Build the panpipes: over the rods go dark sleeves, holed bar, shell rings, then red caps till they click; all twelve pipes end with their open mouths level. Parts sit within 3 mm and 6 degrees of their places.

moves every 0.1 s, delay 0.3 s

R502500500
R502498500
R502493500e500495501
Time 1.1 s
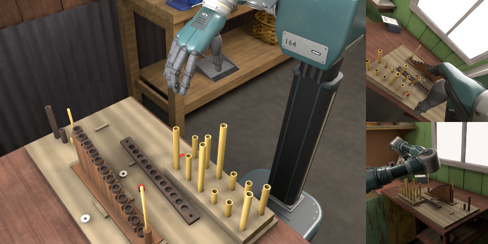C541 R511603404500600501429501429096t515488623i521606624m504606625r487607622l472604602e477569487

R502487500e500488501
R502480500e499482501
R502476500e500478501
R501474500e500477501
R501475500e500477501
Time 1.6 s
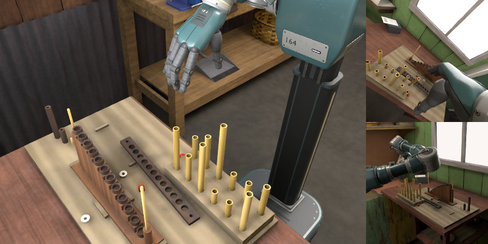C541 R511599404501600501429501429096t515488623i521606624m504606625r487607622l472604602e477564487

R502474500e500477501
R502477500e500479501
R502479500e499481501
R502478500e499479501
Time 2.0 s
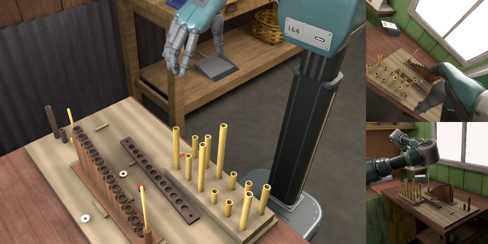C541 R511590404501600501430501429096t515488623i521606624m504606625r487607622l472604602e477557487

R502477500e499477501
R502475500e500476502
R502478500e500479501
R501478500e499480501
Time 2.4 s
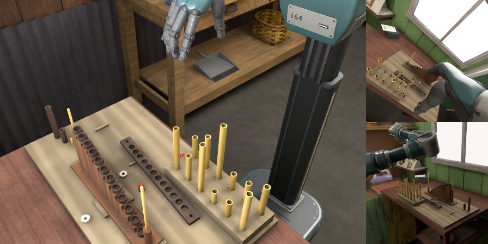C541 R511581404501600501429501429096t515488623i521606624m504606625r487607622l472604602e477548487

R502478500e499479501
R502476500e500477501
R502477500e500478501
R502479500e499480501
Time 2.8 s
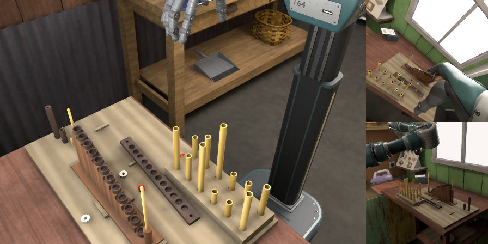C541 R511571404501600501429501429096t515488623i521606624m504606625r487607622l472604602e477537487

R502483500e499481501
R502488500e499486502
hold
hold
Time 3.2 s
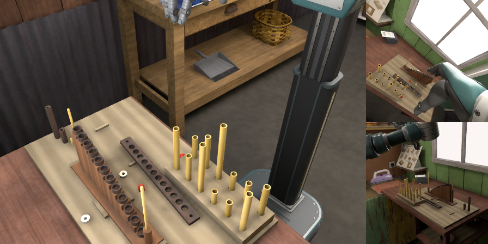C541 R511563404501600501429501429096t515488623i521606624m504606625r487607622l472604602e477530487

hold
hold
R502498500i501500500r500492501l500499501
Ri502500500m501500500r500462496l502480507
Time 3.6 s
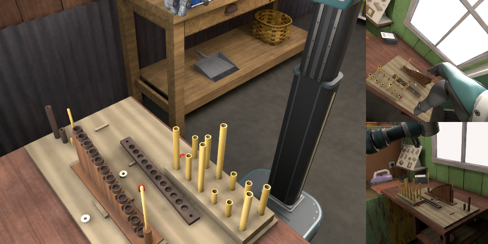C541 R511560404501600501429501429096t515488623i521606624m504606625r487607622l472604602e477526487

Rm502500500r502437471l505448498
Ri502500500m502500500r502446450l507437471
Rr502473451l505458452
Rr501495472
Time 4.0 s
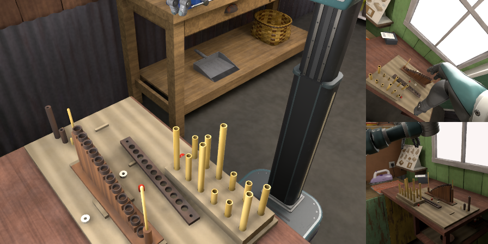C541 R511560404501600501429501429096t515488623i523605624m505606625r487567616l474581609e477526487

Rl500500482
hold
R497503501t500505501i500492501m500494500r500500499l501500498
R488509504t500511501i500486501m500489500
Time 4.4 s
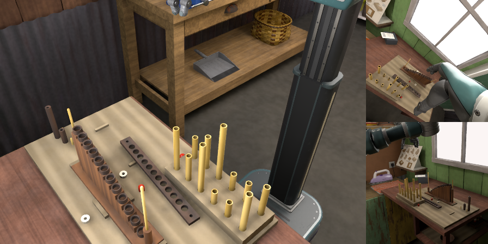C541 R511560404501600501429501429096t515488623i524605624m506606625r490540568l478539562e477526487

R475517508500501500500t500511501i500486501m500488500
R464524511t500513500i500489500m500488500
R457529512t500512500i500489500m500488500
R454531512500501501500t500513500i500489500m500488500
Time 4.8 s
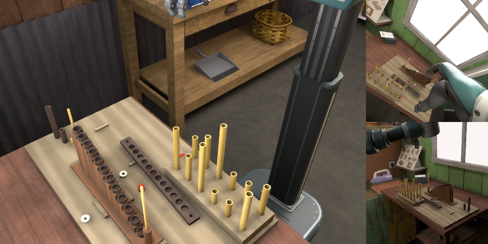C541 R508562405501600501429501429086t515495624i524594626m506598625r490540567l479539560e476527489

R454530512500502501500t500513500i500489500m500488500
R455530512t500512500i500488500m500488500
R455530512t500510500i500495500m500489500
R455530512500501501500t500503500i500495500m500495500
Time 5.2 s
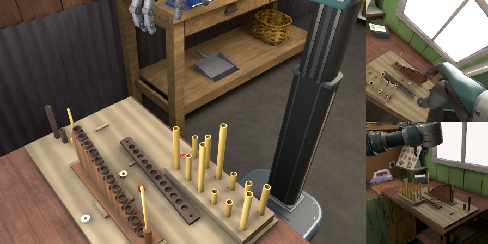C541 R489574410501600501428501430057t515510624i524581626m506584625r490540567l479539560e474536502

R454530512499502501500t500502500m500496500e503513524
R454530512t500499500i500499500m500499500e503511521
R454530513500502500500t500504499i500497499m500497499r500500499l500501499e503509518
R455531513t500502500i500499500m500499500
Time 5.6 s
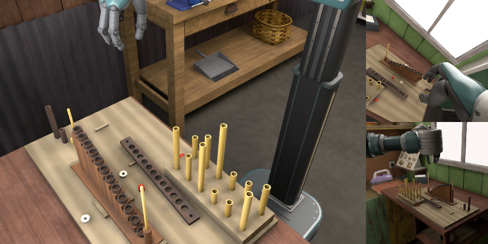C541 R471587415500600501427501431037t515520624i524572626m506572625r490540567l479539560e474544513

R455529512t500502500i500498500
R454529512499501501500t500505499i499497499m500497499r500501499l500500499
R454530512t500501500i500501500m501500500r500500501l500500501
R455530512499502501500m500501500r500500501
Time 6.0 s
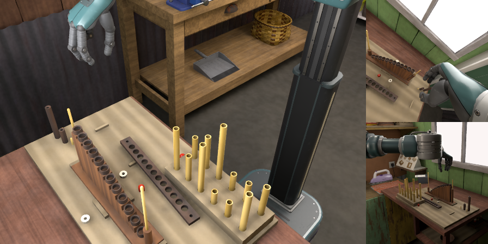C541 R451599420501600501426501433032t515522624i524570625m506570625r490540566l479539559e476548520

R455530512
R455530512
R456532512500501500500
R460533511
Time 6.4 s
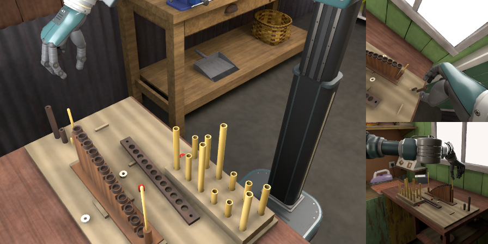C541 R430613426500600500425500434032t515524624i524570625m506570625r490540566l478539560e476553521

R470531508500501501500
R484525505
R496516502
R501506500
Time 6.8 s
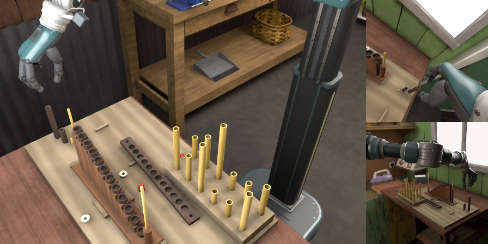C541 R415625430501600500424501435032t515524624i524570625m506571625r490540566l478539560e476557517

hold
hold
hold
R502499500
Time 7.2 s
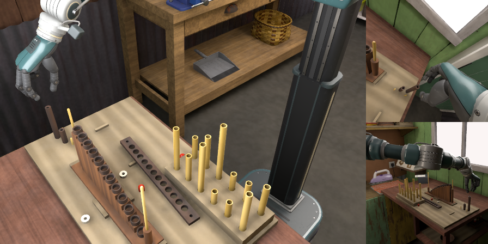C541 R412631431500600500424500435032t515524624i524570625m506571625r490540566l478539560e475560514

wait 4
R503498500
R504498500
hold
hold
hold
R501506498t500504500i500495500m500496500
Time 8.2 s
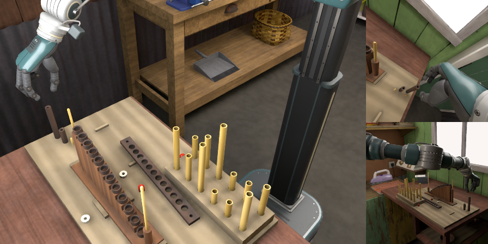C541 R412631431500600500424500435032t515524624i524570625m506571625r490540566l478539560e475560514

R501513496t500509500i500489500m500490500
R502518496t500511500i500487500m500488500
R502519498t500510500i500494500m500493500
R502520500t500503500i500496500m500495500
R502520500t500503500i500498500
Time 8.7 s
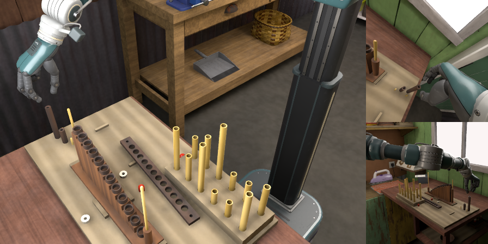C541 R412633430500600500424500435024t515527624i524566626m506567625r490540566l478539560e475561513

R502517501t500502499i499496499m500498499r500500499l500500499
R502514500t500506498i499495498m500497498r500500497l500500498
R502508500t501508497i499495498m500496498l501500497
R502503500500500499500t501510497i499495499r500500497
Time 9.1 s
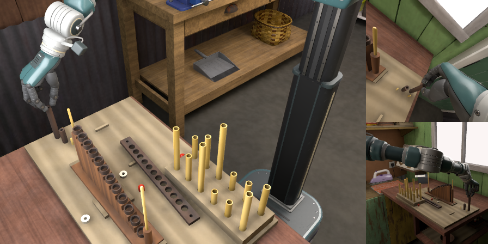C541 R412642429500600500424500435009t515535624i524558626m506558625r490540566l478539560e476565510

R502493501t501510497i499495499m500496499r500500497l501501497
R502482501t501511497i499494498r500500497e498489503
R502466500m500495498r500500497l500500498
R503455500t501510497r500500497l500500498
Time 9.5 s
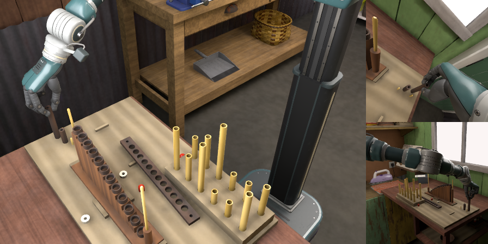C541 R412644429500600500424500435006t515535624i524557625m506557624r490540563l479539557e476566509

R503450500
R503450500r500501497l500501498
R502451500
R502451500t502510497l500501498
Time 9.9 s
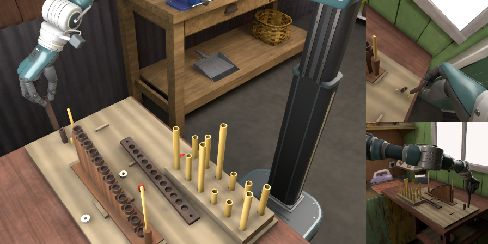C541 R412634429500600500424500435006t515536624i524556625m506558625r490540560l479540555e475560512

R504451498
R507452495r500501499
R514456487
R521461478
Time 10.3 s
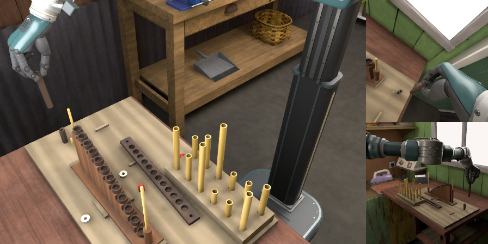C541 R412612429500600500424500435006t515536624i524556625m506557625r490541557l478541552e475552516

R530472468r499501499
R535482461
R538491458
R539495457e498493472
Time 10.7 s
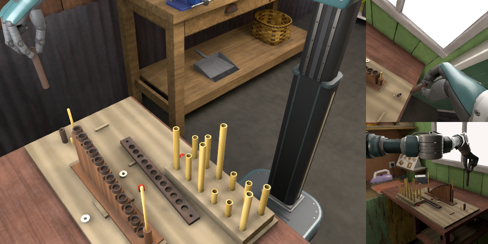C541 R416597425501600500424500435006t516536624i524556625m506557625r490542556l478541551e475548515

R540497457e499493470
R540496457e499496466
R540496457e501498464
R539496456e503497463
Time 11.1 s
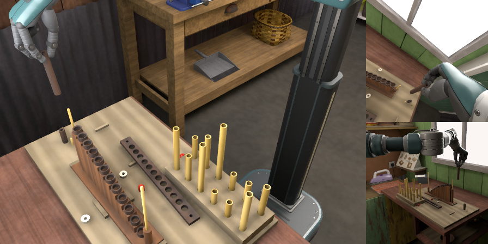C541 R432592406501600500424500435006t516536624i524556625m506557625r490542556l478542551e473544502

R539499457
R539496456
R540496457
R540496457
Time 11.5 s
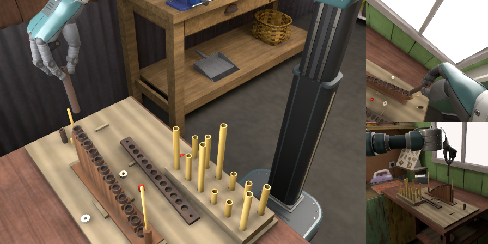C541 R445591391501600500424501435006t516536624i524556625m506557625r490542556l478542551e474544491

R539496457
R539497456
R540497457
R539498458
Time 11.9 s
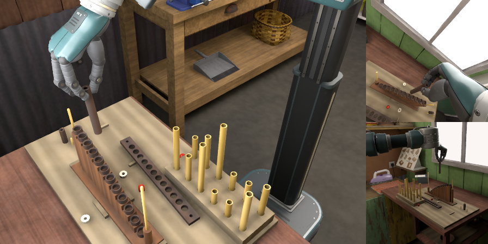C541 R461590373501600500424501435006t516536624i524556625m506557625r490542556l478542551e477542474

R536501461
R531505467
R520510479
R510512491
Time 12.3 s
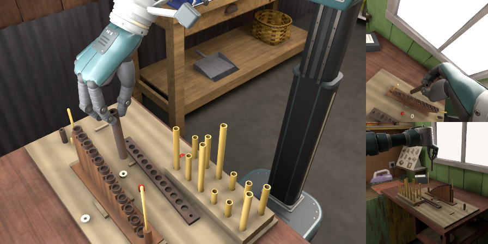C541 R476589356500600500424501435006t516536624i524556625m506557625r490542556l478542551e485541456

R503509499
hold
R501500500
hold
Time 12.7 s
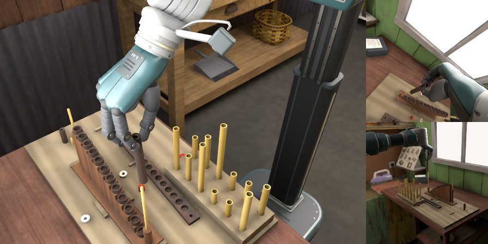C541 R484592346500600500424500435006t516536624i524556625m506557625r490542556l478542551e492543447

hold
Rr500501500l501499501
hold
hold
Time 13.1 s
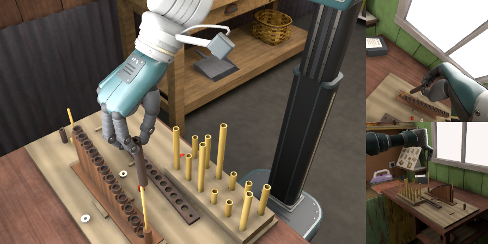C541 R484593346500600500424500435006t516536624i524556625m506557625r490542556l478542551e492543447

Rl501499501
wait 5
R502503501499500502500
R502507502497500504500
R502512502
R502516501
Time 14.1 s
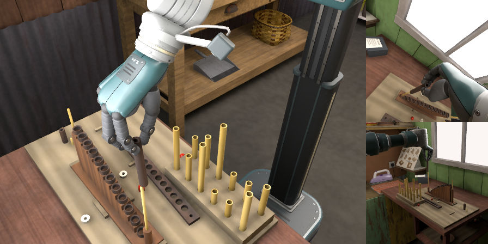C541 R484593346500600500424500435006t516536624i524556625m506557625r490543556l479540553e492543447

R502524500
R502532499
R502536500
R502536500
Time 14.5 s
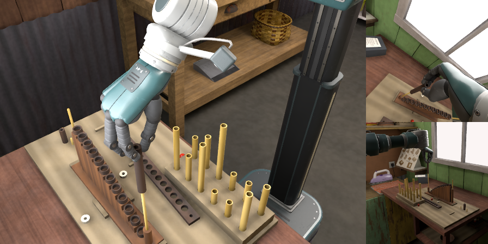C541 R484600346497600497424496435006t516536624i524556625m506557625r490543556l479540553e491547448

R502536501
R502536500
R502535500
R501531500
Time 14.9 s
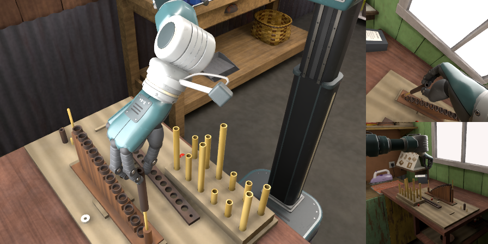C541 R484615346497600497424496435006t516536624i524556625m506557625r490543556l479540553e492554447

R501523500
R502514501
R502506501
hold
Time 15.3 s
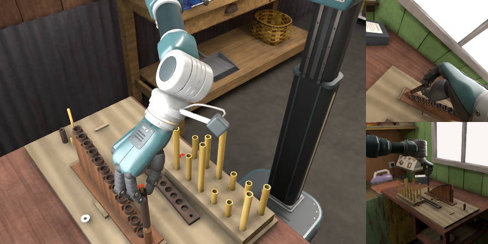C541 R484626346497600498424496435006t516536624i524556625m506557625r490543556l479540553e493559446

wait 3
R501500500t501505499i499497499m500498499l500499501
Rt499500500i500499500m500499500l500500501
R502501500t500499500i500501500m500501500l500501500
Rt500499500i500502500m500502500l500501500
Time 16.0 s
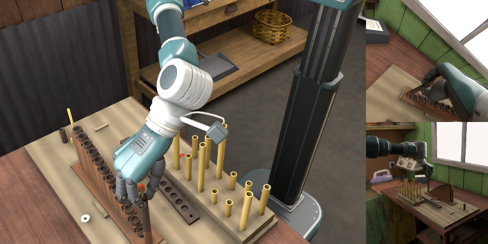C541 R484629346497600497424496435006t516535624i524557625m506557625r490543556l479540553e494561446

Rt500498500i500503500m500503500
R502498500t500497500i500503500m500503500
R502487500t500492500i500510500m500509500r500498503l501500502
R501475502t500491500i499511500m500510500r500499503
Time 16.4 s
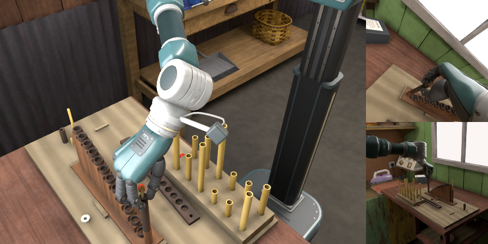C541 R484629346497600497424496435010t515534624i525558626m506559625r490543556l478540553e494562446

R494466509r500498506l501498503
R487465518500501500500r500500504l501498503
R476472529i500501500r500500504
R470484538500501499500r500500502l500500502
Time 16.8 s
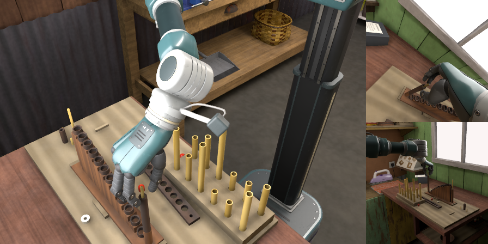C541 R483622347497600497424496435030t515525624i524570626m506569625r490541560l479540555e491557448

R465495543501502499500r500500502
R465499544r500500502l500500501
R466501543r500500502l500500501
R467501543501501500500
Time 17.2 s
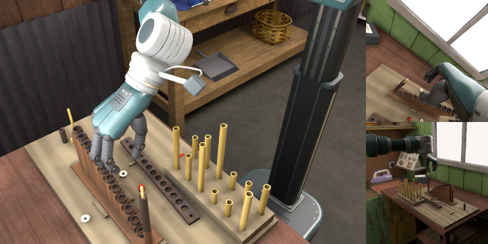C541 R473614359497600497423496436032t515524624i524571626m506570625r490541563l479538558e485553457

R466501543r500499501l500501501
R465501544501502500500
R465501544
R466501543500502499500
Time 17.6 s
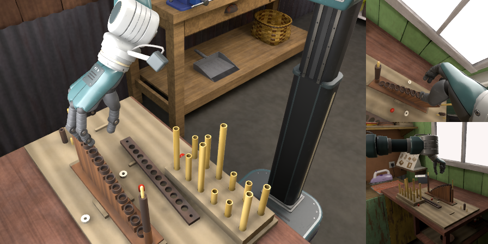C541 R459615376498600498422497438032t515523624i524571626m506570625r490541565l478538559e477552474

R466501543l501500500
R466501543501501499500
R465501544501501500500
R466502543501502500500
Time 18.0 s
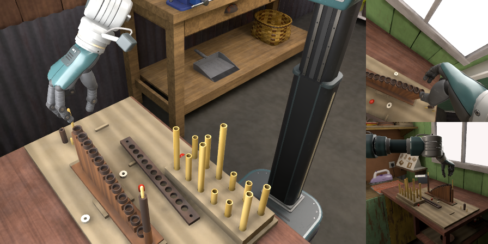C541 R444615394499600499420498439032t515523624i524571626m506570625r490540566l478539559e474552491

R466507542
R468514540
R474526533500501499500
R481537525
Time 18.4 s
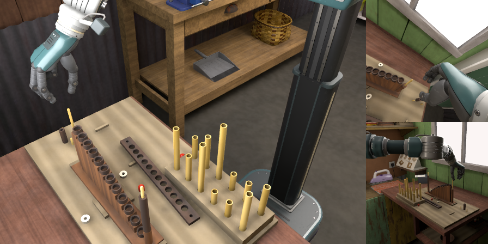C541 R430616411499600500419499441032t515523624i524571626m506570625r490540566l479539559e473552505

R490546514500501500500
R496549506
R500550501
R501547500
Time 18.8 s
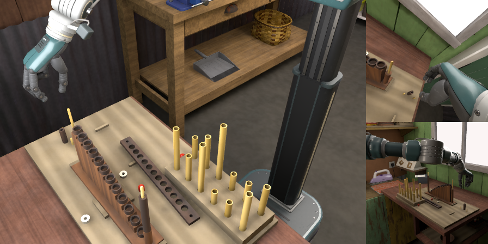C541 R419631424501600500419500442032t515523624i524571626m506570625r490540566l479539559e475557511

R502537500
R502524500
R502511500
R502504501
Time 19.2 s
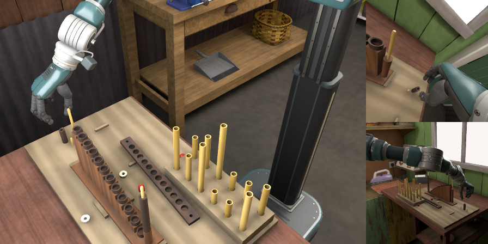C541 R419648425500600500419500442032t515523624i524571626m506570625r490540566l479539559e475564507

hold
hold
R502499500
hold
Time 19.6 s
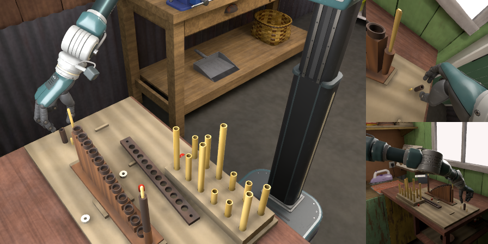C541 R419653425500600500419500442032t515523624i524571626m506570625r490540566l479539559e476567505

hold
R502507500t500506500i500493500m500495500
R502515500t500511500i500488500m500490500
R502519500501500500500t500512500i500487500m500489500
R501515500t500504500i500493499m500495500
R501509500t500504500i500496499m500495500
R502503501t500502499m500499500
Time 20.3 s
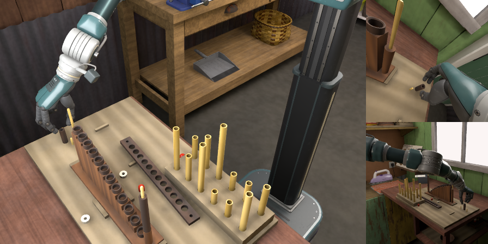C541 R419656425500600500419500442022t515528624i524565626m506566625r490540566l479539559e476568504

Rt501507498i499496499m500498499r500500498l500500498
Rt501511496i499495498m500496497r500500497
R502499500t501510497l501500497
R502497500t500506498i499496499m500497499r500500497
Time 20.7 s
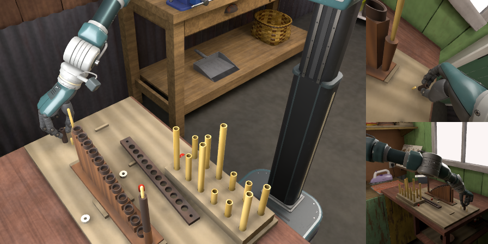C541 R419660425500600500419500442009t515534625i524557625m506559625r490540566l479539559e476571502

R502490500r500500497l501501498
R502480500l500500498
R503468498r500500497l500500498
R505460496
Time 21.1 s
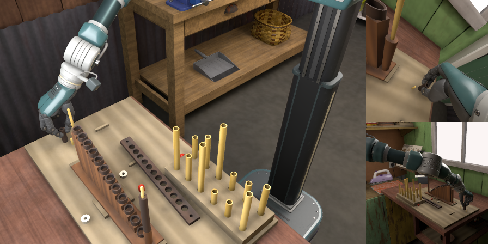C541 R419660425500600501419500442007t515536624i524557625m506559625r490540562l479539556e476570503

R509455492r500501497l500501498e497478508
R513453487e497478504
R517453482
R520455478500500500500t502506499r500501499l500501499
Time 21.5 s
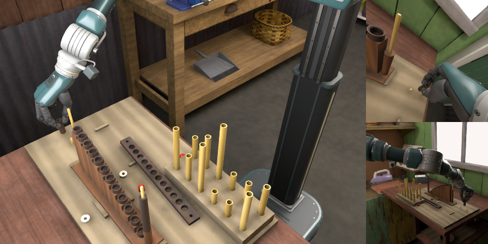C541 R419647424500600500419500442007t515535624i524556625m506559625r490540559l479540554e475563507

R522455476
R522455475
R522456475t501506498r499501499
R522458475
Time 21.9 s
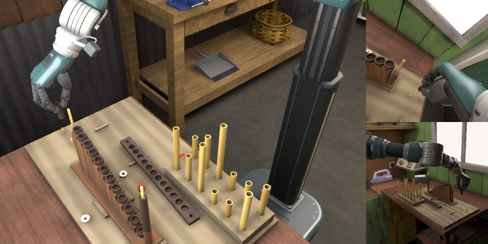C541 R424631418500600500418500442008t515535624i524556625m506559625r490541558l479541552e474557507

R522462476
R519470479
R514486486
R508500493
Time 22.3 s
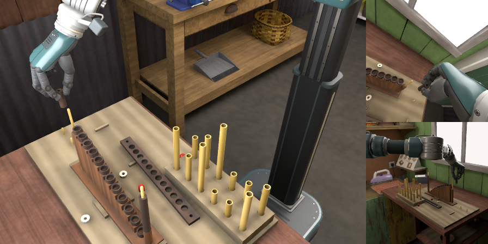C541 R433614408500600500418500442008t515535624i524556625m506559625r490542557l478541552e473551503

R503505498
hold
hold
R502500500
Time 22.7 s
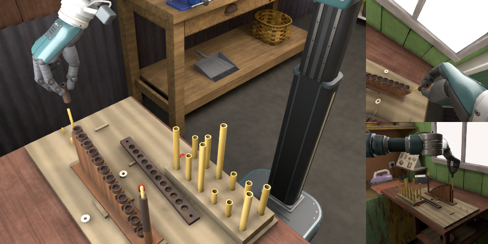C541 R438607401500600500418500442008t515535624i524556625m506559625r490542557l478541552e473549499

hold
hold
R502499500
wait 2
R501504500497500501500
R501508500495500501500
R501510500
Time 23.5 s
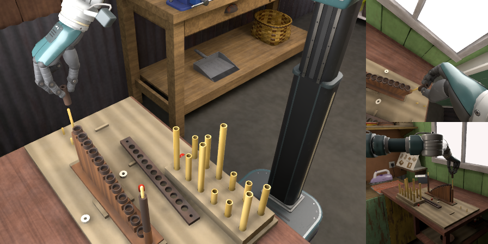C541 R438608401500600500418500442008t515535624i524556625m506559625r490542557l478541552e473549498

R501509500498500500500
R502513499
R502518500
R502524500
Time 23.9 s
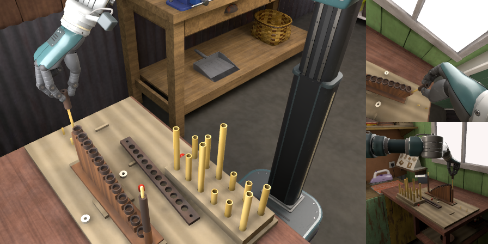C541 R437611401499600495418497442008t515535624i524556625m506559625r490542557l478541552e473551500

R501528501
R502529500e501510494
R501525500
R502518500
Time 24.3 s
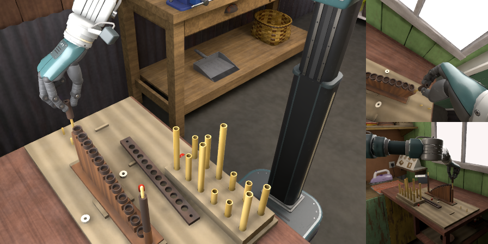C541 R438619401500600495418497442008t515535624i524556625m506559625r490542557l478541552e473554499

R502511500
R502504500
R501501500
hold
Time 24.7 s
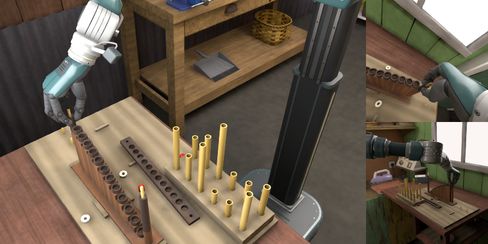C541 R437629401500600495419497442008t515535624i524556625m506559625r490542557l478541552e474558498

hold
R502499500
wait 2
Rt500503499i500498499m500498499
R502500500t500501500i500499500m500499500
Rt500499500i500501500m500501500
Rt500498500i500502500m500502500
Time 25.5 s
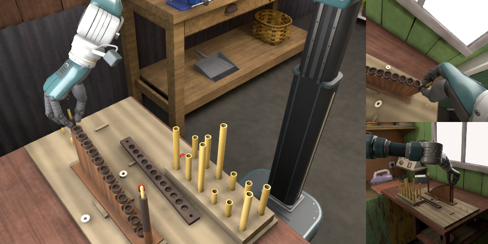C541 R437629401500600495419497442008t515535624i524556625m506559625r490542557l478541552e474558497

Rt500498500i500503500m500503500
R502498500t500497500i500503500m500503500
R502489501i500505500m500503500r500499501l500499501
R502477500t500498500i500505500r500500503l501498503
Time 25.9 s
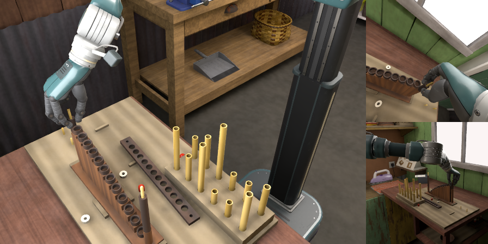C541 R437629401500600495418497442010t515533624i524557625m506560625r490542557l478541552e474558497

R506465500500500501500r500499504
R514463498t500499500l501499505
R529476496501499501500r501498504
R542496494502499501500l500500504
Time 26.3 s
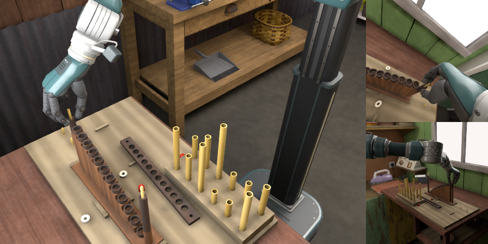C541 R437626401499600495418497442017t515531624i524562625m506564625r490541558l478540553e474557498

R549515493502499502500r500499503l500500502
R547525492502499502500l500500502
R546530493r500500502
R544532493502499501500
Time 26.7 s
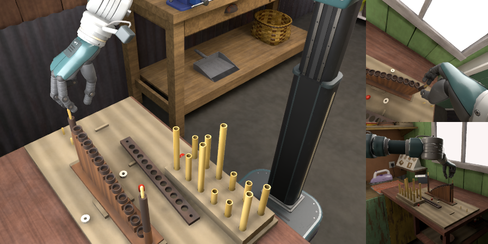C541 R447616400498600496419496441019t515530624i524564625m506564625r490540563l479539558e473553499

R540536495r500501501
R534540495501499501500
R526545497501500501500
R518546497501500501500
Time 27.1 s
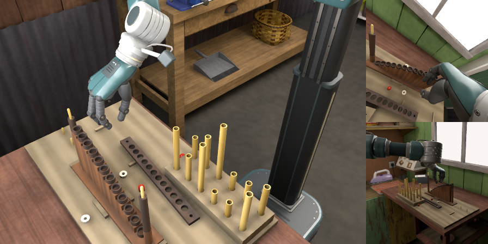C541 R467629396496600499420496440019t515530624i524564625m506564625r490539565l479539560e475561492

R510547499e508522487
R505544500
R502534500
R502523500
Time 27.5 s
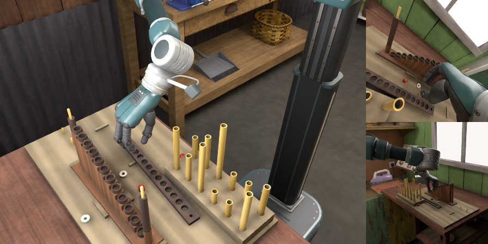C541 R476645395495600500420496440019t515530624i524564625m506564625r490540566l479539560e477569487

R501510500
R502504501
hold
hold
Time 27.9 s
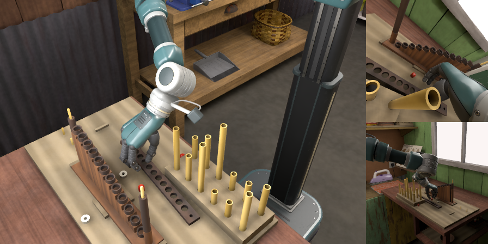C541 R476659395495600500420496440019t515530624i524564625m506564625r490540566l479539560e480575484

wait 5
R500500500
hold
hold
hold
R502505500
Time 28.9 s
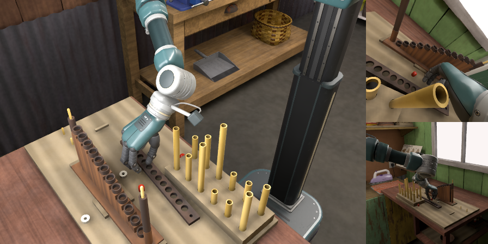C541 R476660395495600500420496440019t515530624i524564625m506564625r490540566l479539560e480576484

R502511500
R502514500
R502512499
R502507500
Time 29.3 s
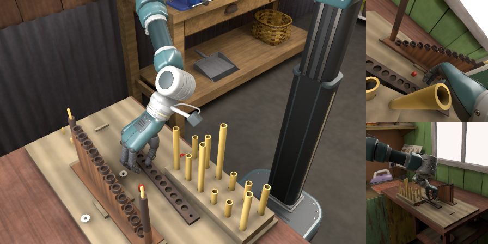C541 R476662395495600500420496440019t515530624i524564625m506564625r490540566l479539560e480576484

hold
hold
hold
Rt500499500i500496500m500496500
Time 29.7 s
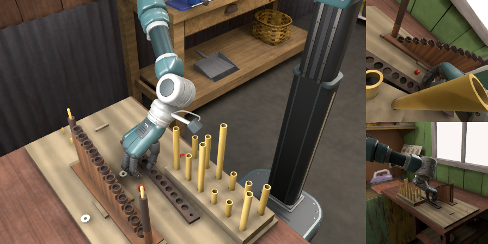C541 R477666395495600500420496440019t515530624i524564625m506564625r490540566l479539560e481579483

Ri500495500
Ri500495500m500496500
Ri500495500m500495500
Ri500495500
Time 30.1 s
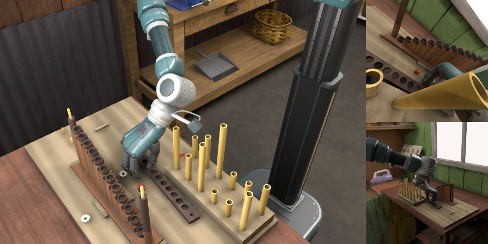C541 R477666395495600500420496440017t515529624i524561625m506561625r490540566l479539560e481579483

Ri500495500m500495500
Ri500494500m500495500
Ri500495500m500495500
Rt501503500i499499500m500499500
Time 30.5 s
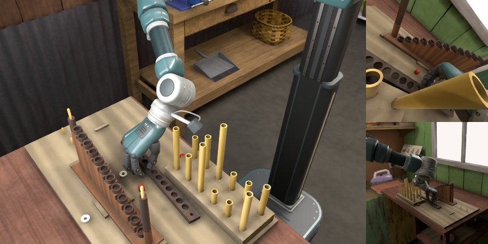C541 R477666395495600500420496440013t515529624i524556626m506557625r490540566l479539560e481579483

Rt501510498i498496498m499497498r500500499l500500499
Rt502518495i498493496m499494496r500500497l501500497
Rt502523492i498489495m499491495
Rr500500497
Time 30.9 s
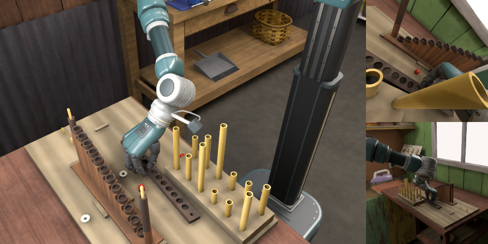C541 R477666395495600500420496440007t515530624i524552626m506552625r490540566l479539560e481579483

Ri497489496r500500497l501500497
hold
Rr500500497
Ri496490495m500491495r500500497l500500498
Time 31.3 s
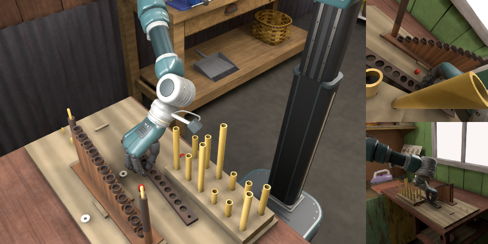C541 R477666395495600500420496440002t515534624i525551625m506551624r490540562l479539557e481579483

hold
Rr500501498l500500498
hold
hold
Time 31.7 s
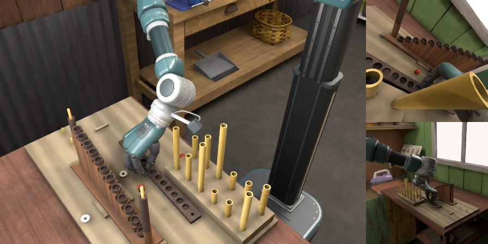C541 R477666395495600500420496440002t515533624i523550625m508551624r491540559l479539554e481579483

Rm497492496r499501499l501499502
hold
hold
Rt503520493
hold
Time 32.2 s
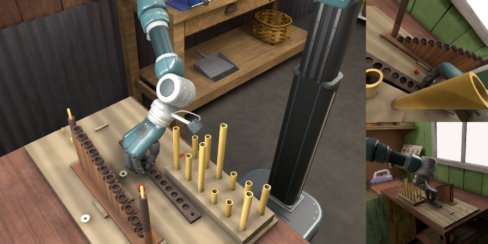C541 R477666395495600500420496440002t515534624i523550625m507551624r490541557l479539553e481579483

hold
hold
hold
hold
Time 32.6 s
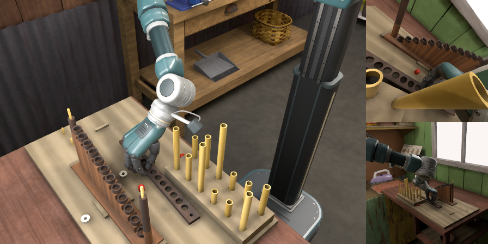C541 R477666395495600500420496440002t515534624i523551625m506551624r490541557l479538554e481579483

R501490500
R501479500
R500465499500499500500
R500458498
R496453496
R494454493
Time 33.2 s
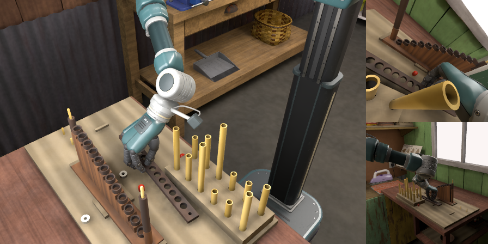C541 R476661395494600500420496440002t515534624i523551625m506551624r490541557l479538554e480577483

R488453490500499500500
R483451486500499499500
R477452483499498499500
R474454480499498499500
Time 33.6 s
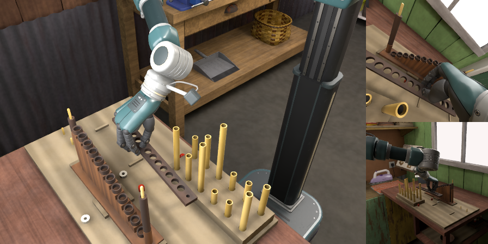C541 R474643393495600500421496439002t515534624i523551625m506551624r490541557l479538554e477568486

R472456479499498499500
R473457478499498499500
R474462480499498499500
R477470482
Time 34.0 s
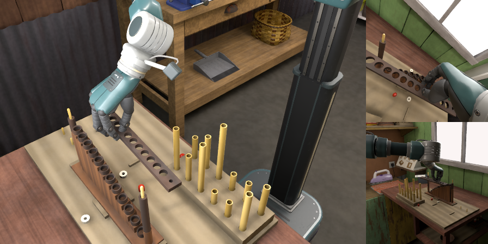C541 R464625386496600499422496437002t515534624i523551625m506551624r490541557l479538554e475559485

R484485488499499500500
R493499494
R499505498
R501503499
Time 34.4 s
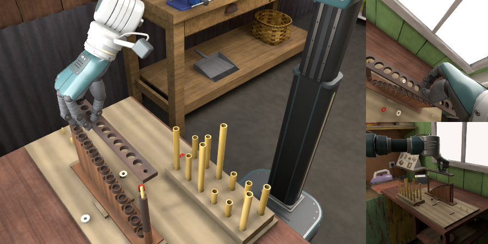C541 R453611378498600498424497436002t515534624i523551625m506551624r490541557l479538554e476552480

hold
hold
hold
hold
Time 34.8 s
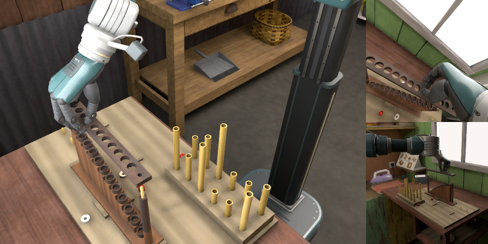C541 R452612377497600497424496435002t515534624i523551625m506551624r490541557l479538554e476552478

R502504500501500499500
R501509500501500498500
R501512500500500497500
R501510500500500497500
R502509500
R502508500500500499500
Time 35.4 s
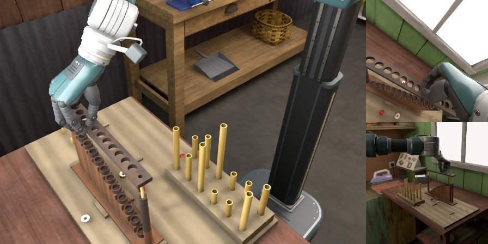C541 R452614377499600498424498435002t515534624i523551625m506551624r490541557l479538554e476553478

R502508500
R501506500
hold
R502501500
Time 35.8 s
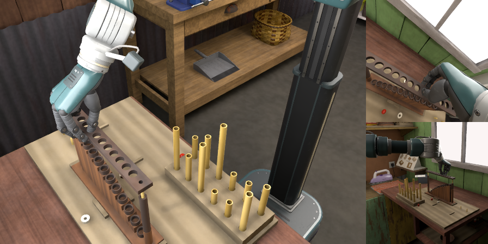C541 R452618377502600498424500435002t515534624i523551625m506551624r490541557l479538554e477555477

hold
hold
hold
R502503501
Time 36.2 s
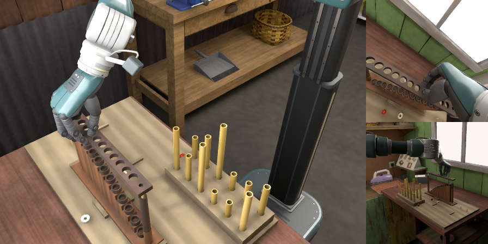C541 R452620377502600498424500435002t515534624i523551625m506551624r490541557l479538554e477556477

R502507501
R502509501
R501508500
R501508500
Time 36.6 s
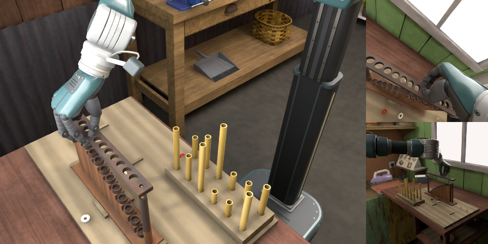C541 R452621377502600498424500435002t515534624i523551625m506551624r490541557l479538554e477556477

R502507500
R502504500
hold
hold
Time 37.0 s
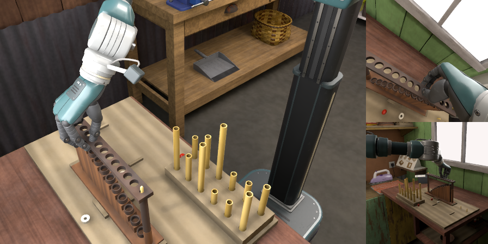C541 R452625377502600498424500435002t515534624i523551625m506551624r490541557l479538554e477558477

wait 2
Rt501510497i499495498m500496498l500499500
Rt501500500i500499500m500499500l500500501
Rt500499500i500501500m500501500l500501500
Rt500499500i500502500m500502500l500501500
R502500500t500499500i500502500m500503500
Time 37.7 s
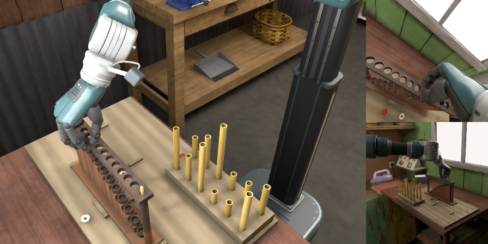C541 R452626377502600498424500435003t515533624i524551625m506551624r490541557l479538554e477559476

Rt500498500i500503500m500503500
Rt500496500i500503500m500503500
hold
Rt500496500
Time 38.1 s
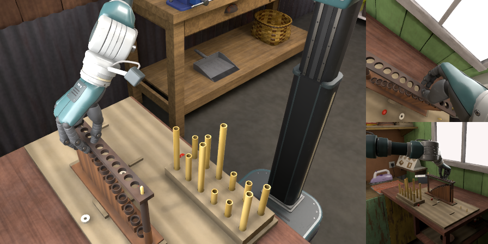C541 R452626377502600498424500435007t515532624i524553625m506554625r490542557l478539554e477559476

Rt500496500
R502496501
R502490501t500495500
R502483501
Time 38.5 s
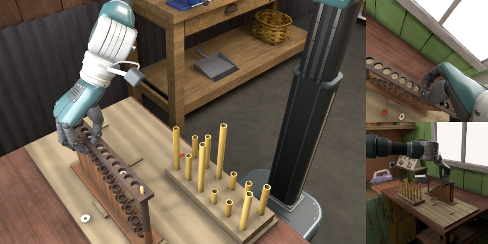C541 R452626377502600498424500435010t515531623i524556625m506556624r490542557l478539554e477559476

R502478500
R502478500t500502501i500505500m500504500r500500503l501500502
R502483500t500505501r500499504l501500503
R501490500t500506501m500504501l501500503
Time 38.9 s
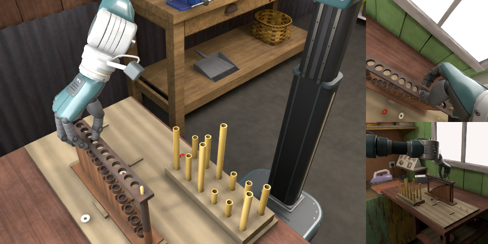C541 R452622377502600498424500435015t515526623i524556625m506556624r490542557l478539554e477557477

R501495500r500498504l500501503
Ri500501500l500500502
Rr500499503
Rl501500501
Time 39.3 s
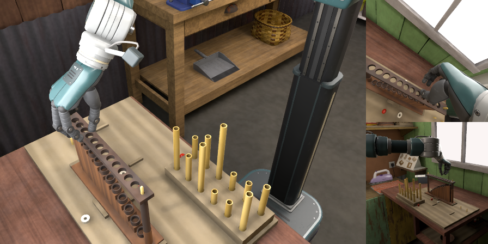C541 R452616377502600498424500435015t515531624i524561625m506560625r490541561l479539557e476554478

Rr500500502
R501500501r500501501
R501500502r500501501 B500500501
R500500503r500501501 B500500502
R500499504 B500500503
R499499504500501500500 B501499504
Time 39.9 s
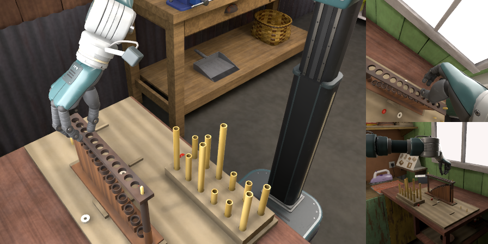C541 R452616377502600498424500435014t515532624i524561625m506561625r490539565l479539559e476554478

R499499505 B501499505
R499499505500501500500 B501499506
R498499507500501500500 B500499507
R498499508500502500500 B500499508
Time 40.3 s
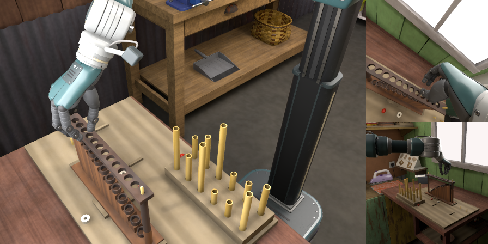C541 R452616377502600498424500435014t515532624i524561625m506561625r490540566l479539559e476554478

R497499509500502500500 B501499508
R497499510500502500500 B501499509
R496500510500502500500 B501499510
R495500511500502500500 B501499511
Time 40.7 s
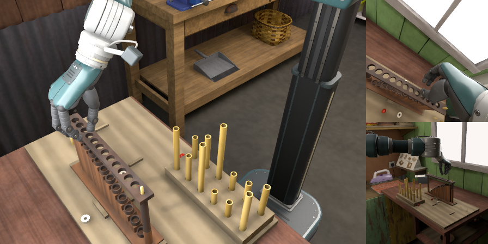C541 R452616377502600498424500435014t515532624i524561625m506561625r490540566l479539559e475554478

R495499512500502501500 B501499511
R495499513500503501500 B501498512
R494499514500503500500 B501498514
R494499515501503500500 B502498514
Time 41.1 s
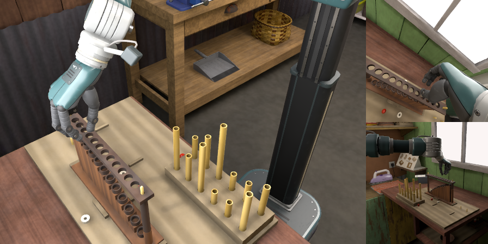C541 R452616377502600498424500435014t515532624i524561625m506561625r490540566l479539559e474554478

R493500516501503500500 B502498515
R493500516500503500500 B502498515
R493499517500503500500 B501498517
R492498518500504500500 B501498517
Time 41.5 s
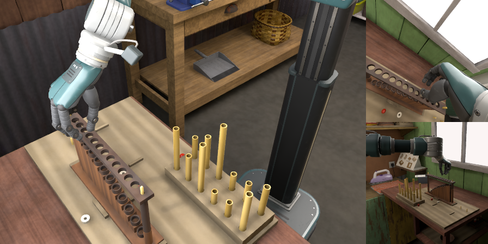C541 R452616378502600498424500435014t515532624i524561625m506561625r490540566l479539559e472553478

R492499518500504500500 B501498518
R492499519500504500500 B502498518
R491500520500504500500 B502497519
R491499520500504500500 B502497520
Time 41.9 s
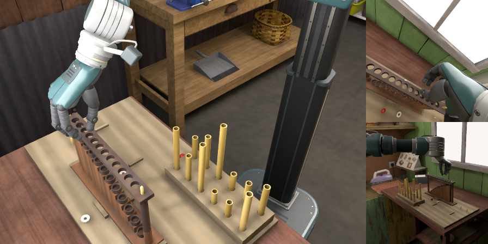C541 R451616378502600498424501436014t515532624i524561625m506561625r490540566l479539559e470553479

R490500522500504500500 B502497520
R490499523500504500500 B502498521
R490499523500504501500 B502497521
R490499522500505501500e498497517 B502497522
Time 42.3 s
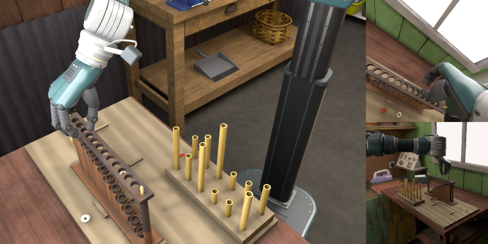C541 R451616378502600498423500436014t515532624i524561625m506561625r490540566l479539559e467553479

R489499523500505500500e498497517 B502497523
R489499524500505500500e498497519 B503497523
R489500525500504500500 B503497524
R488499526500505500500 B503497524
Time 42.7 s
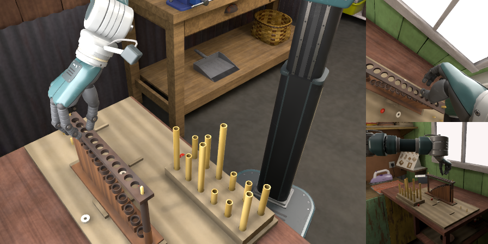C541 R451616378502600498423500436014t515532624i524561625m506561625r490540566l479539559e465552479

R487500526501505500500 B502497525
R488499526501505500500 B502497525
R488499527500505500500 B502497525
R488499528500505500500 B502497525
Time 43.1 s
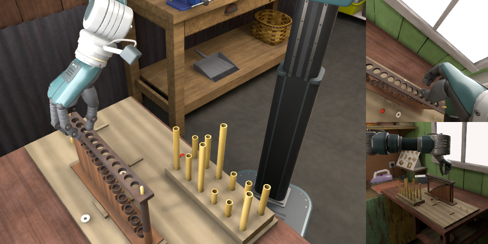C541 R451616378502600498423500436014t515532624i524561625m506561625r490540566l479539559e462551479

R488499527500505500500 B503497526
R488499527500506500500 B503497526
R487499528500506500500 B503497527
R487499528500506500500 B502496527
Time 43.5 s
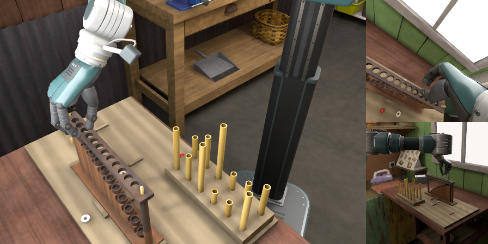C541 R451616379502600498423500436014t515532624i524561625m506561625r490540566l479539559e461551479

R487499529500505501500 B502496527
R487499529500505501500 B503496527
R486500529500506500500 B503497527
R487499528500506500500 B503497528
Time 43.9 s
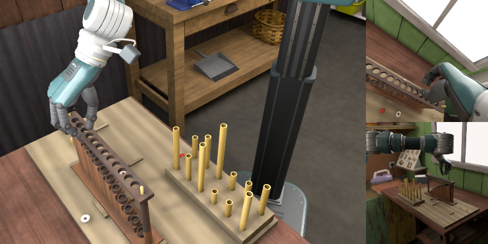C541 R451616379502600498423500436014t515532624i524561625m506561625r490540566l479539559e459550478

R487500529501506500500 B502497527
R487499530501505500500 B503496527
R486499530500505500500 B503496527
R486499530500505500500 B503496528
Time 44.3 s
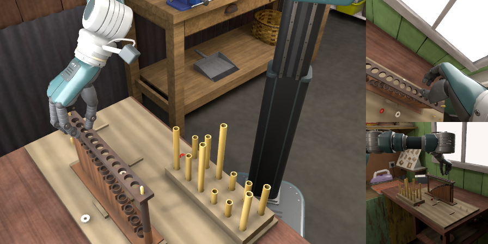C541 R450616379502600498423500437014t515532624i524561625m506561625r490540566l479539559e457549478

R487500530500506500500e503500527 B502497528
R488499530500506500500e503500527 B502497528
R487499530500506500500e503499526 B503497528
R486498529500506500500e504497525 B503496528
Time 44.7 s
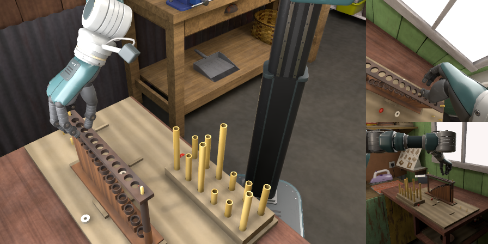C541 R450616380502600498423500436014t515532624i524561625m506561625r490540566l479539559e456548478

R486500529500506500500e503498526 B503496527
R487500529500505500500e503498526 B502496527
R487499529500505500500e504498525 B503497527
R488499529500505500500e505498525 B503497527
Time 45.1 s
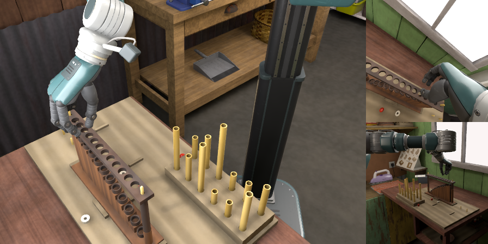C541 R450616380502600498422500437014t515532624i524561625m506561625r490540566l479539559e456547478

R488499528500506501500e505498525 B503497526
R487499527500506501500e505498525 B502497526
R486499528500505500500 B502497526
R487500528500505500500 B502496526
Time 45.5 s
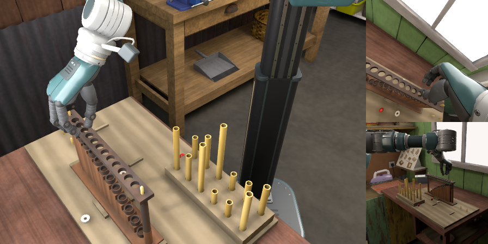C541 R450616380502600498423501437014t515532624i524561625m506561625r490540566l479539559e456547478

R488500528500505500500 B503496525
R488499526500505500500 B503497525
R488499526501505500500 B503497524
R490499525501505500500e506498522 B502497524
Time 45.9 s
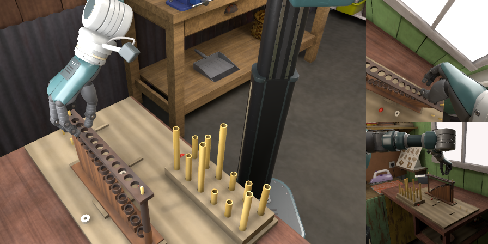C541 R450616381502600498423500437014t515532624i524561625m506561625r490540566l479539559e457545479

R489500525500505500500e507501522 B502497523
R488500524500505500500 B502497523
R489500524500505500500 B502497522
R490498522500504500500 B502497522
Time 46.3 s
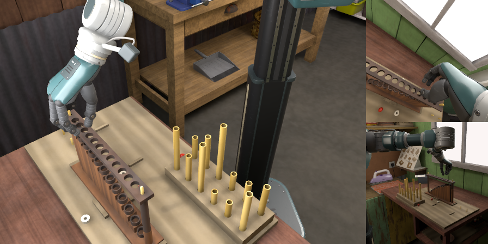C541 R450615381502600499422500437014t515532624i524561625m506561625r490540566l479539559e458544478

R490500523500504500500 B502498521
R491500522500504500500 B502498521
R491500521500504500500e507499519 B502497520
R491499520500504500500e507500518 B502497520
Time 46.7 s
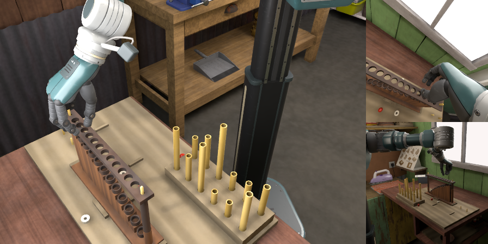C541 R449616381502600498422500437014t515532624i524561625m506561625r490540566l479539559e460542478

R490500519500504500500e506498515 B502497519
R491499519500504501500e506497514 B502498519
R493499518500504501500e506497514 B502498518
R494500518501503500500e506500515 B502498517
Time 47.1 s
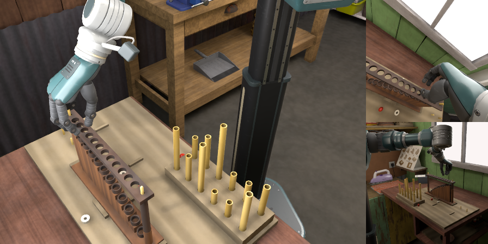C541 R449616381502600498422500437014t515532624i524561625m506561625r490540566l479539559e461542479

R493500516501503500500e505498513 B501498516
R492500516500503500500 B501498515
R493500515500503500500 B501498514
R494499515500503500500 B502498513
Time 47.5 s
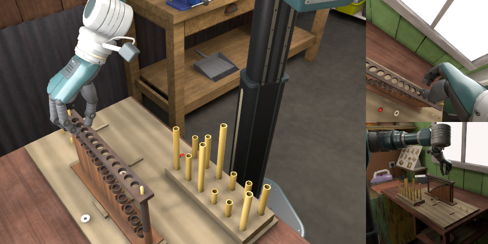C541 R450615381502600498422500437014t515532624i524561625m506561625r490540566l479539559e463541478

R495500513500503500500 B501498513
R495500512500503500500 B501499513
R495500511 B501499512
R496499511500502500500e504501508 B501499511
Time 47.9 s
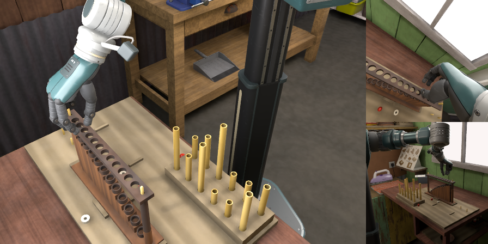C541 R449616382502600498422500437014t515532624i524561625m506561625r490540566l479539559e464539478

R496499510500502500500 B501498509
R497500508500502500500 B501499509
R497500508 B501499508
R498500507500502500500 B501499508
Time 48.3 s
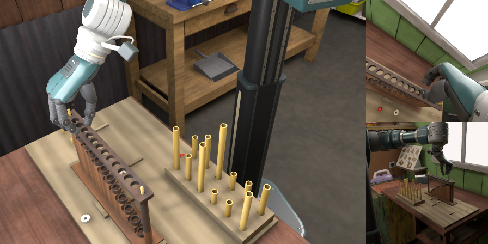C541 R449615382502600498422500437014t515532624i524561625m506561625r490540566l479539559e466539478

R499499506 B500499506
R498500505 B500499505
R499500504 B500500504
R499500504500501501500 B501500504
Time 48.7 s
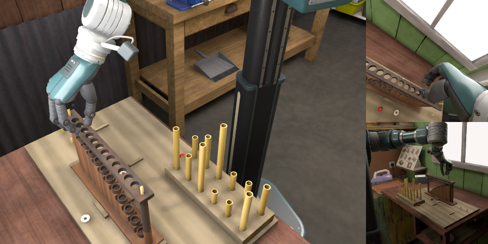C541 R449616382502600498422500438014t515532624i524561625m506561625r490540566l479539559e467538478

B501500503
R501499501
hold
hold
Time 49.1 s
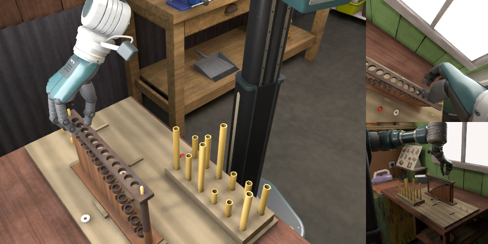C541 R449616382502600498422500437014t515532624i524561625m506561625r490540566l479539559e467538478

hold
hold
hold
hold
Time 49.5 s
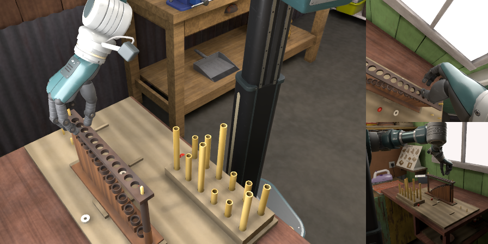C541 R449616382502600498422500437014t515532624i524561625m506561625r490540566l479539559e467537478

Rt500494501i500508502m500497497
Rt499481502i498523503m499486483
Rt499466501i497535501m500481464
Rt500463498i494535497m501488457
Rt501473496i494522495m501497468
Ri495510497
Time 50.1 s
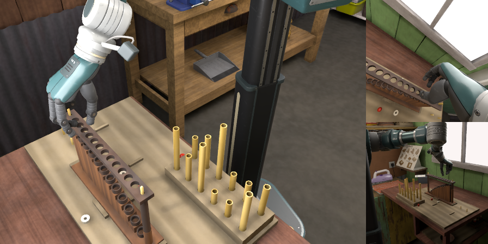C541 R449616382502600498422500437028t515521626i523577628m505551615r490540566l479539559e467537478

Ri497504498
Rm500500498
R502500499500501500500t500508501i499495501
R501501497501506500500t500514502i500489502
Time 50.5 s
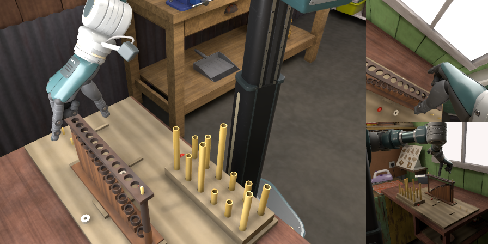C541 R449616382502600498422500437070t515489623i516604624m506543575r490540566l479539559e467537478

R501503493502513500500t500515499i500484498
R501504491503518500500t500514492i500487494
R501504490504519500500t500513485i500489488
R500504491504519499500t501511485i501489485e489509470
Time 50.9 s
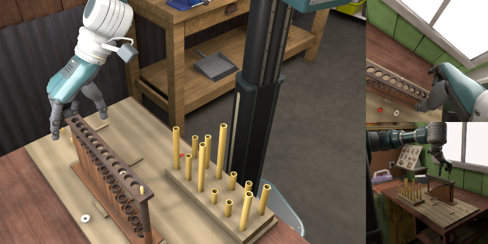C541 R449616381502600499419500442057t515498624i515597625m506543574r490540566l479539559e467538477

R500504491504519499500t501510490i501489489e490511469
R501504492503519499500t501511495i501490494
R501504492504519500500t499501500i499501501
R501505491504519500500t500504499i501497499m500500498r500500498l500500499
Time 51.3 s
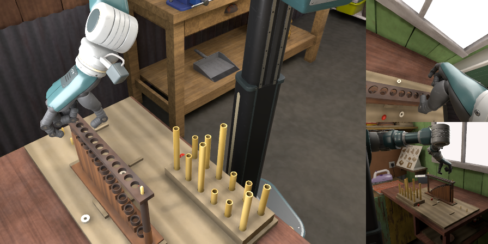C541 R449618378503600503407504465031t516515609i516579611m506543574r490540566l479539559e462540467

R500506490504519500500t500501499i501496499m500501500r500500501l500500501
R500506491503519500500t501503499m500500501r500500501e496510468
R500506492504519499500t500502500i500497500m500500501r500500501l500500501
R500506492504519499500t500501500i500499500
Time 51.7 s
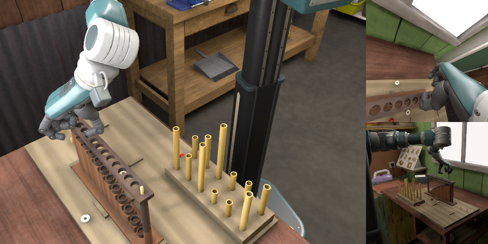C541 R448620374505600507400505494021t516522607i517572608m506544573r490540565l479539559e459543451

R500507492504519499500t500503499i500497499m500500498r500500498l500500498
R501508492503519500500t501500500i499500500m501500500r500500499l501500500
R501508492503519500500t501500500i500501500m500500501r500500501
R500509492504519500500i500501501m500500501r500500501l500500501
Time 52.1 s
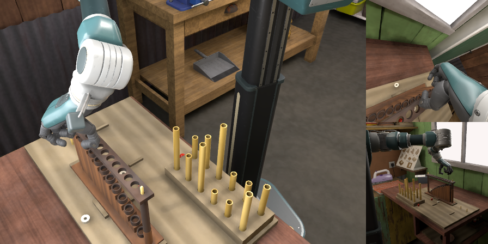C541 R448622371508599510402506518018t517524606i517569607m506544574r490540566l478539560e458546443

R500510492504519499500
R500511493504519499500
R500512493503519499500
R500515493503519499500
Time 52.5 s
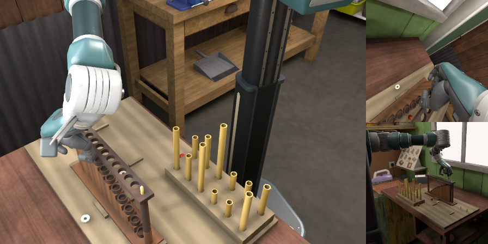C541 R448626368511599513410504543017t517524606i517569608m506543574r490540566l479539560e458547431

R500519493504518499500
R500526493504518500500
R500533494503517500500
R500542496502512500500
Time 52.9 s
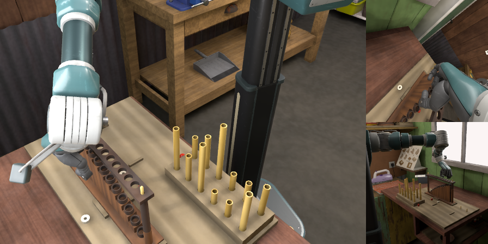C541 R448632364516598513425503566017t518524606i517569608m506544574r490540566l478539560e460549420

R500548499e519509460
R501551501500501500500
R501549501
R501540502
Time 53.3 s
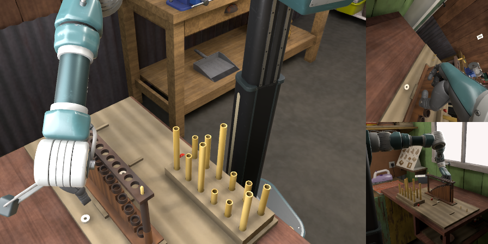C541 R447649362519597514439500580017t518524606i517569608m506544574r490540566l478539560e467552401

R500527502
R501513502
R501504502
hold
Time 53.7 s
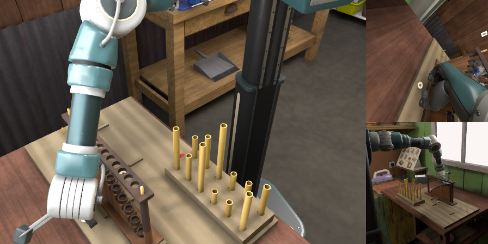C541 R447665362519597514439500579017t518524606i517569608m506544574r490540566l478539560e473557392

R501499502
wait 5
R502499502
hold
hold
R501498502
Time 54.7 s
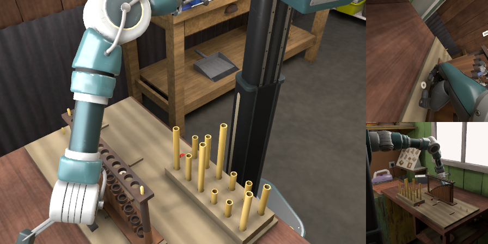C541 R447667362519597514439500579017t518524606i517569608m506544574r490540566l478539560e475559390

hold
hold
R500503501500500501500
R500507500500500502500
R501509500
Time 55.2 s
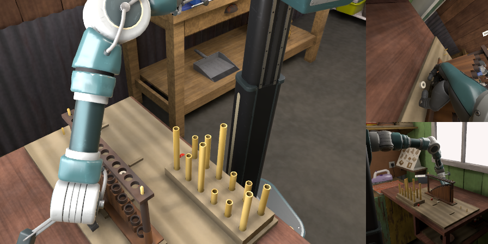C541 R447667362519597514439500579017t518524606i517569608m506544574r490540566l478539560e475559390

R501507501
hold
R500500502499500500500
hold
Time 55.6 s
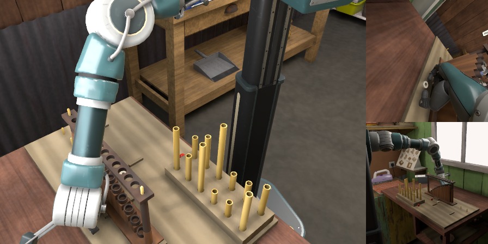C541 R447670361517598514439499579017t518524606i517569608m506544574r490540566l478539560e477562388

hold
Rt499500500
Rt500505500i500495500
hold
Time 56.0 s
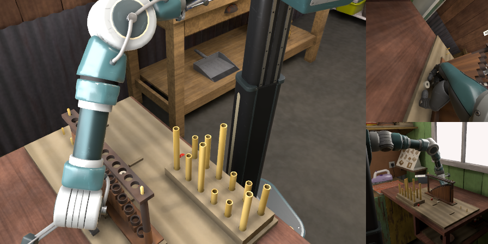C541 R447671362517598513439500579017t518524606i517569608m506544574r490540566l478539560e477562388

Ri500495500
Rt500502500i501495500
Rt500502500i501495500
Rt500502500i501495500
Rt500503500i500495500
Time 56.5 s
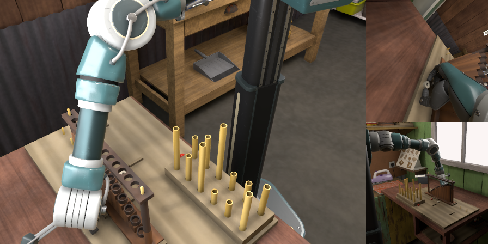C541 R447671362517598513439500579011t518528606i517565608m506543574r490540566l478539560e477562388

Rt500500499i500499499l501500499
Rt500502498i500497498m500500497r500500497l501500497
hold
Rt501504499i501496499m500500497r500500497
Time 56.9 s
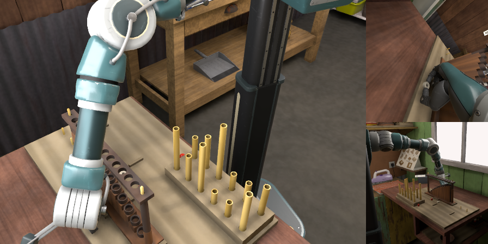C541 R447671362517598513439500579007t517530607i518560608m506543574r490540566l478539560e477562388

Rm500500497r500500497l500500497
Rt500503499i501495498m500500497r500500497
Rm500500497r500500497
Rm500500497r500501497l501501498
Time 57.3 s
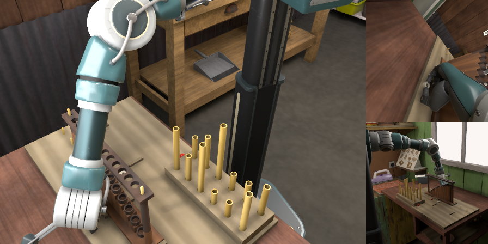C541 R447671361517598513439500579006t518531606i518560608m506543571r490540563l479539557e477562388

R501498502
R501489502m500500497l500501498
R501478502
R501465502m500501498r499501499l500501499
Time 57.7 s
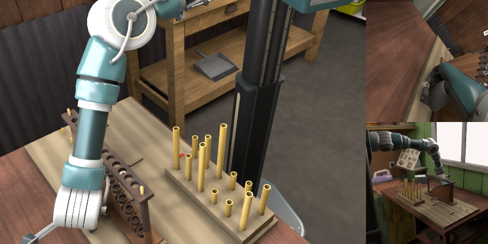C541 R447671361517598513439500579005t518532606i518560608m506544568r490540560l479539554e477562388

R502456502
R501451502
R501450501500499500500
R503450501500497500500
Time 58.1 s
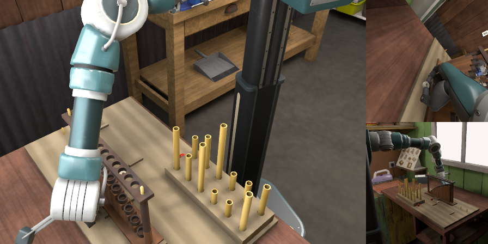C541 R447661361517598513439500579005t518532606i518560608m506544564r490541558l479541552e471554395

R506451499500495500500
R512455497500490500500
R516461495500485500500
R520470494501481501500
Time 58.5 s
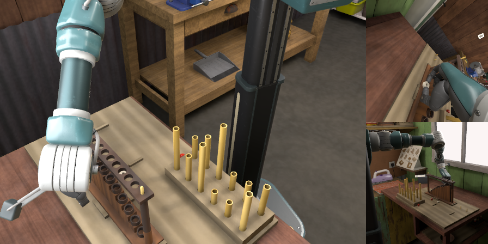C541 R448641361517598513437500578006t518532606i518560608m506545564r490541558l479541552e464549407

R520477493501480501500
R521483493501480500500
R520487493500481500500
R520489494500481500500
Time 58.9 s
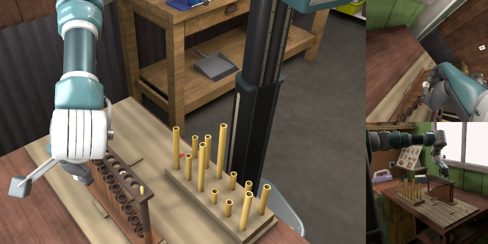C541 R453628360514598516425500566006t518532606i518560608m506545564r490541558l479541552e462548412

R520491494500481500500
R520491494500481499500
R520492494500481499500
R520492494500481500500
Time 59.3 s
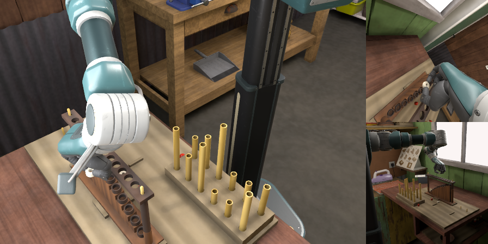C541 R460623356509598520410499543006t518532606i518560608m506545564r490541558l479541552e462547413

R520493494500481500500
R520493493500481500500
R520493493500481500500t498501499r500501499
R520494494500481500500
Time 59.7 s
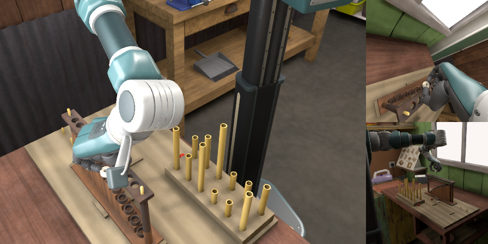C541 R468620354504597522402500518006t518532606i518560608m506545564r490541558l479541552e462547413

R520495494500481500500e500502499
R520496494500481500500e500502499
R519498494499482500500e500502499
R514504496499487499500e500500498
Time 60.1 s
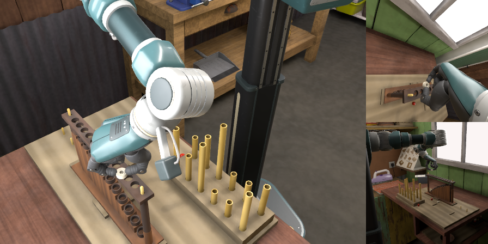C541 R476617350497597523401500488006t517532606i518560608m506545564r490542557l479541552e462547412

R509509499500492499500e500500498
R504507501e500500498
R502503501500499500500e500500499
Re500500500
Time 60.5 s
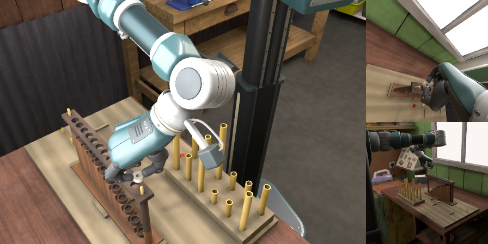C541 R483618347493597521406501467006t517532606i518560608m506545564r490542557l479541552e463548412

hold
hold
hold
hold
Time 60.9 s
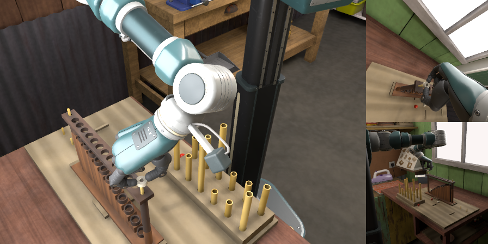C541 R483619347493597521406501465006t517532606i518560608m506545564r490542557l479541552e463548411

hold
hold
R500500501
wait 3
R500503502500500499500
R500507502501500498500
R500509502
R501509501
R501508501
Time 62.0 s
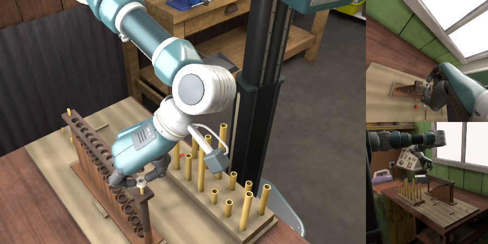C541 R483620347493597521406501465006t517532606i518560608m506545564r490542557l479541552e463548411

R501507501
R501507501
R501506501
R501504501
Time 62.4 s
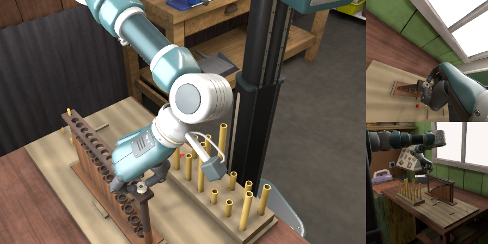C541 R483624347495597522406503465006t517532606i518560608m506545564r490542557l479541552e463548410

Rt501502499i501494497
hold
hold
hold
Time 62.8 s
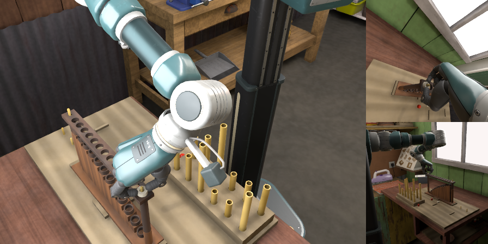C541 R483626347495597522406503465006t517532606i518560608m506545564r490542557l479541552e463548409

R501500501t500501499i501497498
R501501501t499500500i500500501
Rt500499500i500501500
Rt500498500i500502500
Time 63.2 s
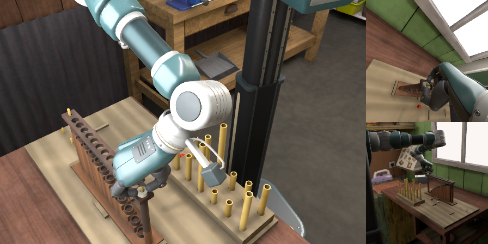C541 R483626347495597522406503465006t518532607i518560608m506545564r490542557l479541552e463548410

Rt500497500i500503500
R500499501t500497500i500503500
R500491502t499492500i498509500m500499504r500499502l500499502
R500482502t499495500i498510499m500500506r500499504l500499504
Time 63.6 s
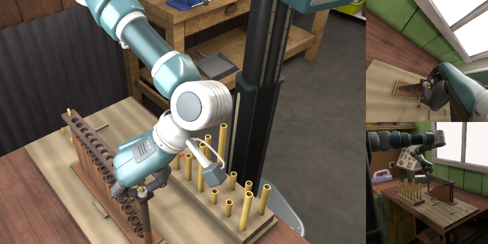C541 R483626347495597522406503465008t517530607i518562608m506545564r490542557l479541552e463548409

R501473502t500498500i499506500m500500506l500499503
R501469502i500501500m500500506
R501473502t500501500i500498500r500500502l500500502
R501482502l500500503
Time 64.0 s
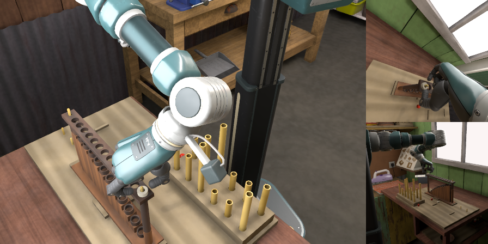C541 R483623347495597522406503465018t517524607i517569608m506544567r490541559l478540554e463548411

R501491501m500500501r500500502l500500502
Rm500500501r500500502l501500502
R500499501r500500502
Rr500500502
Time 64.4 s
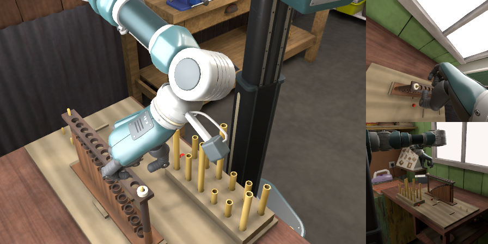C541 R483613347495597522406503465017t517524607i517570608m506544573r490541562l478540557e462547413

Rl500499501
Rr500499501 B498500499
Rr500499501 B492498497
B482496493
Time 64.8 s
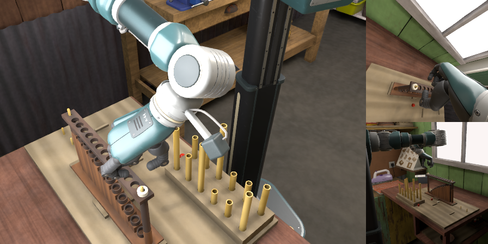C541 R483613347495597522406503465017t517525607i517570608m506544574r490541565l479540559e462547413

B470494490
B460493486
B452491483
B446490480
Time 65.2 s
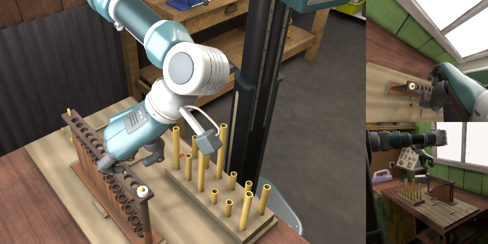C541 R479613351495597523406503466017t517525607i517570608m506544574r490540566l478539560e460547417

B441489478
B437488477
R502499501 B435487476
B434487476
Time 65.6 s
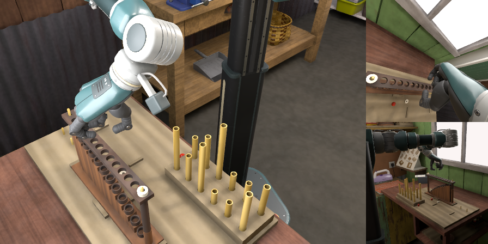C541 R460613377496597523404503472017t517525607i517570608m506544574r490540566l478539560e444547445

B435488476
B437489477
B442490478
B448490481
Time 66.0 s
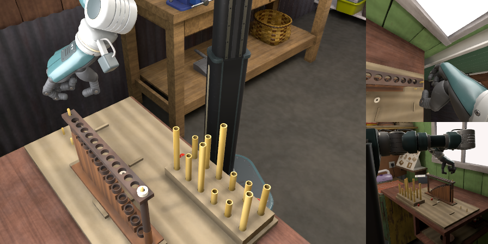C541 R439613407498597523402503478017t517525607i517570608m506544574r490540566l478539560e427547475

B455491483
B463493487
B472495490
B483497494
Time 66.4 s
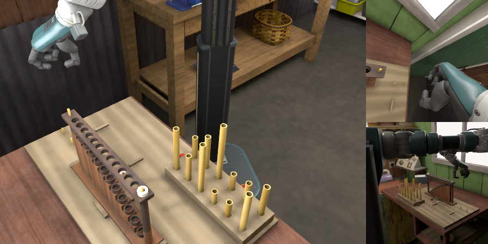C541 R425612431499597523401503483017t517525607i517570608m506544574r490540566l478539560e418547497

B493498497
hold
hold
hold
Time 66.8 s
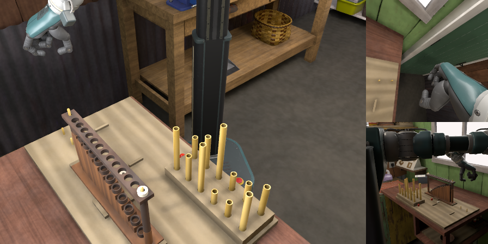C541 R418612444500597522401503486017t517525607i517570608m506544574r490540566l478539560e412547512

hold
hold
hold
hold
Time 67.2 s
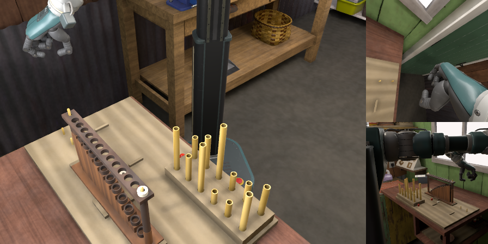C541 R419613443500597523401503486017t517525607i517570608m506544574r490540566l478539560e412547512

hold
R507500495500493501500
R512501489500486501500
R517502485500482501500
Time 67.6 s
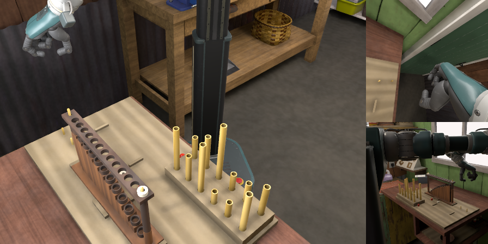C541 R418613443500597523401503486017t517525607i517570608m506544574r490540566l478539560e412547512

R517502485500481501500
R517502485500480502500
R516502485500480502500
R516502485500481501500
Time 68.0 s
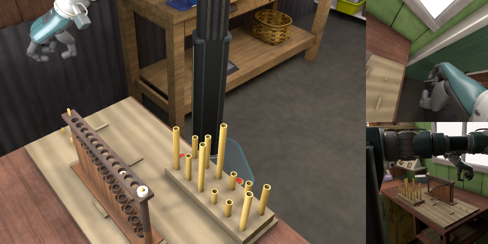C541 R423614438493597522406502465017t517525607i517570608m506544574r490540566l478539560e412547509

R517502485500481501500
R516502485500481501500
R516502485500481502500
R516502486499481502500
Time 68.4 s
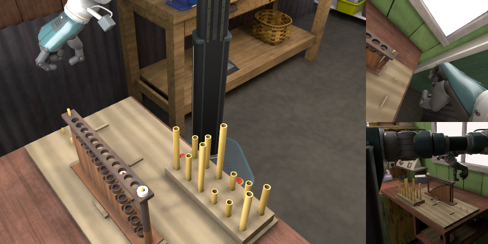C541 R429615431486597520419500441017t517525607i517570608m506544574r490540566l478539560e413548506

R517502486499481501500
R516502486500481501500
R516502485500480501500
R516502485500480501500
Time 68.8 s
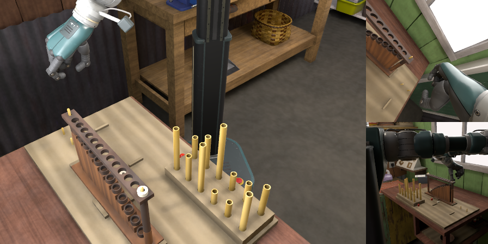C541 R435616425479597515438499422017t517525607i517570608m506544574r490540566l478539560e413548504

R516502486500481501500
R516502486500481501500
R516502486500481502500
R516502486499481502500
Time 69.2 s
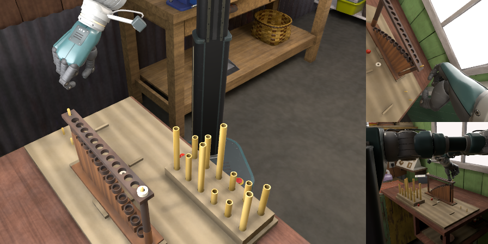C541 R440617419474596510458499409017t517525607i517570608m506544574r490540566l478539560e414549502

R516502486500481501500
R516502486500481501500
R516502486500481501500
R515503486500481501500
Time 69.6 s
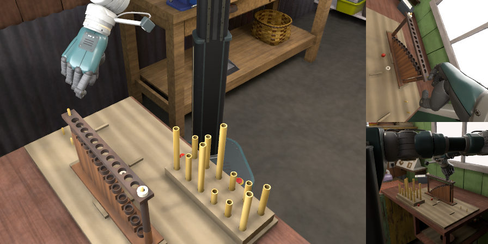C541 R447618411470595502487498401017t517525607i517570608m506544574r490540566l478539560e414549499

R515503486500481501500
R515504486500481501500
R516506485499480501500
R516509485500480501500
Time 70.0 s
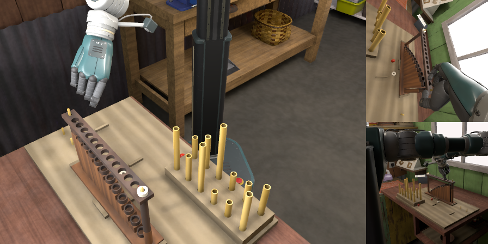C541 R452619406469595496510499401017t517525607i517570608m506544574r490540566l478539560e415550497

R515513486500481501500
R515520486500481501500e506503483
R514529487500482501500
R511539490499486501500
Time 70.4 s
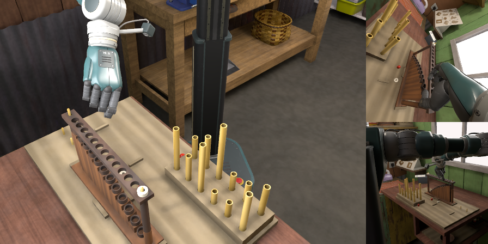C541 R459623398470595487540499408017t517525607i517570608m506544574r490540566l478539560e417552492

R507549495500492501500
R503553499
R502553500
R501553501
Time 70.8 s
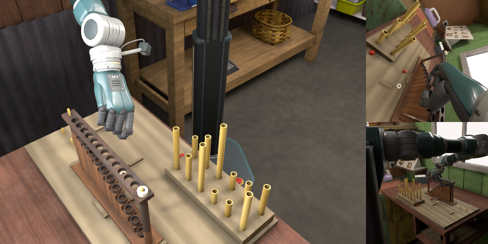C541 R463638393472594481557500418017t517525607i517570608m506544574r490540566l478539560e420555484

R501550501
R500538501
R500526502
R501512501499500500500
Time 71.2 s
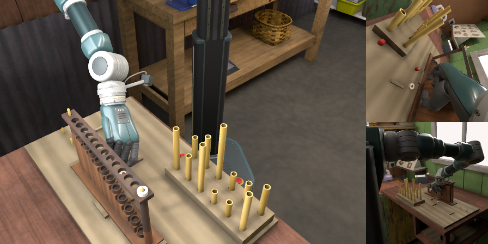C541 R463657393472594481558501418017t517525607i517570608m506544574r490540566l478539560e424562479

hold
R501499501
R500499501
hold
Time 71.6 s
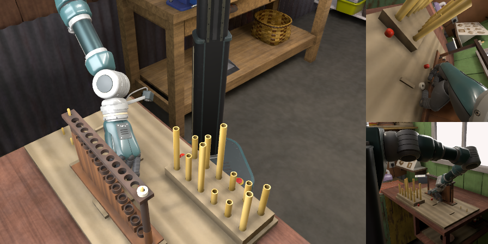C541 R463667393472594481558500418017t517525607i517570608m506544574r490540566l478539560e427569477

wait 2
R499504502
R498509502500499500500
R498511502
R500508501
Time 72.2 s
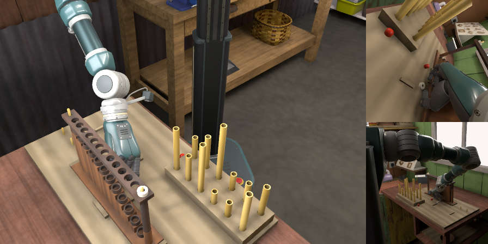C541 R463667393472594481558500418017t517525607i517570608m506544574r490540566l478539560e427569477

R501505501
hold
hold
hold
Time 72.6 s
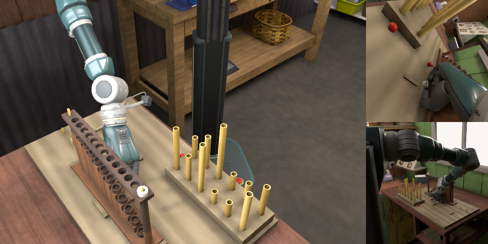C541 R462671393473594481558500419017t517525607i517569607m506544574r490540566l478539560e428571477

Rt501505500i501496501
hold
Ri501495501
Ri500495500
Rt500501500i500495500
Rt500501500i500495500
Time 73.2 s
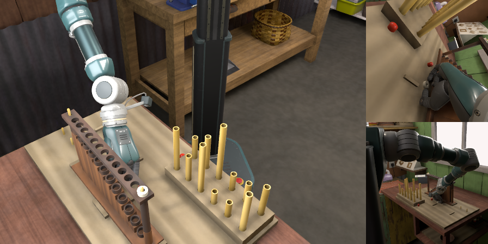C541 R462671393473594480558500419012t517528607i518567608m506544574r490540566l478539560e428571477

Rt500503500i501495500
Rt500500499i500499500
Rt500501499i500498499m500500499r500500499l501500499
Rt500503498i500497498m500500497r500500497l501500497
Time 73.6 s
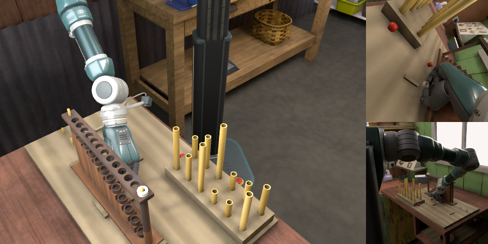C541 R462671393473594480558500419008t518530607i518562608m506544574r490540566l478539560e428571477

hold
Rt500504499i500496499m500500497r500500497l501500497
Rt500501499i500497499m500500497r500500497l500500497
Rt500501500i500497500m500500497
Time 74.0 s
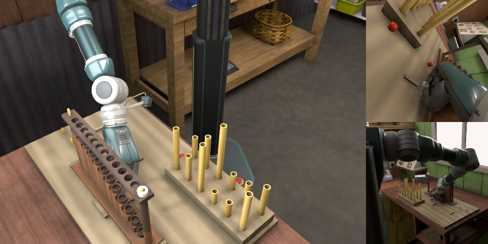C541 R462671393473594481558500419006t518531606i518561607m506544572r490540564l479539558e428571477

Rm500500497r500501498l500501499
R501498501
R501491502t500502499i500497499l500501499
R501480501r500501499
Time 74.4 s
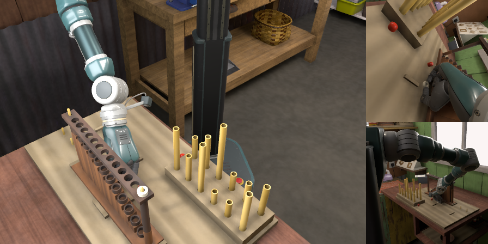C541 R462671393473594481558500419006t518531606i518561608m507544569r490540561l479539555e428571477

R501467501t500501499
R501458502
R502453503m500500501r500500501l500500501
R502452502
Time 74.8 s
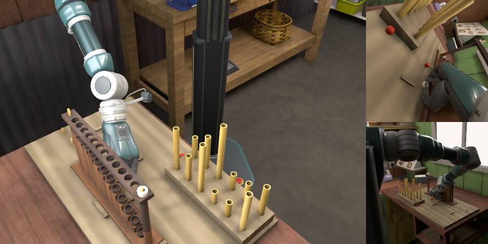C541 R462666393473594480558500419006t518532607i518561608m507544567r490541560l478540554e427569477

R501453502501500500500
R500453502501501500500
R497454503500505500500
R494455504500509500500
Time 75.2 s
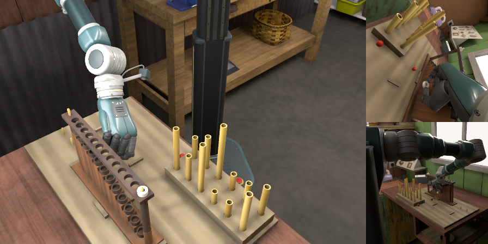C541 R462646393473594480558500419006t518531607i518561608m507544568r490541560l478540555e422558483

R490462504500514500500
R488469504500517500500
R487478505500518501500
R487483505500518501500
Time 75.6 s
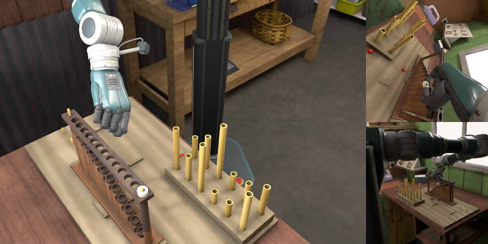C541 R460628394471594484549500413006t518531607i518561608m507544568r490541560l478540555e418553488

R486488506500518500500
R486489505500519500500
R486491505500519500500
R487492505500518501500
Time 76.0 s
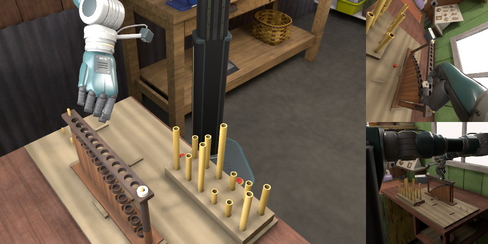C541 R455622396467594491528501404006t518531607i518561608m507544568r490541560l478540555e418552490

R486494505500518501500
R486494505500518500500
R486495505500519500500e501497495
R486495506500519500500
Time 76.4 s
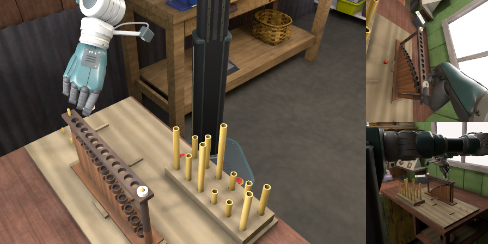C541 R448619398466594499503501400006t518531607i518561608m507544568r490541560l478540555e418551490

R486495505500518501500
R486497506500518501500
R486498505500518500500
R487501505500518500500
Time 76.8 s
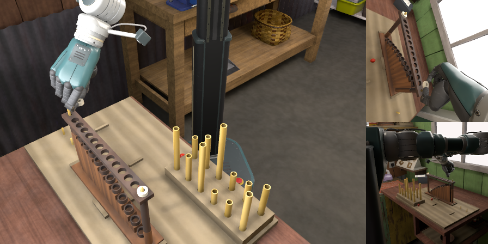C541 R442617400467594508477500403006t518531607i518561608m507544568r490541560l478540555e418551489

R490505504500513500500
R495509503500507500500
R498507502
R500503501500501501500
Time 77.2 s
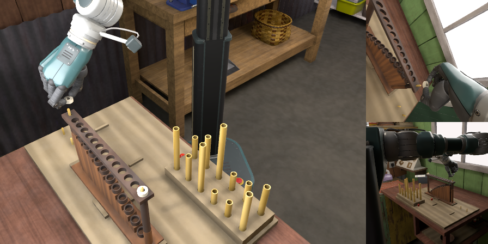C541 R437617402470594516454500411006t518531607i518561608m507544568r490541560l478540555e419551487

hold
hold
hold
hold
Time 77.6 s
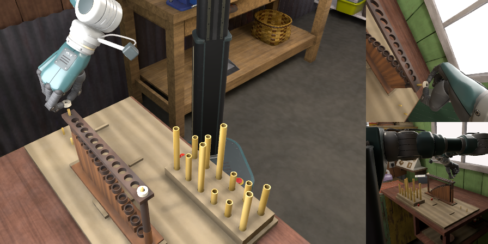C541 R435619402470594517450500413006t518531607i518561608m507544568r490541560l478540555e419552486

hold
R501503502500500498500
R501507502500500497500
R501509502500500497500
R501509501
R501508501
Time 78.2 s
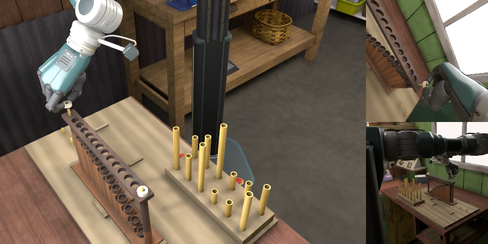C541 R436620402472594517450501413006t518531607i518561608m507544568r490541560l478540555e420552485

R501508501
R501507501
R501506501
hold
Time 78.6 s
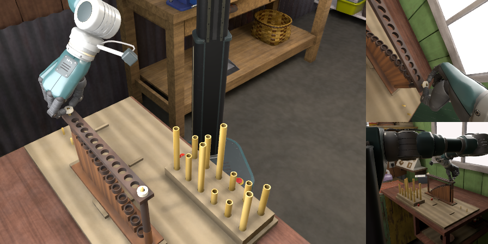C541 R436624402474595517450502413006t518531607i518561608m507544568r490541560l478540555e420553485

R501501502
hold
hold
hold
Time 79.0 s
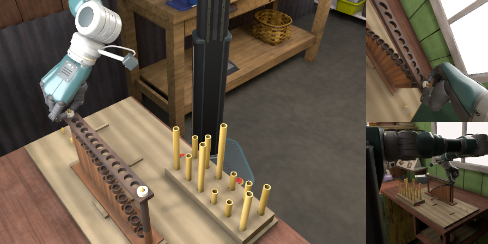C541 R436626402474595517451502413006t518531607i518561608m507544568r490541560l478540555e420553485

Ri501498499
R501500501t500500501i500499500
Rt500499500i500501500
Rt500498500i499502500
Rt500497499i500503500
R500498501t500497500i500503500
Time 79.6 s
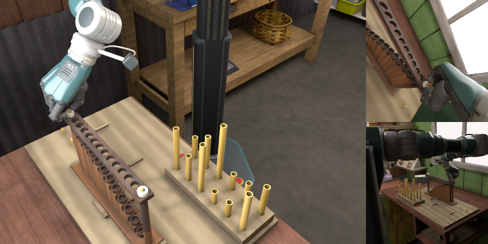C541 R436626402473595517451502413006t518531607i518561608m507544568r490541560l478540555e420553485

R501488502t499494500i499509500m500500502r500500502l500500502
R503477501499499500500t499496500i499509500m500500504
R515475495499493499500i499505500m500500505
R528482489500486499500i499500500r500500502l500500502
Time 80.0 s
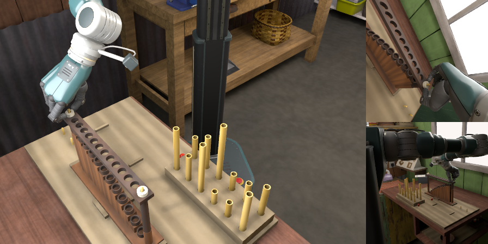C541 R436626402473595517451502413010t518528606i518563608m507544568r490541560l478540555e420553485

R538493485500482498500i500498500
R540501484499481498500i500499500m500500501r500500502
R539505485499481498500r500500502l501500501e507499486
R538506485499481498500e509500484
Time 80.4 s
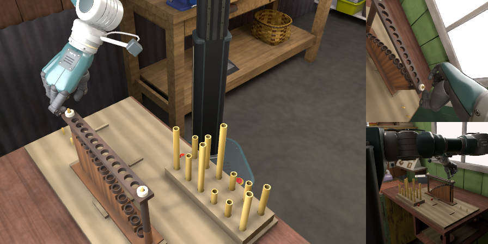C541 R441619400473595514459502409018t517524606i517571608m507544573r490541563l478540557e420552485

R538507485499481498500r500499501
R538511485499481498500l500499501
R537518485499481497500r500499501
R535528486499483497500
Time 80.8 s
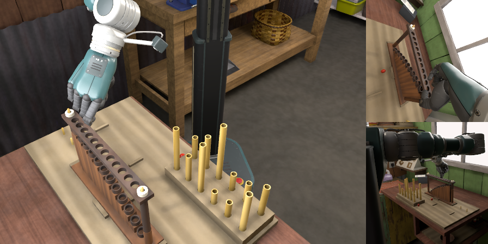C541 R458620391473596506487502401017t517524606i517570608m506544574r490541565l479540559e424553477

R528539489499487498500
R519546493499491499500
R510551497499495499500
R503552500
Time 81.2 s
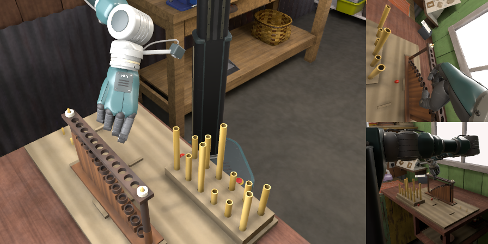C541 R471627385475597499510502400017t517524606i517570608m506544574r490540566l478539559e428555472

R501552501
R501549501
R501539501
R500526502
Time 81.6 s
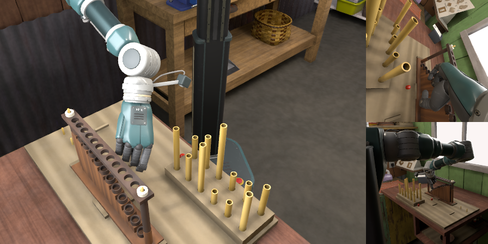C541 R476647383477597496518501402017t517524606i517570608m506544574r490540566l478539559e433563467

R500512501
hold
R501499501
hold
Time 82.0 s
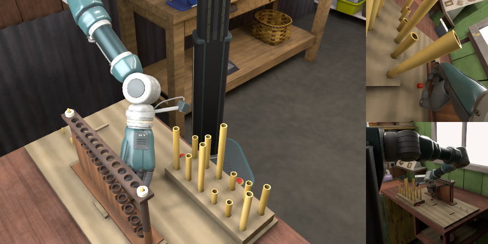C541 R476664383477597496518501402017t517524606i517570608m506544574r490540566l478539559e437571465

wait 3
R500506500
R499512499500500501500
R499515500
R500511501
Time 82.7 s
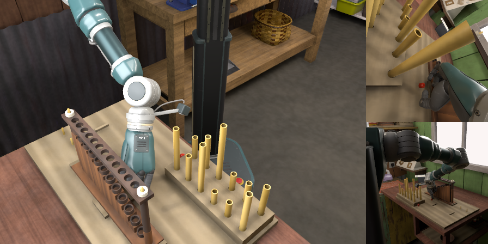C541 R476665383477597496518500402017t517524606i517570608m506544574r490540566l478539559e438572464

R500506502
hold
R501499501
hold
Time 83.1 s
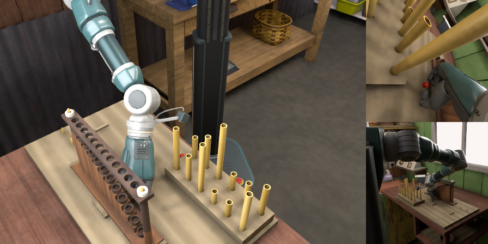C541 R475670383476597496518501402017t517524606i517570608m506544574r490540566l478539559e440574464

hold
Rt501505500i501495500
hold
Ri501495500
Rt500502500i500495500
Ri500495500
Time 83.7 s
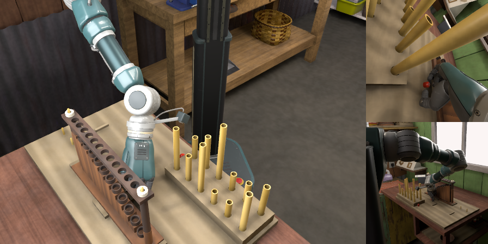C541 R475671383476597496518501402014t517526607i517567608m506544574r490540566l478539559e440575464

Rt500502500i501495500
Rt500503500i501495500
Rt500504500i501495500
Rt500501500i500499500
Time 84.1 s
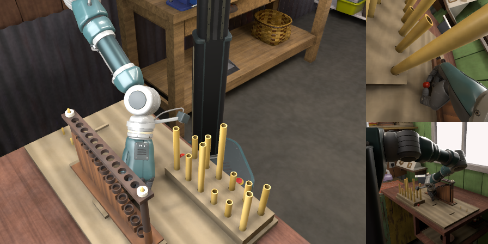C541 R475671383476597496518501402008t518530607i518561608m507544574r490540566l478539559e440575464

Rt500501498i500498498m500500499r500500499l500500499
Rt501504497i501496496m500500497r500500497l501500497
Ri501496497
Ri500495498m500500497r500500497
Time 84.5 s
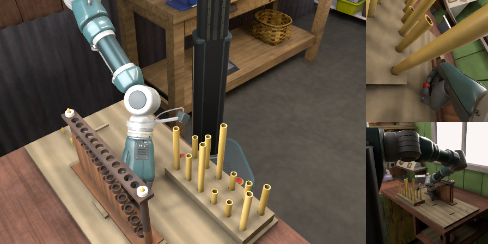C541 R475670383476597496518501402005t517531607i519559609m507544574r490540566l478539559e440575463

Rt500503499m500500497r500500497l501501498
Ri501494498m500500497l501500498
Rm500500497r500500497l500500498
Rm500500497r500500497l500500498
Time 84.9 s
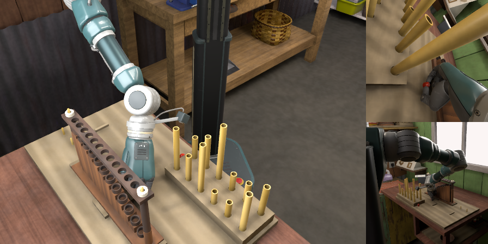C541 R475671383476597496518501402003t518533606i518559608m507544570r491540563l479539557e440575464

R500498501
R500489501m500500497r499501497l500501498
R501478501
R501465501
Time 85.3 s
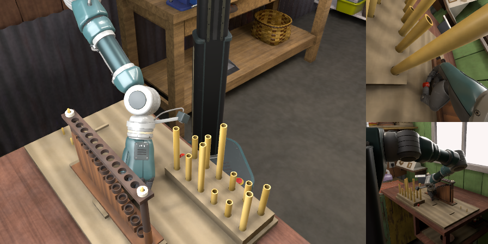C541 R475671383476597496518501402003t518533606i519559608m507544567r491540559l479540554e440575464

R501458502m500501498r500501499l500501499
R501452502
R502451502e488476506
R501451501r500501499l500501499e489476506
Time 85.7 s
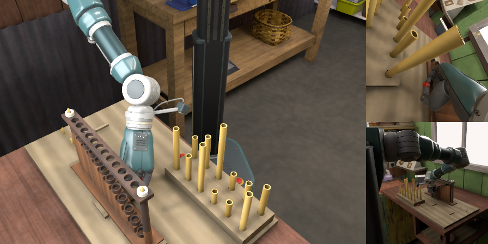C541 R475661382476597496518500402003t518533606i519559608m507544564r490541557l479541552e437571465

R500451502
R495452504500503500500
R489454507500507500500
R482461511500513500500
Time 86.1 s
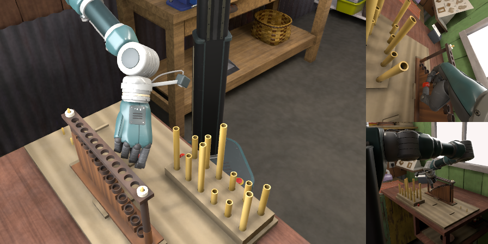C541 R475642383476597496518500402004t518533606i519559608m507545563r490542556l478542551e432561467

R477468514501517500500
R473476515501518500500
R472483515500519500500
R471489515500519500500
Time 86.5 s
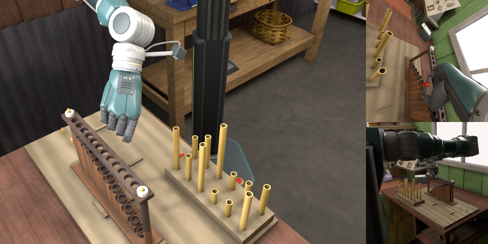C541 R468623386476597500503500400004t518533606i519559608m507545563r490542556l478542551e426554474

R472492515500519500500
R471492515500519500500
R472492515500519501500
R472493515500519501500
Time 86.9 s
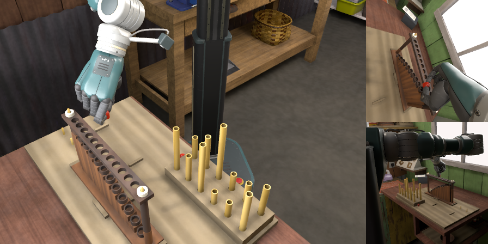C541 R458618391477597505480500402004t518533606i519559608m507545563r490542556l478542551e424553478

R472495515501519500500
R471497515501519500500
R473500514500518500500
R481505510500513501500
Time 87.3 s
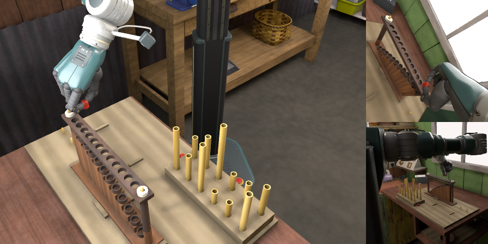C541 R446616397479597511455500411004t518533606i519558608m507545563r490542556l478542551e421552482

R491509506500507501500
R499508503
Rt499502499i501494496r499501500
R501500501
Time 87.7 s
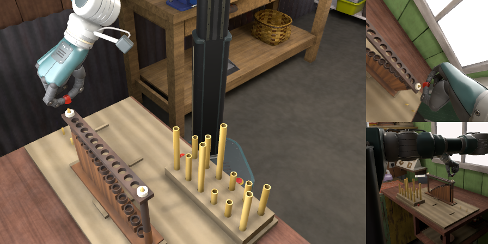C541 R436617402482597516436501423004t518533606i519558608m507545563r490542556l478542551e420552485

hold
hold
hold
hold
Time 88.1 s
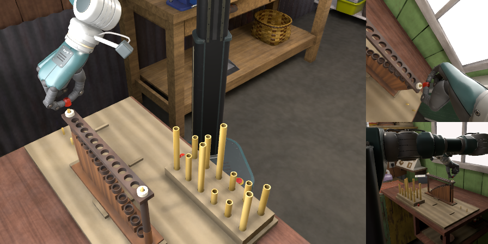C541 R436618402481597516436500423004t518533606i519558608m507545563r490543556l478542551e420552485

R500503502
R500507501500500501500
R500509501
R501508501
R501506501
R501505502
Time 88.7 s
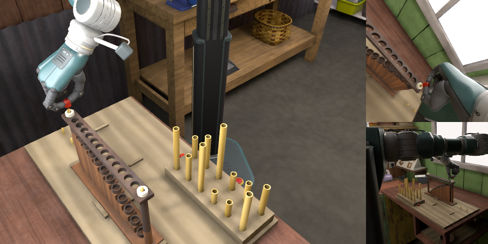C541 R436620402481597516436500423004t518533606i519558608m507545563r489543556l478542551e420552485

R501503502
hold
hold
hold
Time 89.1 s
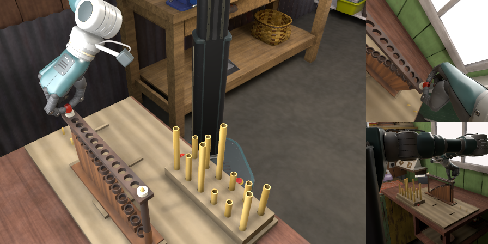C541 R436623402481597516436500423004t518533606i519558608m507545563r489543556l478542551e420553484

hold
Rt500508496i502489493m500500502r500500501l501499501
R501500501t501515492i503483489
R501503501t502520489i505479485m500500501
R500506502r500500499
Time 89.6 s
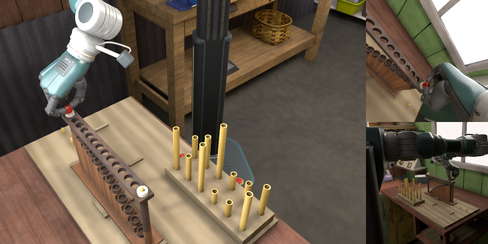C541 R436624402481597516436500423004t518533606i519558608m507545563r489543556l478542551e420553484

R500509502t502520488i504478484m500500499
R500512502t502520489r500501499l500500499
R500514502i505478485m500500499
R500516502t502521488i504479486
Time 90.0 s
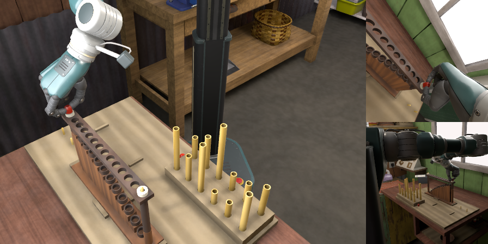C541 R436624402480597515436499423003t518533606i518558608m507545564r490542557l478541552e420553484

R499517502
hold
hold
R500514502
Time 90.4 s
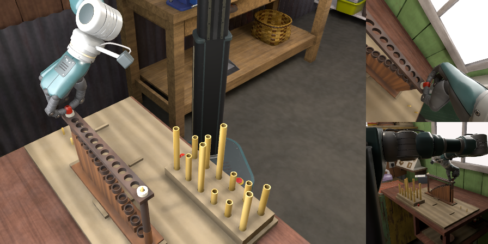C541 R436624402481597514436498423003t517534605i518559607m507545563r490543556l478541551e420553484

hold
R500511502
R501506502
R501501501
R502497501
R502495501
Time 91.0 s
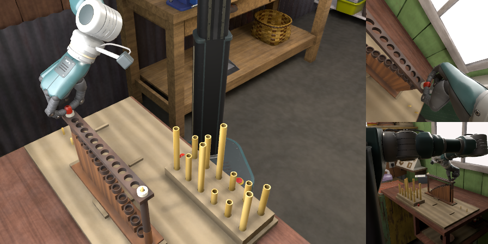C541 R436625402481597514436499423003t517534605i519559607m507545563r490543556l478541551e420554484

hold
hold
hold
R502496502
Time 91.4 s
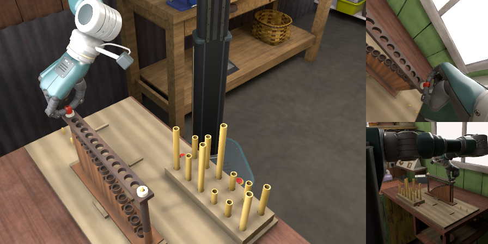C541 R436624402480597516436500423003t517533607i519558608m507545563r490543556l478541551e420554484

Rt503522486i504479485
hold
R501496501
hold
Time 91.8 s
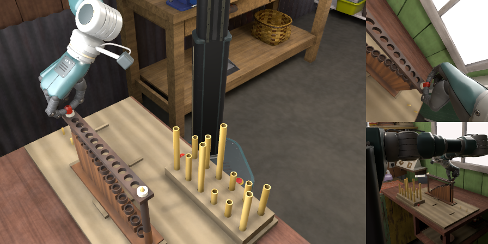C541 R436624402480597516436500423003t517533607i519558608m507545563r490543556l478541551e420553484

Rt502517490i503484489
R502497501t501506497i501494497
R502498501t500499500i500501500
Rt500499500
R501500501t500498499i500502499
Rt500497500i500502499
R501498502t499495500i499507499m500500502r500499501l500499501
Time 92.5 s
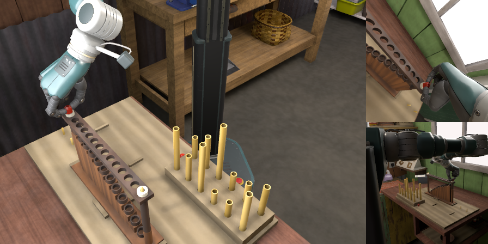C541 R436624402480597516436500423004t518532608i519558609m507545563r490543556l478541551e420553484

R501488502t499490499i499511499m500499505r500500503l501498503e499495501
R503479503t499494499i499508500m500500506r500498506l501498505e498492503
R518481504497501498500t500498499i499504500m500500506r500499503
R534492507495503495500m500500506r500497504
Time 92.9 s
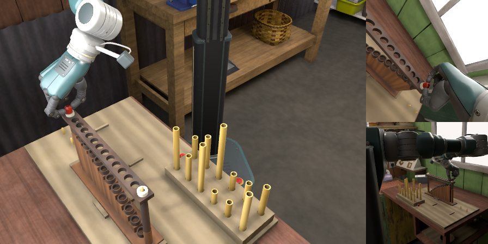C541 R436624402480597516436500423009t518529608i518562608m507545563r490543556l478541551e420553484

R546506507493504493500r500499505l500501503
R549516508493504492500m500499503
R550522508492503492500r500500502l500500503
R549523508492503492500r500500501
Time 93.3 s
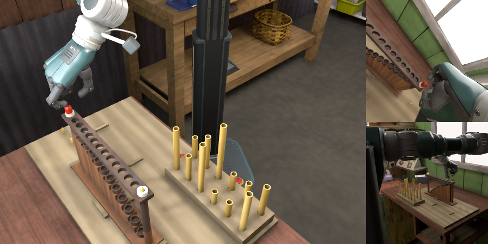C541 R445618403485598512434499425018t517524606i517570608m507544572r490540562l479539556e421552483

R549523508492504491500
R550523508493504491500
R549523508493504492500
R549523508492503492500e518515479
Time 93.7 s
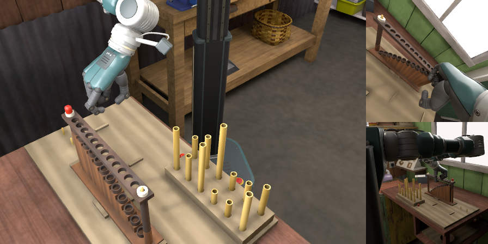C541 R462625405495600503431498427018t517524606i517570608m507543574r490540566l478539559e423555479

R547526508492503492500
R545529507493503492500
R538536506494503494500
R530541505495503495500
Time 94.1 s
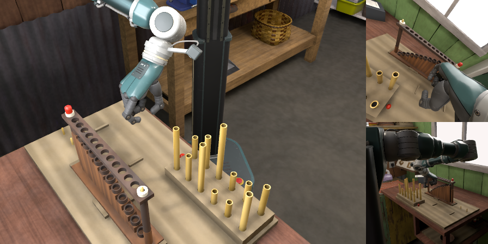C541 R485636407507599491427499432018t517524606i517570608m507543574r490540566l478539559e432563468

R520545504497502497500
R511543503498501498500
R505534502
R502523501
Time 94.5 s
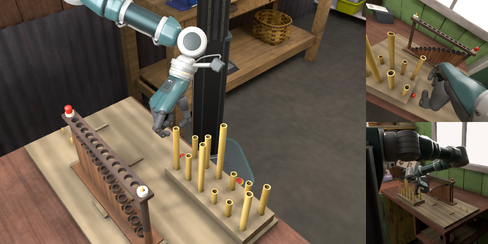C541 R498649409514598483424500434018t517524606i517570608m507543574r490540566l478539559e439571463

R501512501
hold
hold
hold
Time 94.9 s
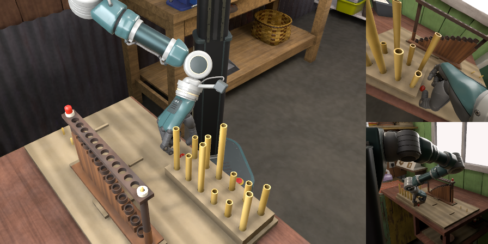C541 R501664409516597482424500435018t517524606i517570608m507543574r490540566l478539559e444579462

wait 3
R501506500
R502513499
R502517500501500500500
R502514501
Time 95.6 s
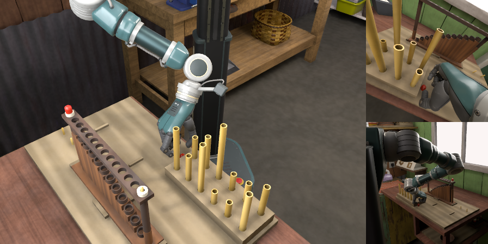C541 R501664409516597482424500435018t517524606i517570608m507543574r490540566l478539559e444579462

hold
R501502502
hold
hold
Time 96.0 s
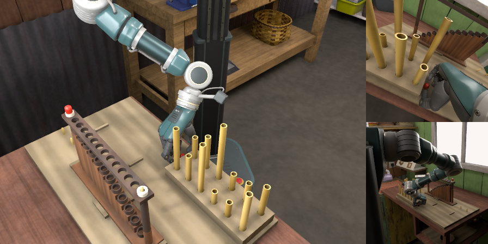C541 R501670409516597482424501435018t517524606i517570608m507543574r490540566l478539559e446582462

Rt500505500i501495500
hold
Ri500495500
Rt500502500i500495500
Ri500495500
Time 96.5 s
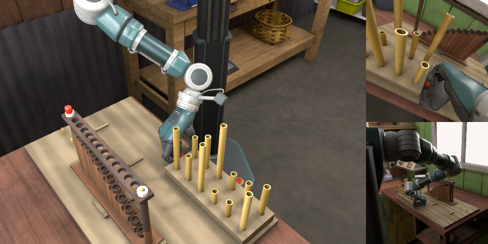C541 R501671409516597482424501435013t517527606i518566608m507543574r490540566l478539559e446582462

Rt500502500i501494500
Rt500503500i501494500
Rt500504500i501494500
Rt500500499i500499499
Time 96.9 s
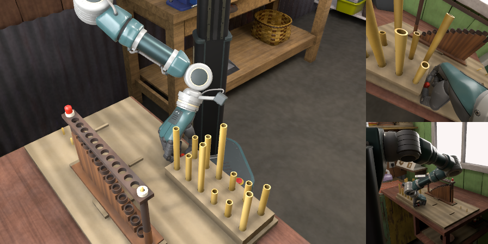C541 R501671409516597482424501435008t517529607i518561608m507543574r490540566l478539559e446582462

Rt500502498i500497497m500500499r500500499l501500499
Rt501504497i501496496m500500497r500500497l501500497
Rt501504498
Rt501504499i501495498m500500497r500500497
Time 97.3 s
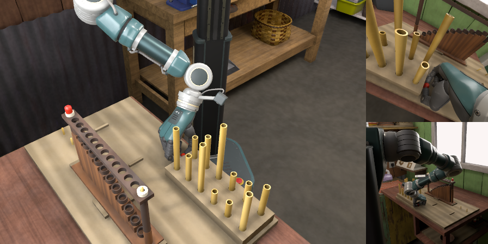C541 R501671409516597482424501435005t517530607i518558609m507543574r490540566l478539559e446582462

Rt500503499m500500497r500500497l501501498
Rm500500497l501501498
Rm500500497r500500497l500501498
hold
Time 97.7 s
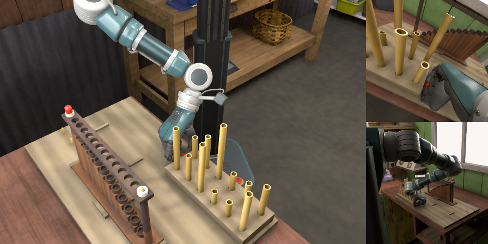C541 R501671409516597482424501435003t518533606i518558608m507543570r490540562l479539556e446582462

R501498501m500500497r500501497l500500498
R501489501
R500478501m500500497r500501498l500501498
R500464501
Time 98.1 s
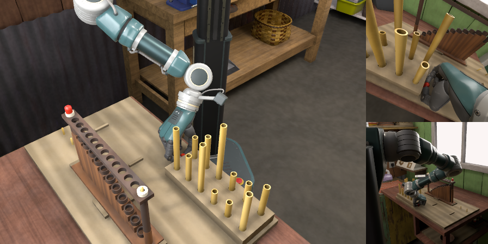C541 R501671409516597482424501435003t518533606i518558608m507543567r490540560l479540554e446582462

R500456501m500501498r500501498
R501451501
R501450500
R500450498m500501499r499502499l500500499e490476500
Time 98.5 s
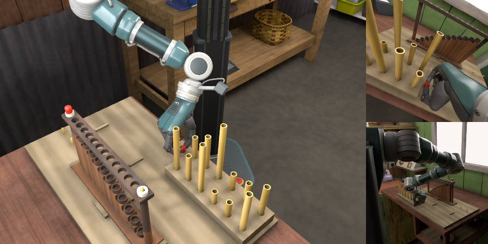C541 R501658409516597482424501435003t518533606i518558608m507544564r490541557l478541552e443577462

R499451494
R497454485
R494458475
R490466462
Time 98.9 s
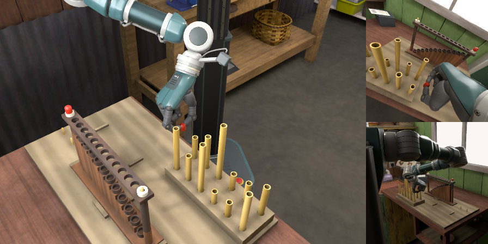C541 R501641408516597482424501435004t518533606i518558608m507545563r490543556l478541551e439570462

R487474453
R486481448
R486485446
R485487446
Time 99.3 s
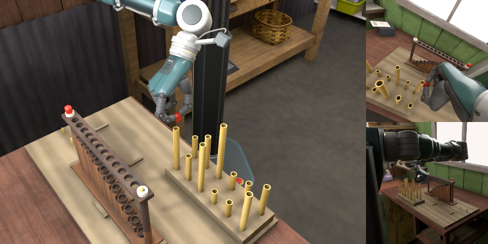C541 R497625393516597483424501435004t518533606i518558608m507545562r490543556l478541551e438561461

R485486446
R485486445
R485488446
R486492449
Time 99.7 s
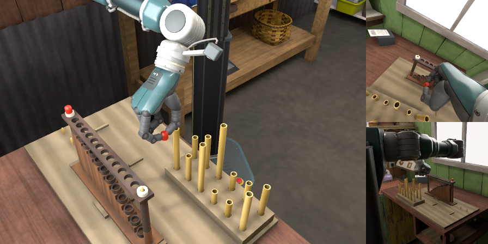C541 R492620374516597483424501435004t518533606i518558608m507545562r490543556l478541551e442560457

R488497456
R493504472
R497509487
R500508498
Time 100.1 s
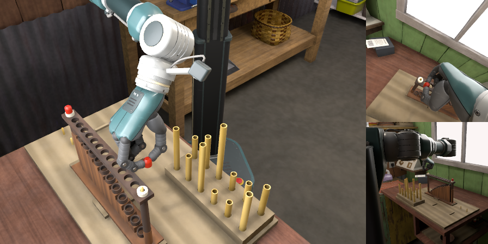C541 R485616350516597483424501435004t518533606i518558608m507545562r490543556l478541551e454559448

R500504501
hold
hold
hold
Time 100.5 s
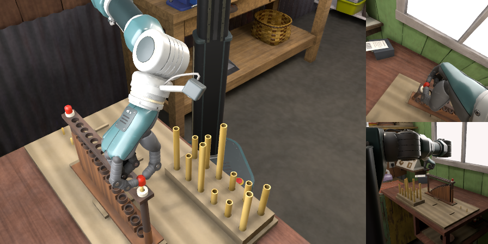C541 R484618346516597482424501435004t518533606i518558608m507545562r490543556l478541551e457560447

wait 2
R500503503
R500507503500500501500
R500509503
R501507502500500501500
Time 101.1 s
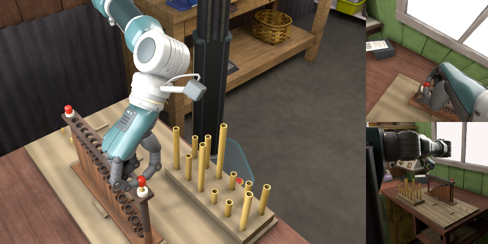C541 R484619346516597482424500435004t518533606i518558608m507545562r490543556l478541551e457560447

R501505502
R501504502
R501503502
hold
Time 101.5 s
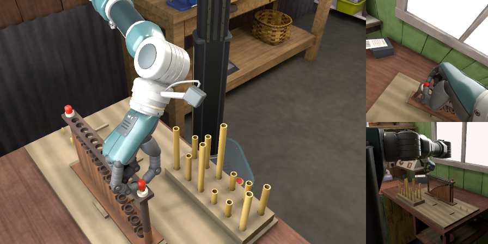C541 R484622347515597482424500435004t518533606i518558608m507545562r490543556l478541551e458562447

R501500501
hold
hold
hold
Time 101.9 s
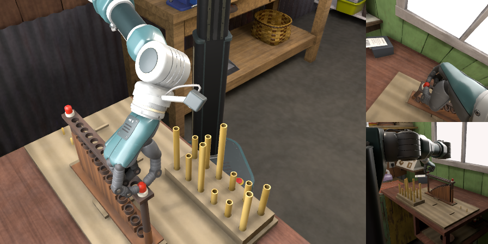C541 R484623346514597482424499435004t518533606i518558608m507545562r490543556l478541551e458562447

Rt500507496i502489493m500499502r500499501l501500501
Rt501515492i504482489r500499502
R501503501t502520488i505479484r500500501
R501506501m500501500
R501510501t503521488i505477484m500501499r500501499
R501513501l500500499
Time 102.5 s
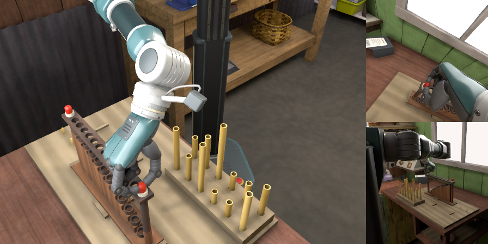C541 R484624346515597482424500435003t517533606i518558608m507544564r490542557l478541552e458562447

R502515500i505478485
R502517500
hold
R501517500
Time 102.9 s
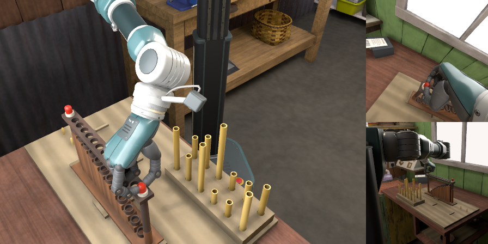C541 R484624346515597481424499435004t517533606i519558608m507545563r490543557l478541552e459563446

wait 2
R501511501
R501505501
R501500501
R501496502
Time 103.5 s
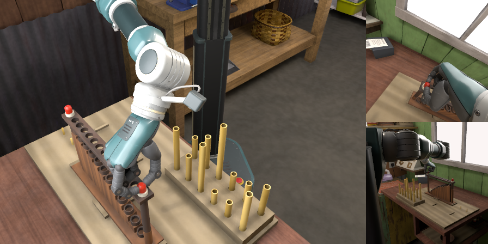C541 R484624346515597481424499435004t517533605i518559608m507545563r490543556l478541551e460563446

R501495502
Rt504521486
R501495503
hold
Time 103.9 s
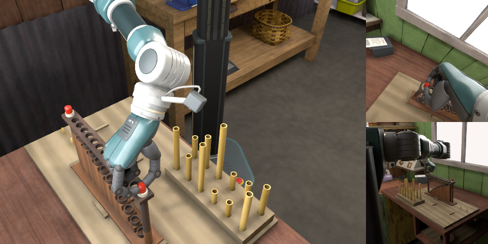C541 R484624346514597483424500435003t516533607i518558609m507545563r490543556l478541551e459562446

R501495502
hold
hold
hold
R501497502t503517490i504482488
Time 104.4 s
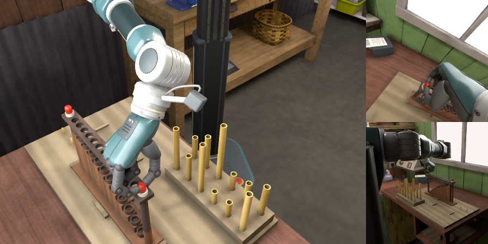C541 R484623346514597482424500435003t516533607i518558609m507545563r490543556l478541551e458562447

R501498502t501506497i501493497
Rt500499500i500501500
Rt500498500
R501499502t500498500i500502500
R501499502t500497500i500502499
R501491502t500495501i499507499m500499502r500499501l500499501
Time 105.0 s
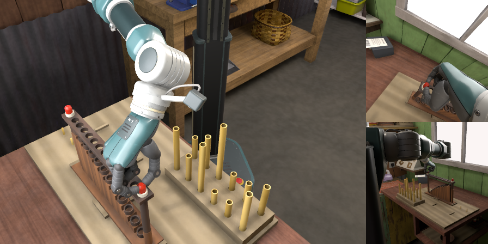C541 R484623346515597482424499435004t516533607i518558610m507545563r490543556l478541551e458562447

R501482502t500493500i499508498m500499505r500500503l501498503
R501479502t500497499m500498507r500499504l501498505
R501483502i500502499m500499507r500499503
R500490502t501501499m499500506r500497504
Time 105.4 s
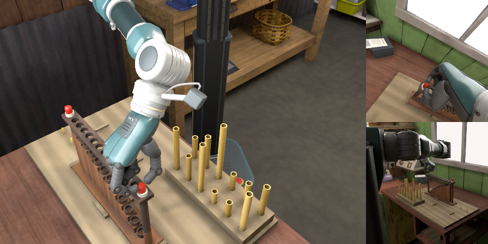C541 R484622346515597482424500435009t516529608i518562609m507545563r490543556l478541551e458561447

Rr500498504l500500502
R501499502r500499505
Rm500500501r500500502l500500502
Rr500500502
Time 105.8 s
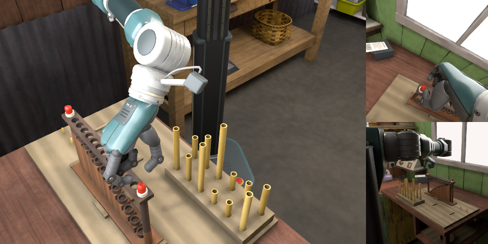C541 R484615346515597482424500435014t516526607i517568608m507543572r490541561l479539556e457559447

Rt500499501i500501502m500500501
Rt501494509i499509511m500501512
Rt500481517i500521517m499513534l501500501
Rt499470516i505532513m499542547
Rt500469508i504525506m500555538
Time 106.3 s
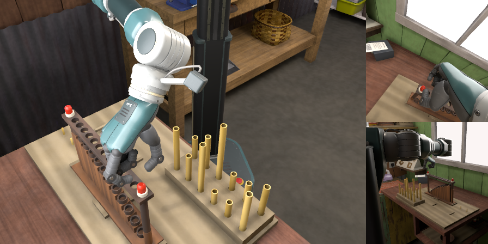C541 R484615347515597482424500435014t517526606i517568608m506543574r490540566l478539558e457559447

Rt499481501i503515500m501545517l500500501
Rt498491498i504506499m501526502
Rt498497499m501512499
hold
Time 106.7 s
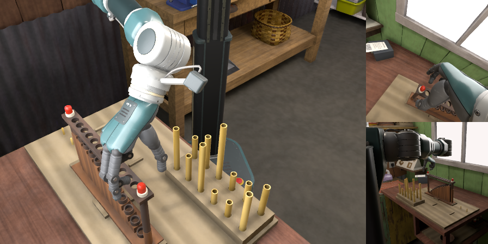C541 R484615347514597482424500435087t517493625i520602625m505588625r490540566l479539559e457559447

R503496503t499508501i501496501m500493500
R508490508500499501500t500511501i500490501m500488500
R514485515501498502500t500512501i500488501m500488500
R521486522503497503500t500512500i500492499m500488500
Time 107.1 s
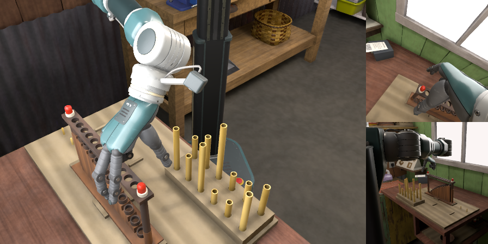C541 R484615347514597482424500435096t515488623i524606624m506605625r490540566l479539560e457559447

R526491527503497503500t500512500i500491499m500488500
R529495528503497503500t500512500i500490500m500488500
R528497528503497503500t500512500i500488500m500488500
R528498528504496503500t500511500i500488500m500488500
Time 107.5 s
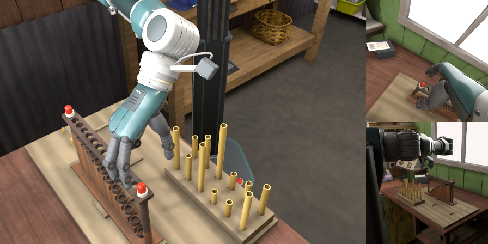C541 R489611353512598485426499433072t515504625i524592625m506589625r490540566l479539560e455556448

R528499529504496503500t500510500i500488500m500494500
R529499529504497503500t500503500i500495500m500495500
R529499529504497503500t500502500i500495500m500497500e507495496
R529499528504497503500i500499500m500499500
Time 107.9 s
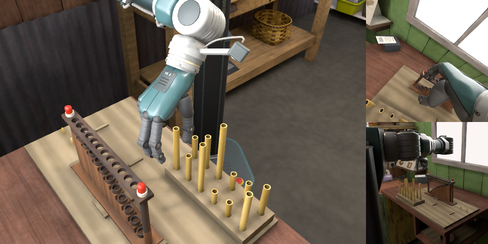C541 R500610364509599489429499430043t515518625i524578625m506574625r490540566l479539560e455555447

R528499528503496503500t500505499i500496499m500498499r500500499l500500499
R528500529504496503500t500502500i500498500m500499500r500501500l501500500
R528502528504497503500t500504500i500498500m500498500
R527505527503497503500t500499500i500500501m500500501r500500501l500500501
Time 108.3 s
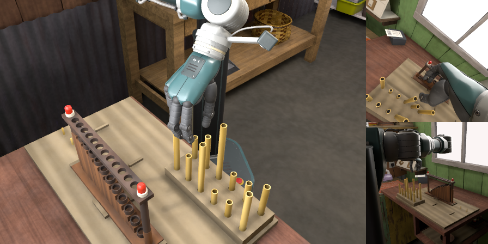C541 R511609375505600494432499427036t515521625i524572625m506571625r490540566l479539560e458554446

R523509523503497503500
R514512514t500499500
R506512506
hold
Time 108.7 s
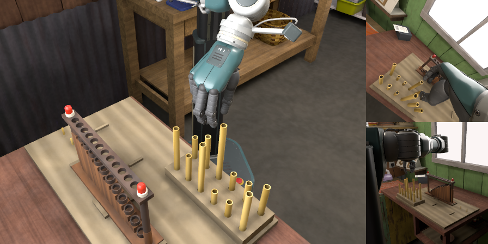C541 R521611384501600499435500424030t515524624i524570625m506570625r490541566l479539560e462554444

R500502502
hold
hold
hold
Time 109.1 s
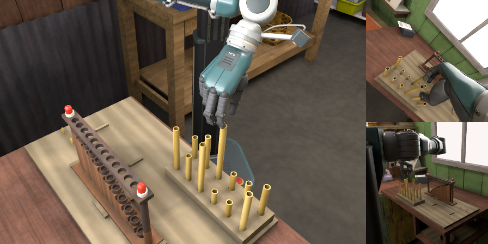C541 R524615388500600500436500423032t515523624i524570626m506570626r490540566l478539560e464556443

R501505501t500504500i500493499m500495499
R501511501t500505500
R501516501i500493500m500495500
R501516501t500504500i500495500m500496500
R501514501t500504500i500495500m500496500
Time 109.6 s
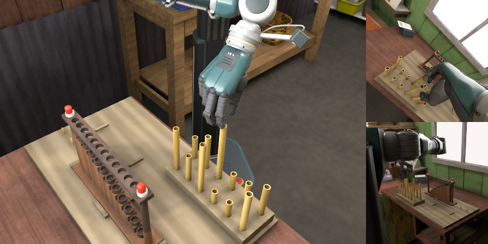C541 R524615388500600500436500423030t515524624i524569626m506569626r490540566l478539560e464557443

R501511501t500504500i500494500m500495500
R501507502t500504500m500496500
Rt500504500m500495500
Rt500504500
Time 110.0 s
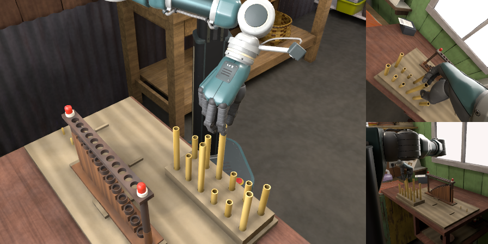C541 R524622388500600501436500423017t515530624i524561625m506563625r490540566l478539560e465559443

R501497501t500501500i500499500m501500500
R501489501t500504499i499497499m500499499r500500499l501500499
R501478501t500508497i499495498m500497498r500500497l501500497
R500465501
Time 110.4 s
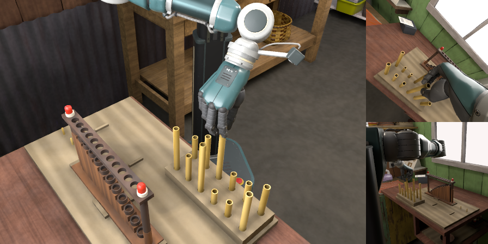C541 R524624388500600500436500423009t516533625i524557626m506558625r490540566l478539560e465560443

R500457502m500495499r500500497l501500497
R501452502r500500497l501500497
R501452502m500496498r500500497
R501451501r500500497l500500498
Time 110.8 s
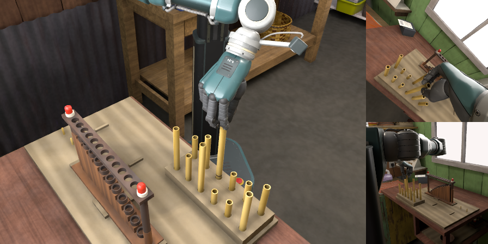C541 R524616388500600500436500423007t515535624i524555625m506559625r490540564l479539558e464557443

R499451500r500500497l500500498
R496452497500501500500
R490455493500502500500e497473503
R481461485500503500500r500501498l500501499e496474504
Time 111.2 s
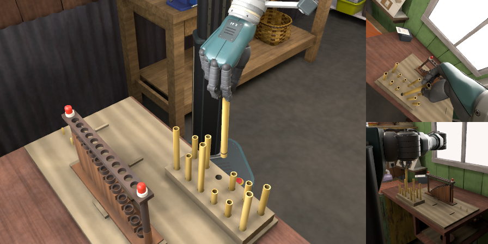C541 R524597388500600500436500423006t515535624i524555625m506558625r490540561l479539555e464548443

R471467477500505500500e494479505
R463479470500507500500e494490504
R459487466499507500500t501507498r499501499l500501499e494497503
R457494465499507500500
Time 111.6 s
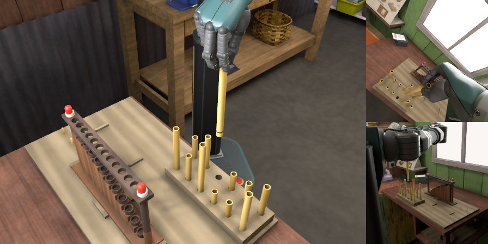C541 R518578383500600500434500425006t515535624i524555625m506558625r491540558l479540553e462536444

R457495465499508500500
R458495465500508501500t501508498i499496499m499495498r500502499l500501499
R459496465500507501500t501510497m499494498
R462500468499507501500i499495499
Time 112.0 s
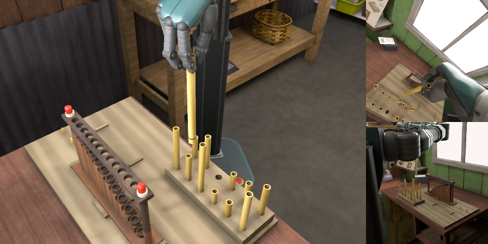C541 R504573371501600500428501431006t515535624i524555625m506558625r490541557l478541552e460535445

R466504473499506500500
R479509483499504500500
R491511493
R500509500
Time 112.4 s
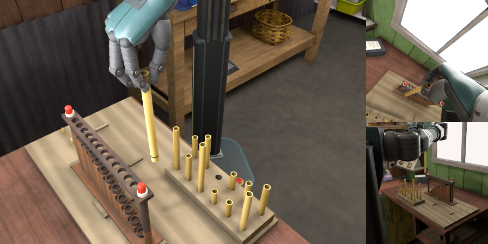C541 R486572356500600501421501439006t516535624i524555625m506558625r490543556l478542551e463535444

Rt501506498i499497499m500496498
hold
R501499502
hold
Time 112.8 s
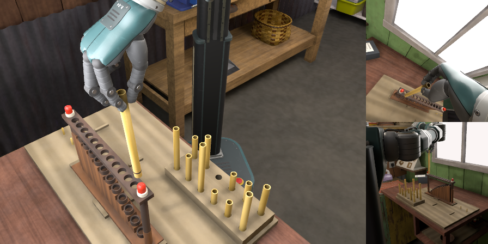C541 R480576351500600500419501442006t516535624i524554625m506558625r490543556l478542551e465537443

Rl501499501
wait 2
Rl501499501
hold
Rl501499501
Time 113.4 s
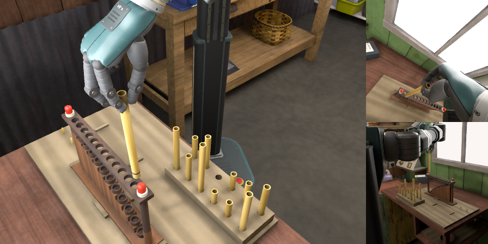C541 R480576351500600500419500442006t516535624i524554625m506557625r490543556l479540552e465537443

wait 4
R501504500498500501500
R501508500496500502500
R501511500496500502500
R501511501
R500518502
R500526502
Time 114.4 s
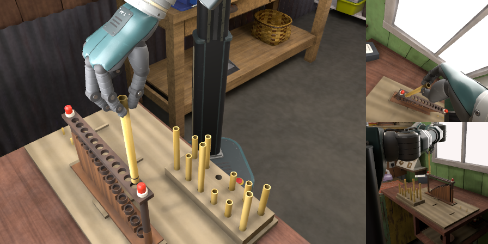C541 R480579350498600496419497442006t516535624i524554625m506557625r490543556l479540552e464538443

R501532502
R502534502
R501535502
R501535502
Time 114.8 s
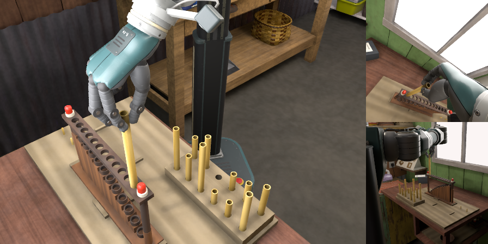C541 R480588350498600496419496442006t516535624i524554625m506557625r490543556l479540552e463542443

R501535502
R501535502
R501535502
R501533502
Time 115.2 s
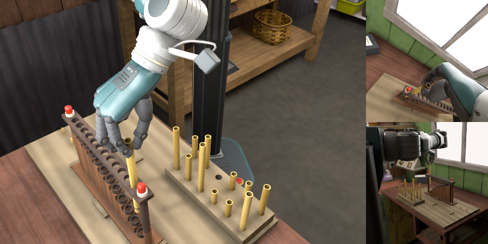C541 R480603350498600496419496442006t516535624i523554625m506557625r490543556l479540552e463549443

R501525502
R501518501
R501513502
R501510502
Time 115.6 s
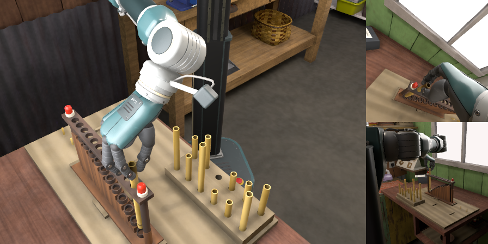C541 R480616351498600496419496442006t516535624i524554625m506557625r490543556l479540552e464555443

R500505502
hold
R501500502
hold
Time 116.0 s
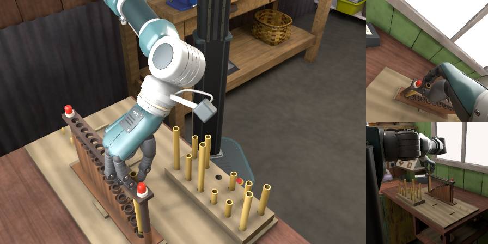C541 R480621351498600496419496442006t516535624i523554625m506557625r490543556l479540552e465557443

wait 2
R501500501t500503499i500498499m500498499l500500501
R501501501t500499500i500499500m500499500l500500501
Ri500501500m500501500l501500500
Rt500499500i500502500m500502500l501500500
Rt500498500i500503500m500503500
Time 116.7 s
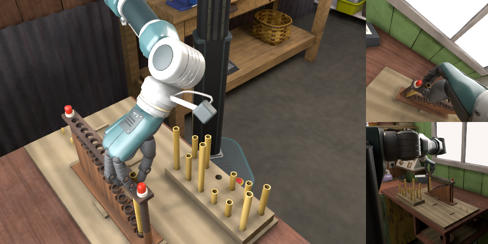C541 R480621350498600496419496442007t516534624i524554625m506557625r490543556l479540553e465557443

R501497502t500497500i500504500m500503500
R501486502t500491500i500513500m500509500r500499502l500499502
R503474504t500491500i500513500m500510500r500497504l500499503
R515470515500501500500t500494500r500498506l500499503
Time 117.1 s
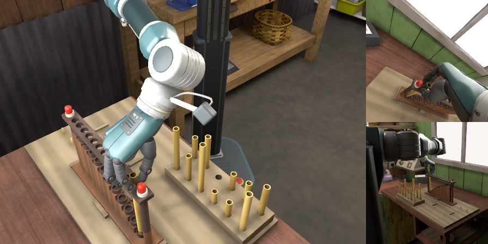C541 R480621350498600496419496442011t516532624i524557625m506560625r490543556l479540552e465557443

R530474526501502500500r500499504
R541484535502503499500m501501501l500501503
R545491537502504499500r500500502l500501503
R546497539502504499500r500500502
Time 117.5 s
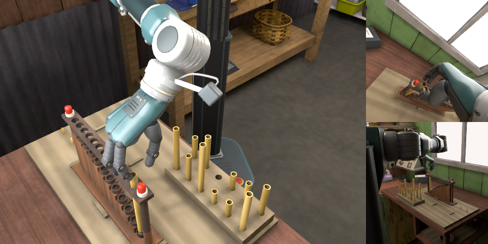C541 R484613354498600496418496442031t516524624i524570625m506570625r490540561l479539556e463553443

R546501538502504500500r500500502l500500502
R542511536502503500500r500500502
R536520531502503499500r500500502
R522524520
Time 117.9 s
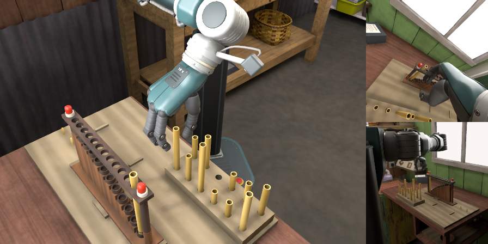C541 R503610370499600498415499447032t515523624i524570625m507570626r490541564l478539559e464551443

R509521509
R502513503
hold
R501500501
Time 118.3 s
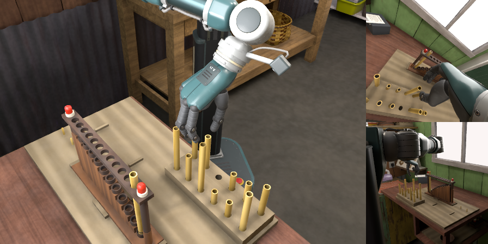C541 R513617378500600500414500449032t515523624i524570625m507570626r490540566l478539560e468555441

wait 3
R501505501t500504501i500495500m500494500
R501511501
R502516501t499504500i500495500m500494499
R501516501t499506500i500494500m500494500
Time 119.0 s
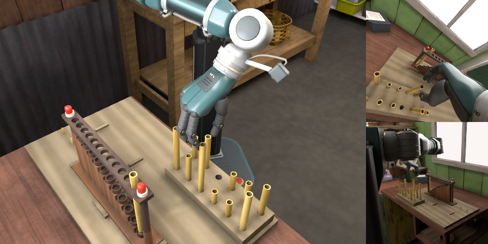C541 R513620378500600500414500449032t515523624i524570625m507570626r490541566l478539560e468557441

R501514501i500495500m500494500
R501511502t500505500i500494500m500495500
R501506502t500505500i500494500m500496500
Rt500505500
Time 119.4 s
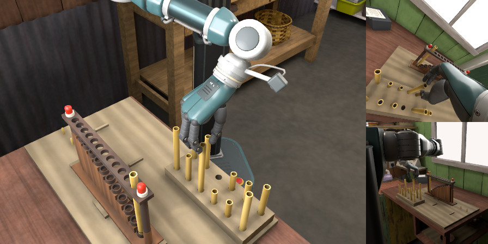C541 R513625378500600500414500449020t515528625i524564626m507563625r490541566l478539560e470559441

Rt500502499i500498499m500498499
R501497501t501506497i499497498m499497498r500500499l501500499
R501489501t502510496i499496498m499495497r500500497l501500497
R501478501t502511496i499495498
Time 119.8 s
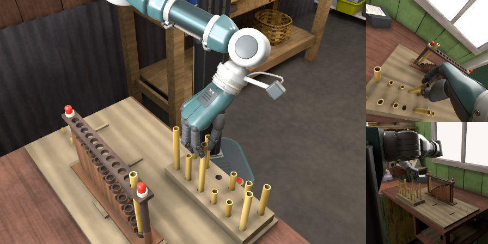C541 R513628378500600500414500449009t515533625i524558626m507558626r490541566l478539560e470561442

R501465502t501510497r500500497
R501457502m500497499r500500497l501500498
R501451501t501509498i498494498l501501498
R500451501r500500497l500501498
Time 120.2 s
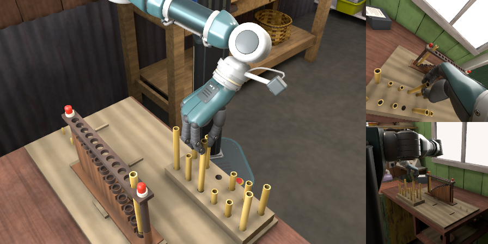C541 R513625378500600500414500449006t515535623i524558625m506556624r490540564l479539557e469559441

R496452499500500501500r500500497l500500498
R490453495t501507498i499495498m500498499l500500498
R481456489t501505499r500501497l500501498
R472460484l500501498
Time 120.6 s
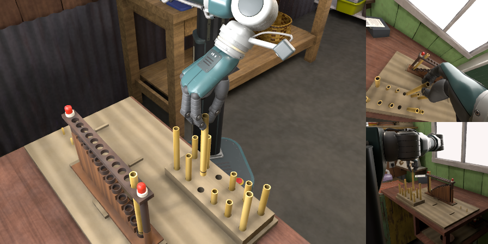C541 R513604378500600500414500449006t515536624i523558625m506556624r490540560l479540555e467548441

R464468479i499495499
R459473475t501506498i499496499m500499500r499501499l500501499
R455478473
R455481473
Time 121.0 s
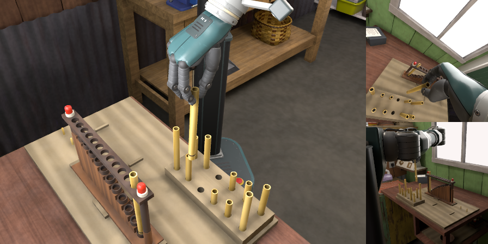C541 R506589373500600500414500449007t514535624i524558625m506556624r490541557l479541552e465542443

R458486475t501507498i499495498m500498499r500501500
R464491479t501508498i499494498m500497499
R476500486t502509497r500501499
R489508494i499494498
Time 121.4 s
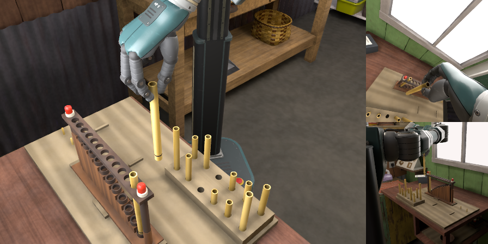C541 R488580362500600500414500449007t514535624i524558625m506556625r490542556l478542551e461538444

R498508500
R500503502t501505498i499495498m500498499
Rt501505499
hold
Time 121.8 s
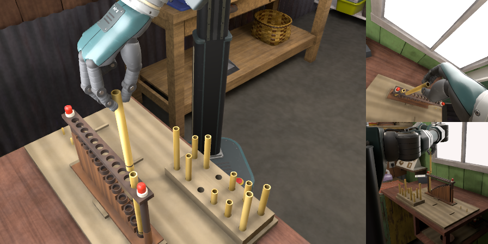C541 R477579355500600500414500449006t515536624i524558625m506556625r490543556l478542551e461538444

hold
Ri499496499l501499501
hold
hold
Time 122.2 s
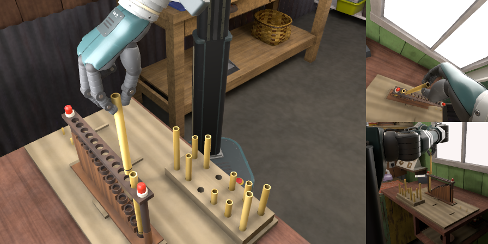C541 R477580355500600500414500449007t514535624i524557625m506556625r490543556l478542551e461538445

Rm500499499l501499501
hold
hold
hold
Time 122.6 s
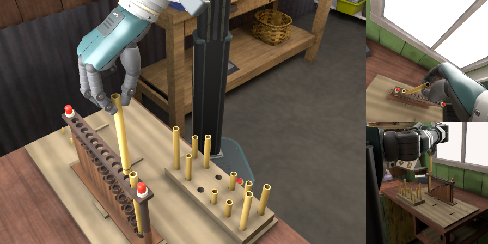C541 R477580355500600500414499449007t514535624i524558625m506556625r490543556l479541552e461538445

hold
hold
R500504502499500499500
R500508502498500498500
R500511502498500498500
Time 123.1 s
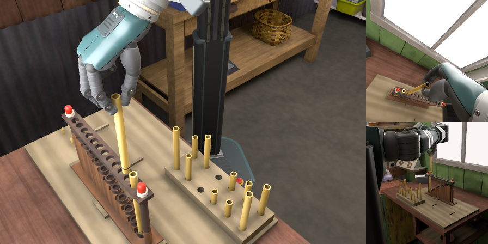C541 R477580355500600500414500449007t514535624i524558625m506556624r490543556l479540552e461538445

R501510502
R501514502
R501519501
R501526502
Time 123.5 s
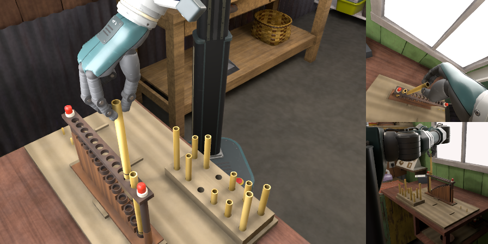C541 R477584355502600498414500449007t514535624i524558625m506556624r490543556l479540552e459540445

R500530502
R500533502
R501533502
R502533502
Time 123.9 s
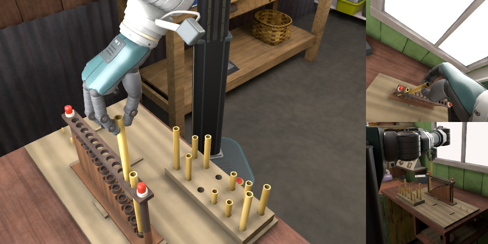C541 R477592355502600498414500449007t514535624i524558625m506556624r490543556l479540552e459543445

R502533501
R501532501
R500530502
R500523502
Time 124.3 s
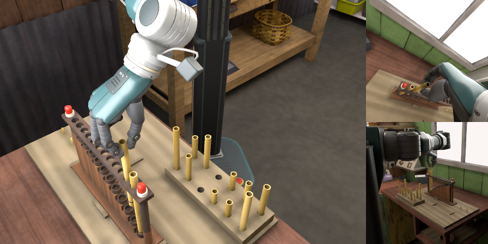C541 R477606355502600498414500449007t514535624i524558625m506556624r490543556l479540552e459549445

R501516502
R502511502
R501509502
R501505501
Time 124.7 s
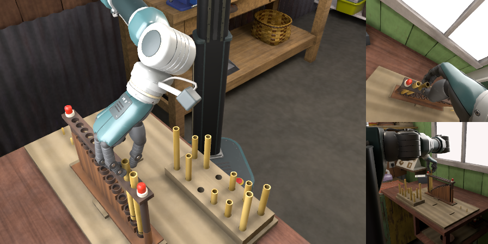C541 R476617355502600498414501449007t514535624i524558625m506556624r490543556l479540552e460554445

hold
R501500502
hold
hold
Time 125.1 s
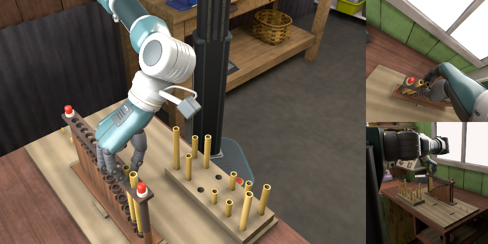C541 R476621355502600498414500449007t514535624i524558625m506556624r490543556l479540552e461556445

hold
hold
Rt501503499i499498499l500500501
R501500501t500499500i500499500m500500501l500500501
Ri500501500m500501500l501500500
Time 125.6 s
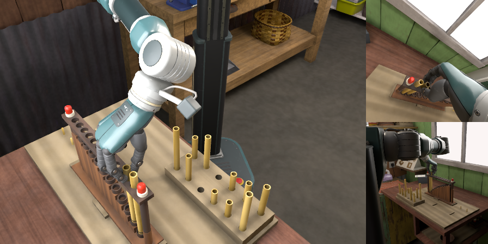C541 R476621355502600498414500449008t514534624i524558625m506556625r490543556l478540553e461556445

Rt500498500i500502500m500502500l501500500
R501500502t500498500i500503500m500503500
R501498502t500497500i500503500m500504500
R501488502t500492500i500509500m500510500r500499504l500500502
R502477503t501491500i500509500m500511500l500499504
R506468510r500498507l500499503
R511468520m500504501
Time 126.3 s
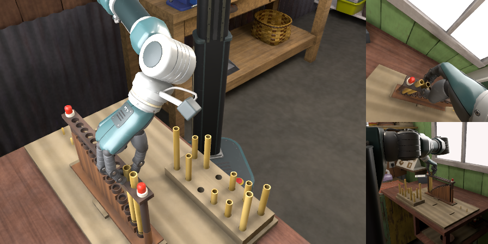C541 R476621355502600498414500449014t514531624i524561625m506560625r490543556l479540552e460556445

R517480533i500501500r500500503l500500502
R523495542501500501500r500500502
R526507546r500500502
R527511546r500500502l501500502
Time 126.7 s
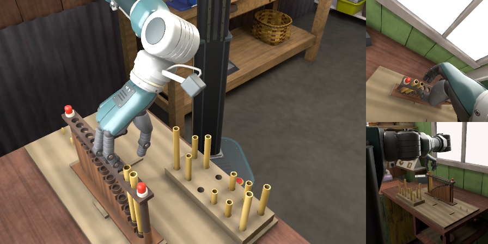C541 R478611358502600498414500449031t515524624i524570625m506570625r490541562l478539556e457552446

R527514546501500501500r500500502
R526516546
R524519543l500500501
R521521538502500500500
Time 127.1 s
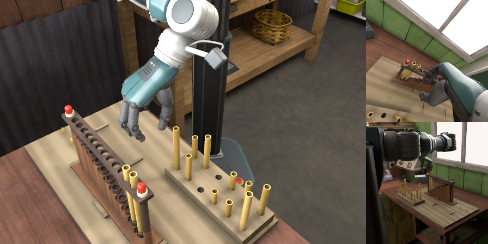C541 R488612375501600498414500449032t515523624i524570625m506570626r490541565l478539558e451552450

R514521525
R507517512
R502510503
R501504501
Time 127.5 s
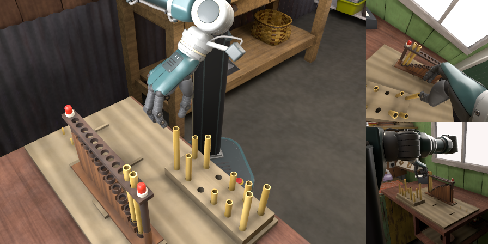C541 R498620393500600499414500449032t515523624i524570625m506570626r490541566l478539560e450556451

hold
hold
hold
R502505501t500504500i500495500m500495500
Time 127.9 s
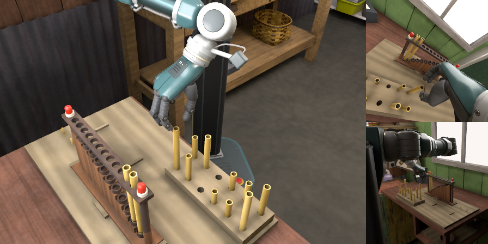C541 R498624395500600500414500449032t515523624i524570625m506570626r490541566l478539560e450557450

R501511501500501500500
R501516501t500504500i500495500m500494500
R501517501t500504500i500495500m500494500
R501515501i500495500m500494500
R501512502t500503500i500495500m500494500
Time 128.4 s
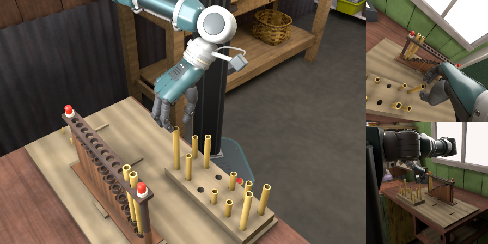C541 R499626395500600500414500449026t515526624i524566625m506567626r490541566l478539560e451558450

R501506501t500504500i500494500m500495500
hold
R500499501t500504501
R500497502t500504500
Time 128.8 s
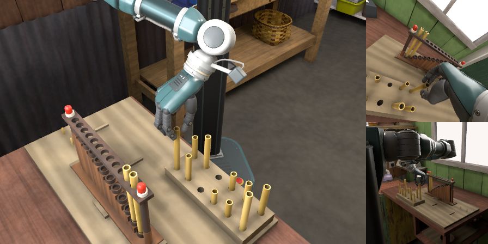C541 R499632395500600500413500450016t515529624i524561626m506560626r490541566l478539560e452561450

R500489502t500502499i499498499m500498499
R501478501t500505498i499495498m500496498r500500498l500500499
R500464500t501509497i499493498m500494497r500500497l501500497
R499456498t501511497i499494498
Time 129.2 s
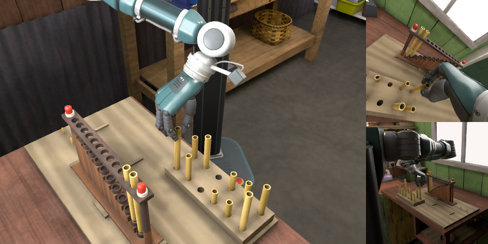C541 R499632395500600500413500450009t515533625i524557626m506557626r490541566l478539560e452561450

R495451493i499494498r500500497l501501497
R490452487t501511497r500500497l501501497
R484454478
R479457471r500500497l500500498
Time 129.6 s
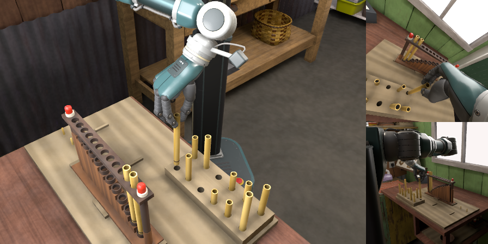C541 R498618394500600500413500450006t515534624i524555625m506555625r490541563l479539557e450554451

R475461465
R474463463i498494498r500501497l500500498
R473465462
R473466462
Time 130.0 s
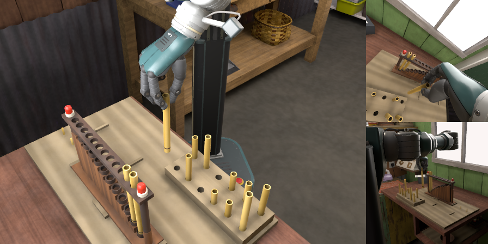C541 R491600384500600500413500450006t515534624i524555625m506555625r490541560l479540554e449547451

R474470464m500496499r499501498l500501499
R477477468
R484491479
R492503489
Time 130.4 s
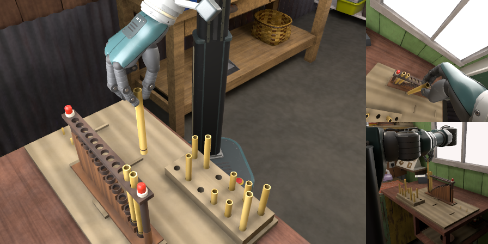C541 R481588370500600501413501450006t515534624i524556625m506555625r490541558l479540552e451542450

R498507498r500501499l500501499
hold
hold
hold
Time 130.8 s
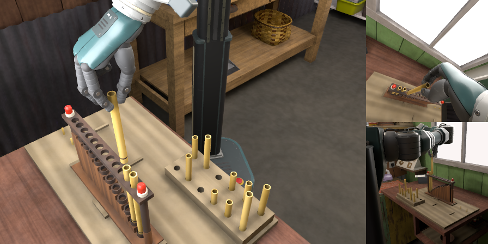C541 R474583360500600501413500450006t515534624i524556625m506555625r490542557l478541552e455540447

hold
Rl501499501
hold
hold
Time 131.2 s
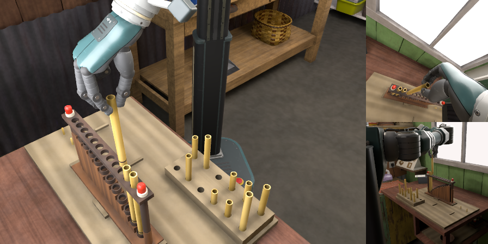C541 R473584360500600500413500450006t515534624i524556625m506555625r490543556l478542551e455541447

Rl501499501
hold
Rl501499501
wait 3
R500504501499500501500
R499509500
R499511500
R500511501
R501515502
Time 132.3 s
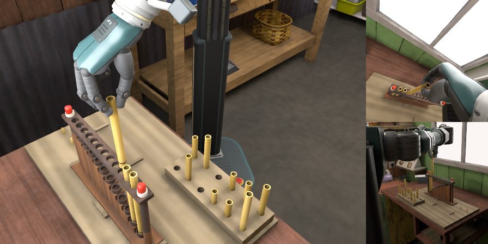C541 R473586359499600499413499450006t515534624i524556625m506555625r490543556l479540552e455542447

R501522502
R500529502
R500533501
R500535502
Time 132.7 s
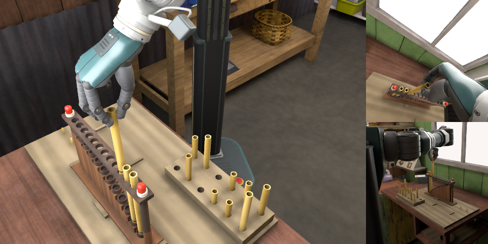C541 R473591359499600499413499450006t515534624i524556625m506555625r490543556l479540552e455543447

R501535502
R501534502
R501532502
R501526501
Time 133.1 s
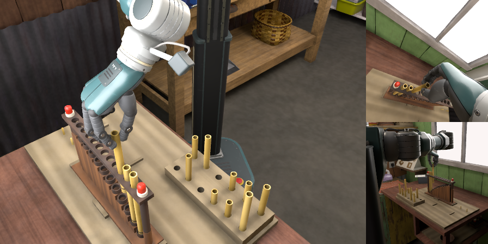C541 R473605359499600499413499450006t515534624i524556625m506555625r490543556l479540552e455549447

R502519501
R501513502
R501509502
R500505502
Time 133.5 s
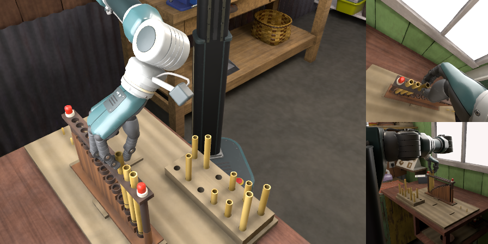C541 R473617359499600499413499450006t515534624i524556625m506555625r490543556l479540552e456554447

R501502502
hold
hold
hold
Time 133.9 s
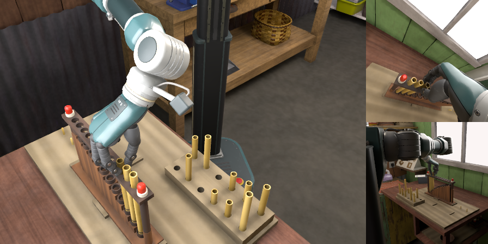C541 R473621359499600499413499450006t515534624i524556625m506555625r490543556l479540552e456556447

R501500501t500505499i499497499m500498499l500500501
Rt500499500i500499500m500499500l500500501
Ri500501500m500501500l501500500
Rt500499500i500502500m500502500l501500500
Rt500499500i500503500m500503500
R501498502t500498500i500503500m500504500
R501488502t500492500i500510500m500512500r500498503l500500502
R502476502499499500500t500490500i500512500m500513500r500497504l500499504
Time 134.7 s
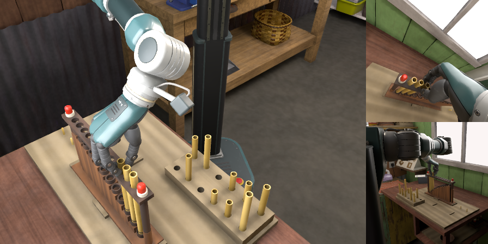C541 R473621359499600499413499450010t515532624i524558626m506556625r490543556l479540552e457556447

R510468501500495500500t500494500r500498506l500499503
R521469500500491500500i500504500l500500503
R532480498500487500500r500500502l500500503
R539493497500484500500r500500502
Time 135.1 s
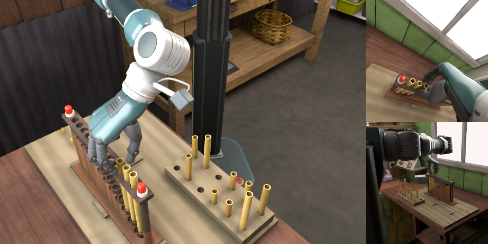C541 R473616359499600499414499449029t515524625i524568626m506568625r490540559l478539555e455553447

R541503497500482500500r500500502
R540507498500482500500r500500502l501500502
R540509498500482500500r500500502
R540510498500482500500r500500502
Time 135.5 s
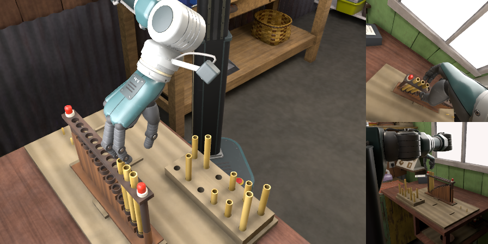C541 R484609358499600499423499436032t515523624i524570626m506571625r490540563l478539558e457551446

R541510497500482500500
R540510497500482500500
R541510497500482500500
R541510498500482500500
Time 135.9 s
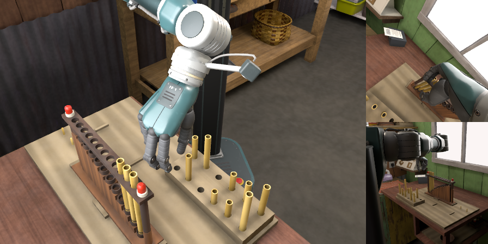C541 R500613356500600499441499419032t515523624i524570626m506571625r490540565l479539560e462553444

R540510498500482500500
R540511498500482499500
R539515498500482499500
R537517498500484500500
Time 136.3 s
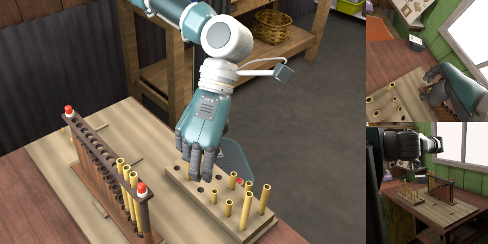C541 R518618354499600500466500406032t515523624i524570626m506571625r490540566l479539560e471556440

R525518499500489500500
R513516500
R502510501
R500504502499499500500
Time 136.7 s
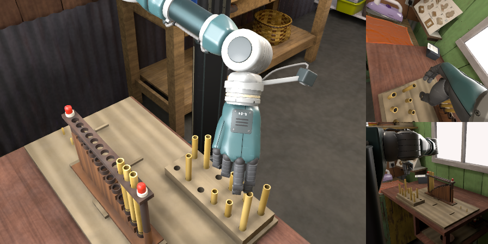C541 R531623353500600500487500401032t515523624i524570626m506571625r490540566l479539560e477559439

hold
hold
hold
R501505502t500503500i500496500m500497500
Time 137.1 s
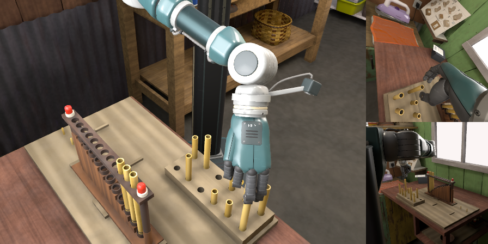C541 R534628353500600500492500400032t515523624i524570626m506571625r490540566l479539560e480561439

R500511502t500505500i500494500m500495500
R500516502t500505500i500494500m500495500
R500515501499500500500t500505500i500494500m500495500
R501514502t500505500i500494500m500495500
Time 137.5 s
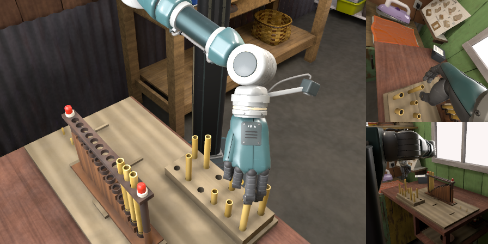C541 R534629353500600500492500400029t515525624i524568626m506569625r490540566l479539560e480561439

R501511502t500504500i500494500m500495500
Rt500505500i500495500m500495500
R500502502t500505500m500495500
Rt500505500m500496500
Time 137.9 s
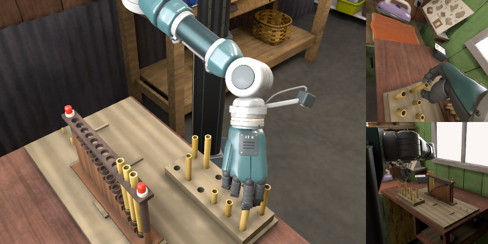C541 R534635353500600499493499400016t515531625i524561626m506563625r490540566l479539560e481564439

R500498502t500504499i499497499m500498499l500500499
R500490502t501508497i499495498m500497498r500500498l500500498
R500480502t501510496i499494498m499496497r500500497l501500497
R497467502500502500500m499495497
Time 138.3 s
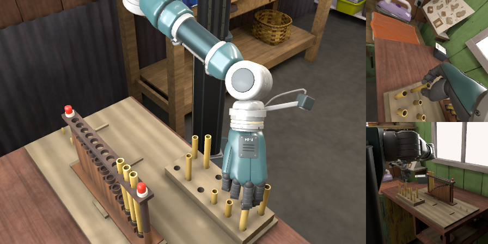C541 R534636353500600499493499400009t515534625i524557626m506559626r490540566l479539560e481565439

R491460503500504500500t500506498i499497499m500497498r500500497l501501497
R479458505500509500500i499496499m500497499r500500497
R469460507500514500500l500500498
R462462508500517500500t501506498r500500497l500500498
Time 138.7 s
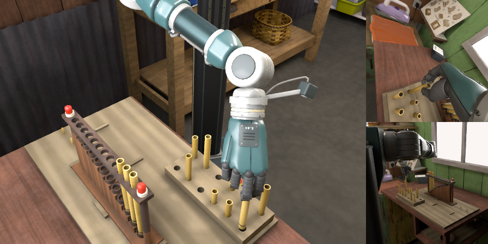C541 R532625353500600499490499401006t515536624i524556625m506558625r490540563l479539557e477560439

R460464509500518500500t501507498i499496498l500500498
R459466509501518500500t502508497m500496498r500501497l500501498
R460467509501518500500t502510497i499495498l500501498
R460467508500518500500t502509497r500501498
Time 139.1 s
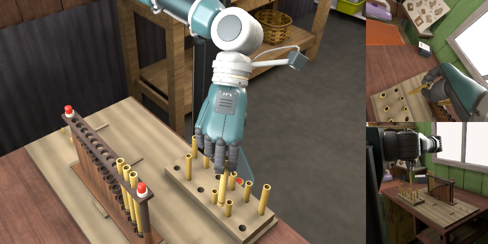C541 R520612355500600499472499404007t514535624i524556626m506558625r490540560l479540554e470554441

R460468508500518500500m500495498r500501499
R460467508500518501500t501508498m500496499r500501499l500501499
R460467509501518501500t501506499i499496499m500497499
R460467509501518500500r499501499
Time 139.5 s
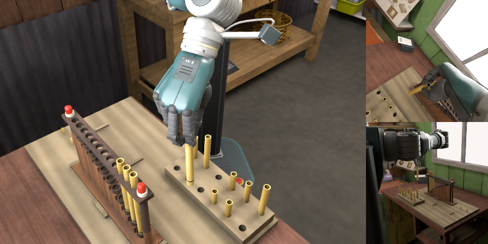C541 R503599358500600499449499414006t515536624i524556625m506558625r490541557l478541552e461547444

R459468508500518500500r499501499
R460473508500518500500t501507498
R462482508500518500500r500501500
R469500507501515500500
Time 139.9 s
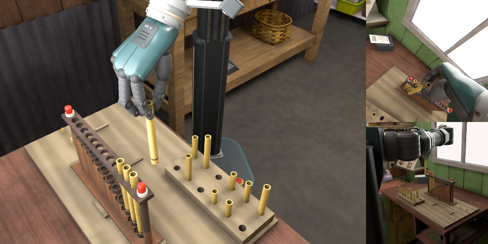C541 R487586361500600499429500430007t515535624i524555625m506558625r490542556l478542551e455542447

R478517505500510501500
R489523503500505501500
R496518502
R500509502
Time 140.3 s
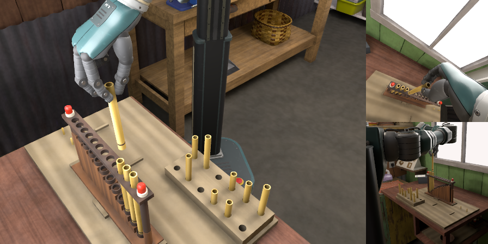C541 R472582363500600500415500447007t515535624i524555626m506558625r490543556l478542551e451539450

hold
hold
hold
Rl501499501
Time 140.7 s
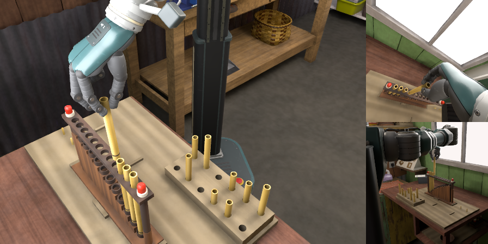C541 R470588364500600500414500450007t515535624i524555626m506558625r490543556l478542551e450542451

hold
hold
Rl501499501
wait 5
R501504501499500501500
R501508501499500502500
R501511501
R501510501
R501513502
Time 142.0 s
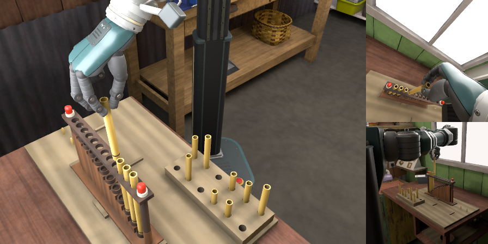C541 R470590363499600499414499449007t515535624i524555626m506558625r490543557l479540552e450543450

R501518502
R501525502
R501530501
R501532502
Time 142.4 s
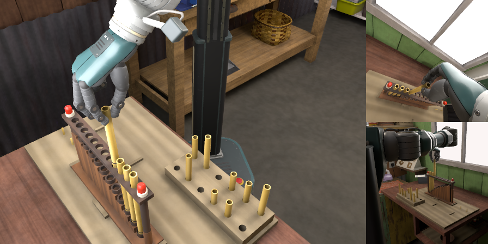C541 R470594363498600499414498449007t515535624i524555626m506558625r490543557l479540552e450544450

R501532502
R501530502
R501528502
R501521501499500500500
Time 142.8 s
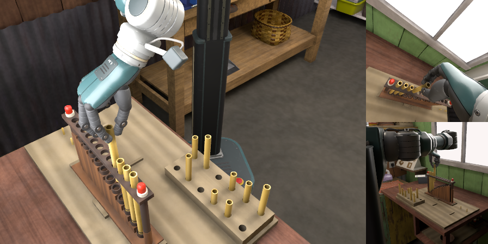C541 R470607363498600499414498449007t515535624i524555626m506558625r490543557l479540552e450550450

R501515501
R501511501
R501509502
R501505502
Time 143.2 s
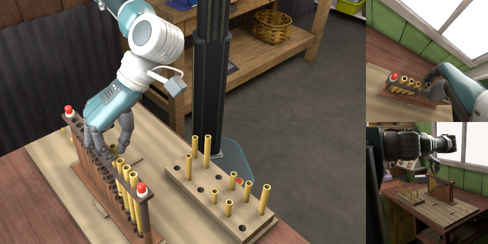C541 R470617363498600498414497449007t515535624i524555626m506558625r490543557l479540552e451554450

hold
hold
hold
hold
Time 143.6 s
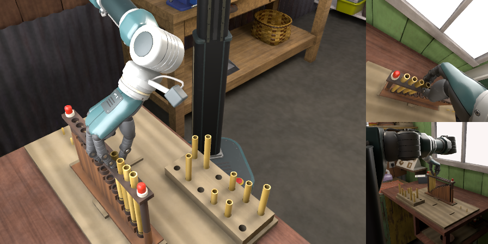C541 R470621363498600498414497449007t515535624i524555626m506558625r490543557l479540552e451555450

R501500501t500503499i499498499m500498499l500499501
Rt500501500i500499500m500499500l500500501
Rt500499500i500501500m500501500l500501500
R501500502t500498500i500502500m500502500l500501500
Rt500498500i500503500m500503500
R500498502t500497500i500503500m500503500
R500488502t500492500i500511500m500508500r500498503l500500502
R502477503t501491500i500512500m500509500r500499503
R511469508500501500500r500497504l501497503
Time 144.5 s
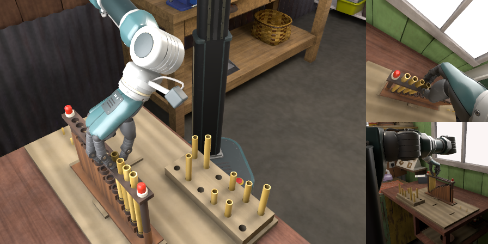C541 R470621363498600498414497449012t514532624i524558626m506561625r490543556l478541552e451556450

R521470515r500499505l501498503
R533483523500502500500r500500504l501499503
R541500528501502500500r500500504
R545513531501502499500l501500502
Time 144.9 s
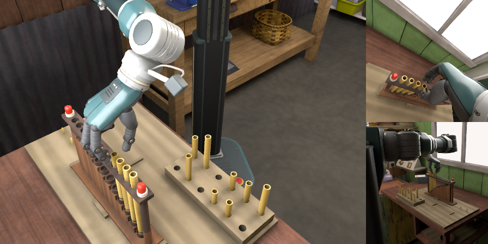C541 R471614364498600498414498450030t515524624i524569626m506569625r490541560l478540555e450553450

R544517531501502499500r500500502
R543518531501503499500
R543517531r500500501l500501501
R544518531501502500500
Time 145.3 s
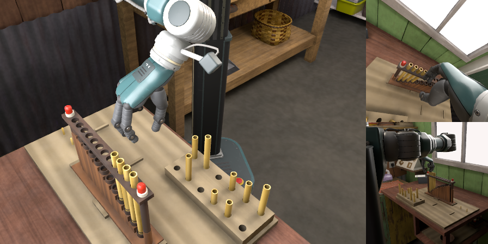C541 R486612374498600499412498452032t515523624i524570626m506570625r490540564l479539558e452552449

R543519530501502500500
R541522528501502499500
R535523525500502499500
R523522517
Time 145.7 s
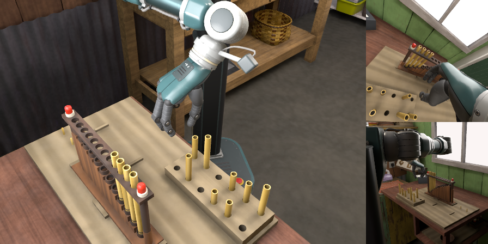C541 R503619386499600499411499455032t515523624i524570626m506570625r490540566l479539559e458557446

R511518509
R503510502
hold
R501500501
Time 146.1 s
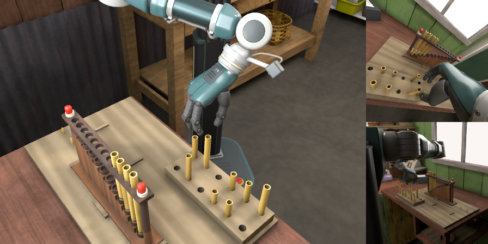C541 R517629395500600500410500457032t515523624i524570626m506570625r490540566l479539559e466563443

hold
hold
hold
R500505502t500503500i500496500m500497500
R500511502t500505500i500494500m500495500
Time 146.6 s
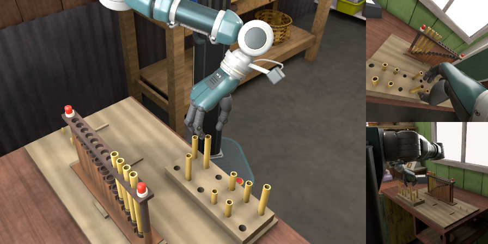C541 R517631396500600500410500457032t515523624i524570626m506570625r490540566l479539559e467564443

R501516502t500505500i500494500
R502515501t500505500i500494500m500495500
R501514501t500504500i500494500m500495500
R500511501t500504500i500494500m500495500
Rt500504500i500494500m500495500
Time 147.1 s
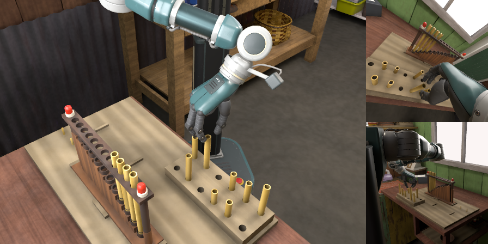C541 R517636396500600500410500457022t515528624i524564626m506566625r490540566l479539559e468566443

Rt500504500m500495500
Rt500504500
R501498502t500501500i499498500m500499500
R501489502t500505498i499496498m500498498r500500499l500500499
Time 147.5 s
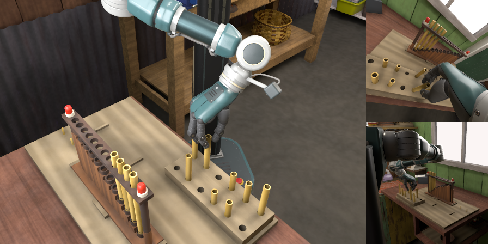C541 R517640396500600500410500457011t515533624i524557626m506559625r490540566l479539559e469568443

R501478501t500509497i499494498m500496498r500500497l500500497
R501464501i499495498m500496498
R501456501t501507498i499497499m500497499r500500497e494473497
R501451501r500500497l501501498e497460495
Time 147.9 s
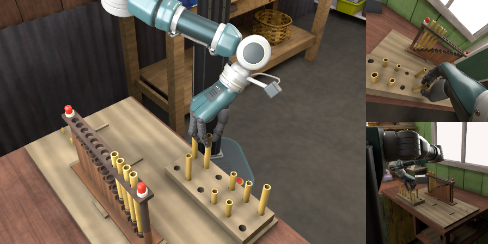C541 R517637396500600500410500457008t515534624i524555625m506558625r490540565l479539559e468566443

R500450501l501501498e498451496
R495451499r500500497l501501498
R488453495t500506498r500500497l500500498e493452504
R476459489501499500500
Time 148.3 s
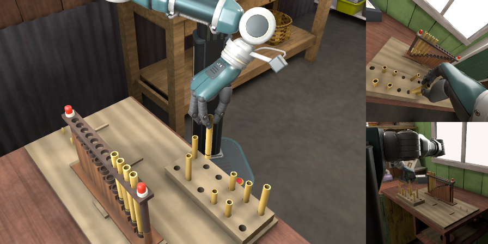C541 R517623396500600500410500457007t515535624i524555625m506558625r490540562l479540556e466557442

R467462482500498500500t500507498r500501498l500500498
R458472478501498500500t501506498r500501498l500501498
R453479474500498500500
R451484473500498501500r499501499
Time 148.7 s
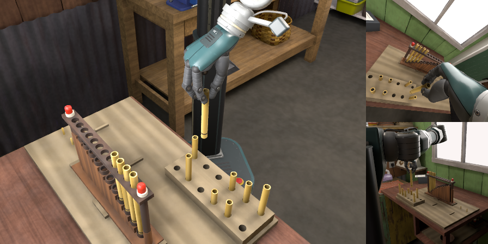C541 R512604393500600499410500457007t515535624i524555625m506558625r490540559l479540553e463538444

R451485473499497501500
R451485474
R451486474499498500500t500507498r500501499
R454489476499498500500t500508498m500496498
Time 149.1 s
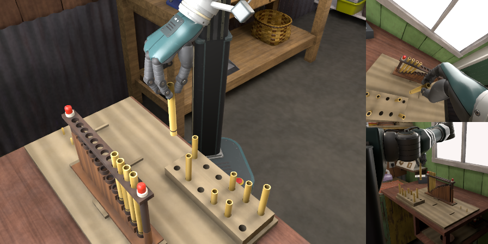C541 R494595383500600500411500454007t515535624i524555625m506558625r490541557l478541552e453535449

R460495479499498500500t500509498i499496499m499495498r500501499l500501499
R474503487t501509497i499496498
R488509494500499501500
R498507499t501508498
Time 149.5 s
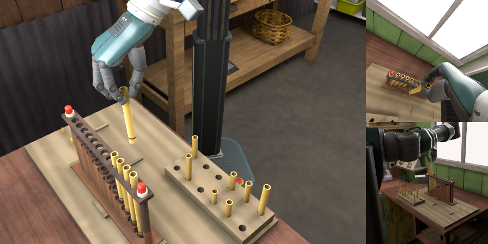C541 R474590372500600500413500451007t515535624i524555625m506558625r490542556l478541552e447535453

Rt500505498i500497499m500497498
R501500502499500500500t500505499
hold
hold
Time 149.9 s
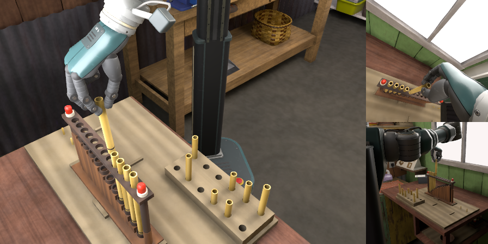C541 R466592368500600500413500450006t515535624i523555625m505557625r490543556l478542551e446536454

Rl501499501
Ri499498500
hold
Rl501499501
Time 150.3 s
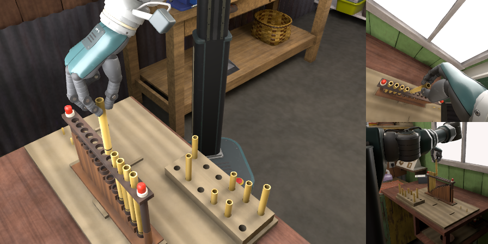C541 R466592368500600500413500450006t515535624i524555625m506558624r490543556l478542551e446536454

hold
hold
hold
hold
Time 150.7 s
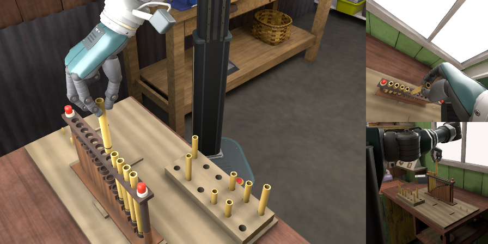C541 R466592368500600500413500450006t515535624i524555626m506558624r490543556l479541552e446536454

hold
R501503501497500499500
R500508500495500497500
R499511500
R500511501498500499500
R502515501499500500500
R502522502
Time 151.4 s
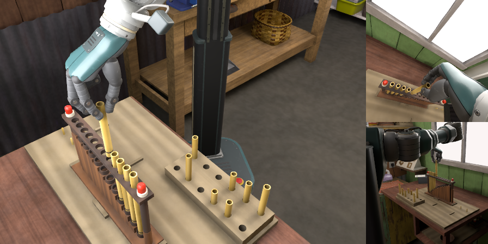C541 R466594367502600496413500450007t515535624i524555626m506558624r490543556l479541552e444537455

R501529502
R500532502
R501533502
R501531502
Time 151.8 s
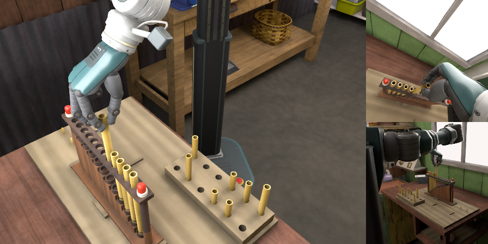C541 R466603367502600495414499450007t515535624i524555626m506558624r490543556l479541552e444541455

R501525502
R501518501
R501512501
R501509501
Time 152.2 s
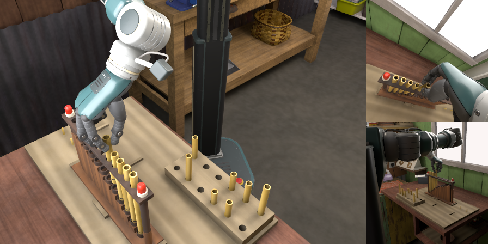C541 R466615367502600495414500450007t515535624i524555626m506558624r490543556l479541552e445545454

R500506502
hold
hold
hold
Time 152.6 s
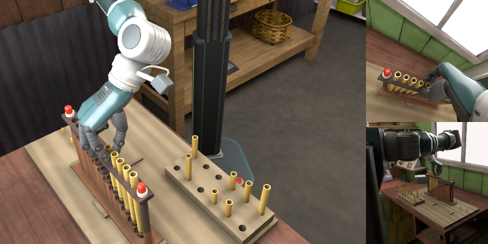C541 R466621367502600495414500450006t515535624i524555626m506558624r490543556l479541552e446548453

hold
R501500501t500503499i500499499m500498499l500500501
Rt500499500i500499500m500499500l500500501
Ri500501500m500501500l501500500
R501500502t500498500i500502500m500502500l500500499
Rt500498500i500503500m500503500
R501498502t500497500i500504500m500503500
R501488502t500492500i500512500m500509500r500500503l500500502
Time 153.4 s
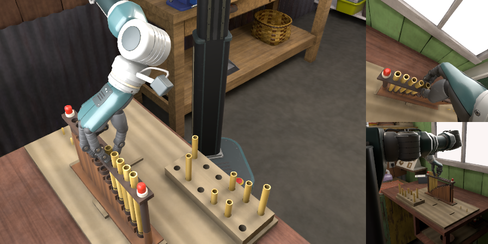C541 R466621367503600495414499450008t515533624i524555626m506558625r490543556l478541552e446548453

R503476501t500492500i500513500m500509501r500499504l501499503
R512468501500498500500i500510500r500498507l501498504
R524470500500495500500l501499505
R539482499500491501500m501502500r500501504
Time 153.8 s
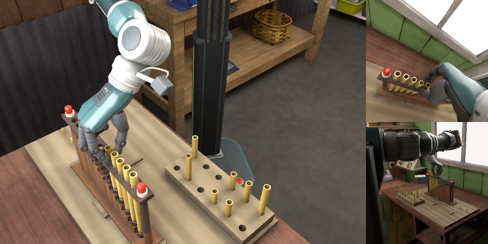C541 R466618367503600495414499450021t515528624i524563625m506565624r490542557l478540553e445547454

R550497498501489501500r500500502l500501503
R555509498501488501500r500500502l500500502
R555514498501488501500
R553515499501488501500
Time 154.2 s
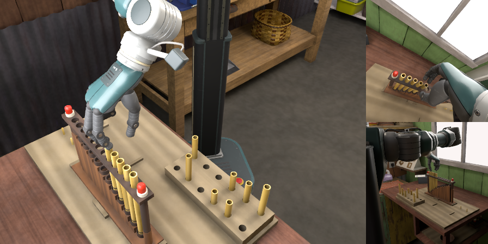C541 R474609367503600495417499444031t515524624i524570626m506570625r490541563l479539557e447544452

R553515499501488501500r500499501
R553514499500488500500
R554514498500488500500
R554515498500488501500
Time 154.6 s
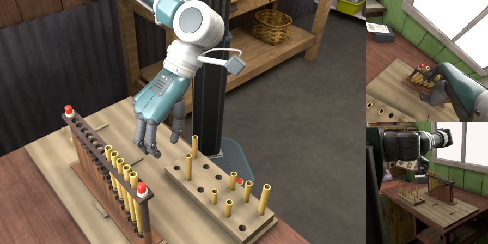C541 R496614365502600497427499431032t515523624i524570626m507571625r490541565l478539559e458546446

R554515498501488501500
R553516499501488501500
R552516499500489500500
R549519499500489500500
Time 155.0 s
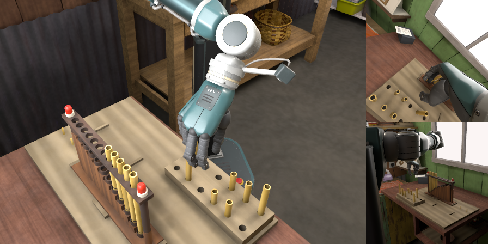C541 R520621364501600498442499419032t515523624i524570626m507571625r490540566l478539559e475550439

R544521499500490501500
R529520500500494501500
R514516501500497500500
R502510501
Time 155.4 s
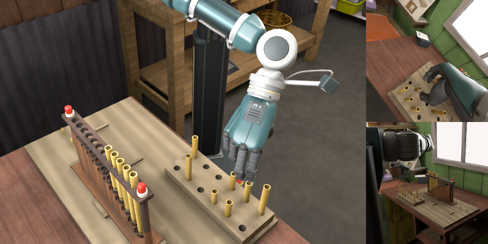C541 R538627363500600499453500412032t515523624i524570626m507571625r490540566l478539559e486554437

hold
hold
hold
hold
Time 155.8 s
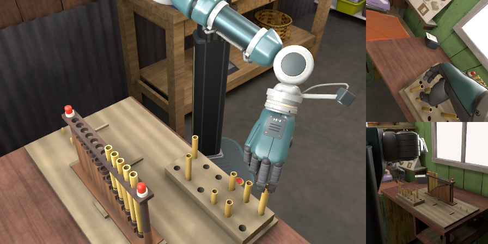C541 R545634363500600500459500409032t515523624i524570626m507571625r490540566l478539559e493558437

hold
R501505501t500502500i500497500m500497500
R501511501499501500500t500504500i500494500m500495500
R501516502t500504500m500495500
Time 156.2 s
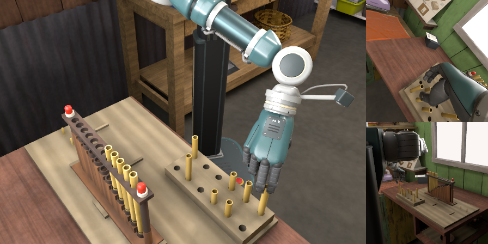C541 R545634363500600500459500409032t515523624i524570626m507571625r490540566l478539559e493559437

R501516501t500504500i500494500m500495500
R501513501500500500500t500503500i500494500m500495500
R500510502t500503500i500494500m500495500
R500505502t500503500i500494500m500495500
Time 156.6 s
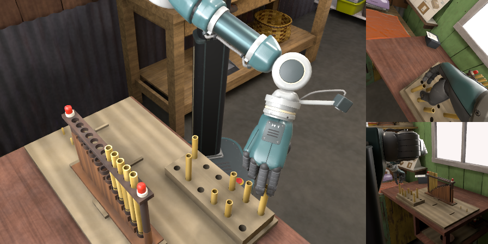C541 R545638362500600499458499409024t515527624i524566626m507566625r490540566l478539559e495561437

Rt500504500m500495500
R501499501t500504500m500496500
R501498502t500504500
R501490502t499500500i500498500
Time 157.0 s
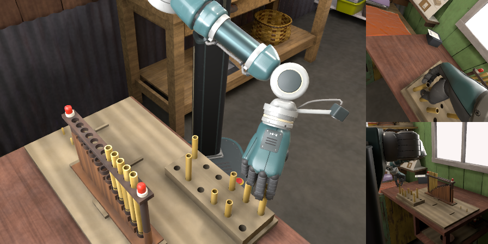C541 R545643362500600500458500409015t515530624i524559626m507561625r490540566l478539559e496563438

R500480501t500504499i499496499m500497499r500500499
R496468501500501500500t501508497i499494498m499495497r500500497l501500498
R489462503500503500500t501511496m499494497
R476460505500505500500r500500497l501501497
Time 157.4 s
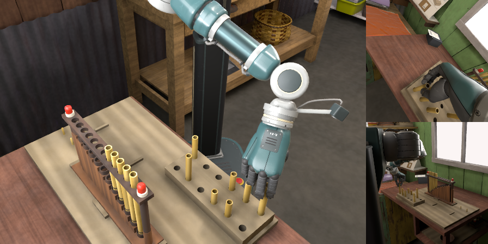C541 R546640362500600499458499409010t515532625i524556626m507558626r490540566l478539559e495561437

R464463506500507500500t501511497i499495498r500500497
R456467506500509500500l501500498
R455469507500510500500t501510498r500500497l500500498
R454471507501510500500m500494498l500500498
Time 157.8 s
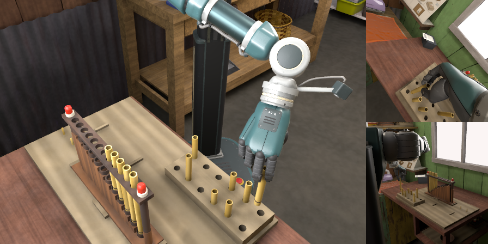C541 R539626363500600499454499411006t515534623i524554625m506556625r490540563l479540557e484552437

R455471507501510500500
R454471507500510500500t501510497r500501497l500501498
R454471507500510501500e471483512
R453471507500510501500
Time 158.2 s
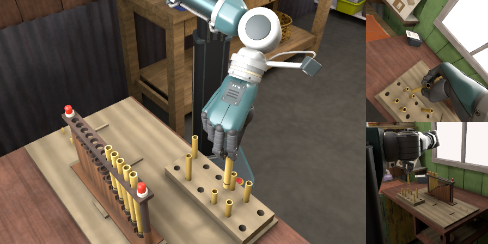C541 R522616365500600499444499417006t515534624i524554625m506556625r490540560l479540554e473547439

R454471507500510500500r500501499l500501498
R454472507501511500500
R454471507501510500500
R454471507500510501500r499501499
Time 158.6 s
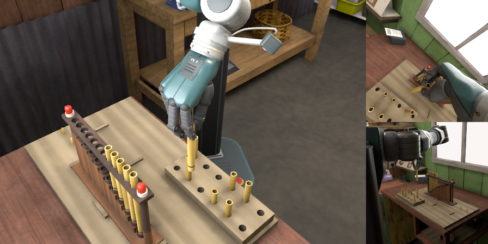C541 R504604367500600499433499426006t515534624i524554625m506556625r490541557l478541553e460540445

R454471507500510501500
R452476507500511501500
R453484507500510500500
R462503505500508500500
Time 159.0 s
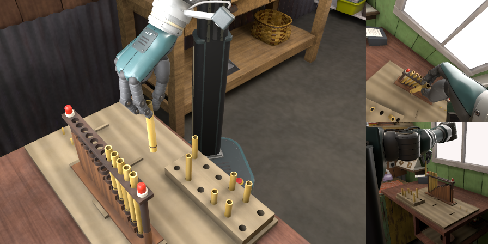C541 R482592370500600499422500438006t515534624i524554625m506556625r490542556l478542551e448535453

R474519504500506500500
R488525503
R498518502
R502509502
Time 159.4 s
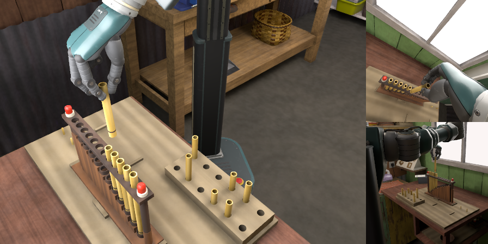C541 R465588372500600500414500448006t515534624i524554625m506556625r490542556l478542551e441536457

hold
hold
hold
Rm500494497r500501500l501499501
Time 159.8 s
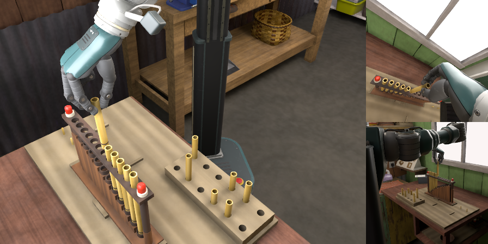C541 R463595372500600500414500450006t515534624i524554625m506556625r490542556l478542551e441538458

hold
hold
Rl501499501
Rm500495498
Rl501499501
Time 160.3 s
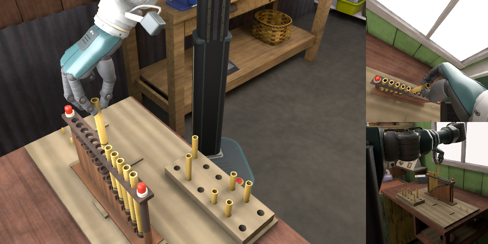C541 R463595372500600500414500450006t515534624i524554625m506556625r490543556l479541552e441538458

hold
hold
hold
R500504500501500501500
R499508499502500503500
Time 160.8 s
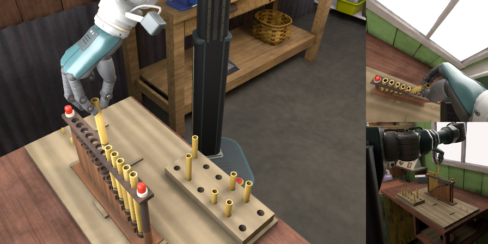C541 R463595372500600500414500450006t515534624i524554625m507557626r490543557l479540552e441538458

R500510499
R501510500501500501500
R501513502
R500519503
R500526502
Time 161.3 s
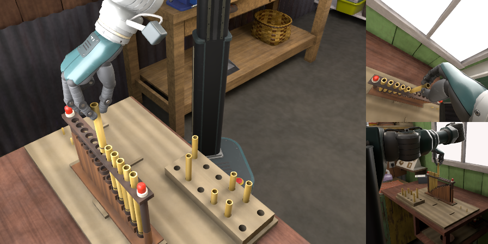C541 R462598371498600502414499450006t515534624i524554625m507557626r490543557l479540552e443540456

R501530501
R502530501
R501527502
R501520502
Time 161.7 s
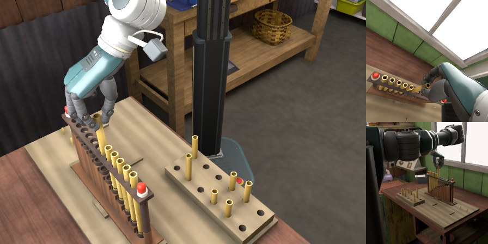C541 R462607371498600502414499450006t515534624i524554625m507557626r490543557l479540552e443543455

R501515502
R501510502
R501509502
R501505501
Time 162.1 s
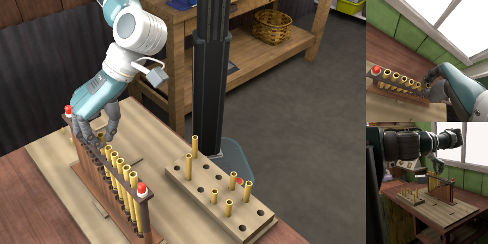C541 R462617371498600502414499450006t515534624i524554625m507557626r490543557l479540552e444546455

hold
hold
hold
hold
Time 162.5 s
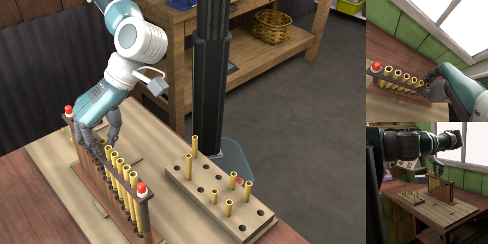C541 R462621371498600502414499449006t515534624i524554625m507557626r490543557l479540552e444548454

R501500502t500505499i499498499m500497499l500500501
R501501502t500499500i500499500m500499500l500500501
Ri500501500m500501500l501500500
Rt500499500i500502500m500502500l501500500
Rt500499500i500503500m500503500
R501498501t500498500i500503500m500503500e502497498
R501487502t500491500i500511500m500510500r500499502l500500502
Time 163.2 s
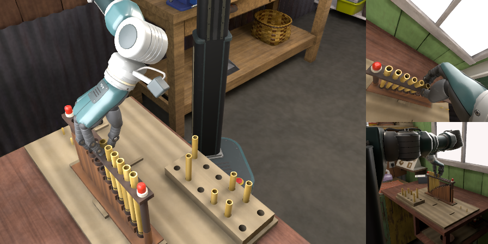C541 R462621371498600502414499449008t515532624i524554625m507557626r490543557l479540553e444548454

R503475502t500490500i500513500m500511500r500498506l500498503
R514471507500501500500t500494500r500499504l500499505
R527476511500502500500t500498500l500500503
R540494514499502500500r500500502l501500502
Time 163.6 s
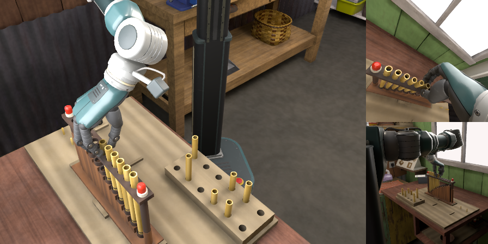C541 R462620371498600502414499449016t515530624i524559625m507562626r490543557l479540553e445547454

R546512516499502499500l501500502
R549525518500503499500r500500502
R548528518500503499500r500500502
R548528517500503500500r500500502l500501501
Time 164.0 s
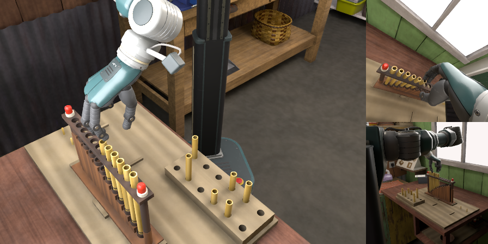C541 R471611374498600501413499451032t515523624i524570625m507570626r490542562l478539557e446543453

R546529517499502499500
R544530516499502499500r500499501
R538531515500502499500r500499501
R525526510500502500500
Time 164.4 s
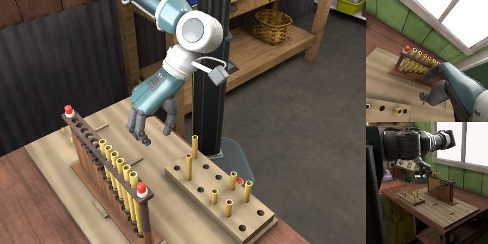C541 R493623382499600501411499455032t515523624i524570625m507571626r490541565l479539559e457550446

R512520505
R503511502e504503499
hold
hold
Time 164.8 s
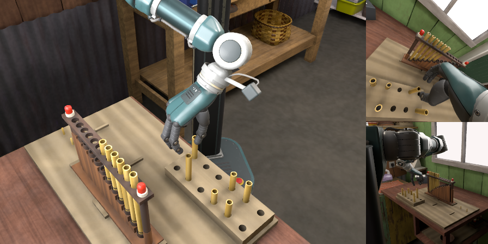C541 R506635386499600500409499457032t515523624i524570625m507571626r490540566l479539559e466556443

R501499501
hold
hold
hold
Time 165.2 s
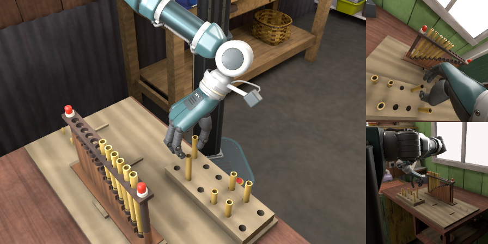C541 R506637386500600500410500457032t515523624i524570625m507571626r490540566l479539559e466556442

R500505501t500503500i499498500m499496499
R500511501t500505500i499496500m499494499
R500516501t500505500i500496500
R501516501t500505500i500496500m500495500
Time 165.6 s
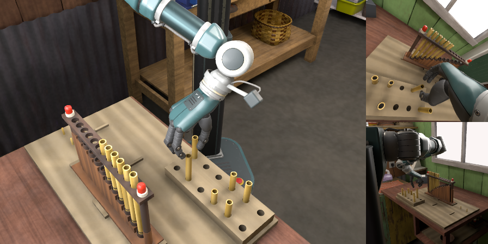C541 R506637386500600500410500457032t515523624i524570625m507570626r490540566l479539559e466556442

R501514501t500505500i500496500m500496500
R501510501t500504500i500496500m500496500
R501505502t500505500i500496500m500496500
R500502502t500505500i500496500m500496500
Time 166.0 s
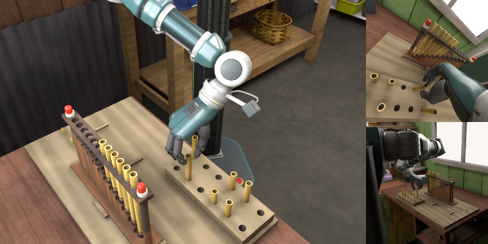C541 R506644386500600500409500457020t515529624i524565625m506564625r490540566l479539559e467559442

Rt500505500i500495500m500496500
R500498501i500495500
R501489501t500503498i500499499m500499499
R501478501t501508497i499499499m500497498r500500498l500500498
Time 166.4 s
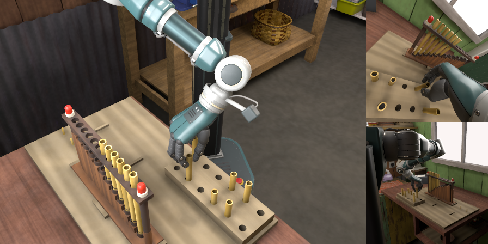C541 R506646386500600500410500457010t515535625i524560625m506559625r490540566l479539559e468561442

R501465501t501511496i499498498r500500497l501500497
R501456502t501509497m500496498
R501451502i499496498r500500497l501501497
R501450502i499495499m500495498r500500497
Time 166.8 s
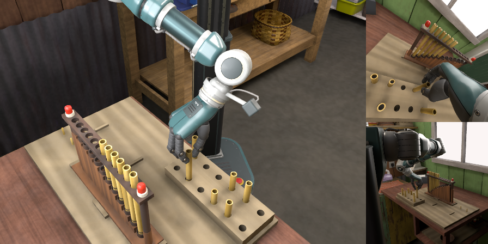C541 R506638386500600500410500457007t516537624i523560625m506558625r490540564l479539558e466557442

R499451501l500500498
R495451500t500509497r500500497l500500498
R487453498l500500498
R478456497r500501497l500501498
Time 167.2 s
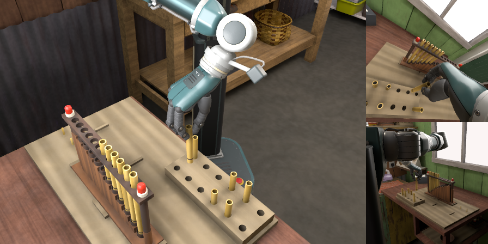C541 R505619386500600500409500457007t516537624i523559625m506558625r490540561l479540555e462547443

R466462494
R456469492
R449476490r500501499l500501499
R447480490
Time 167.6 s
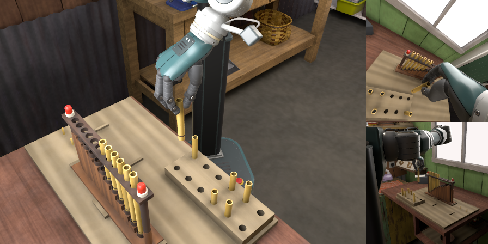C541 R499603385500600500409500458007t515537624i523559625m506558625r490541558l479540553e458541446

R446483489
R447487490r499501499l500501499
R453498491
R462509493
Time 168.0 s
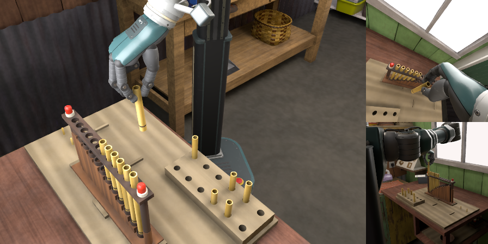C541 R475593379500600500409500458007t515537624i523559625m506558625r490542557l478541552e444537455

R478516496
R492515499
R500510501e501501499
R501503502499500500500
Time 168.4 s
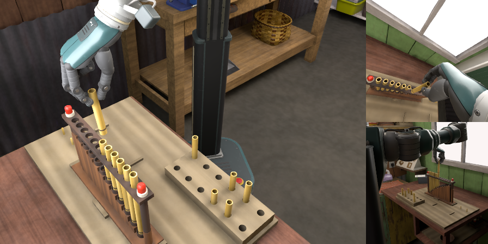C541 R460594376500600500409500458007t515537624i523559625m506558625r490542556l478542551e440538459

hold
R501499502
hold
Rr500501500l501499501
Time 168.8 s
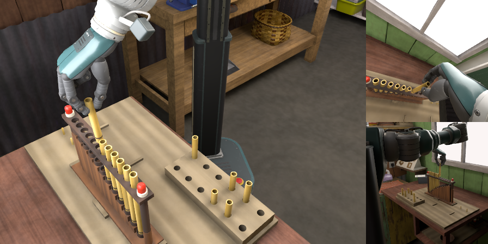C541 R459598376500600500409500457007t515537624i523559625m506558625r489542556l478542551e439539459

hold
hold
Rl501499501
hold
hold
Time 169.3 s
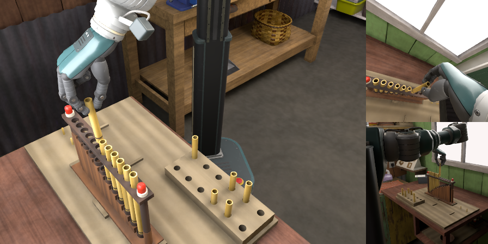C541 R459598376500600500409500458007t515537624i523559625m506558625r490543556l479541552e439539459

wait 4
R501504502499500502500
R502509502497500504500
R502512502
R502512502499500502500
R501517502
R501524502
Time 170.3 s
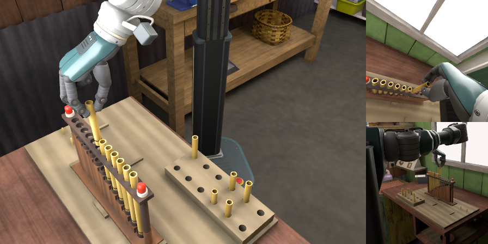C541 R459600376497600497410496457007t515537624i523559625m506558625r490543556l479541552e439540459

R500531502
R501531501
R501526501
R501519501
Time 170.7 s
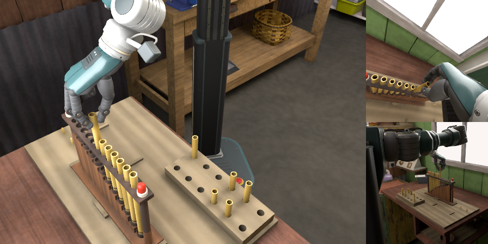C541 R459610376496600497410495458007t515537624i523559625m506558625r490543556l479541552e440544458

R501513502
R501510502
R501505502
R500502501
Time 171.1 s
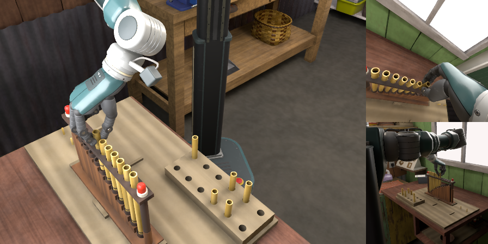C541 R459619376496600497410495457007t515537624i523559625m506558625r490543556l479541552e441546457

hold
hold
hold
R501500502t500505498i500498499m500498499l500499501
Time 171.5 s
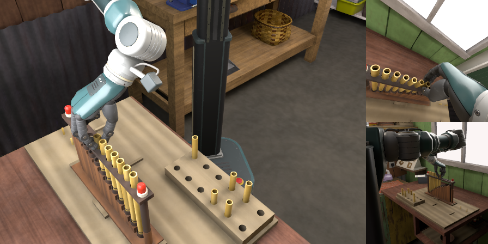C541 R459621376496600497410495457007t515537624i523559625m506558625r490543556l479541552e441548457

Rt500501500i500499500m500499500l500500501
Rt500499500i500501500m500501500l500501500
R501500501t500498500i500502500m500502500l500501500
Rt500498500i500503500m500503500
R501498501t500497500i500503500m500503500
R501487502t500491500i500508500m500509500r500498503l501499502
R503476503t500490500i500508500m500509500r500499503l501498503
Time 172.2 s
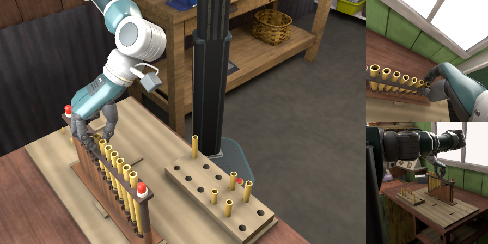C541 R459621376496600497410495457010t515535624i524560625m506559625r490543556l478541552e441548457

R513471509r500498506l500499502
R525475515500500499500r500500504l501498503
R538491521r500500504l501499503
R544509525501500499500r500500502
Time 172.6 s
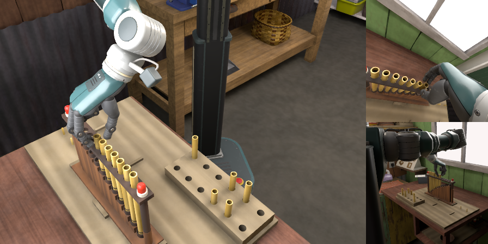C541 R459617376496600497410495457025t515528624i524568625m506567625r490542559l478540554e441546457

R547522527r500500502e516505487
R546524526501500499500l500500501
R546524526501500499500r500500502l500500501
R545524527r500499501
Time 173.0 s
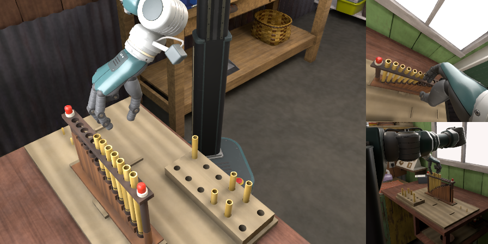C541 R474614385497600498410496458031t515524624i524570625m506570625r490541564l479538558e443545455

R545525526501500499500r500499501l500501501
R545526525501500498500r500499501
R543528524
R537529522501500499500
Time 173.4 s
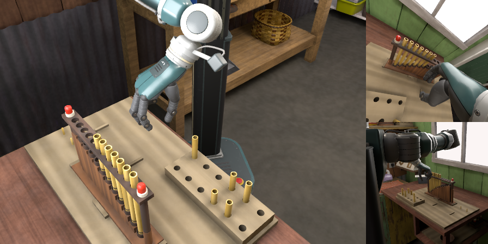C541 R490623393498600498409498458032t515524624i524570625m506570625r490541565l478538559e449548450

R524525515
R511520507
R503511503
R501505502
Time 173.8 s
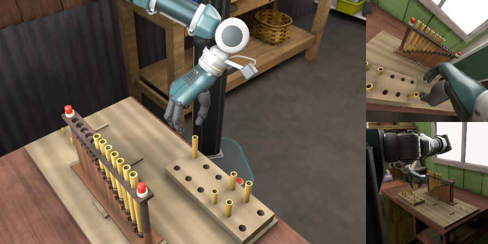C541 R507634403500600500409499457032t515524624i524570625m506570625r490540566l478539559e460555445

hold
hold
hold
R500505501t500503500i500496500m500496500
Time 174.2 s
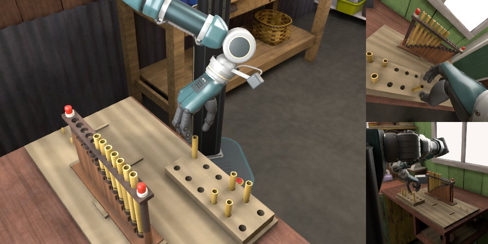C541 R510640404500600500409500458032t515524624i524570625m506570625r490540566l478539559e463558444

R500511501
R500516501t500503500i500496500m500496500
R501516501t500503500i500495500m500496500
R500514501m500496500
R500510501t500503500i500495500m500496500
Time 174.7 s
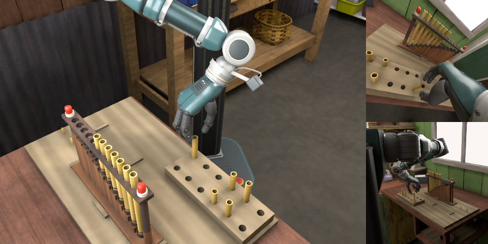C541 R510642404500600500409500458027t515526624i524567625m506568625r490540566l478539559e463559444

R500505501i500495500m500496500
Rt500503500i500495500m500496500
R501500501t500503500i500495500m500496500
Rt499503500i500497500m500496500
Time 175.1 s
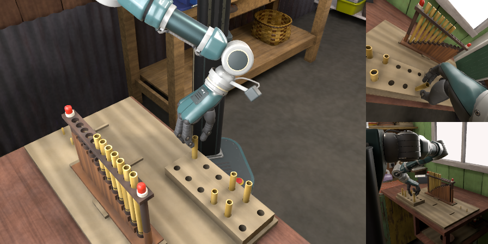C541 R510648404500600500409500457018t515529624i524562625m506562625r490540566l478539559e464562444

Rt499503500
R501497502t500503500
R501489502t500502499i500498499
R500478501t501506498i499496498m500497498r500500497l501500498
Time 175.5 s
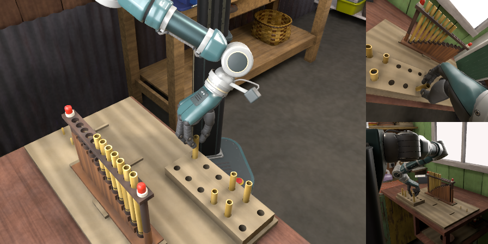C541 R510649404500600500410500457011t515532624i524557625m506558625r490540566l478539559e464563444

R495465498t501506498i499496499m500496498
R488458495t501507498r500500497l501501497
R476455490r500500497
R466458487r500500497l501500498
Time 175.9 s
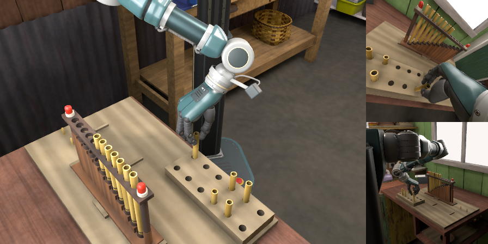C541 R510645404500600500410500457009t515533624i524555625m506557625r490540566l478539559e463561444

R459460483t500506499r500500497l500500498
R458463482r500500497l500500498
R458464482
R458464482r500501497l500501498
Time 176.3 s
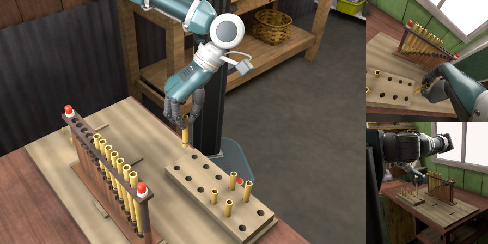C541 R501628400500600500409500458008t516533623i524555625m507557625r490540562l479540556e454551448

R458463482
R458463482
R457464482
R457467482r500501499l500501499
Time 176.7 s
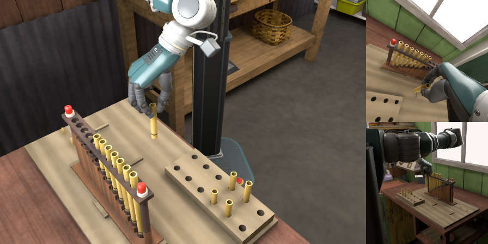C541 R481612391500600500409500458008t516533624i524555625m507557625r490541558l478541553e441544457

R460478483e491493510
R465491485e493497508
R478505491e497501503
R491512497
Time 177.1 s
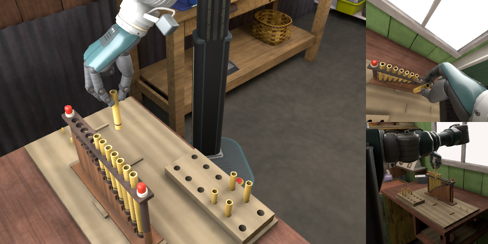C541 R464598383500600500409500458008t516533624i524555625m507557625r490541557l478542552e436540462

R500510501
hold
hold
hold
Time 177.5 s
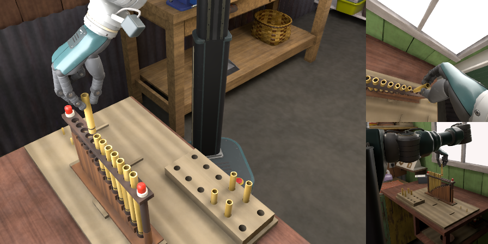C541 R455599380500600500409500458008t516533624i524555625m507557625r490542557l478542551e435540463

hold
Rt499506498r499501500l501499501
hold
R501499501
Rl501499501
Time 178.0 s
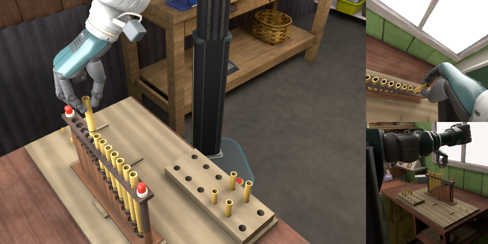C541 R456600380500600500409500458008t516533624i524555625m507557625r490542557l478542551e435541463

hold
Rt500506499
hold
hold
hold
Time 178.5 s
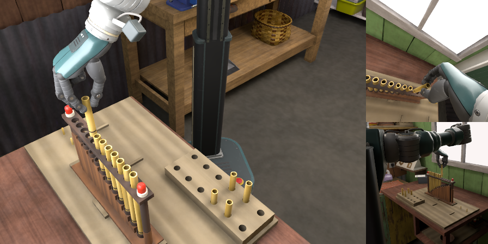C541 R456600380500600500409500458008t515533624i524555625m507557625r490542557l479540553e435541463

R501504501498500499500
R500509501
R500511501498500499500
R500510501
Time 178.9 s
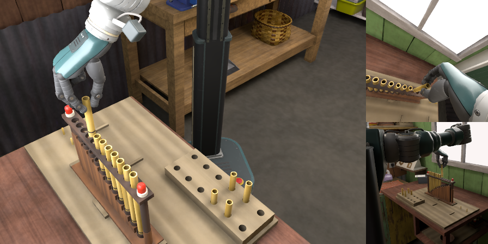C541 R456600380500600500409500458008t515533624i524555625m507557625r490542557l479540553e435541463

R501514501
R501520502
R501526502
R501527501
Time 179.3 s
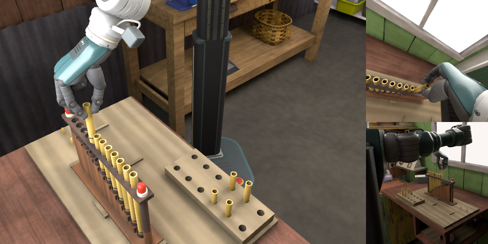C541 R455605379501600498410500457008t515533624i524555625m507557625r490542557l479540553e435542463

R501523501
R501516502
R501511502
R501508502
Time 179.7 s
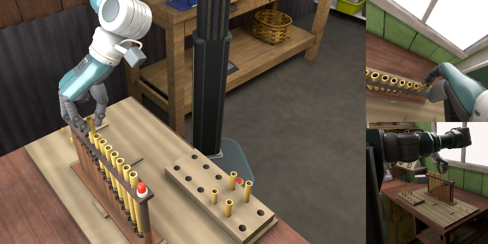C541 R455614379501600498409500458008t515533624i524555625m507557625r490542557l479540553e435546462

R501506501
hold
hold
hold
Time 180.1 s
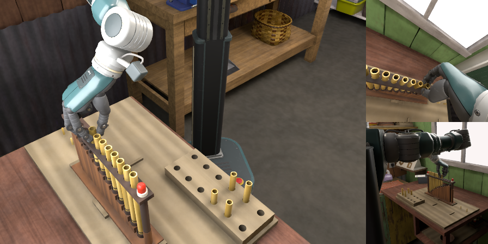C541 R455620380501600498409500457008t515533624i524555625m507557625r490542557l479540553e436548462

hold
R501500502t500503499i500499499m500498499l500499500
Rt500501500i500499500m500499500l500500501
Rt500499500i500501500m500501500l500501500
R500500501t500498500i500502500m500502500l500501500
Rt500498500i500503500m500503500
R501498501t500497500i500503500m500503500
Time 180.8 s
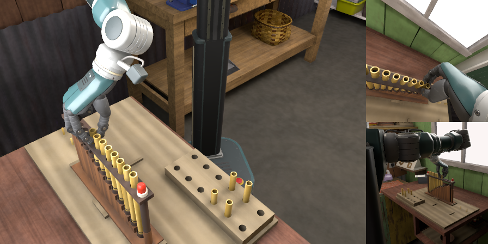C541 R455621380501600498410500457009t515533624i524556625m507557625r489542557l478540553e436548461

R502487502t500492500i500511500m500509500r500500502l501499502
R504475502t500492500i500512500m500510500r500500504l501499504
R514469500500498500500t500495500r501498506l500500503
R528472499500496500500r500500504l500500503
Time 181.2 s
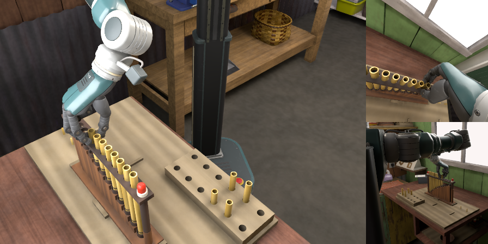C541 R455620379501600498410500457018t515529624i524561625m507562625r489543557l478541553e436548462

R544487497500495500500r500500502
R553503495500494501500r500500502
R557516495501493501500l501500501e530504475
R556519495501493500500l501500501e533503475
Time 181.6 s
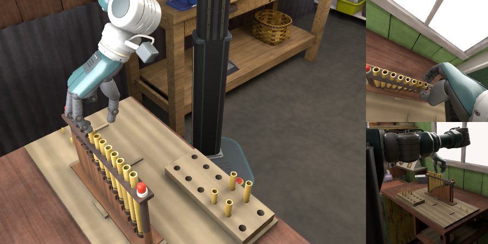C541 R462610379502600498411500454031t515523624i524570625m507570625r490542563l478540557e437545461

R555519496500494500500r500499501e535506476
R554518496500494500500r500499501l500500501
R555519496500493500500r500499501l500499501
R555519496500493500500r500500501
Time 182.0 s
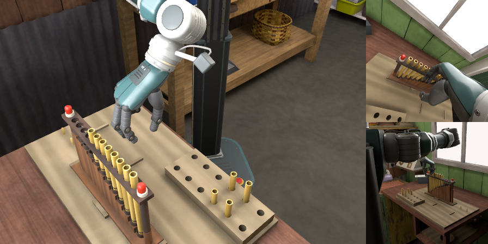C541 R484616376501600499415500447032t515523624i524570625m507570625r490541564l479540558e448545452

R555520496500493500500r500500501
R555519495500494500500
R555519495500494500500
R554520496500493501500
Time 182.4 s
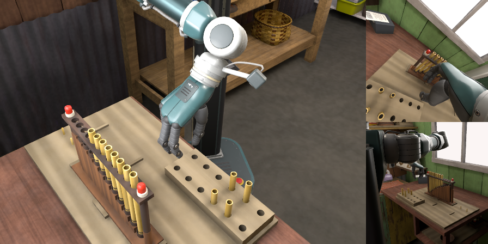C541 R509625374501600499421500438032t515523624i524570625m507570625r490540566l478539559e467550442

R551523496500493501500
R546525497500494500500
R530523499
R514519500
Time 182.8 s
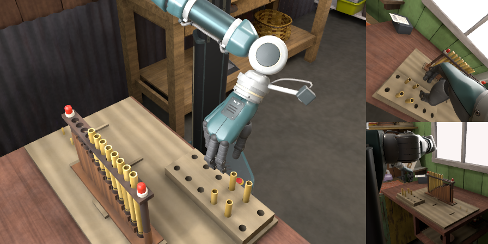C541 R530633371500600500427500431032t515523624i524570625m507570625r490540566l478539559e485557437

R503511501
hold
R501499501
R501499501
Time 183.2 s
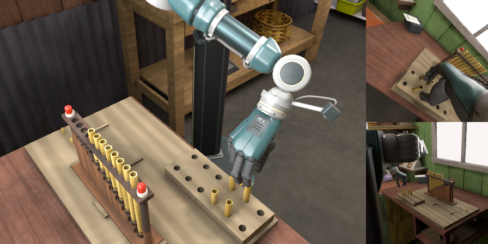C541 R538641371500600500429500429032t515523624i524570625m507570625r490540566l478539559e493561437

hold
hold
R500505501t500503500i500497500m500498500
R500511501t500505500i500495500m500495500
R500516501500499501500t500505500i500495500
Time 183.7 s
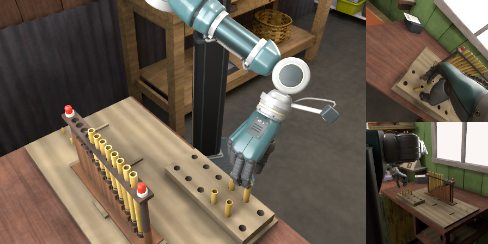C541 R539642370500600500429500429032t515523624i524570625m507570625r490540566l478539559e494562437

R501516501t500505500i500495500m500495500
R501514502t500505500i500495500m500495500
R501510502t500504500i500495500m500495500
R500505502t500504500i500495500m500495500
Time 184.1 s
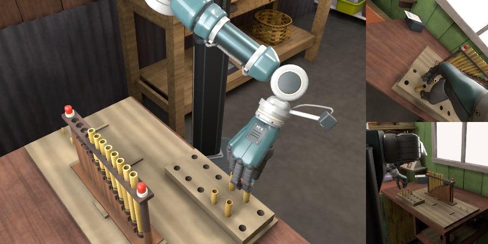C541 R538646370500600500430500429022t515528624i524566625m507565625r490540566l478539559e495564437

Rt500505500i500495500m500495500
R500500501i500496500
R501498501t500503499i500498499m499499499
R501490501t501508497i499497498m499497498r500500498l501500498
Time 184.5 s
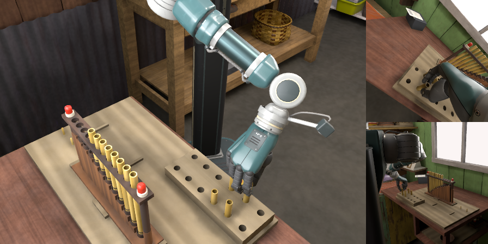C541 R538650370500600500430499429011t515533625i524560626m507559625r490540566l478539559e497567438

R500479502t501511496i499496498m499496498r500500497
R495467502499501500500l501501497
R488460504i499495499m500495498r500500497
R474460506500502500500r500500497l501500497
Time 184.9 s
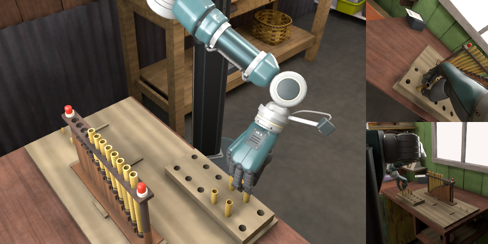C541 R538648370500600500430499428007t515536624i524558625m506558625r490540565l479539558e496566438

R462463507500503500500i499494498r500500497l500500498
R454468508500505500500r500500497l500500498
R453470509501505500500i499495498r500500497l500500498
R453471510501504500500
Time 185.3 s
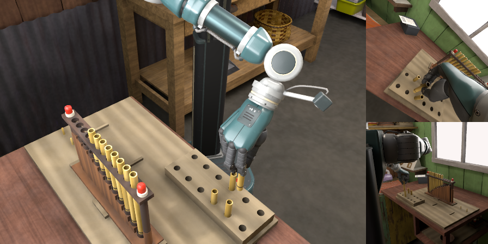C541 R531633372500600499429499430006t515536624i524557625m506558625r490540561l479540555e487558437

R453471509500504500500t500505498i499497499m500496498r500501498l500501498
R452471509500504500500
R452471509500505500500
R452471509500504500500m500497499r499501499l500501499
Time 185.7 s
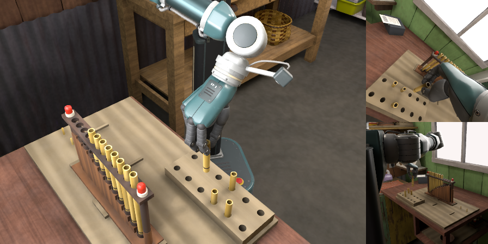C541 R509620375500600499424500435006t515536624i524557625m506558625r490540558l479540553e465548442

R452472509500504501500
R452472509501504501500
R453472509501505500500t500507498r500502499
R453471509500505500500
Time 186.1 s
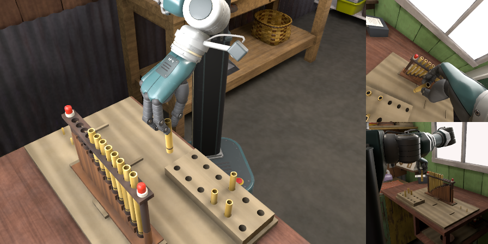C541 R492610378500600499421500439007t515535624i524557625m506558625r490541557l478541551e453544448

R452472509500504500500
R451476510500504501500
R451483510500505501500e477496525
R460502508500504500500
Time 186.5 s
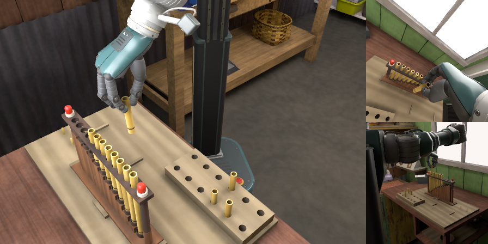C541 R470598381500600500417500445007t515536624i524557625m506558625r490543556l478541551e438540461

R473519505500503500500
R487526503m500496498
R497519501
R501510502
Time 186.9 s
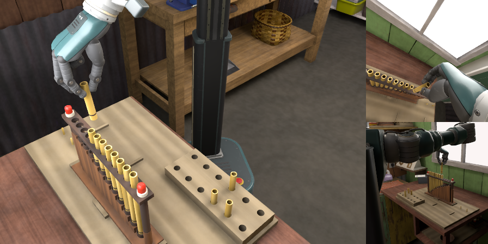C541 R454596384501600500414500449007t515536624i524557625m506558625r490543556l478541551e431539468

hold
R501499502
hold
Rt500508498i499496499
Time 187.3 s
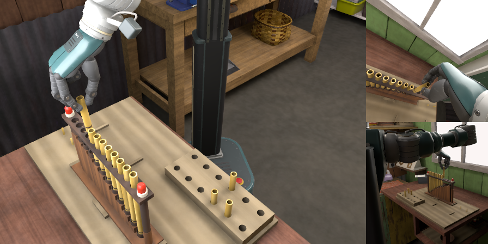C541 R452603384500600500414500450007t515536624i524557625m506558625r490543556l478541551e430542469

Rl501499501
hold
Rm500495498
Rl501499501
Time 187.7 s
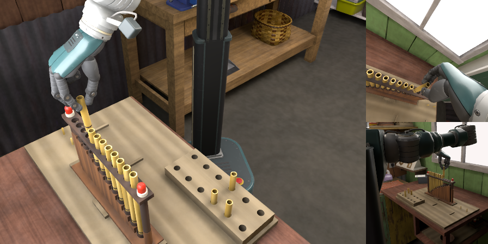C541 R452603384500600500414500450007t515536624i524557625m506558625r490543556l478541551e430542469

hold
Rl501499501
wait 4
R501503501498500501500
R501508501497500502500
R500510502
R500509502498500501500
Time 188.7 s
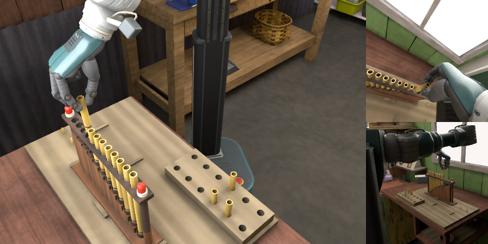C541 R452603384500600500414500450007t515536624i524557625m507558625r490543556l479539552e430542469

R500512502499500500500
R501518502
R501522501
R501523501
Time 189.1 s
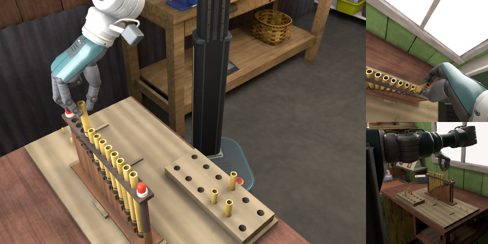C541 R452607384498600497414497450007t515536624i524557625m507558625r490543556l479539552e430544469

R501519501
R501514502
R501510501
R501508502
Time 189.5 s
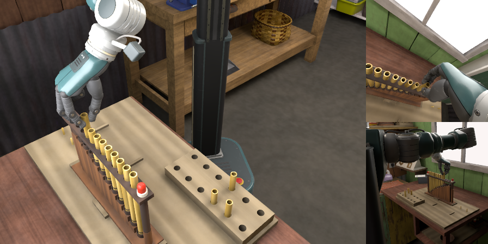C541 R452615384498600497414497450007t515536624i524557625m507558625r490543556l479539552e431546468

R501505501
hold
hold
hold
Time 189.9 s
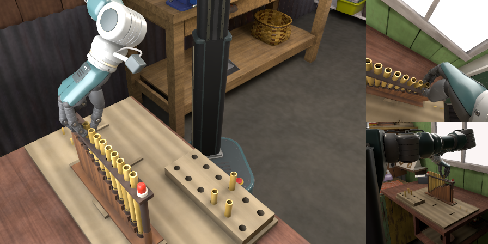C541 R452620384498600497414497450007t515536624i524557625m507558625r490543556l479539552e431547467

hold
R501500502t500504499i500498499m500497499l500500501
Rt500501500i500499500m500499500l500500501
Rt500499500i500501500m500501500l501500500
Rt500498500i500502500m500502500l501500500
Rt500498500i500503500m500503500
R501498501t500497500i500503500m500503500
R501488501t500492500i500510500m500509500r500498503l500500502
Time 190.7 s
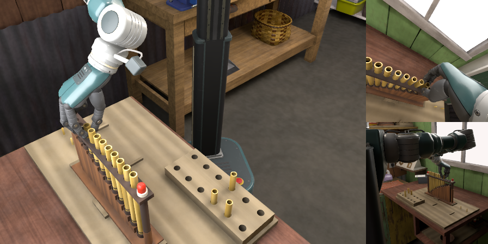C541 R452621384498600497414497450009t515534624i524558625m507559625r490543556l479539553e431548467

R503476501t500491500i500510500m500509500r500499503
R514469501r500498506l500500504
R527472500500501500500
R542488498r500500504e520492478
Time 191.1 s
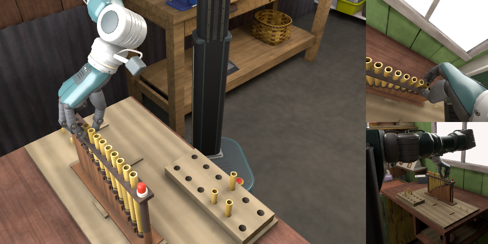C541 R452620384498600497414497450017t515531624i524562625m507563625r490543557l479539553e431547467

R551505498501502500500r500500502l500500502
R554517498r500500502
R553521498501502499500r500500502l500500502
R552521498r500500502
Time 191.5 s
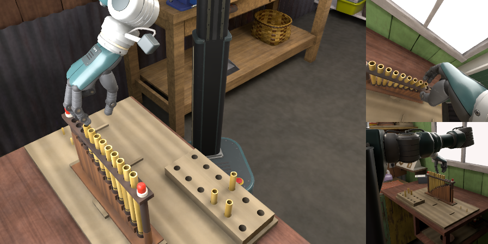C541 R463610383498600497413497451031t514524624i524570625m507570625r490541563l479539557e437543460

R553521498500502499500r500499501
R553521498501502500500r500499501
R554521498
R553521498501501500500
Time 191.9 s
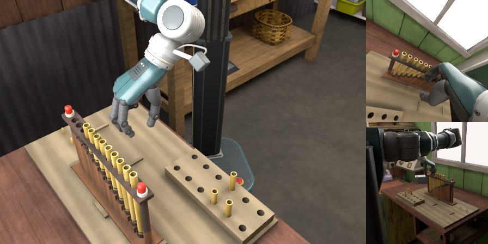C541 R482618382499600498412498452031t514523624i524570625m507570625r490541565l478539559e447546452

R552521498500502500500
R552521498500502499500
R552522498
R549524499500501499500
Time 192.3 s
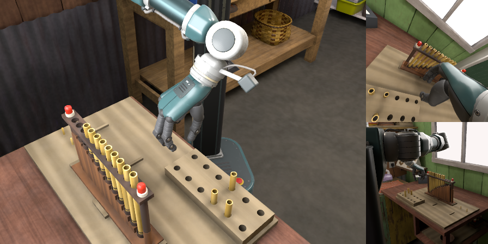C541 R506628380499600499411499455031t514523624i524570625m507570625r490540566l478539559e469553441

R543526499500501500500
R529523499500501500500
R513519500
R502510501
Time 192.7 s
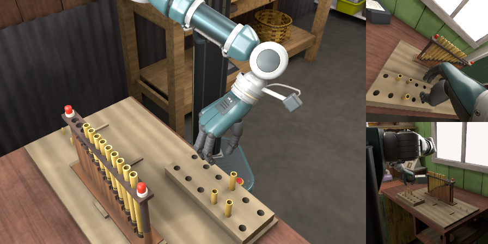C541 R524636379500600499410500456031t514523624i524570625m507570625r490540566l478539559e483559438

R500504502
hold
hold
hold
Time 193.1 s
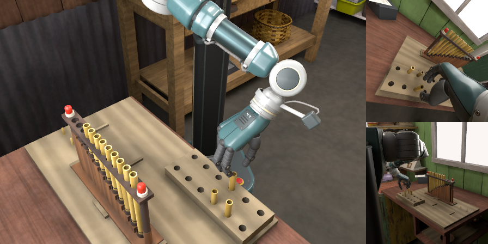C541 R531644379500600500410500457031t514523624i524570625m507570625r490540566l478539559e493564438

hold
hold
R500505501t501505500i500495500m499495500
R500511502
R500516502i500495500
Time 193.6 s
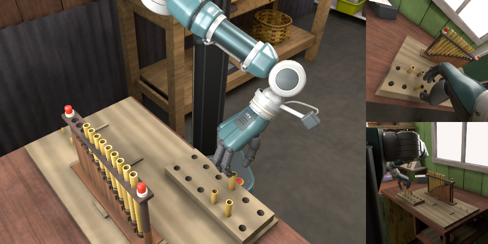C541 R532644379500600499410500457031t514523624i524570625m507570625r490540566l478539559e493564438

R501516502t500504500i500495500m500495500
R501514501i500495500
R501511501t500503500i500495500m500496500
R501506501t500503500i500495500m500495500
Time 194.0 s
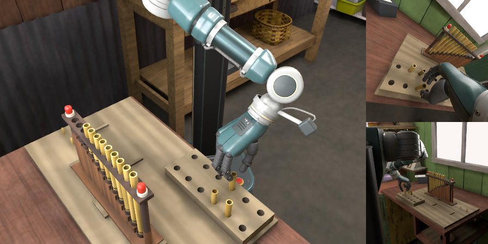C541 R531649379500600500410500457020t515529624i524564625m506564625r490540566l478539559e494567438

Rt500504500i500496500
Rt500504500m500496500
R500497502t500504500
R500489501t500502499i499498499m500499499
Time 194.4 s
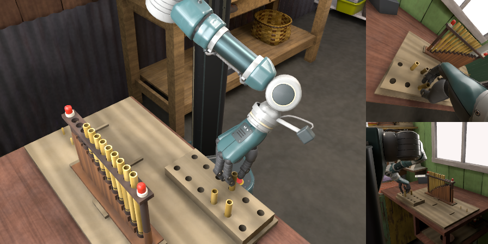C541 R532653379500600499410500457012t515532624i524558625m506559625r490540566l478539559e495569439

R500480501t500505498i499496499m500497498r500500498l500500499
R496468502t501509496i499495498m500495497r500500497l501500497
R489462503t501510497
R476460504i499495498m500495498r500500497
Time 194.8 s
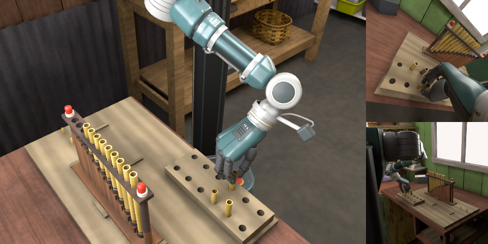C541 R531650379500600499410500457009t515534624i524557625m506558625r490540566l478539559e495569439

R465463506r500500497l501500498
R456467507l500500498
R454469506r500500497l500500498
R454471506l500500498
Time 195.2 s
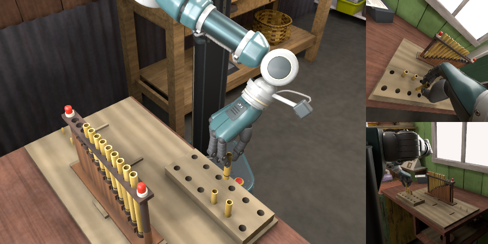C541 R523634380500600499410500457006t516535624i524556625m506557625r490540562l479539556e482558438

R454471507r500501497l500501498
R454471507
R454471507
R454471507r499501498l500501499
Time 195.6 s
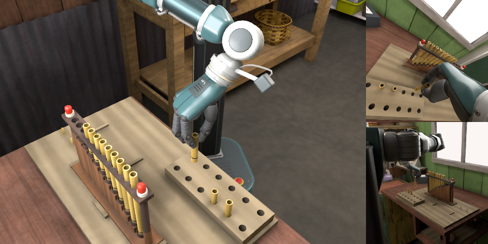C541 R506624381500600499410500457006t516535624i524556625m506557625r490540559l479539554e468552441

R454471507
R454471506
R454471506t500509497r500502499l500501499
R454471507
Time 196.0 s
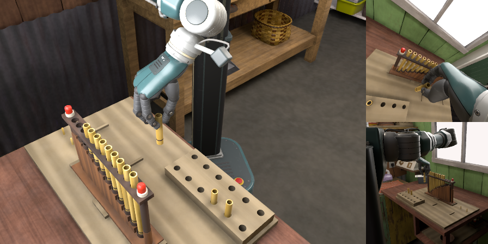C541 R485611384500600500410500457006t516535624i524556625m506557625r490541557l478541552e448544452

R453472507
R452476507
R453484507
R462503506
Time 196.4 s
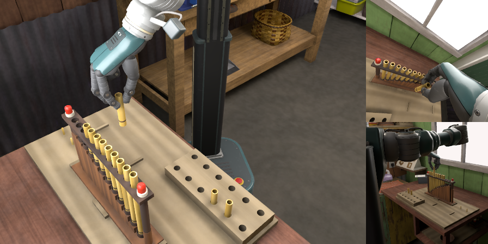C541 R468601386500600500410500457006t515535624i524556625m506557625r490543556l478542551e438541460

R474519504
R488525502
R497519501
R502509501
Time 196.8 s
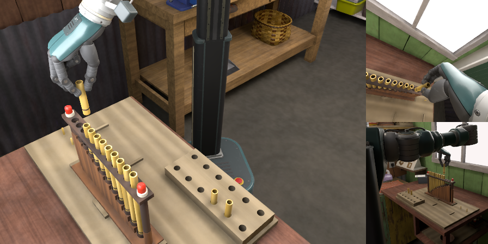C541 R451598388500600500410500457006t515535623i524556625m506557625r490543556l478542551e429541470

hold
hold
hold
R500499502
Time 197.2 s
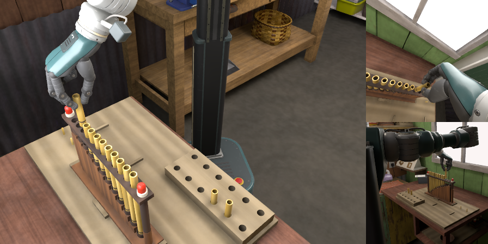C541 R449605388500600500410500457006t515535623i524556625m506557625r490543556l478542551e428544471

Ri499496499l501499501
hold
hold
Rl501499501
hold
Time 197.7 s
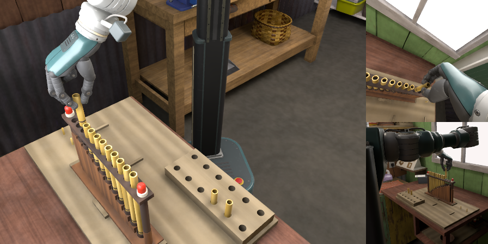C541 R448605388500600500410500457006t515535623i524556625m506557625r490543556l478542551e428544471

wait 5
R501504501498500500500
R501509501497500500500
R500512502e499501502
R500512501
R501516501
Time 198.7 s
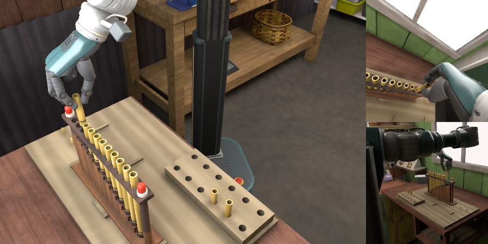C541 R449605388500600499410500457006t515535623i524556625m506557625r490543556l479540552e428544471

R501522501
R501523502
R501518501499500500500
R501513501
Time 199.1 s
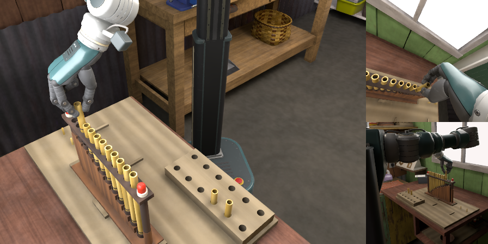C541 R448611388500600497410499457006t515535623i524556625m506557625r490543556l479540552e428545471

R501510501
R501506502
hold
hold
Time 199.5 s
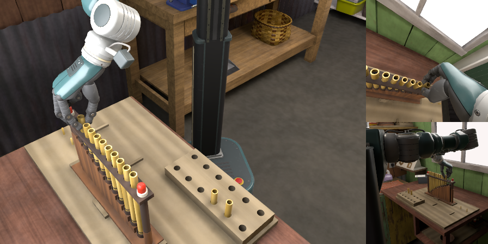C541 R448620388500600497410499457006t515535623i524556625m506557625r490543556l479540552e429547470

hold
hold
R501500501t500504499i499498499m500497499l500500501
Rt500499500i500499500m500499500l500500501
Ri500501500m500501500l501500500
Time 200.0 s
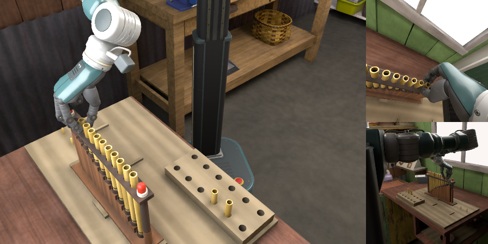C541 R448621388500600497410499457006t515535623i524556625m506557625r490543556l479540552e429548470

Rt500499500i500502500m500502500l500500499
Rt500499500i500503500m500503500
R501498501t500497500i500503500m500503500
R501488502t500491500i500511500m500510500r500498504l500500502
R503477501t500491500i500511500m500510500r500499504l501499503
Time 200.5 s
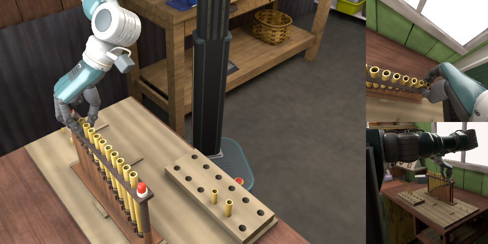C541 R448621388500600497410499457009t515533624i524557625m506558625r490543556l479540552e429548469

R511469498500497500500i500509500r500498507
R523470494500494500500l501499505
R538482489500491501500r500500503
R548497485501488501500r500500502e521495476
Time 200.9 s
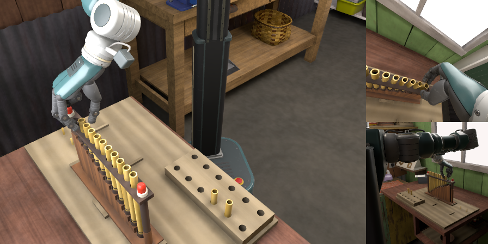C541 R449616388500600497410499457028t515525624i524568625m506568625r490542559l478540554e429546470

R552509484501487500500t500500501r500500502l500500502e525498473
R552513484500487500500
R551516485500487500500
R551515485500487500500r500499501
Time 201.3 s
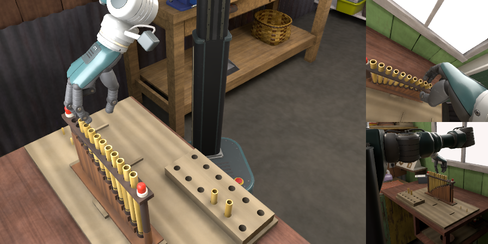C541 R461610383500600497415498447032t515523624i524570625m506570625r490541564l479539558e433544464

R551514485500487500500
R551515485500487500500
R551515484500487500500
R551515484500487500500
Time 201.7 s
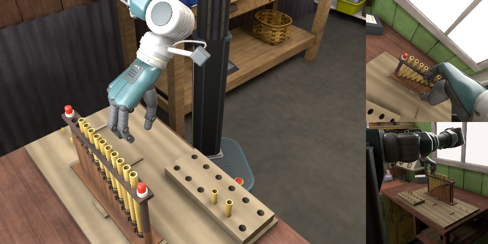C541 R482616376500600498426499433032t515523625i524570625m506570625r490541565l479539559e445545454

R551514484500487500500
R550517485500487500500
R548522486500488500500
R543529487500489500500
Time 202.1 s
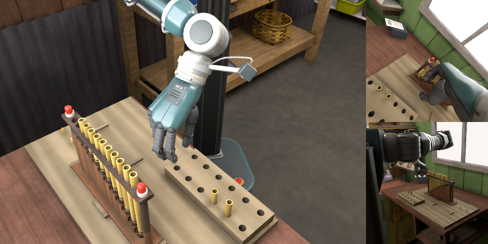C541 R502622369500600499440499420031t515524625i524570625m506570625r490540566l479539559e458549445

R533535490500492500500
R521539494500495500500
R510533498
R503523500499499500500
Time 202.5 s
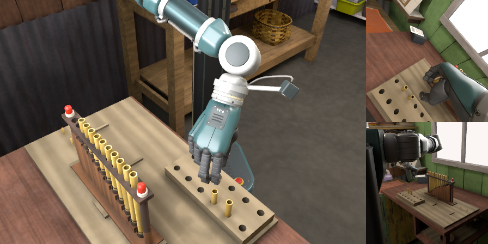C541 R523633362500600500455500410031t515524625i524570625m506570625r490540566l479539559e477557439

R500511501
hold
R501500502
hold
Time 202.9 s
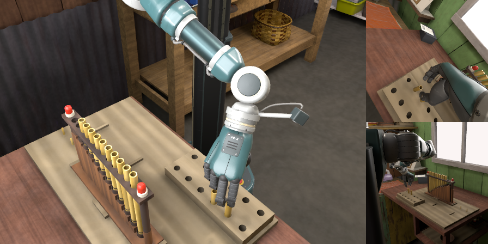C541 R527644361500600500458500409031t515524625i524570625m506570625r490540566l479539559e481562439

hold
R500505501t500506500i500495500m500496500
R500511502
R500516502t500506500i500495500m500496500
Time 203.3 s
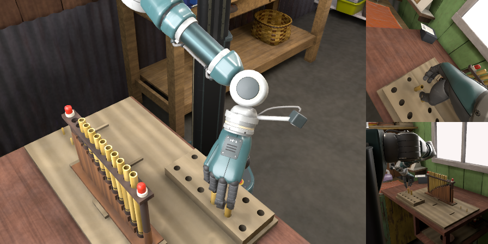C541 R527646361500600500459500409031t515524625i524570625m506570625r490540566l479539559e482563439

R501516502t500505500i500495500m500496500
R501514501t500505500i500495500m500496500
R501510501t500505500i500495500m500496500
R500505501t500505500i500495500m500495500
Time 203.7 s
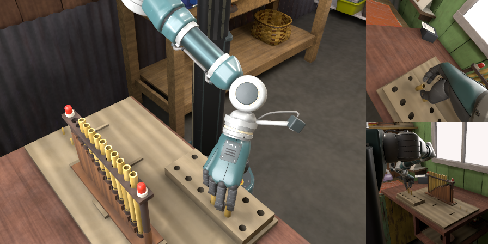C541 R527650361500600500458500409021t515530625i524565625m506566625r490540566l479539559e483566439

Ri500495500m500495500
Rm500495500
R501498502t500504498i499498499m500500499
R501490502t501509497i499498499m500499499r500500498l500500499
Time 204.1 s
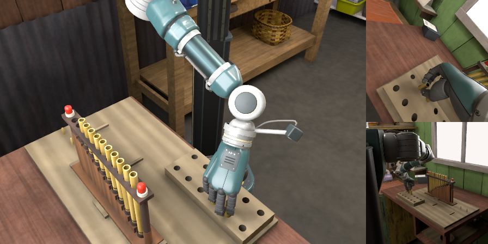C541 R527654361500600500459500409011t515535625i524560626m506561625r490540566l479539559e484568439

R500479502t501513496i499496498m500498498r500500497l501500497
R498465502500501500500i499495498m499496498
R494457504500502500500i499494498m499495498r500500497l501501497
R483455508500504500500m500494498r500500497l501501497
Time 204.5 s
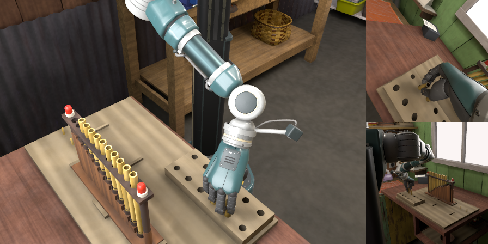C541 R527653361500600500459500409008t515536624i524558626m507560625r490540566l479539559e484568439

R472458513500507500500m500494498
R461463517500510500500r500500497l500500498
R456468519500511500500e462478512
R453471519500511500500r500501497l500500498
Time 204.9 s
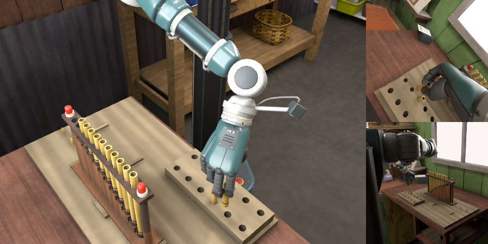C541 R524638362500600499456499410006t516538624i524558625m506560625r490540562l479540555e477559439

R453472519501512500500
R453472520501512500500
R453473520501512500500r499501499l500501499
R453474520500512500500
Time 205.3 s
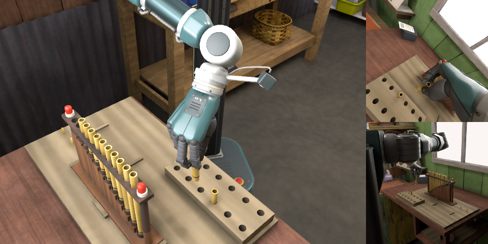C541 R506625369500600499444499417006t515538624i524557625m506560625r490540559l479540553e461550444

R453474520500512501500
R453473520500512501500r500501499l500501499
R453473519501512500500
R453473519501512500500
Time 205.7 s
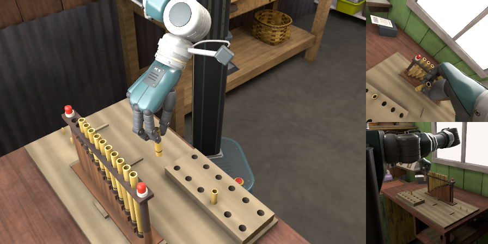C541 R487614376501600499430500428006t515538624i524557625m506560625r490541557l479541552e446545453

R453474520501512500500e477493525
R452477520500512501500
R452484520500512501500
R461504517500510500500
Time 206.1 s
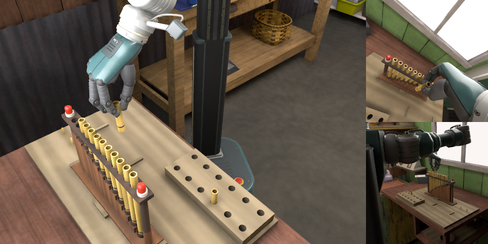C541 R465602385500600500418500442006t515538624i524557625m506560625r490542556l478542551e432541466

R472520512500507500500
R486526506
R496520502500501501500
R501510502
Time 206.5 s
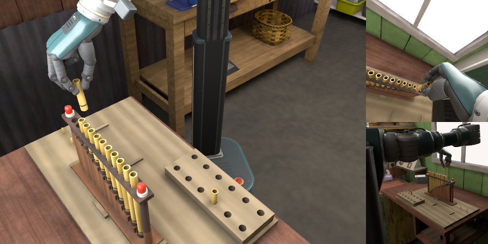C541 R448600392501600500410500455006t515538624i524557625m506560625r490542556l478542551e425542475

R502503502t499509497r500501500
hold
hold
Rt500509497l501499502
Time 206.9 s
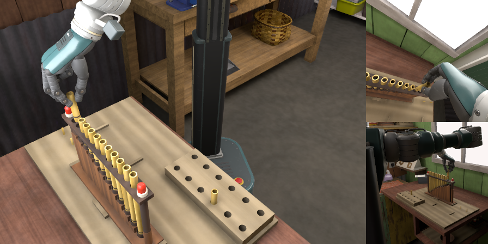C541 R445607392500600500410500457006t515538624i524557625m506560625r490542556l478542551e425544475

Rm500495498
hold
Rl501499501
hold
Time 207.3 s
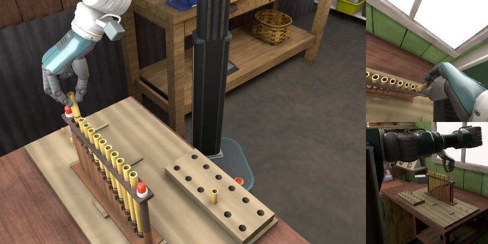C541 R445607392500600500410500457006t515538624i524557625m506560625r490543556l479541552e425544475

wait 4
R502504501500500502500
R503508501500500504500
R503511501
R502510501
R501514502
R500518502
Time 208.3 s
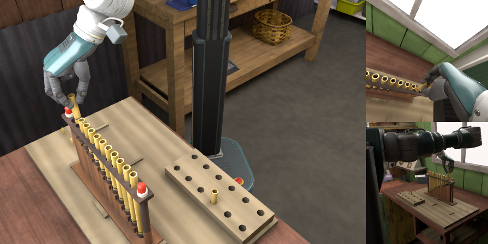C541 R445609392497600500410498457006t515538624i524557625m506560625r490543557l479540553e426544474

R501518501
R501515501
R501512501
R501510502
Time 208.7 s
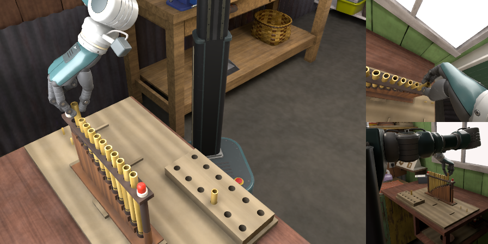C541 R445614392496600500410497457006t515538624i524557625m506560625r490543557l479540553e427546473

hold
R501501501
hold
hold
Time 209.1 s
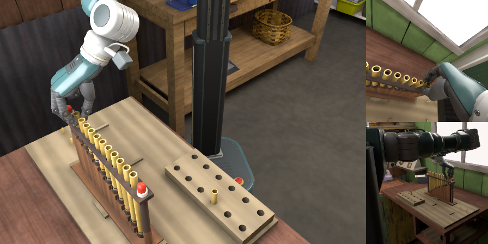C541 R445620392496600500410497457006t515538624i524557625m506560625r490543557l479540553e427547472

hold
R501500502t500505499i499498499m500497499l500499501
Rt500499500i500499500m500499500l500500501
Ri500501500m500501500l500501500
Rt500499500i500502500m500502500l500501500
Rt500498500i500503500m500503500
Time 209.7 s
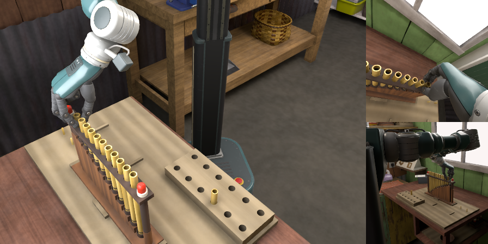C541 R445621392496600500410497457007t515537624i524558625m506560625r490543557l479539553e427547472

R501498501t500497500i500503500m500503500
R501487501t500490500i500509500m500509500r500498503l501499502
R504475501t500489500i500510500m500509500r500497504l501498503
R515469498500499500500m500506500r500498507l501498503
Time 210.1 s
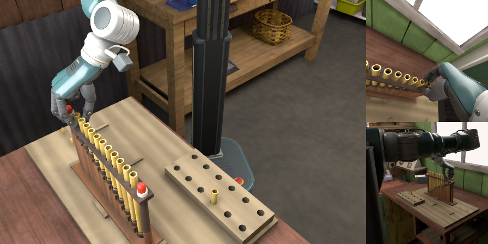C541 R445621392496600500410497457011t515535625i524560625m506562625r490543556l478540553e427548472

R528472494500498500500m500501500l500500502e511489486
R543486488500496500500r500500504l500500502e518491478
R552502485500495499500e525496471
R555514484500494499500r500500502l500500502
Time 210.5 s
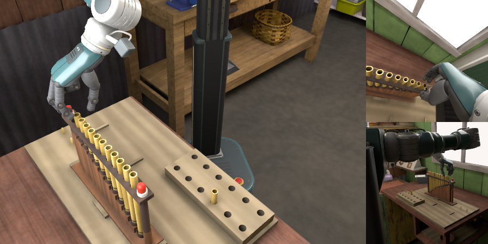C541 R449612391496600500410497456031t515524624i524570625m506571625r490540562l479538556e427546472

R554517484500494499500
R554519486500495499500
R554518486500495499500l501501501
R554518485500494499500
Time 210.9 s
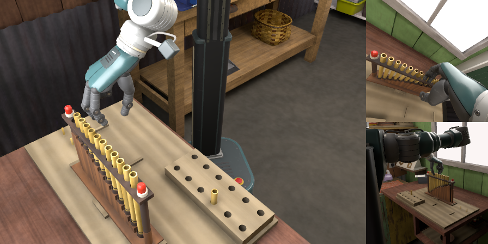C541 R469613385497600500413497450032t515524624i524570625m506570625r490540565l478538558e437544461

R554518485500494499500
R554518485500495499500
R554519486499495499500
R551524486499495499500
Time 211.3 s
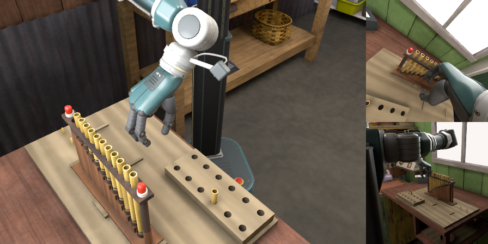C541 R490621378498600500418499443032t515524624i524570625m506570625r490540566l479539559e451547449

R547530488500495499500
R536537490500496500500
R525541494
R512536498499499500500
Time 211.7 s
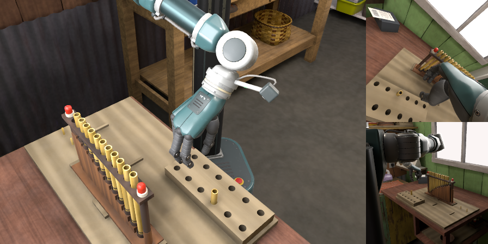C541 R511630372500600500422500438032t515524624i524570625m506570625r490540566l479539559e468552441

R504525500
R500512501
hold
R501500501
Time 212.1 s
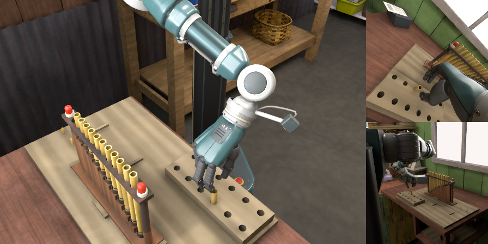C541 R520646369500600500424500436032t515524624i524570625m506570625r490540566l479539559e482563439

hold
hold
hold
R501505502t500503500i499497500m500497500
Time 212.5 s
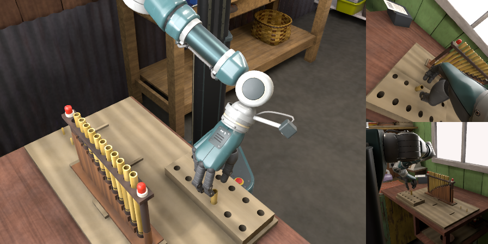C541 R520647369500600500424500436032t515524624i524570625m506570625r490540566l479539559e483564439

R501511502t500505500i499495500m500495500
R501516502t500505500i500495500
R500516501t500505500i500495500m500495500
R500514501t500505500i500495500m500495500
R500511501t500504500i500495500m500495500
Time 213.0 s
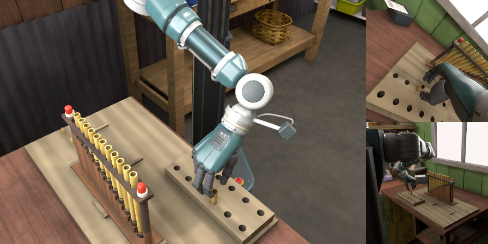C541 R520649369500600500424500435027t515526624i524568625m506568625r490540566l479539559e484565439

R501506502t500505500i500495500m500495500
Rt500505500i500495500m500495500
Rt500503500i500498500m500499500
R500497501t500504498i500498499m500498499
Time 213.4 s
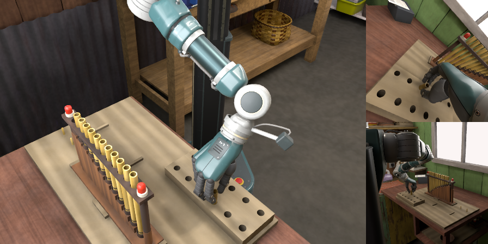C541 R520656369500600500424500435014t515532625i524561625m506561625r490540566l479539559e486569439

R501490501t501508497i499496498m500497498r500500497l500500498
R500480502t501511496i499495498m500495497
R497468503m500495498r500500497l500500497
R490462506t501509497i499495498r500500497
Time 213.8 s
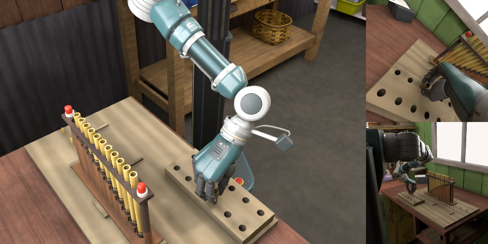C541 R520656369500600499424499435009t515535625i524559626m506559625r490540566l479539559e486569439

R478460509r500500497l501501498
R466463513500501500500r500500497l501501498
R458466515r500500497l500501498
R457469517500502500500
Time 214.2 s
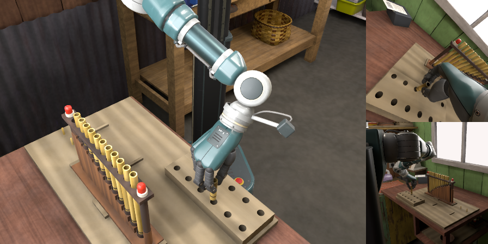C541 R518645370500600499424499435006t515536624i524558625m506558625r490540562l479540556e480562439

R457471517r500501497l500500498
R457471517
R456471517501501500500l500501498
R456471517501502500500e462484526
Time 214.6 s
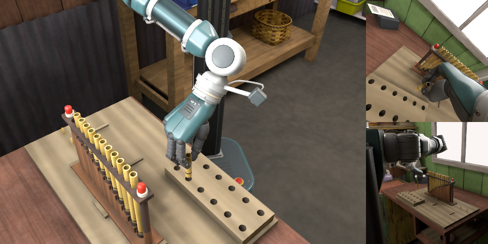C541 R503632375500600499423499437006t515536624i524558625m506557625r490540559l479541554e462553443

R456471517500502500500r499501499e465485527
R457471517
R457472517500502500500
R456471517
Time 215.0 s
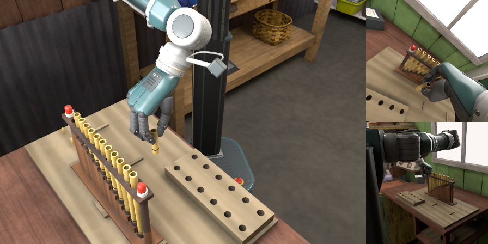C541 R483619382500600500421500438006t515536624i524558625m506557625r490541557l478542552e442545456

R456471516
R456472517500501500500
R455477517501502501500
R455484517501502501500
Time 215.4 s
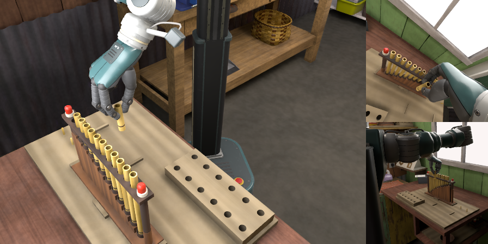C541 R467609388500600500420500440006t515536624i524558625m506557625r490542556l478542552e432543466

R464502514
R476519510500501500500
R489524505
R497518502
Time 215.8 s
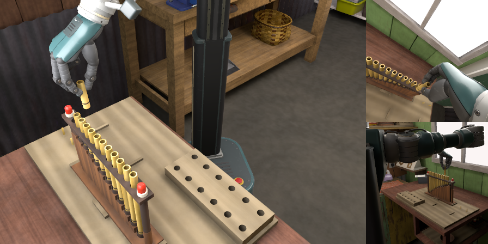C541 R446600395500600500419500442006t515536624i524558625m506557625r490542556l478542552e421544482

R501509501
R502503502
hold
hold
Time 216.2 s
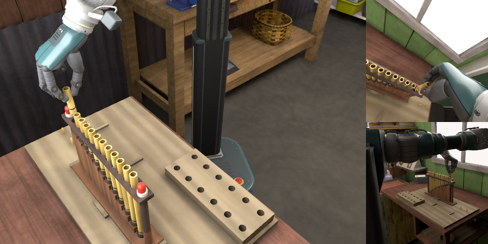C541 R441607396500600501418501442006t515536624i524558625m506557625r490542556l478542552e420546484

hold
hold
R501504501498500501500
R501509502
R501511502498500501500
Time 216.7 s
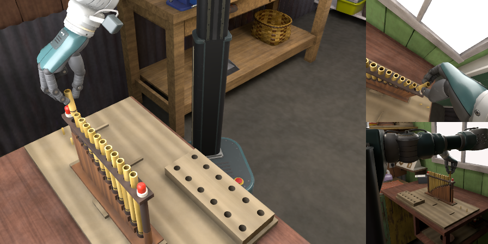C541 R442608397500600500418500442006t515536624i524558625m506557625r490542556l478542552e420546484

R501510502499500501500
R501512501
R501515501
R501515501
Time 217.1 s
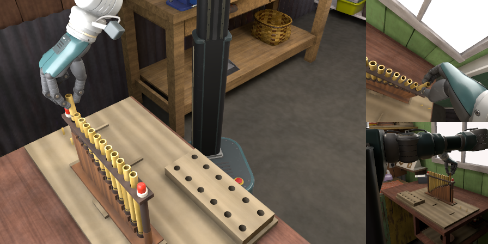C541 R441612397499600498418498442006t515536624i524558625m506557625r490542556l478542552e420547484

R501513501e502499498
R500511502
R501508501
R501505502
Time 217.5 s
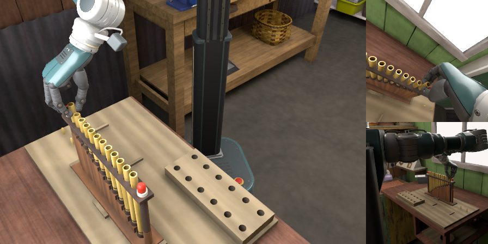C541 R442618396499600498418498442006t515536624i524558625m506557625r490542556l478542552e421548483

R501502501
hold
hold
hold
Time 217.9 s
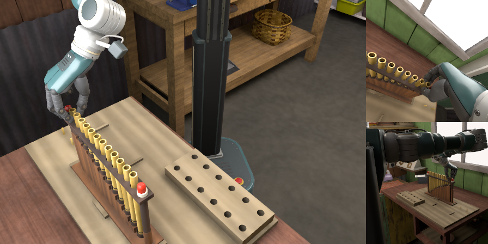C541 R441621397498600498418498442006t515536624i524558625m506557625r490542556l478542552e421548482

Rt501504499i499497499m500498499
R501501502t500499500i500499500m500499500
Ri500501500m500501500
Rt500499500i500502500m500502500
R501500501t500499500i500503500m500503500
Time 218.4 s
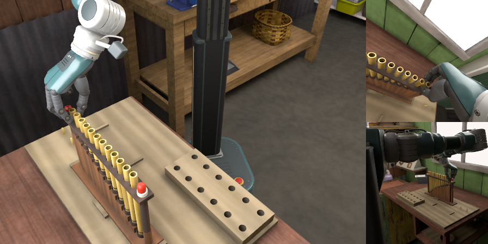C541 R441621396498600498418498442007t515535624i524558625m506557625r490542556l478542552e421548482

R501498501t500497500i500503500m500504500
R501489501t500491500i500509500m500510500r500499504l500499501
R501478502t500485500i500514500m500515500l501498505
R503467504t500484500i500516500m500516500r500497504l500499504
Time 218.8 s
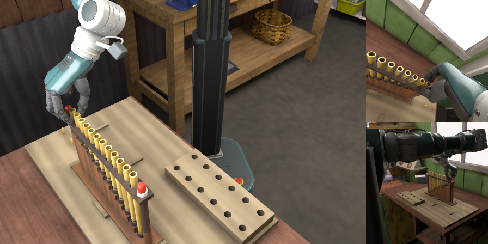C541 R441622397498600498418498442011t515534624i524561625m506560625r490542556l478542552e421548482

R506461506t500488500r500499505l500499502
R514460512r500500504l500500502
R520462518
R525467522r500500502
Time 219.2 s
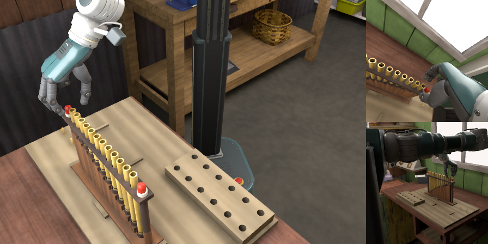C541 R442610397499600498418498442045t515517624i524578625m506577625r490539561l478540556e420546484

R526472523m500501501r500500502l500500502
R522481519
R515488513
R508494506l501500501
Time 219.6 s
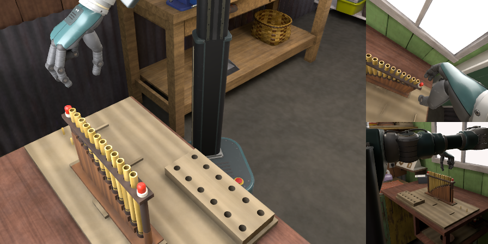C541 R451597405499600498418498442050t515514624i524579625m506579625r490540565l478540557e419545486

hold
Rl501499501
R501499502
hold
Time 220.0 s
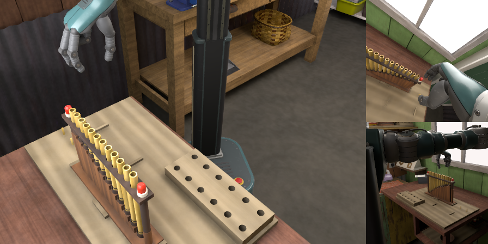C541 R455594408499600498418498442050t515514624i524579625m506580626r490540566l478540559e419544486

hold
hold
hold
hold
hold
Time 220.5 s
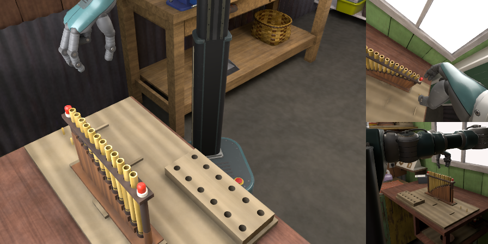C541 R455594408499600498418498442050t515514624i524579625m506580626r490540566l479539560e419544486

hold
hold
hold
hold
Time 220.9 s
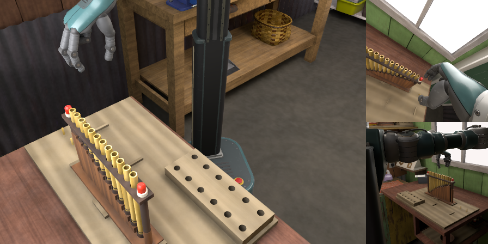C541 R455594408499600498418498442050t515514624i524579625m506580626r490540566l479539560e419544486

hold
hold
hold
hold
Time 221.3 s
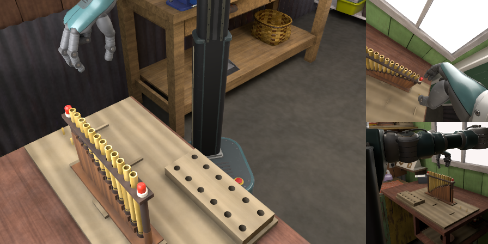C541 R455594408499600498418498442050t515514624i524579625m506580626r490540566l479539560e419544486

done
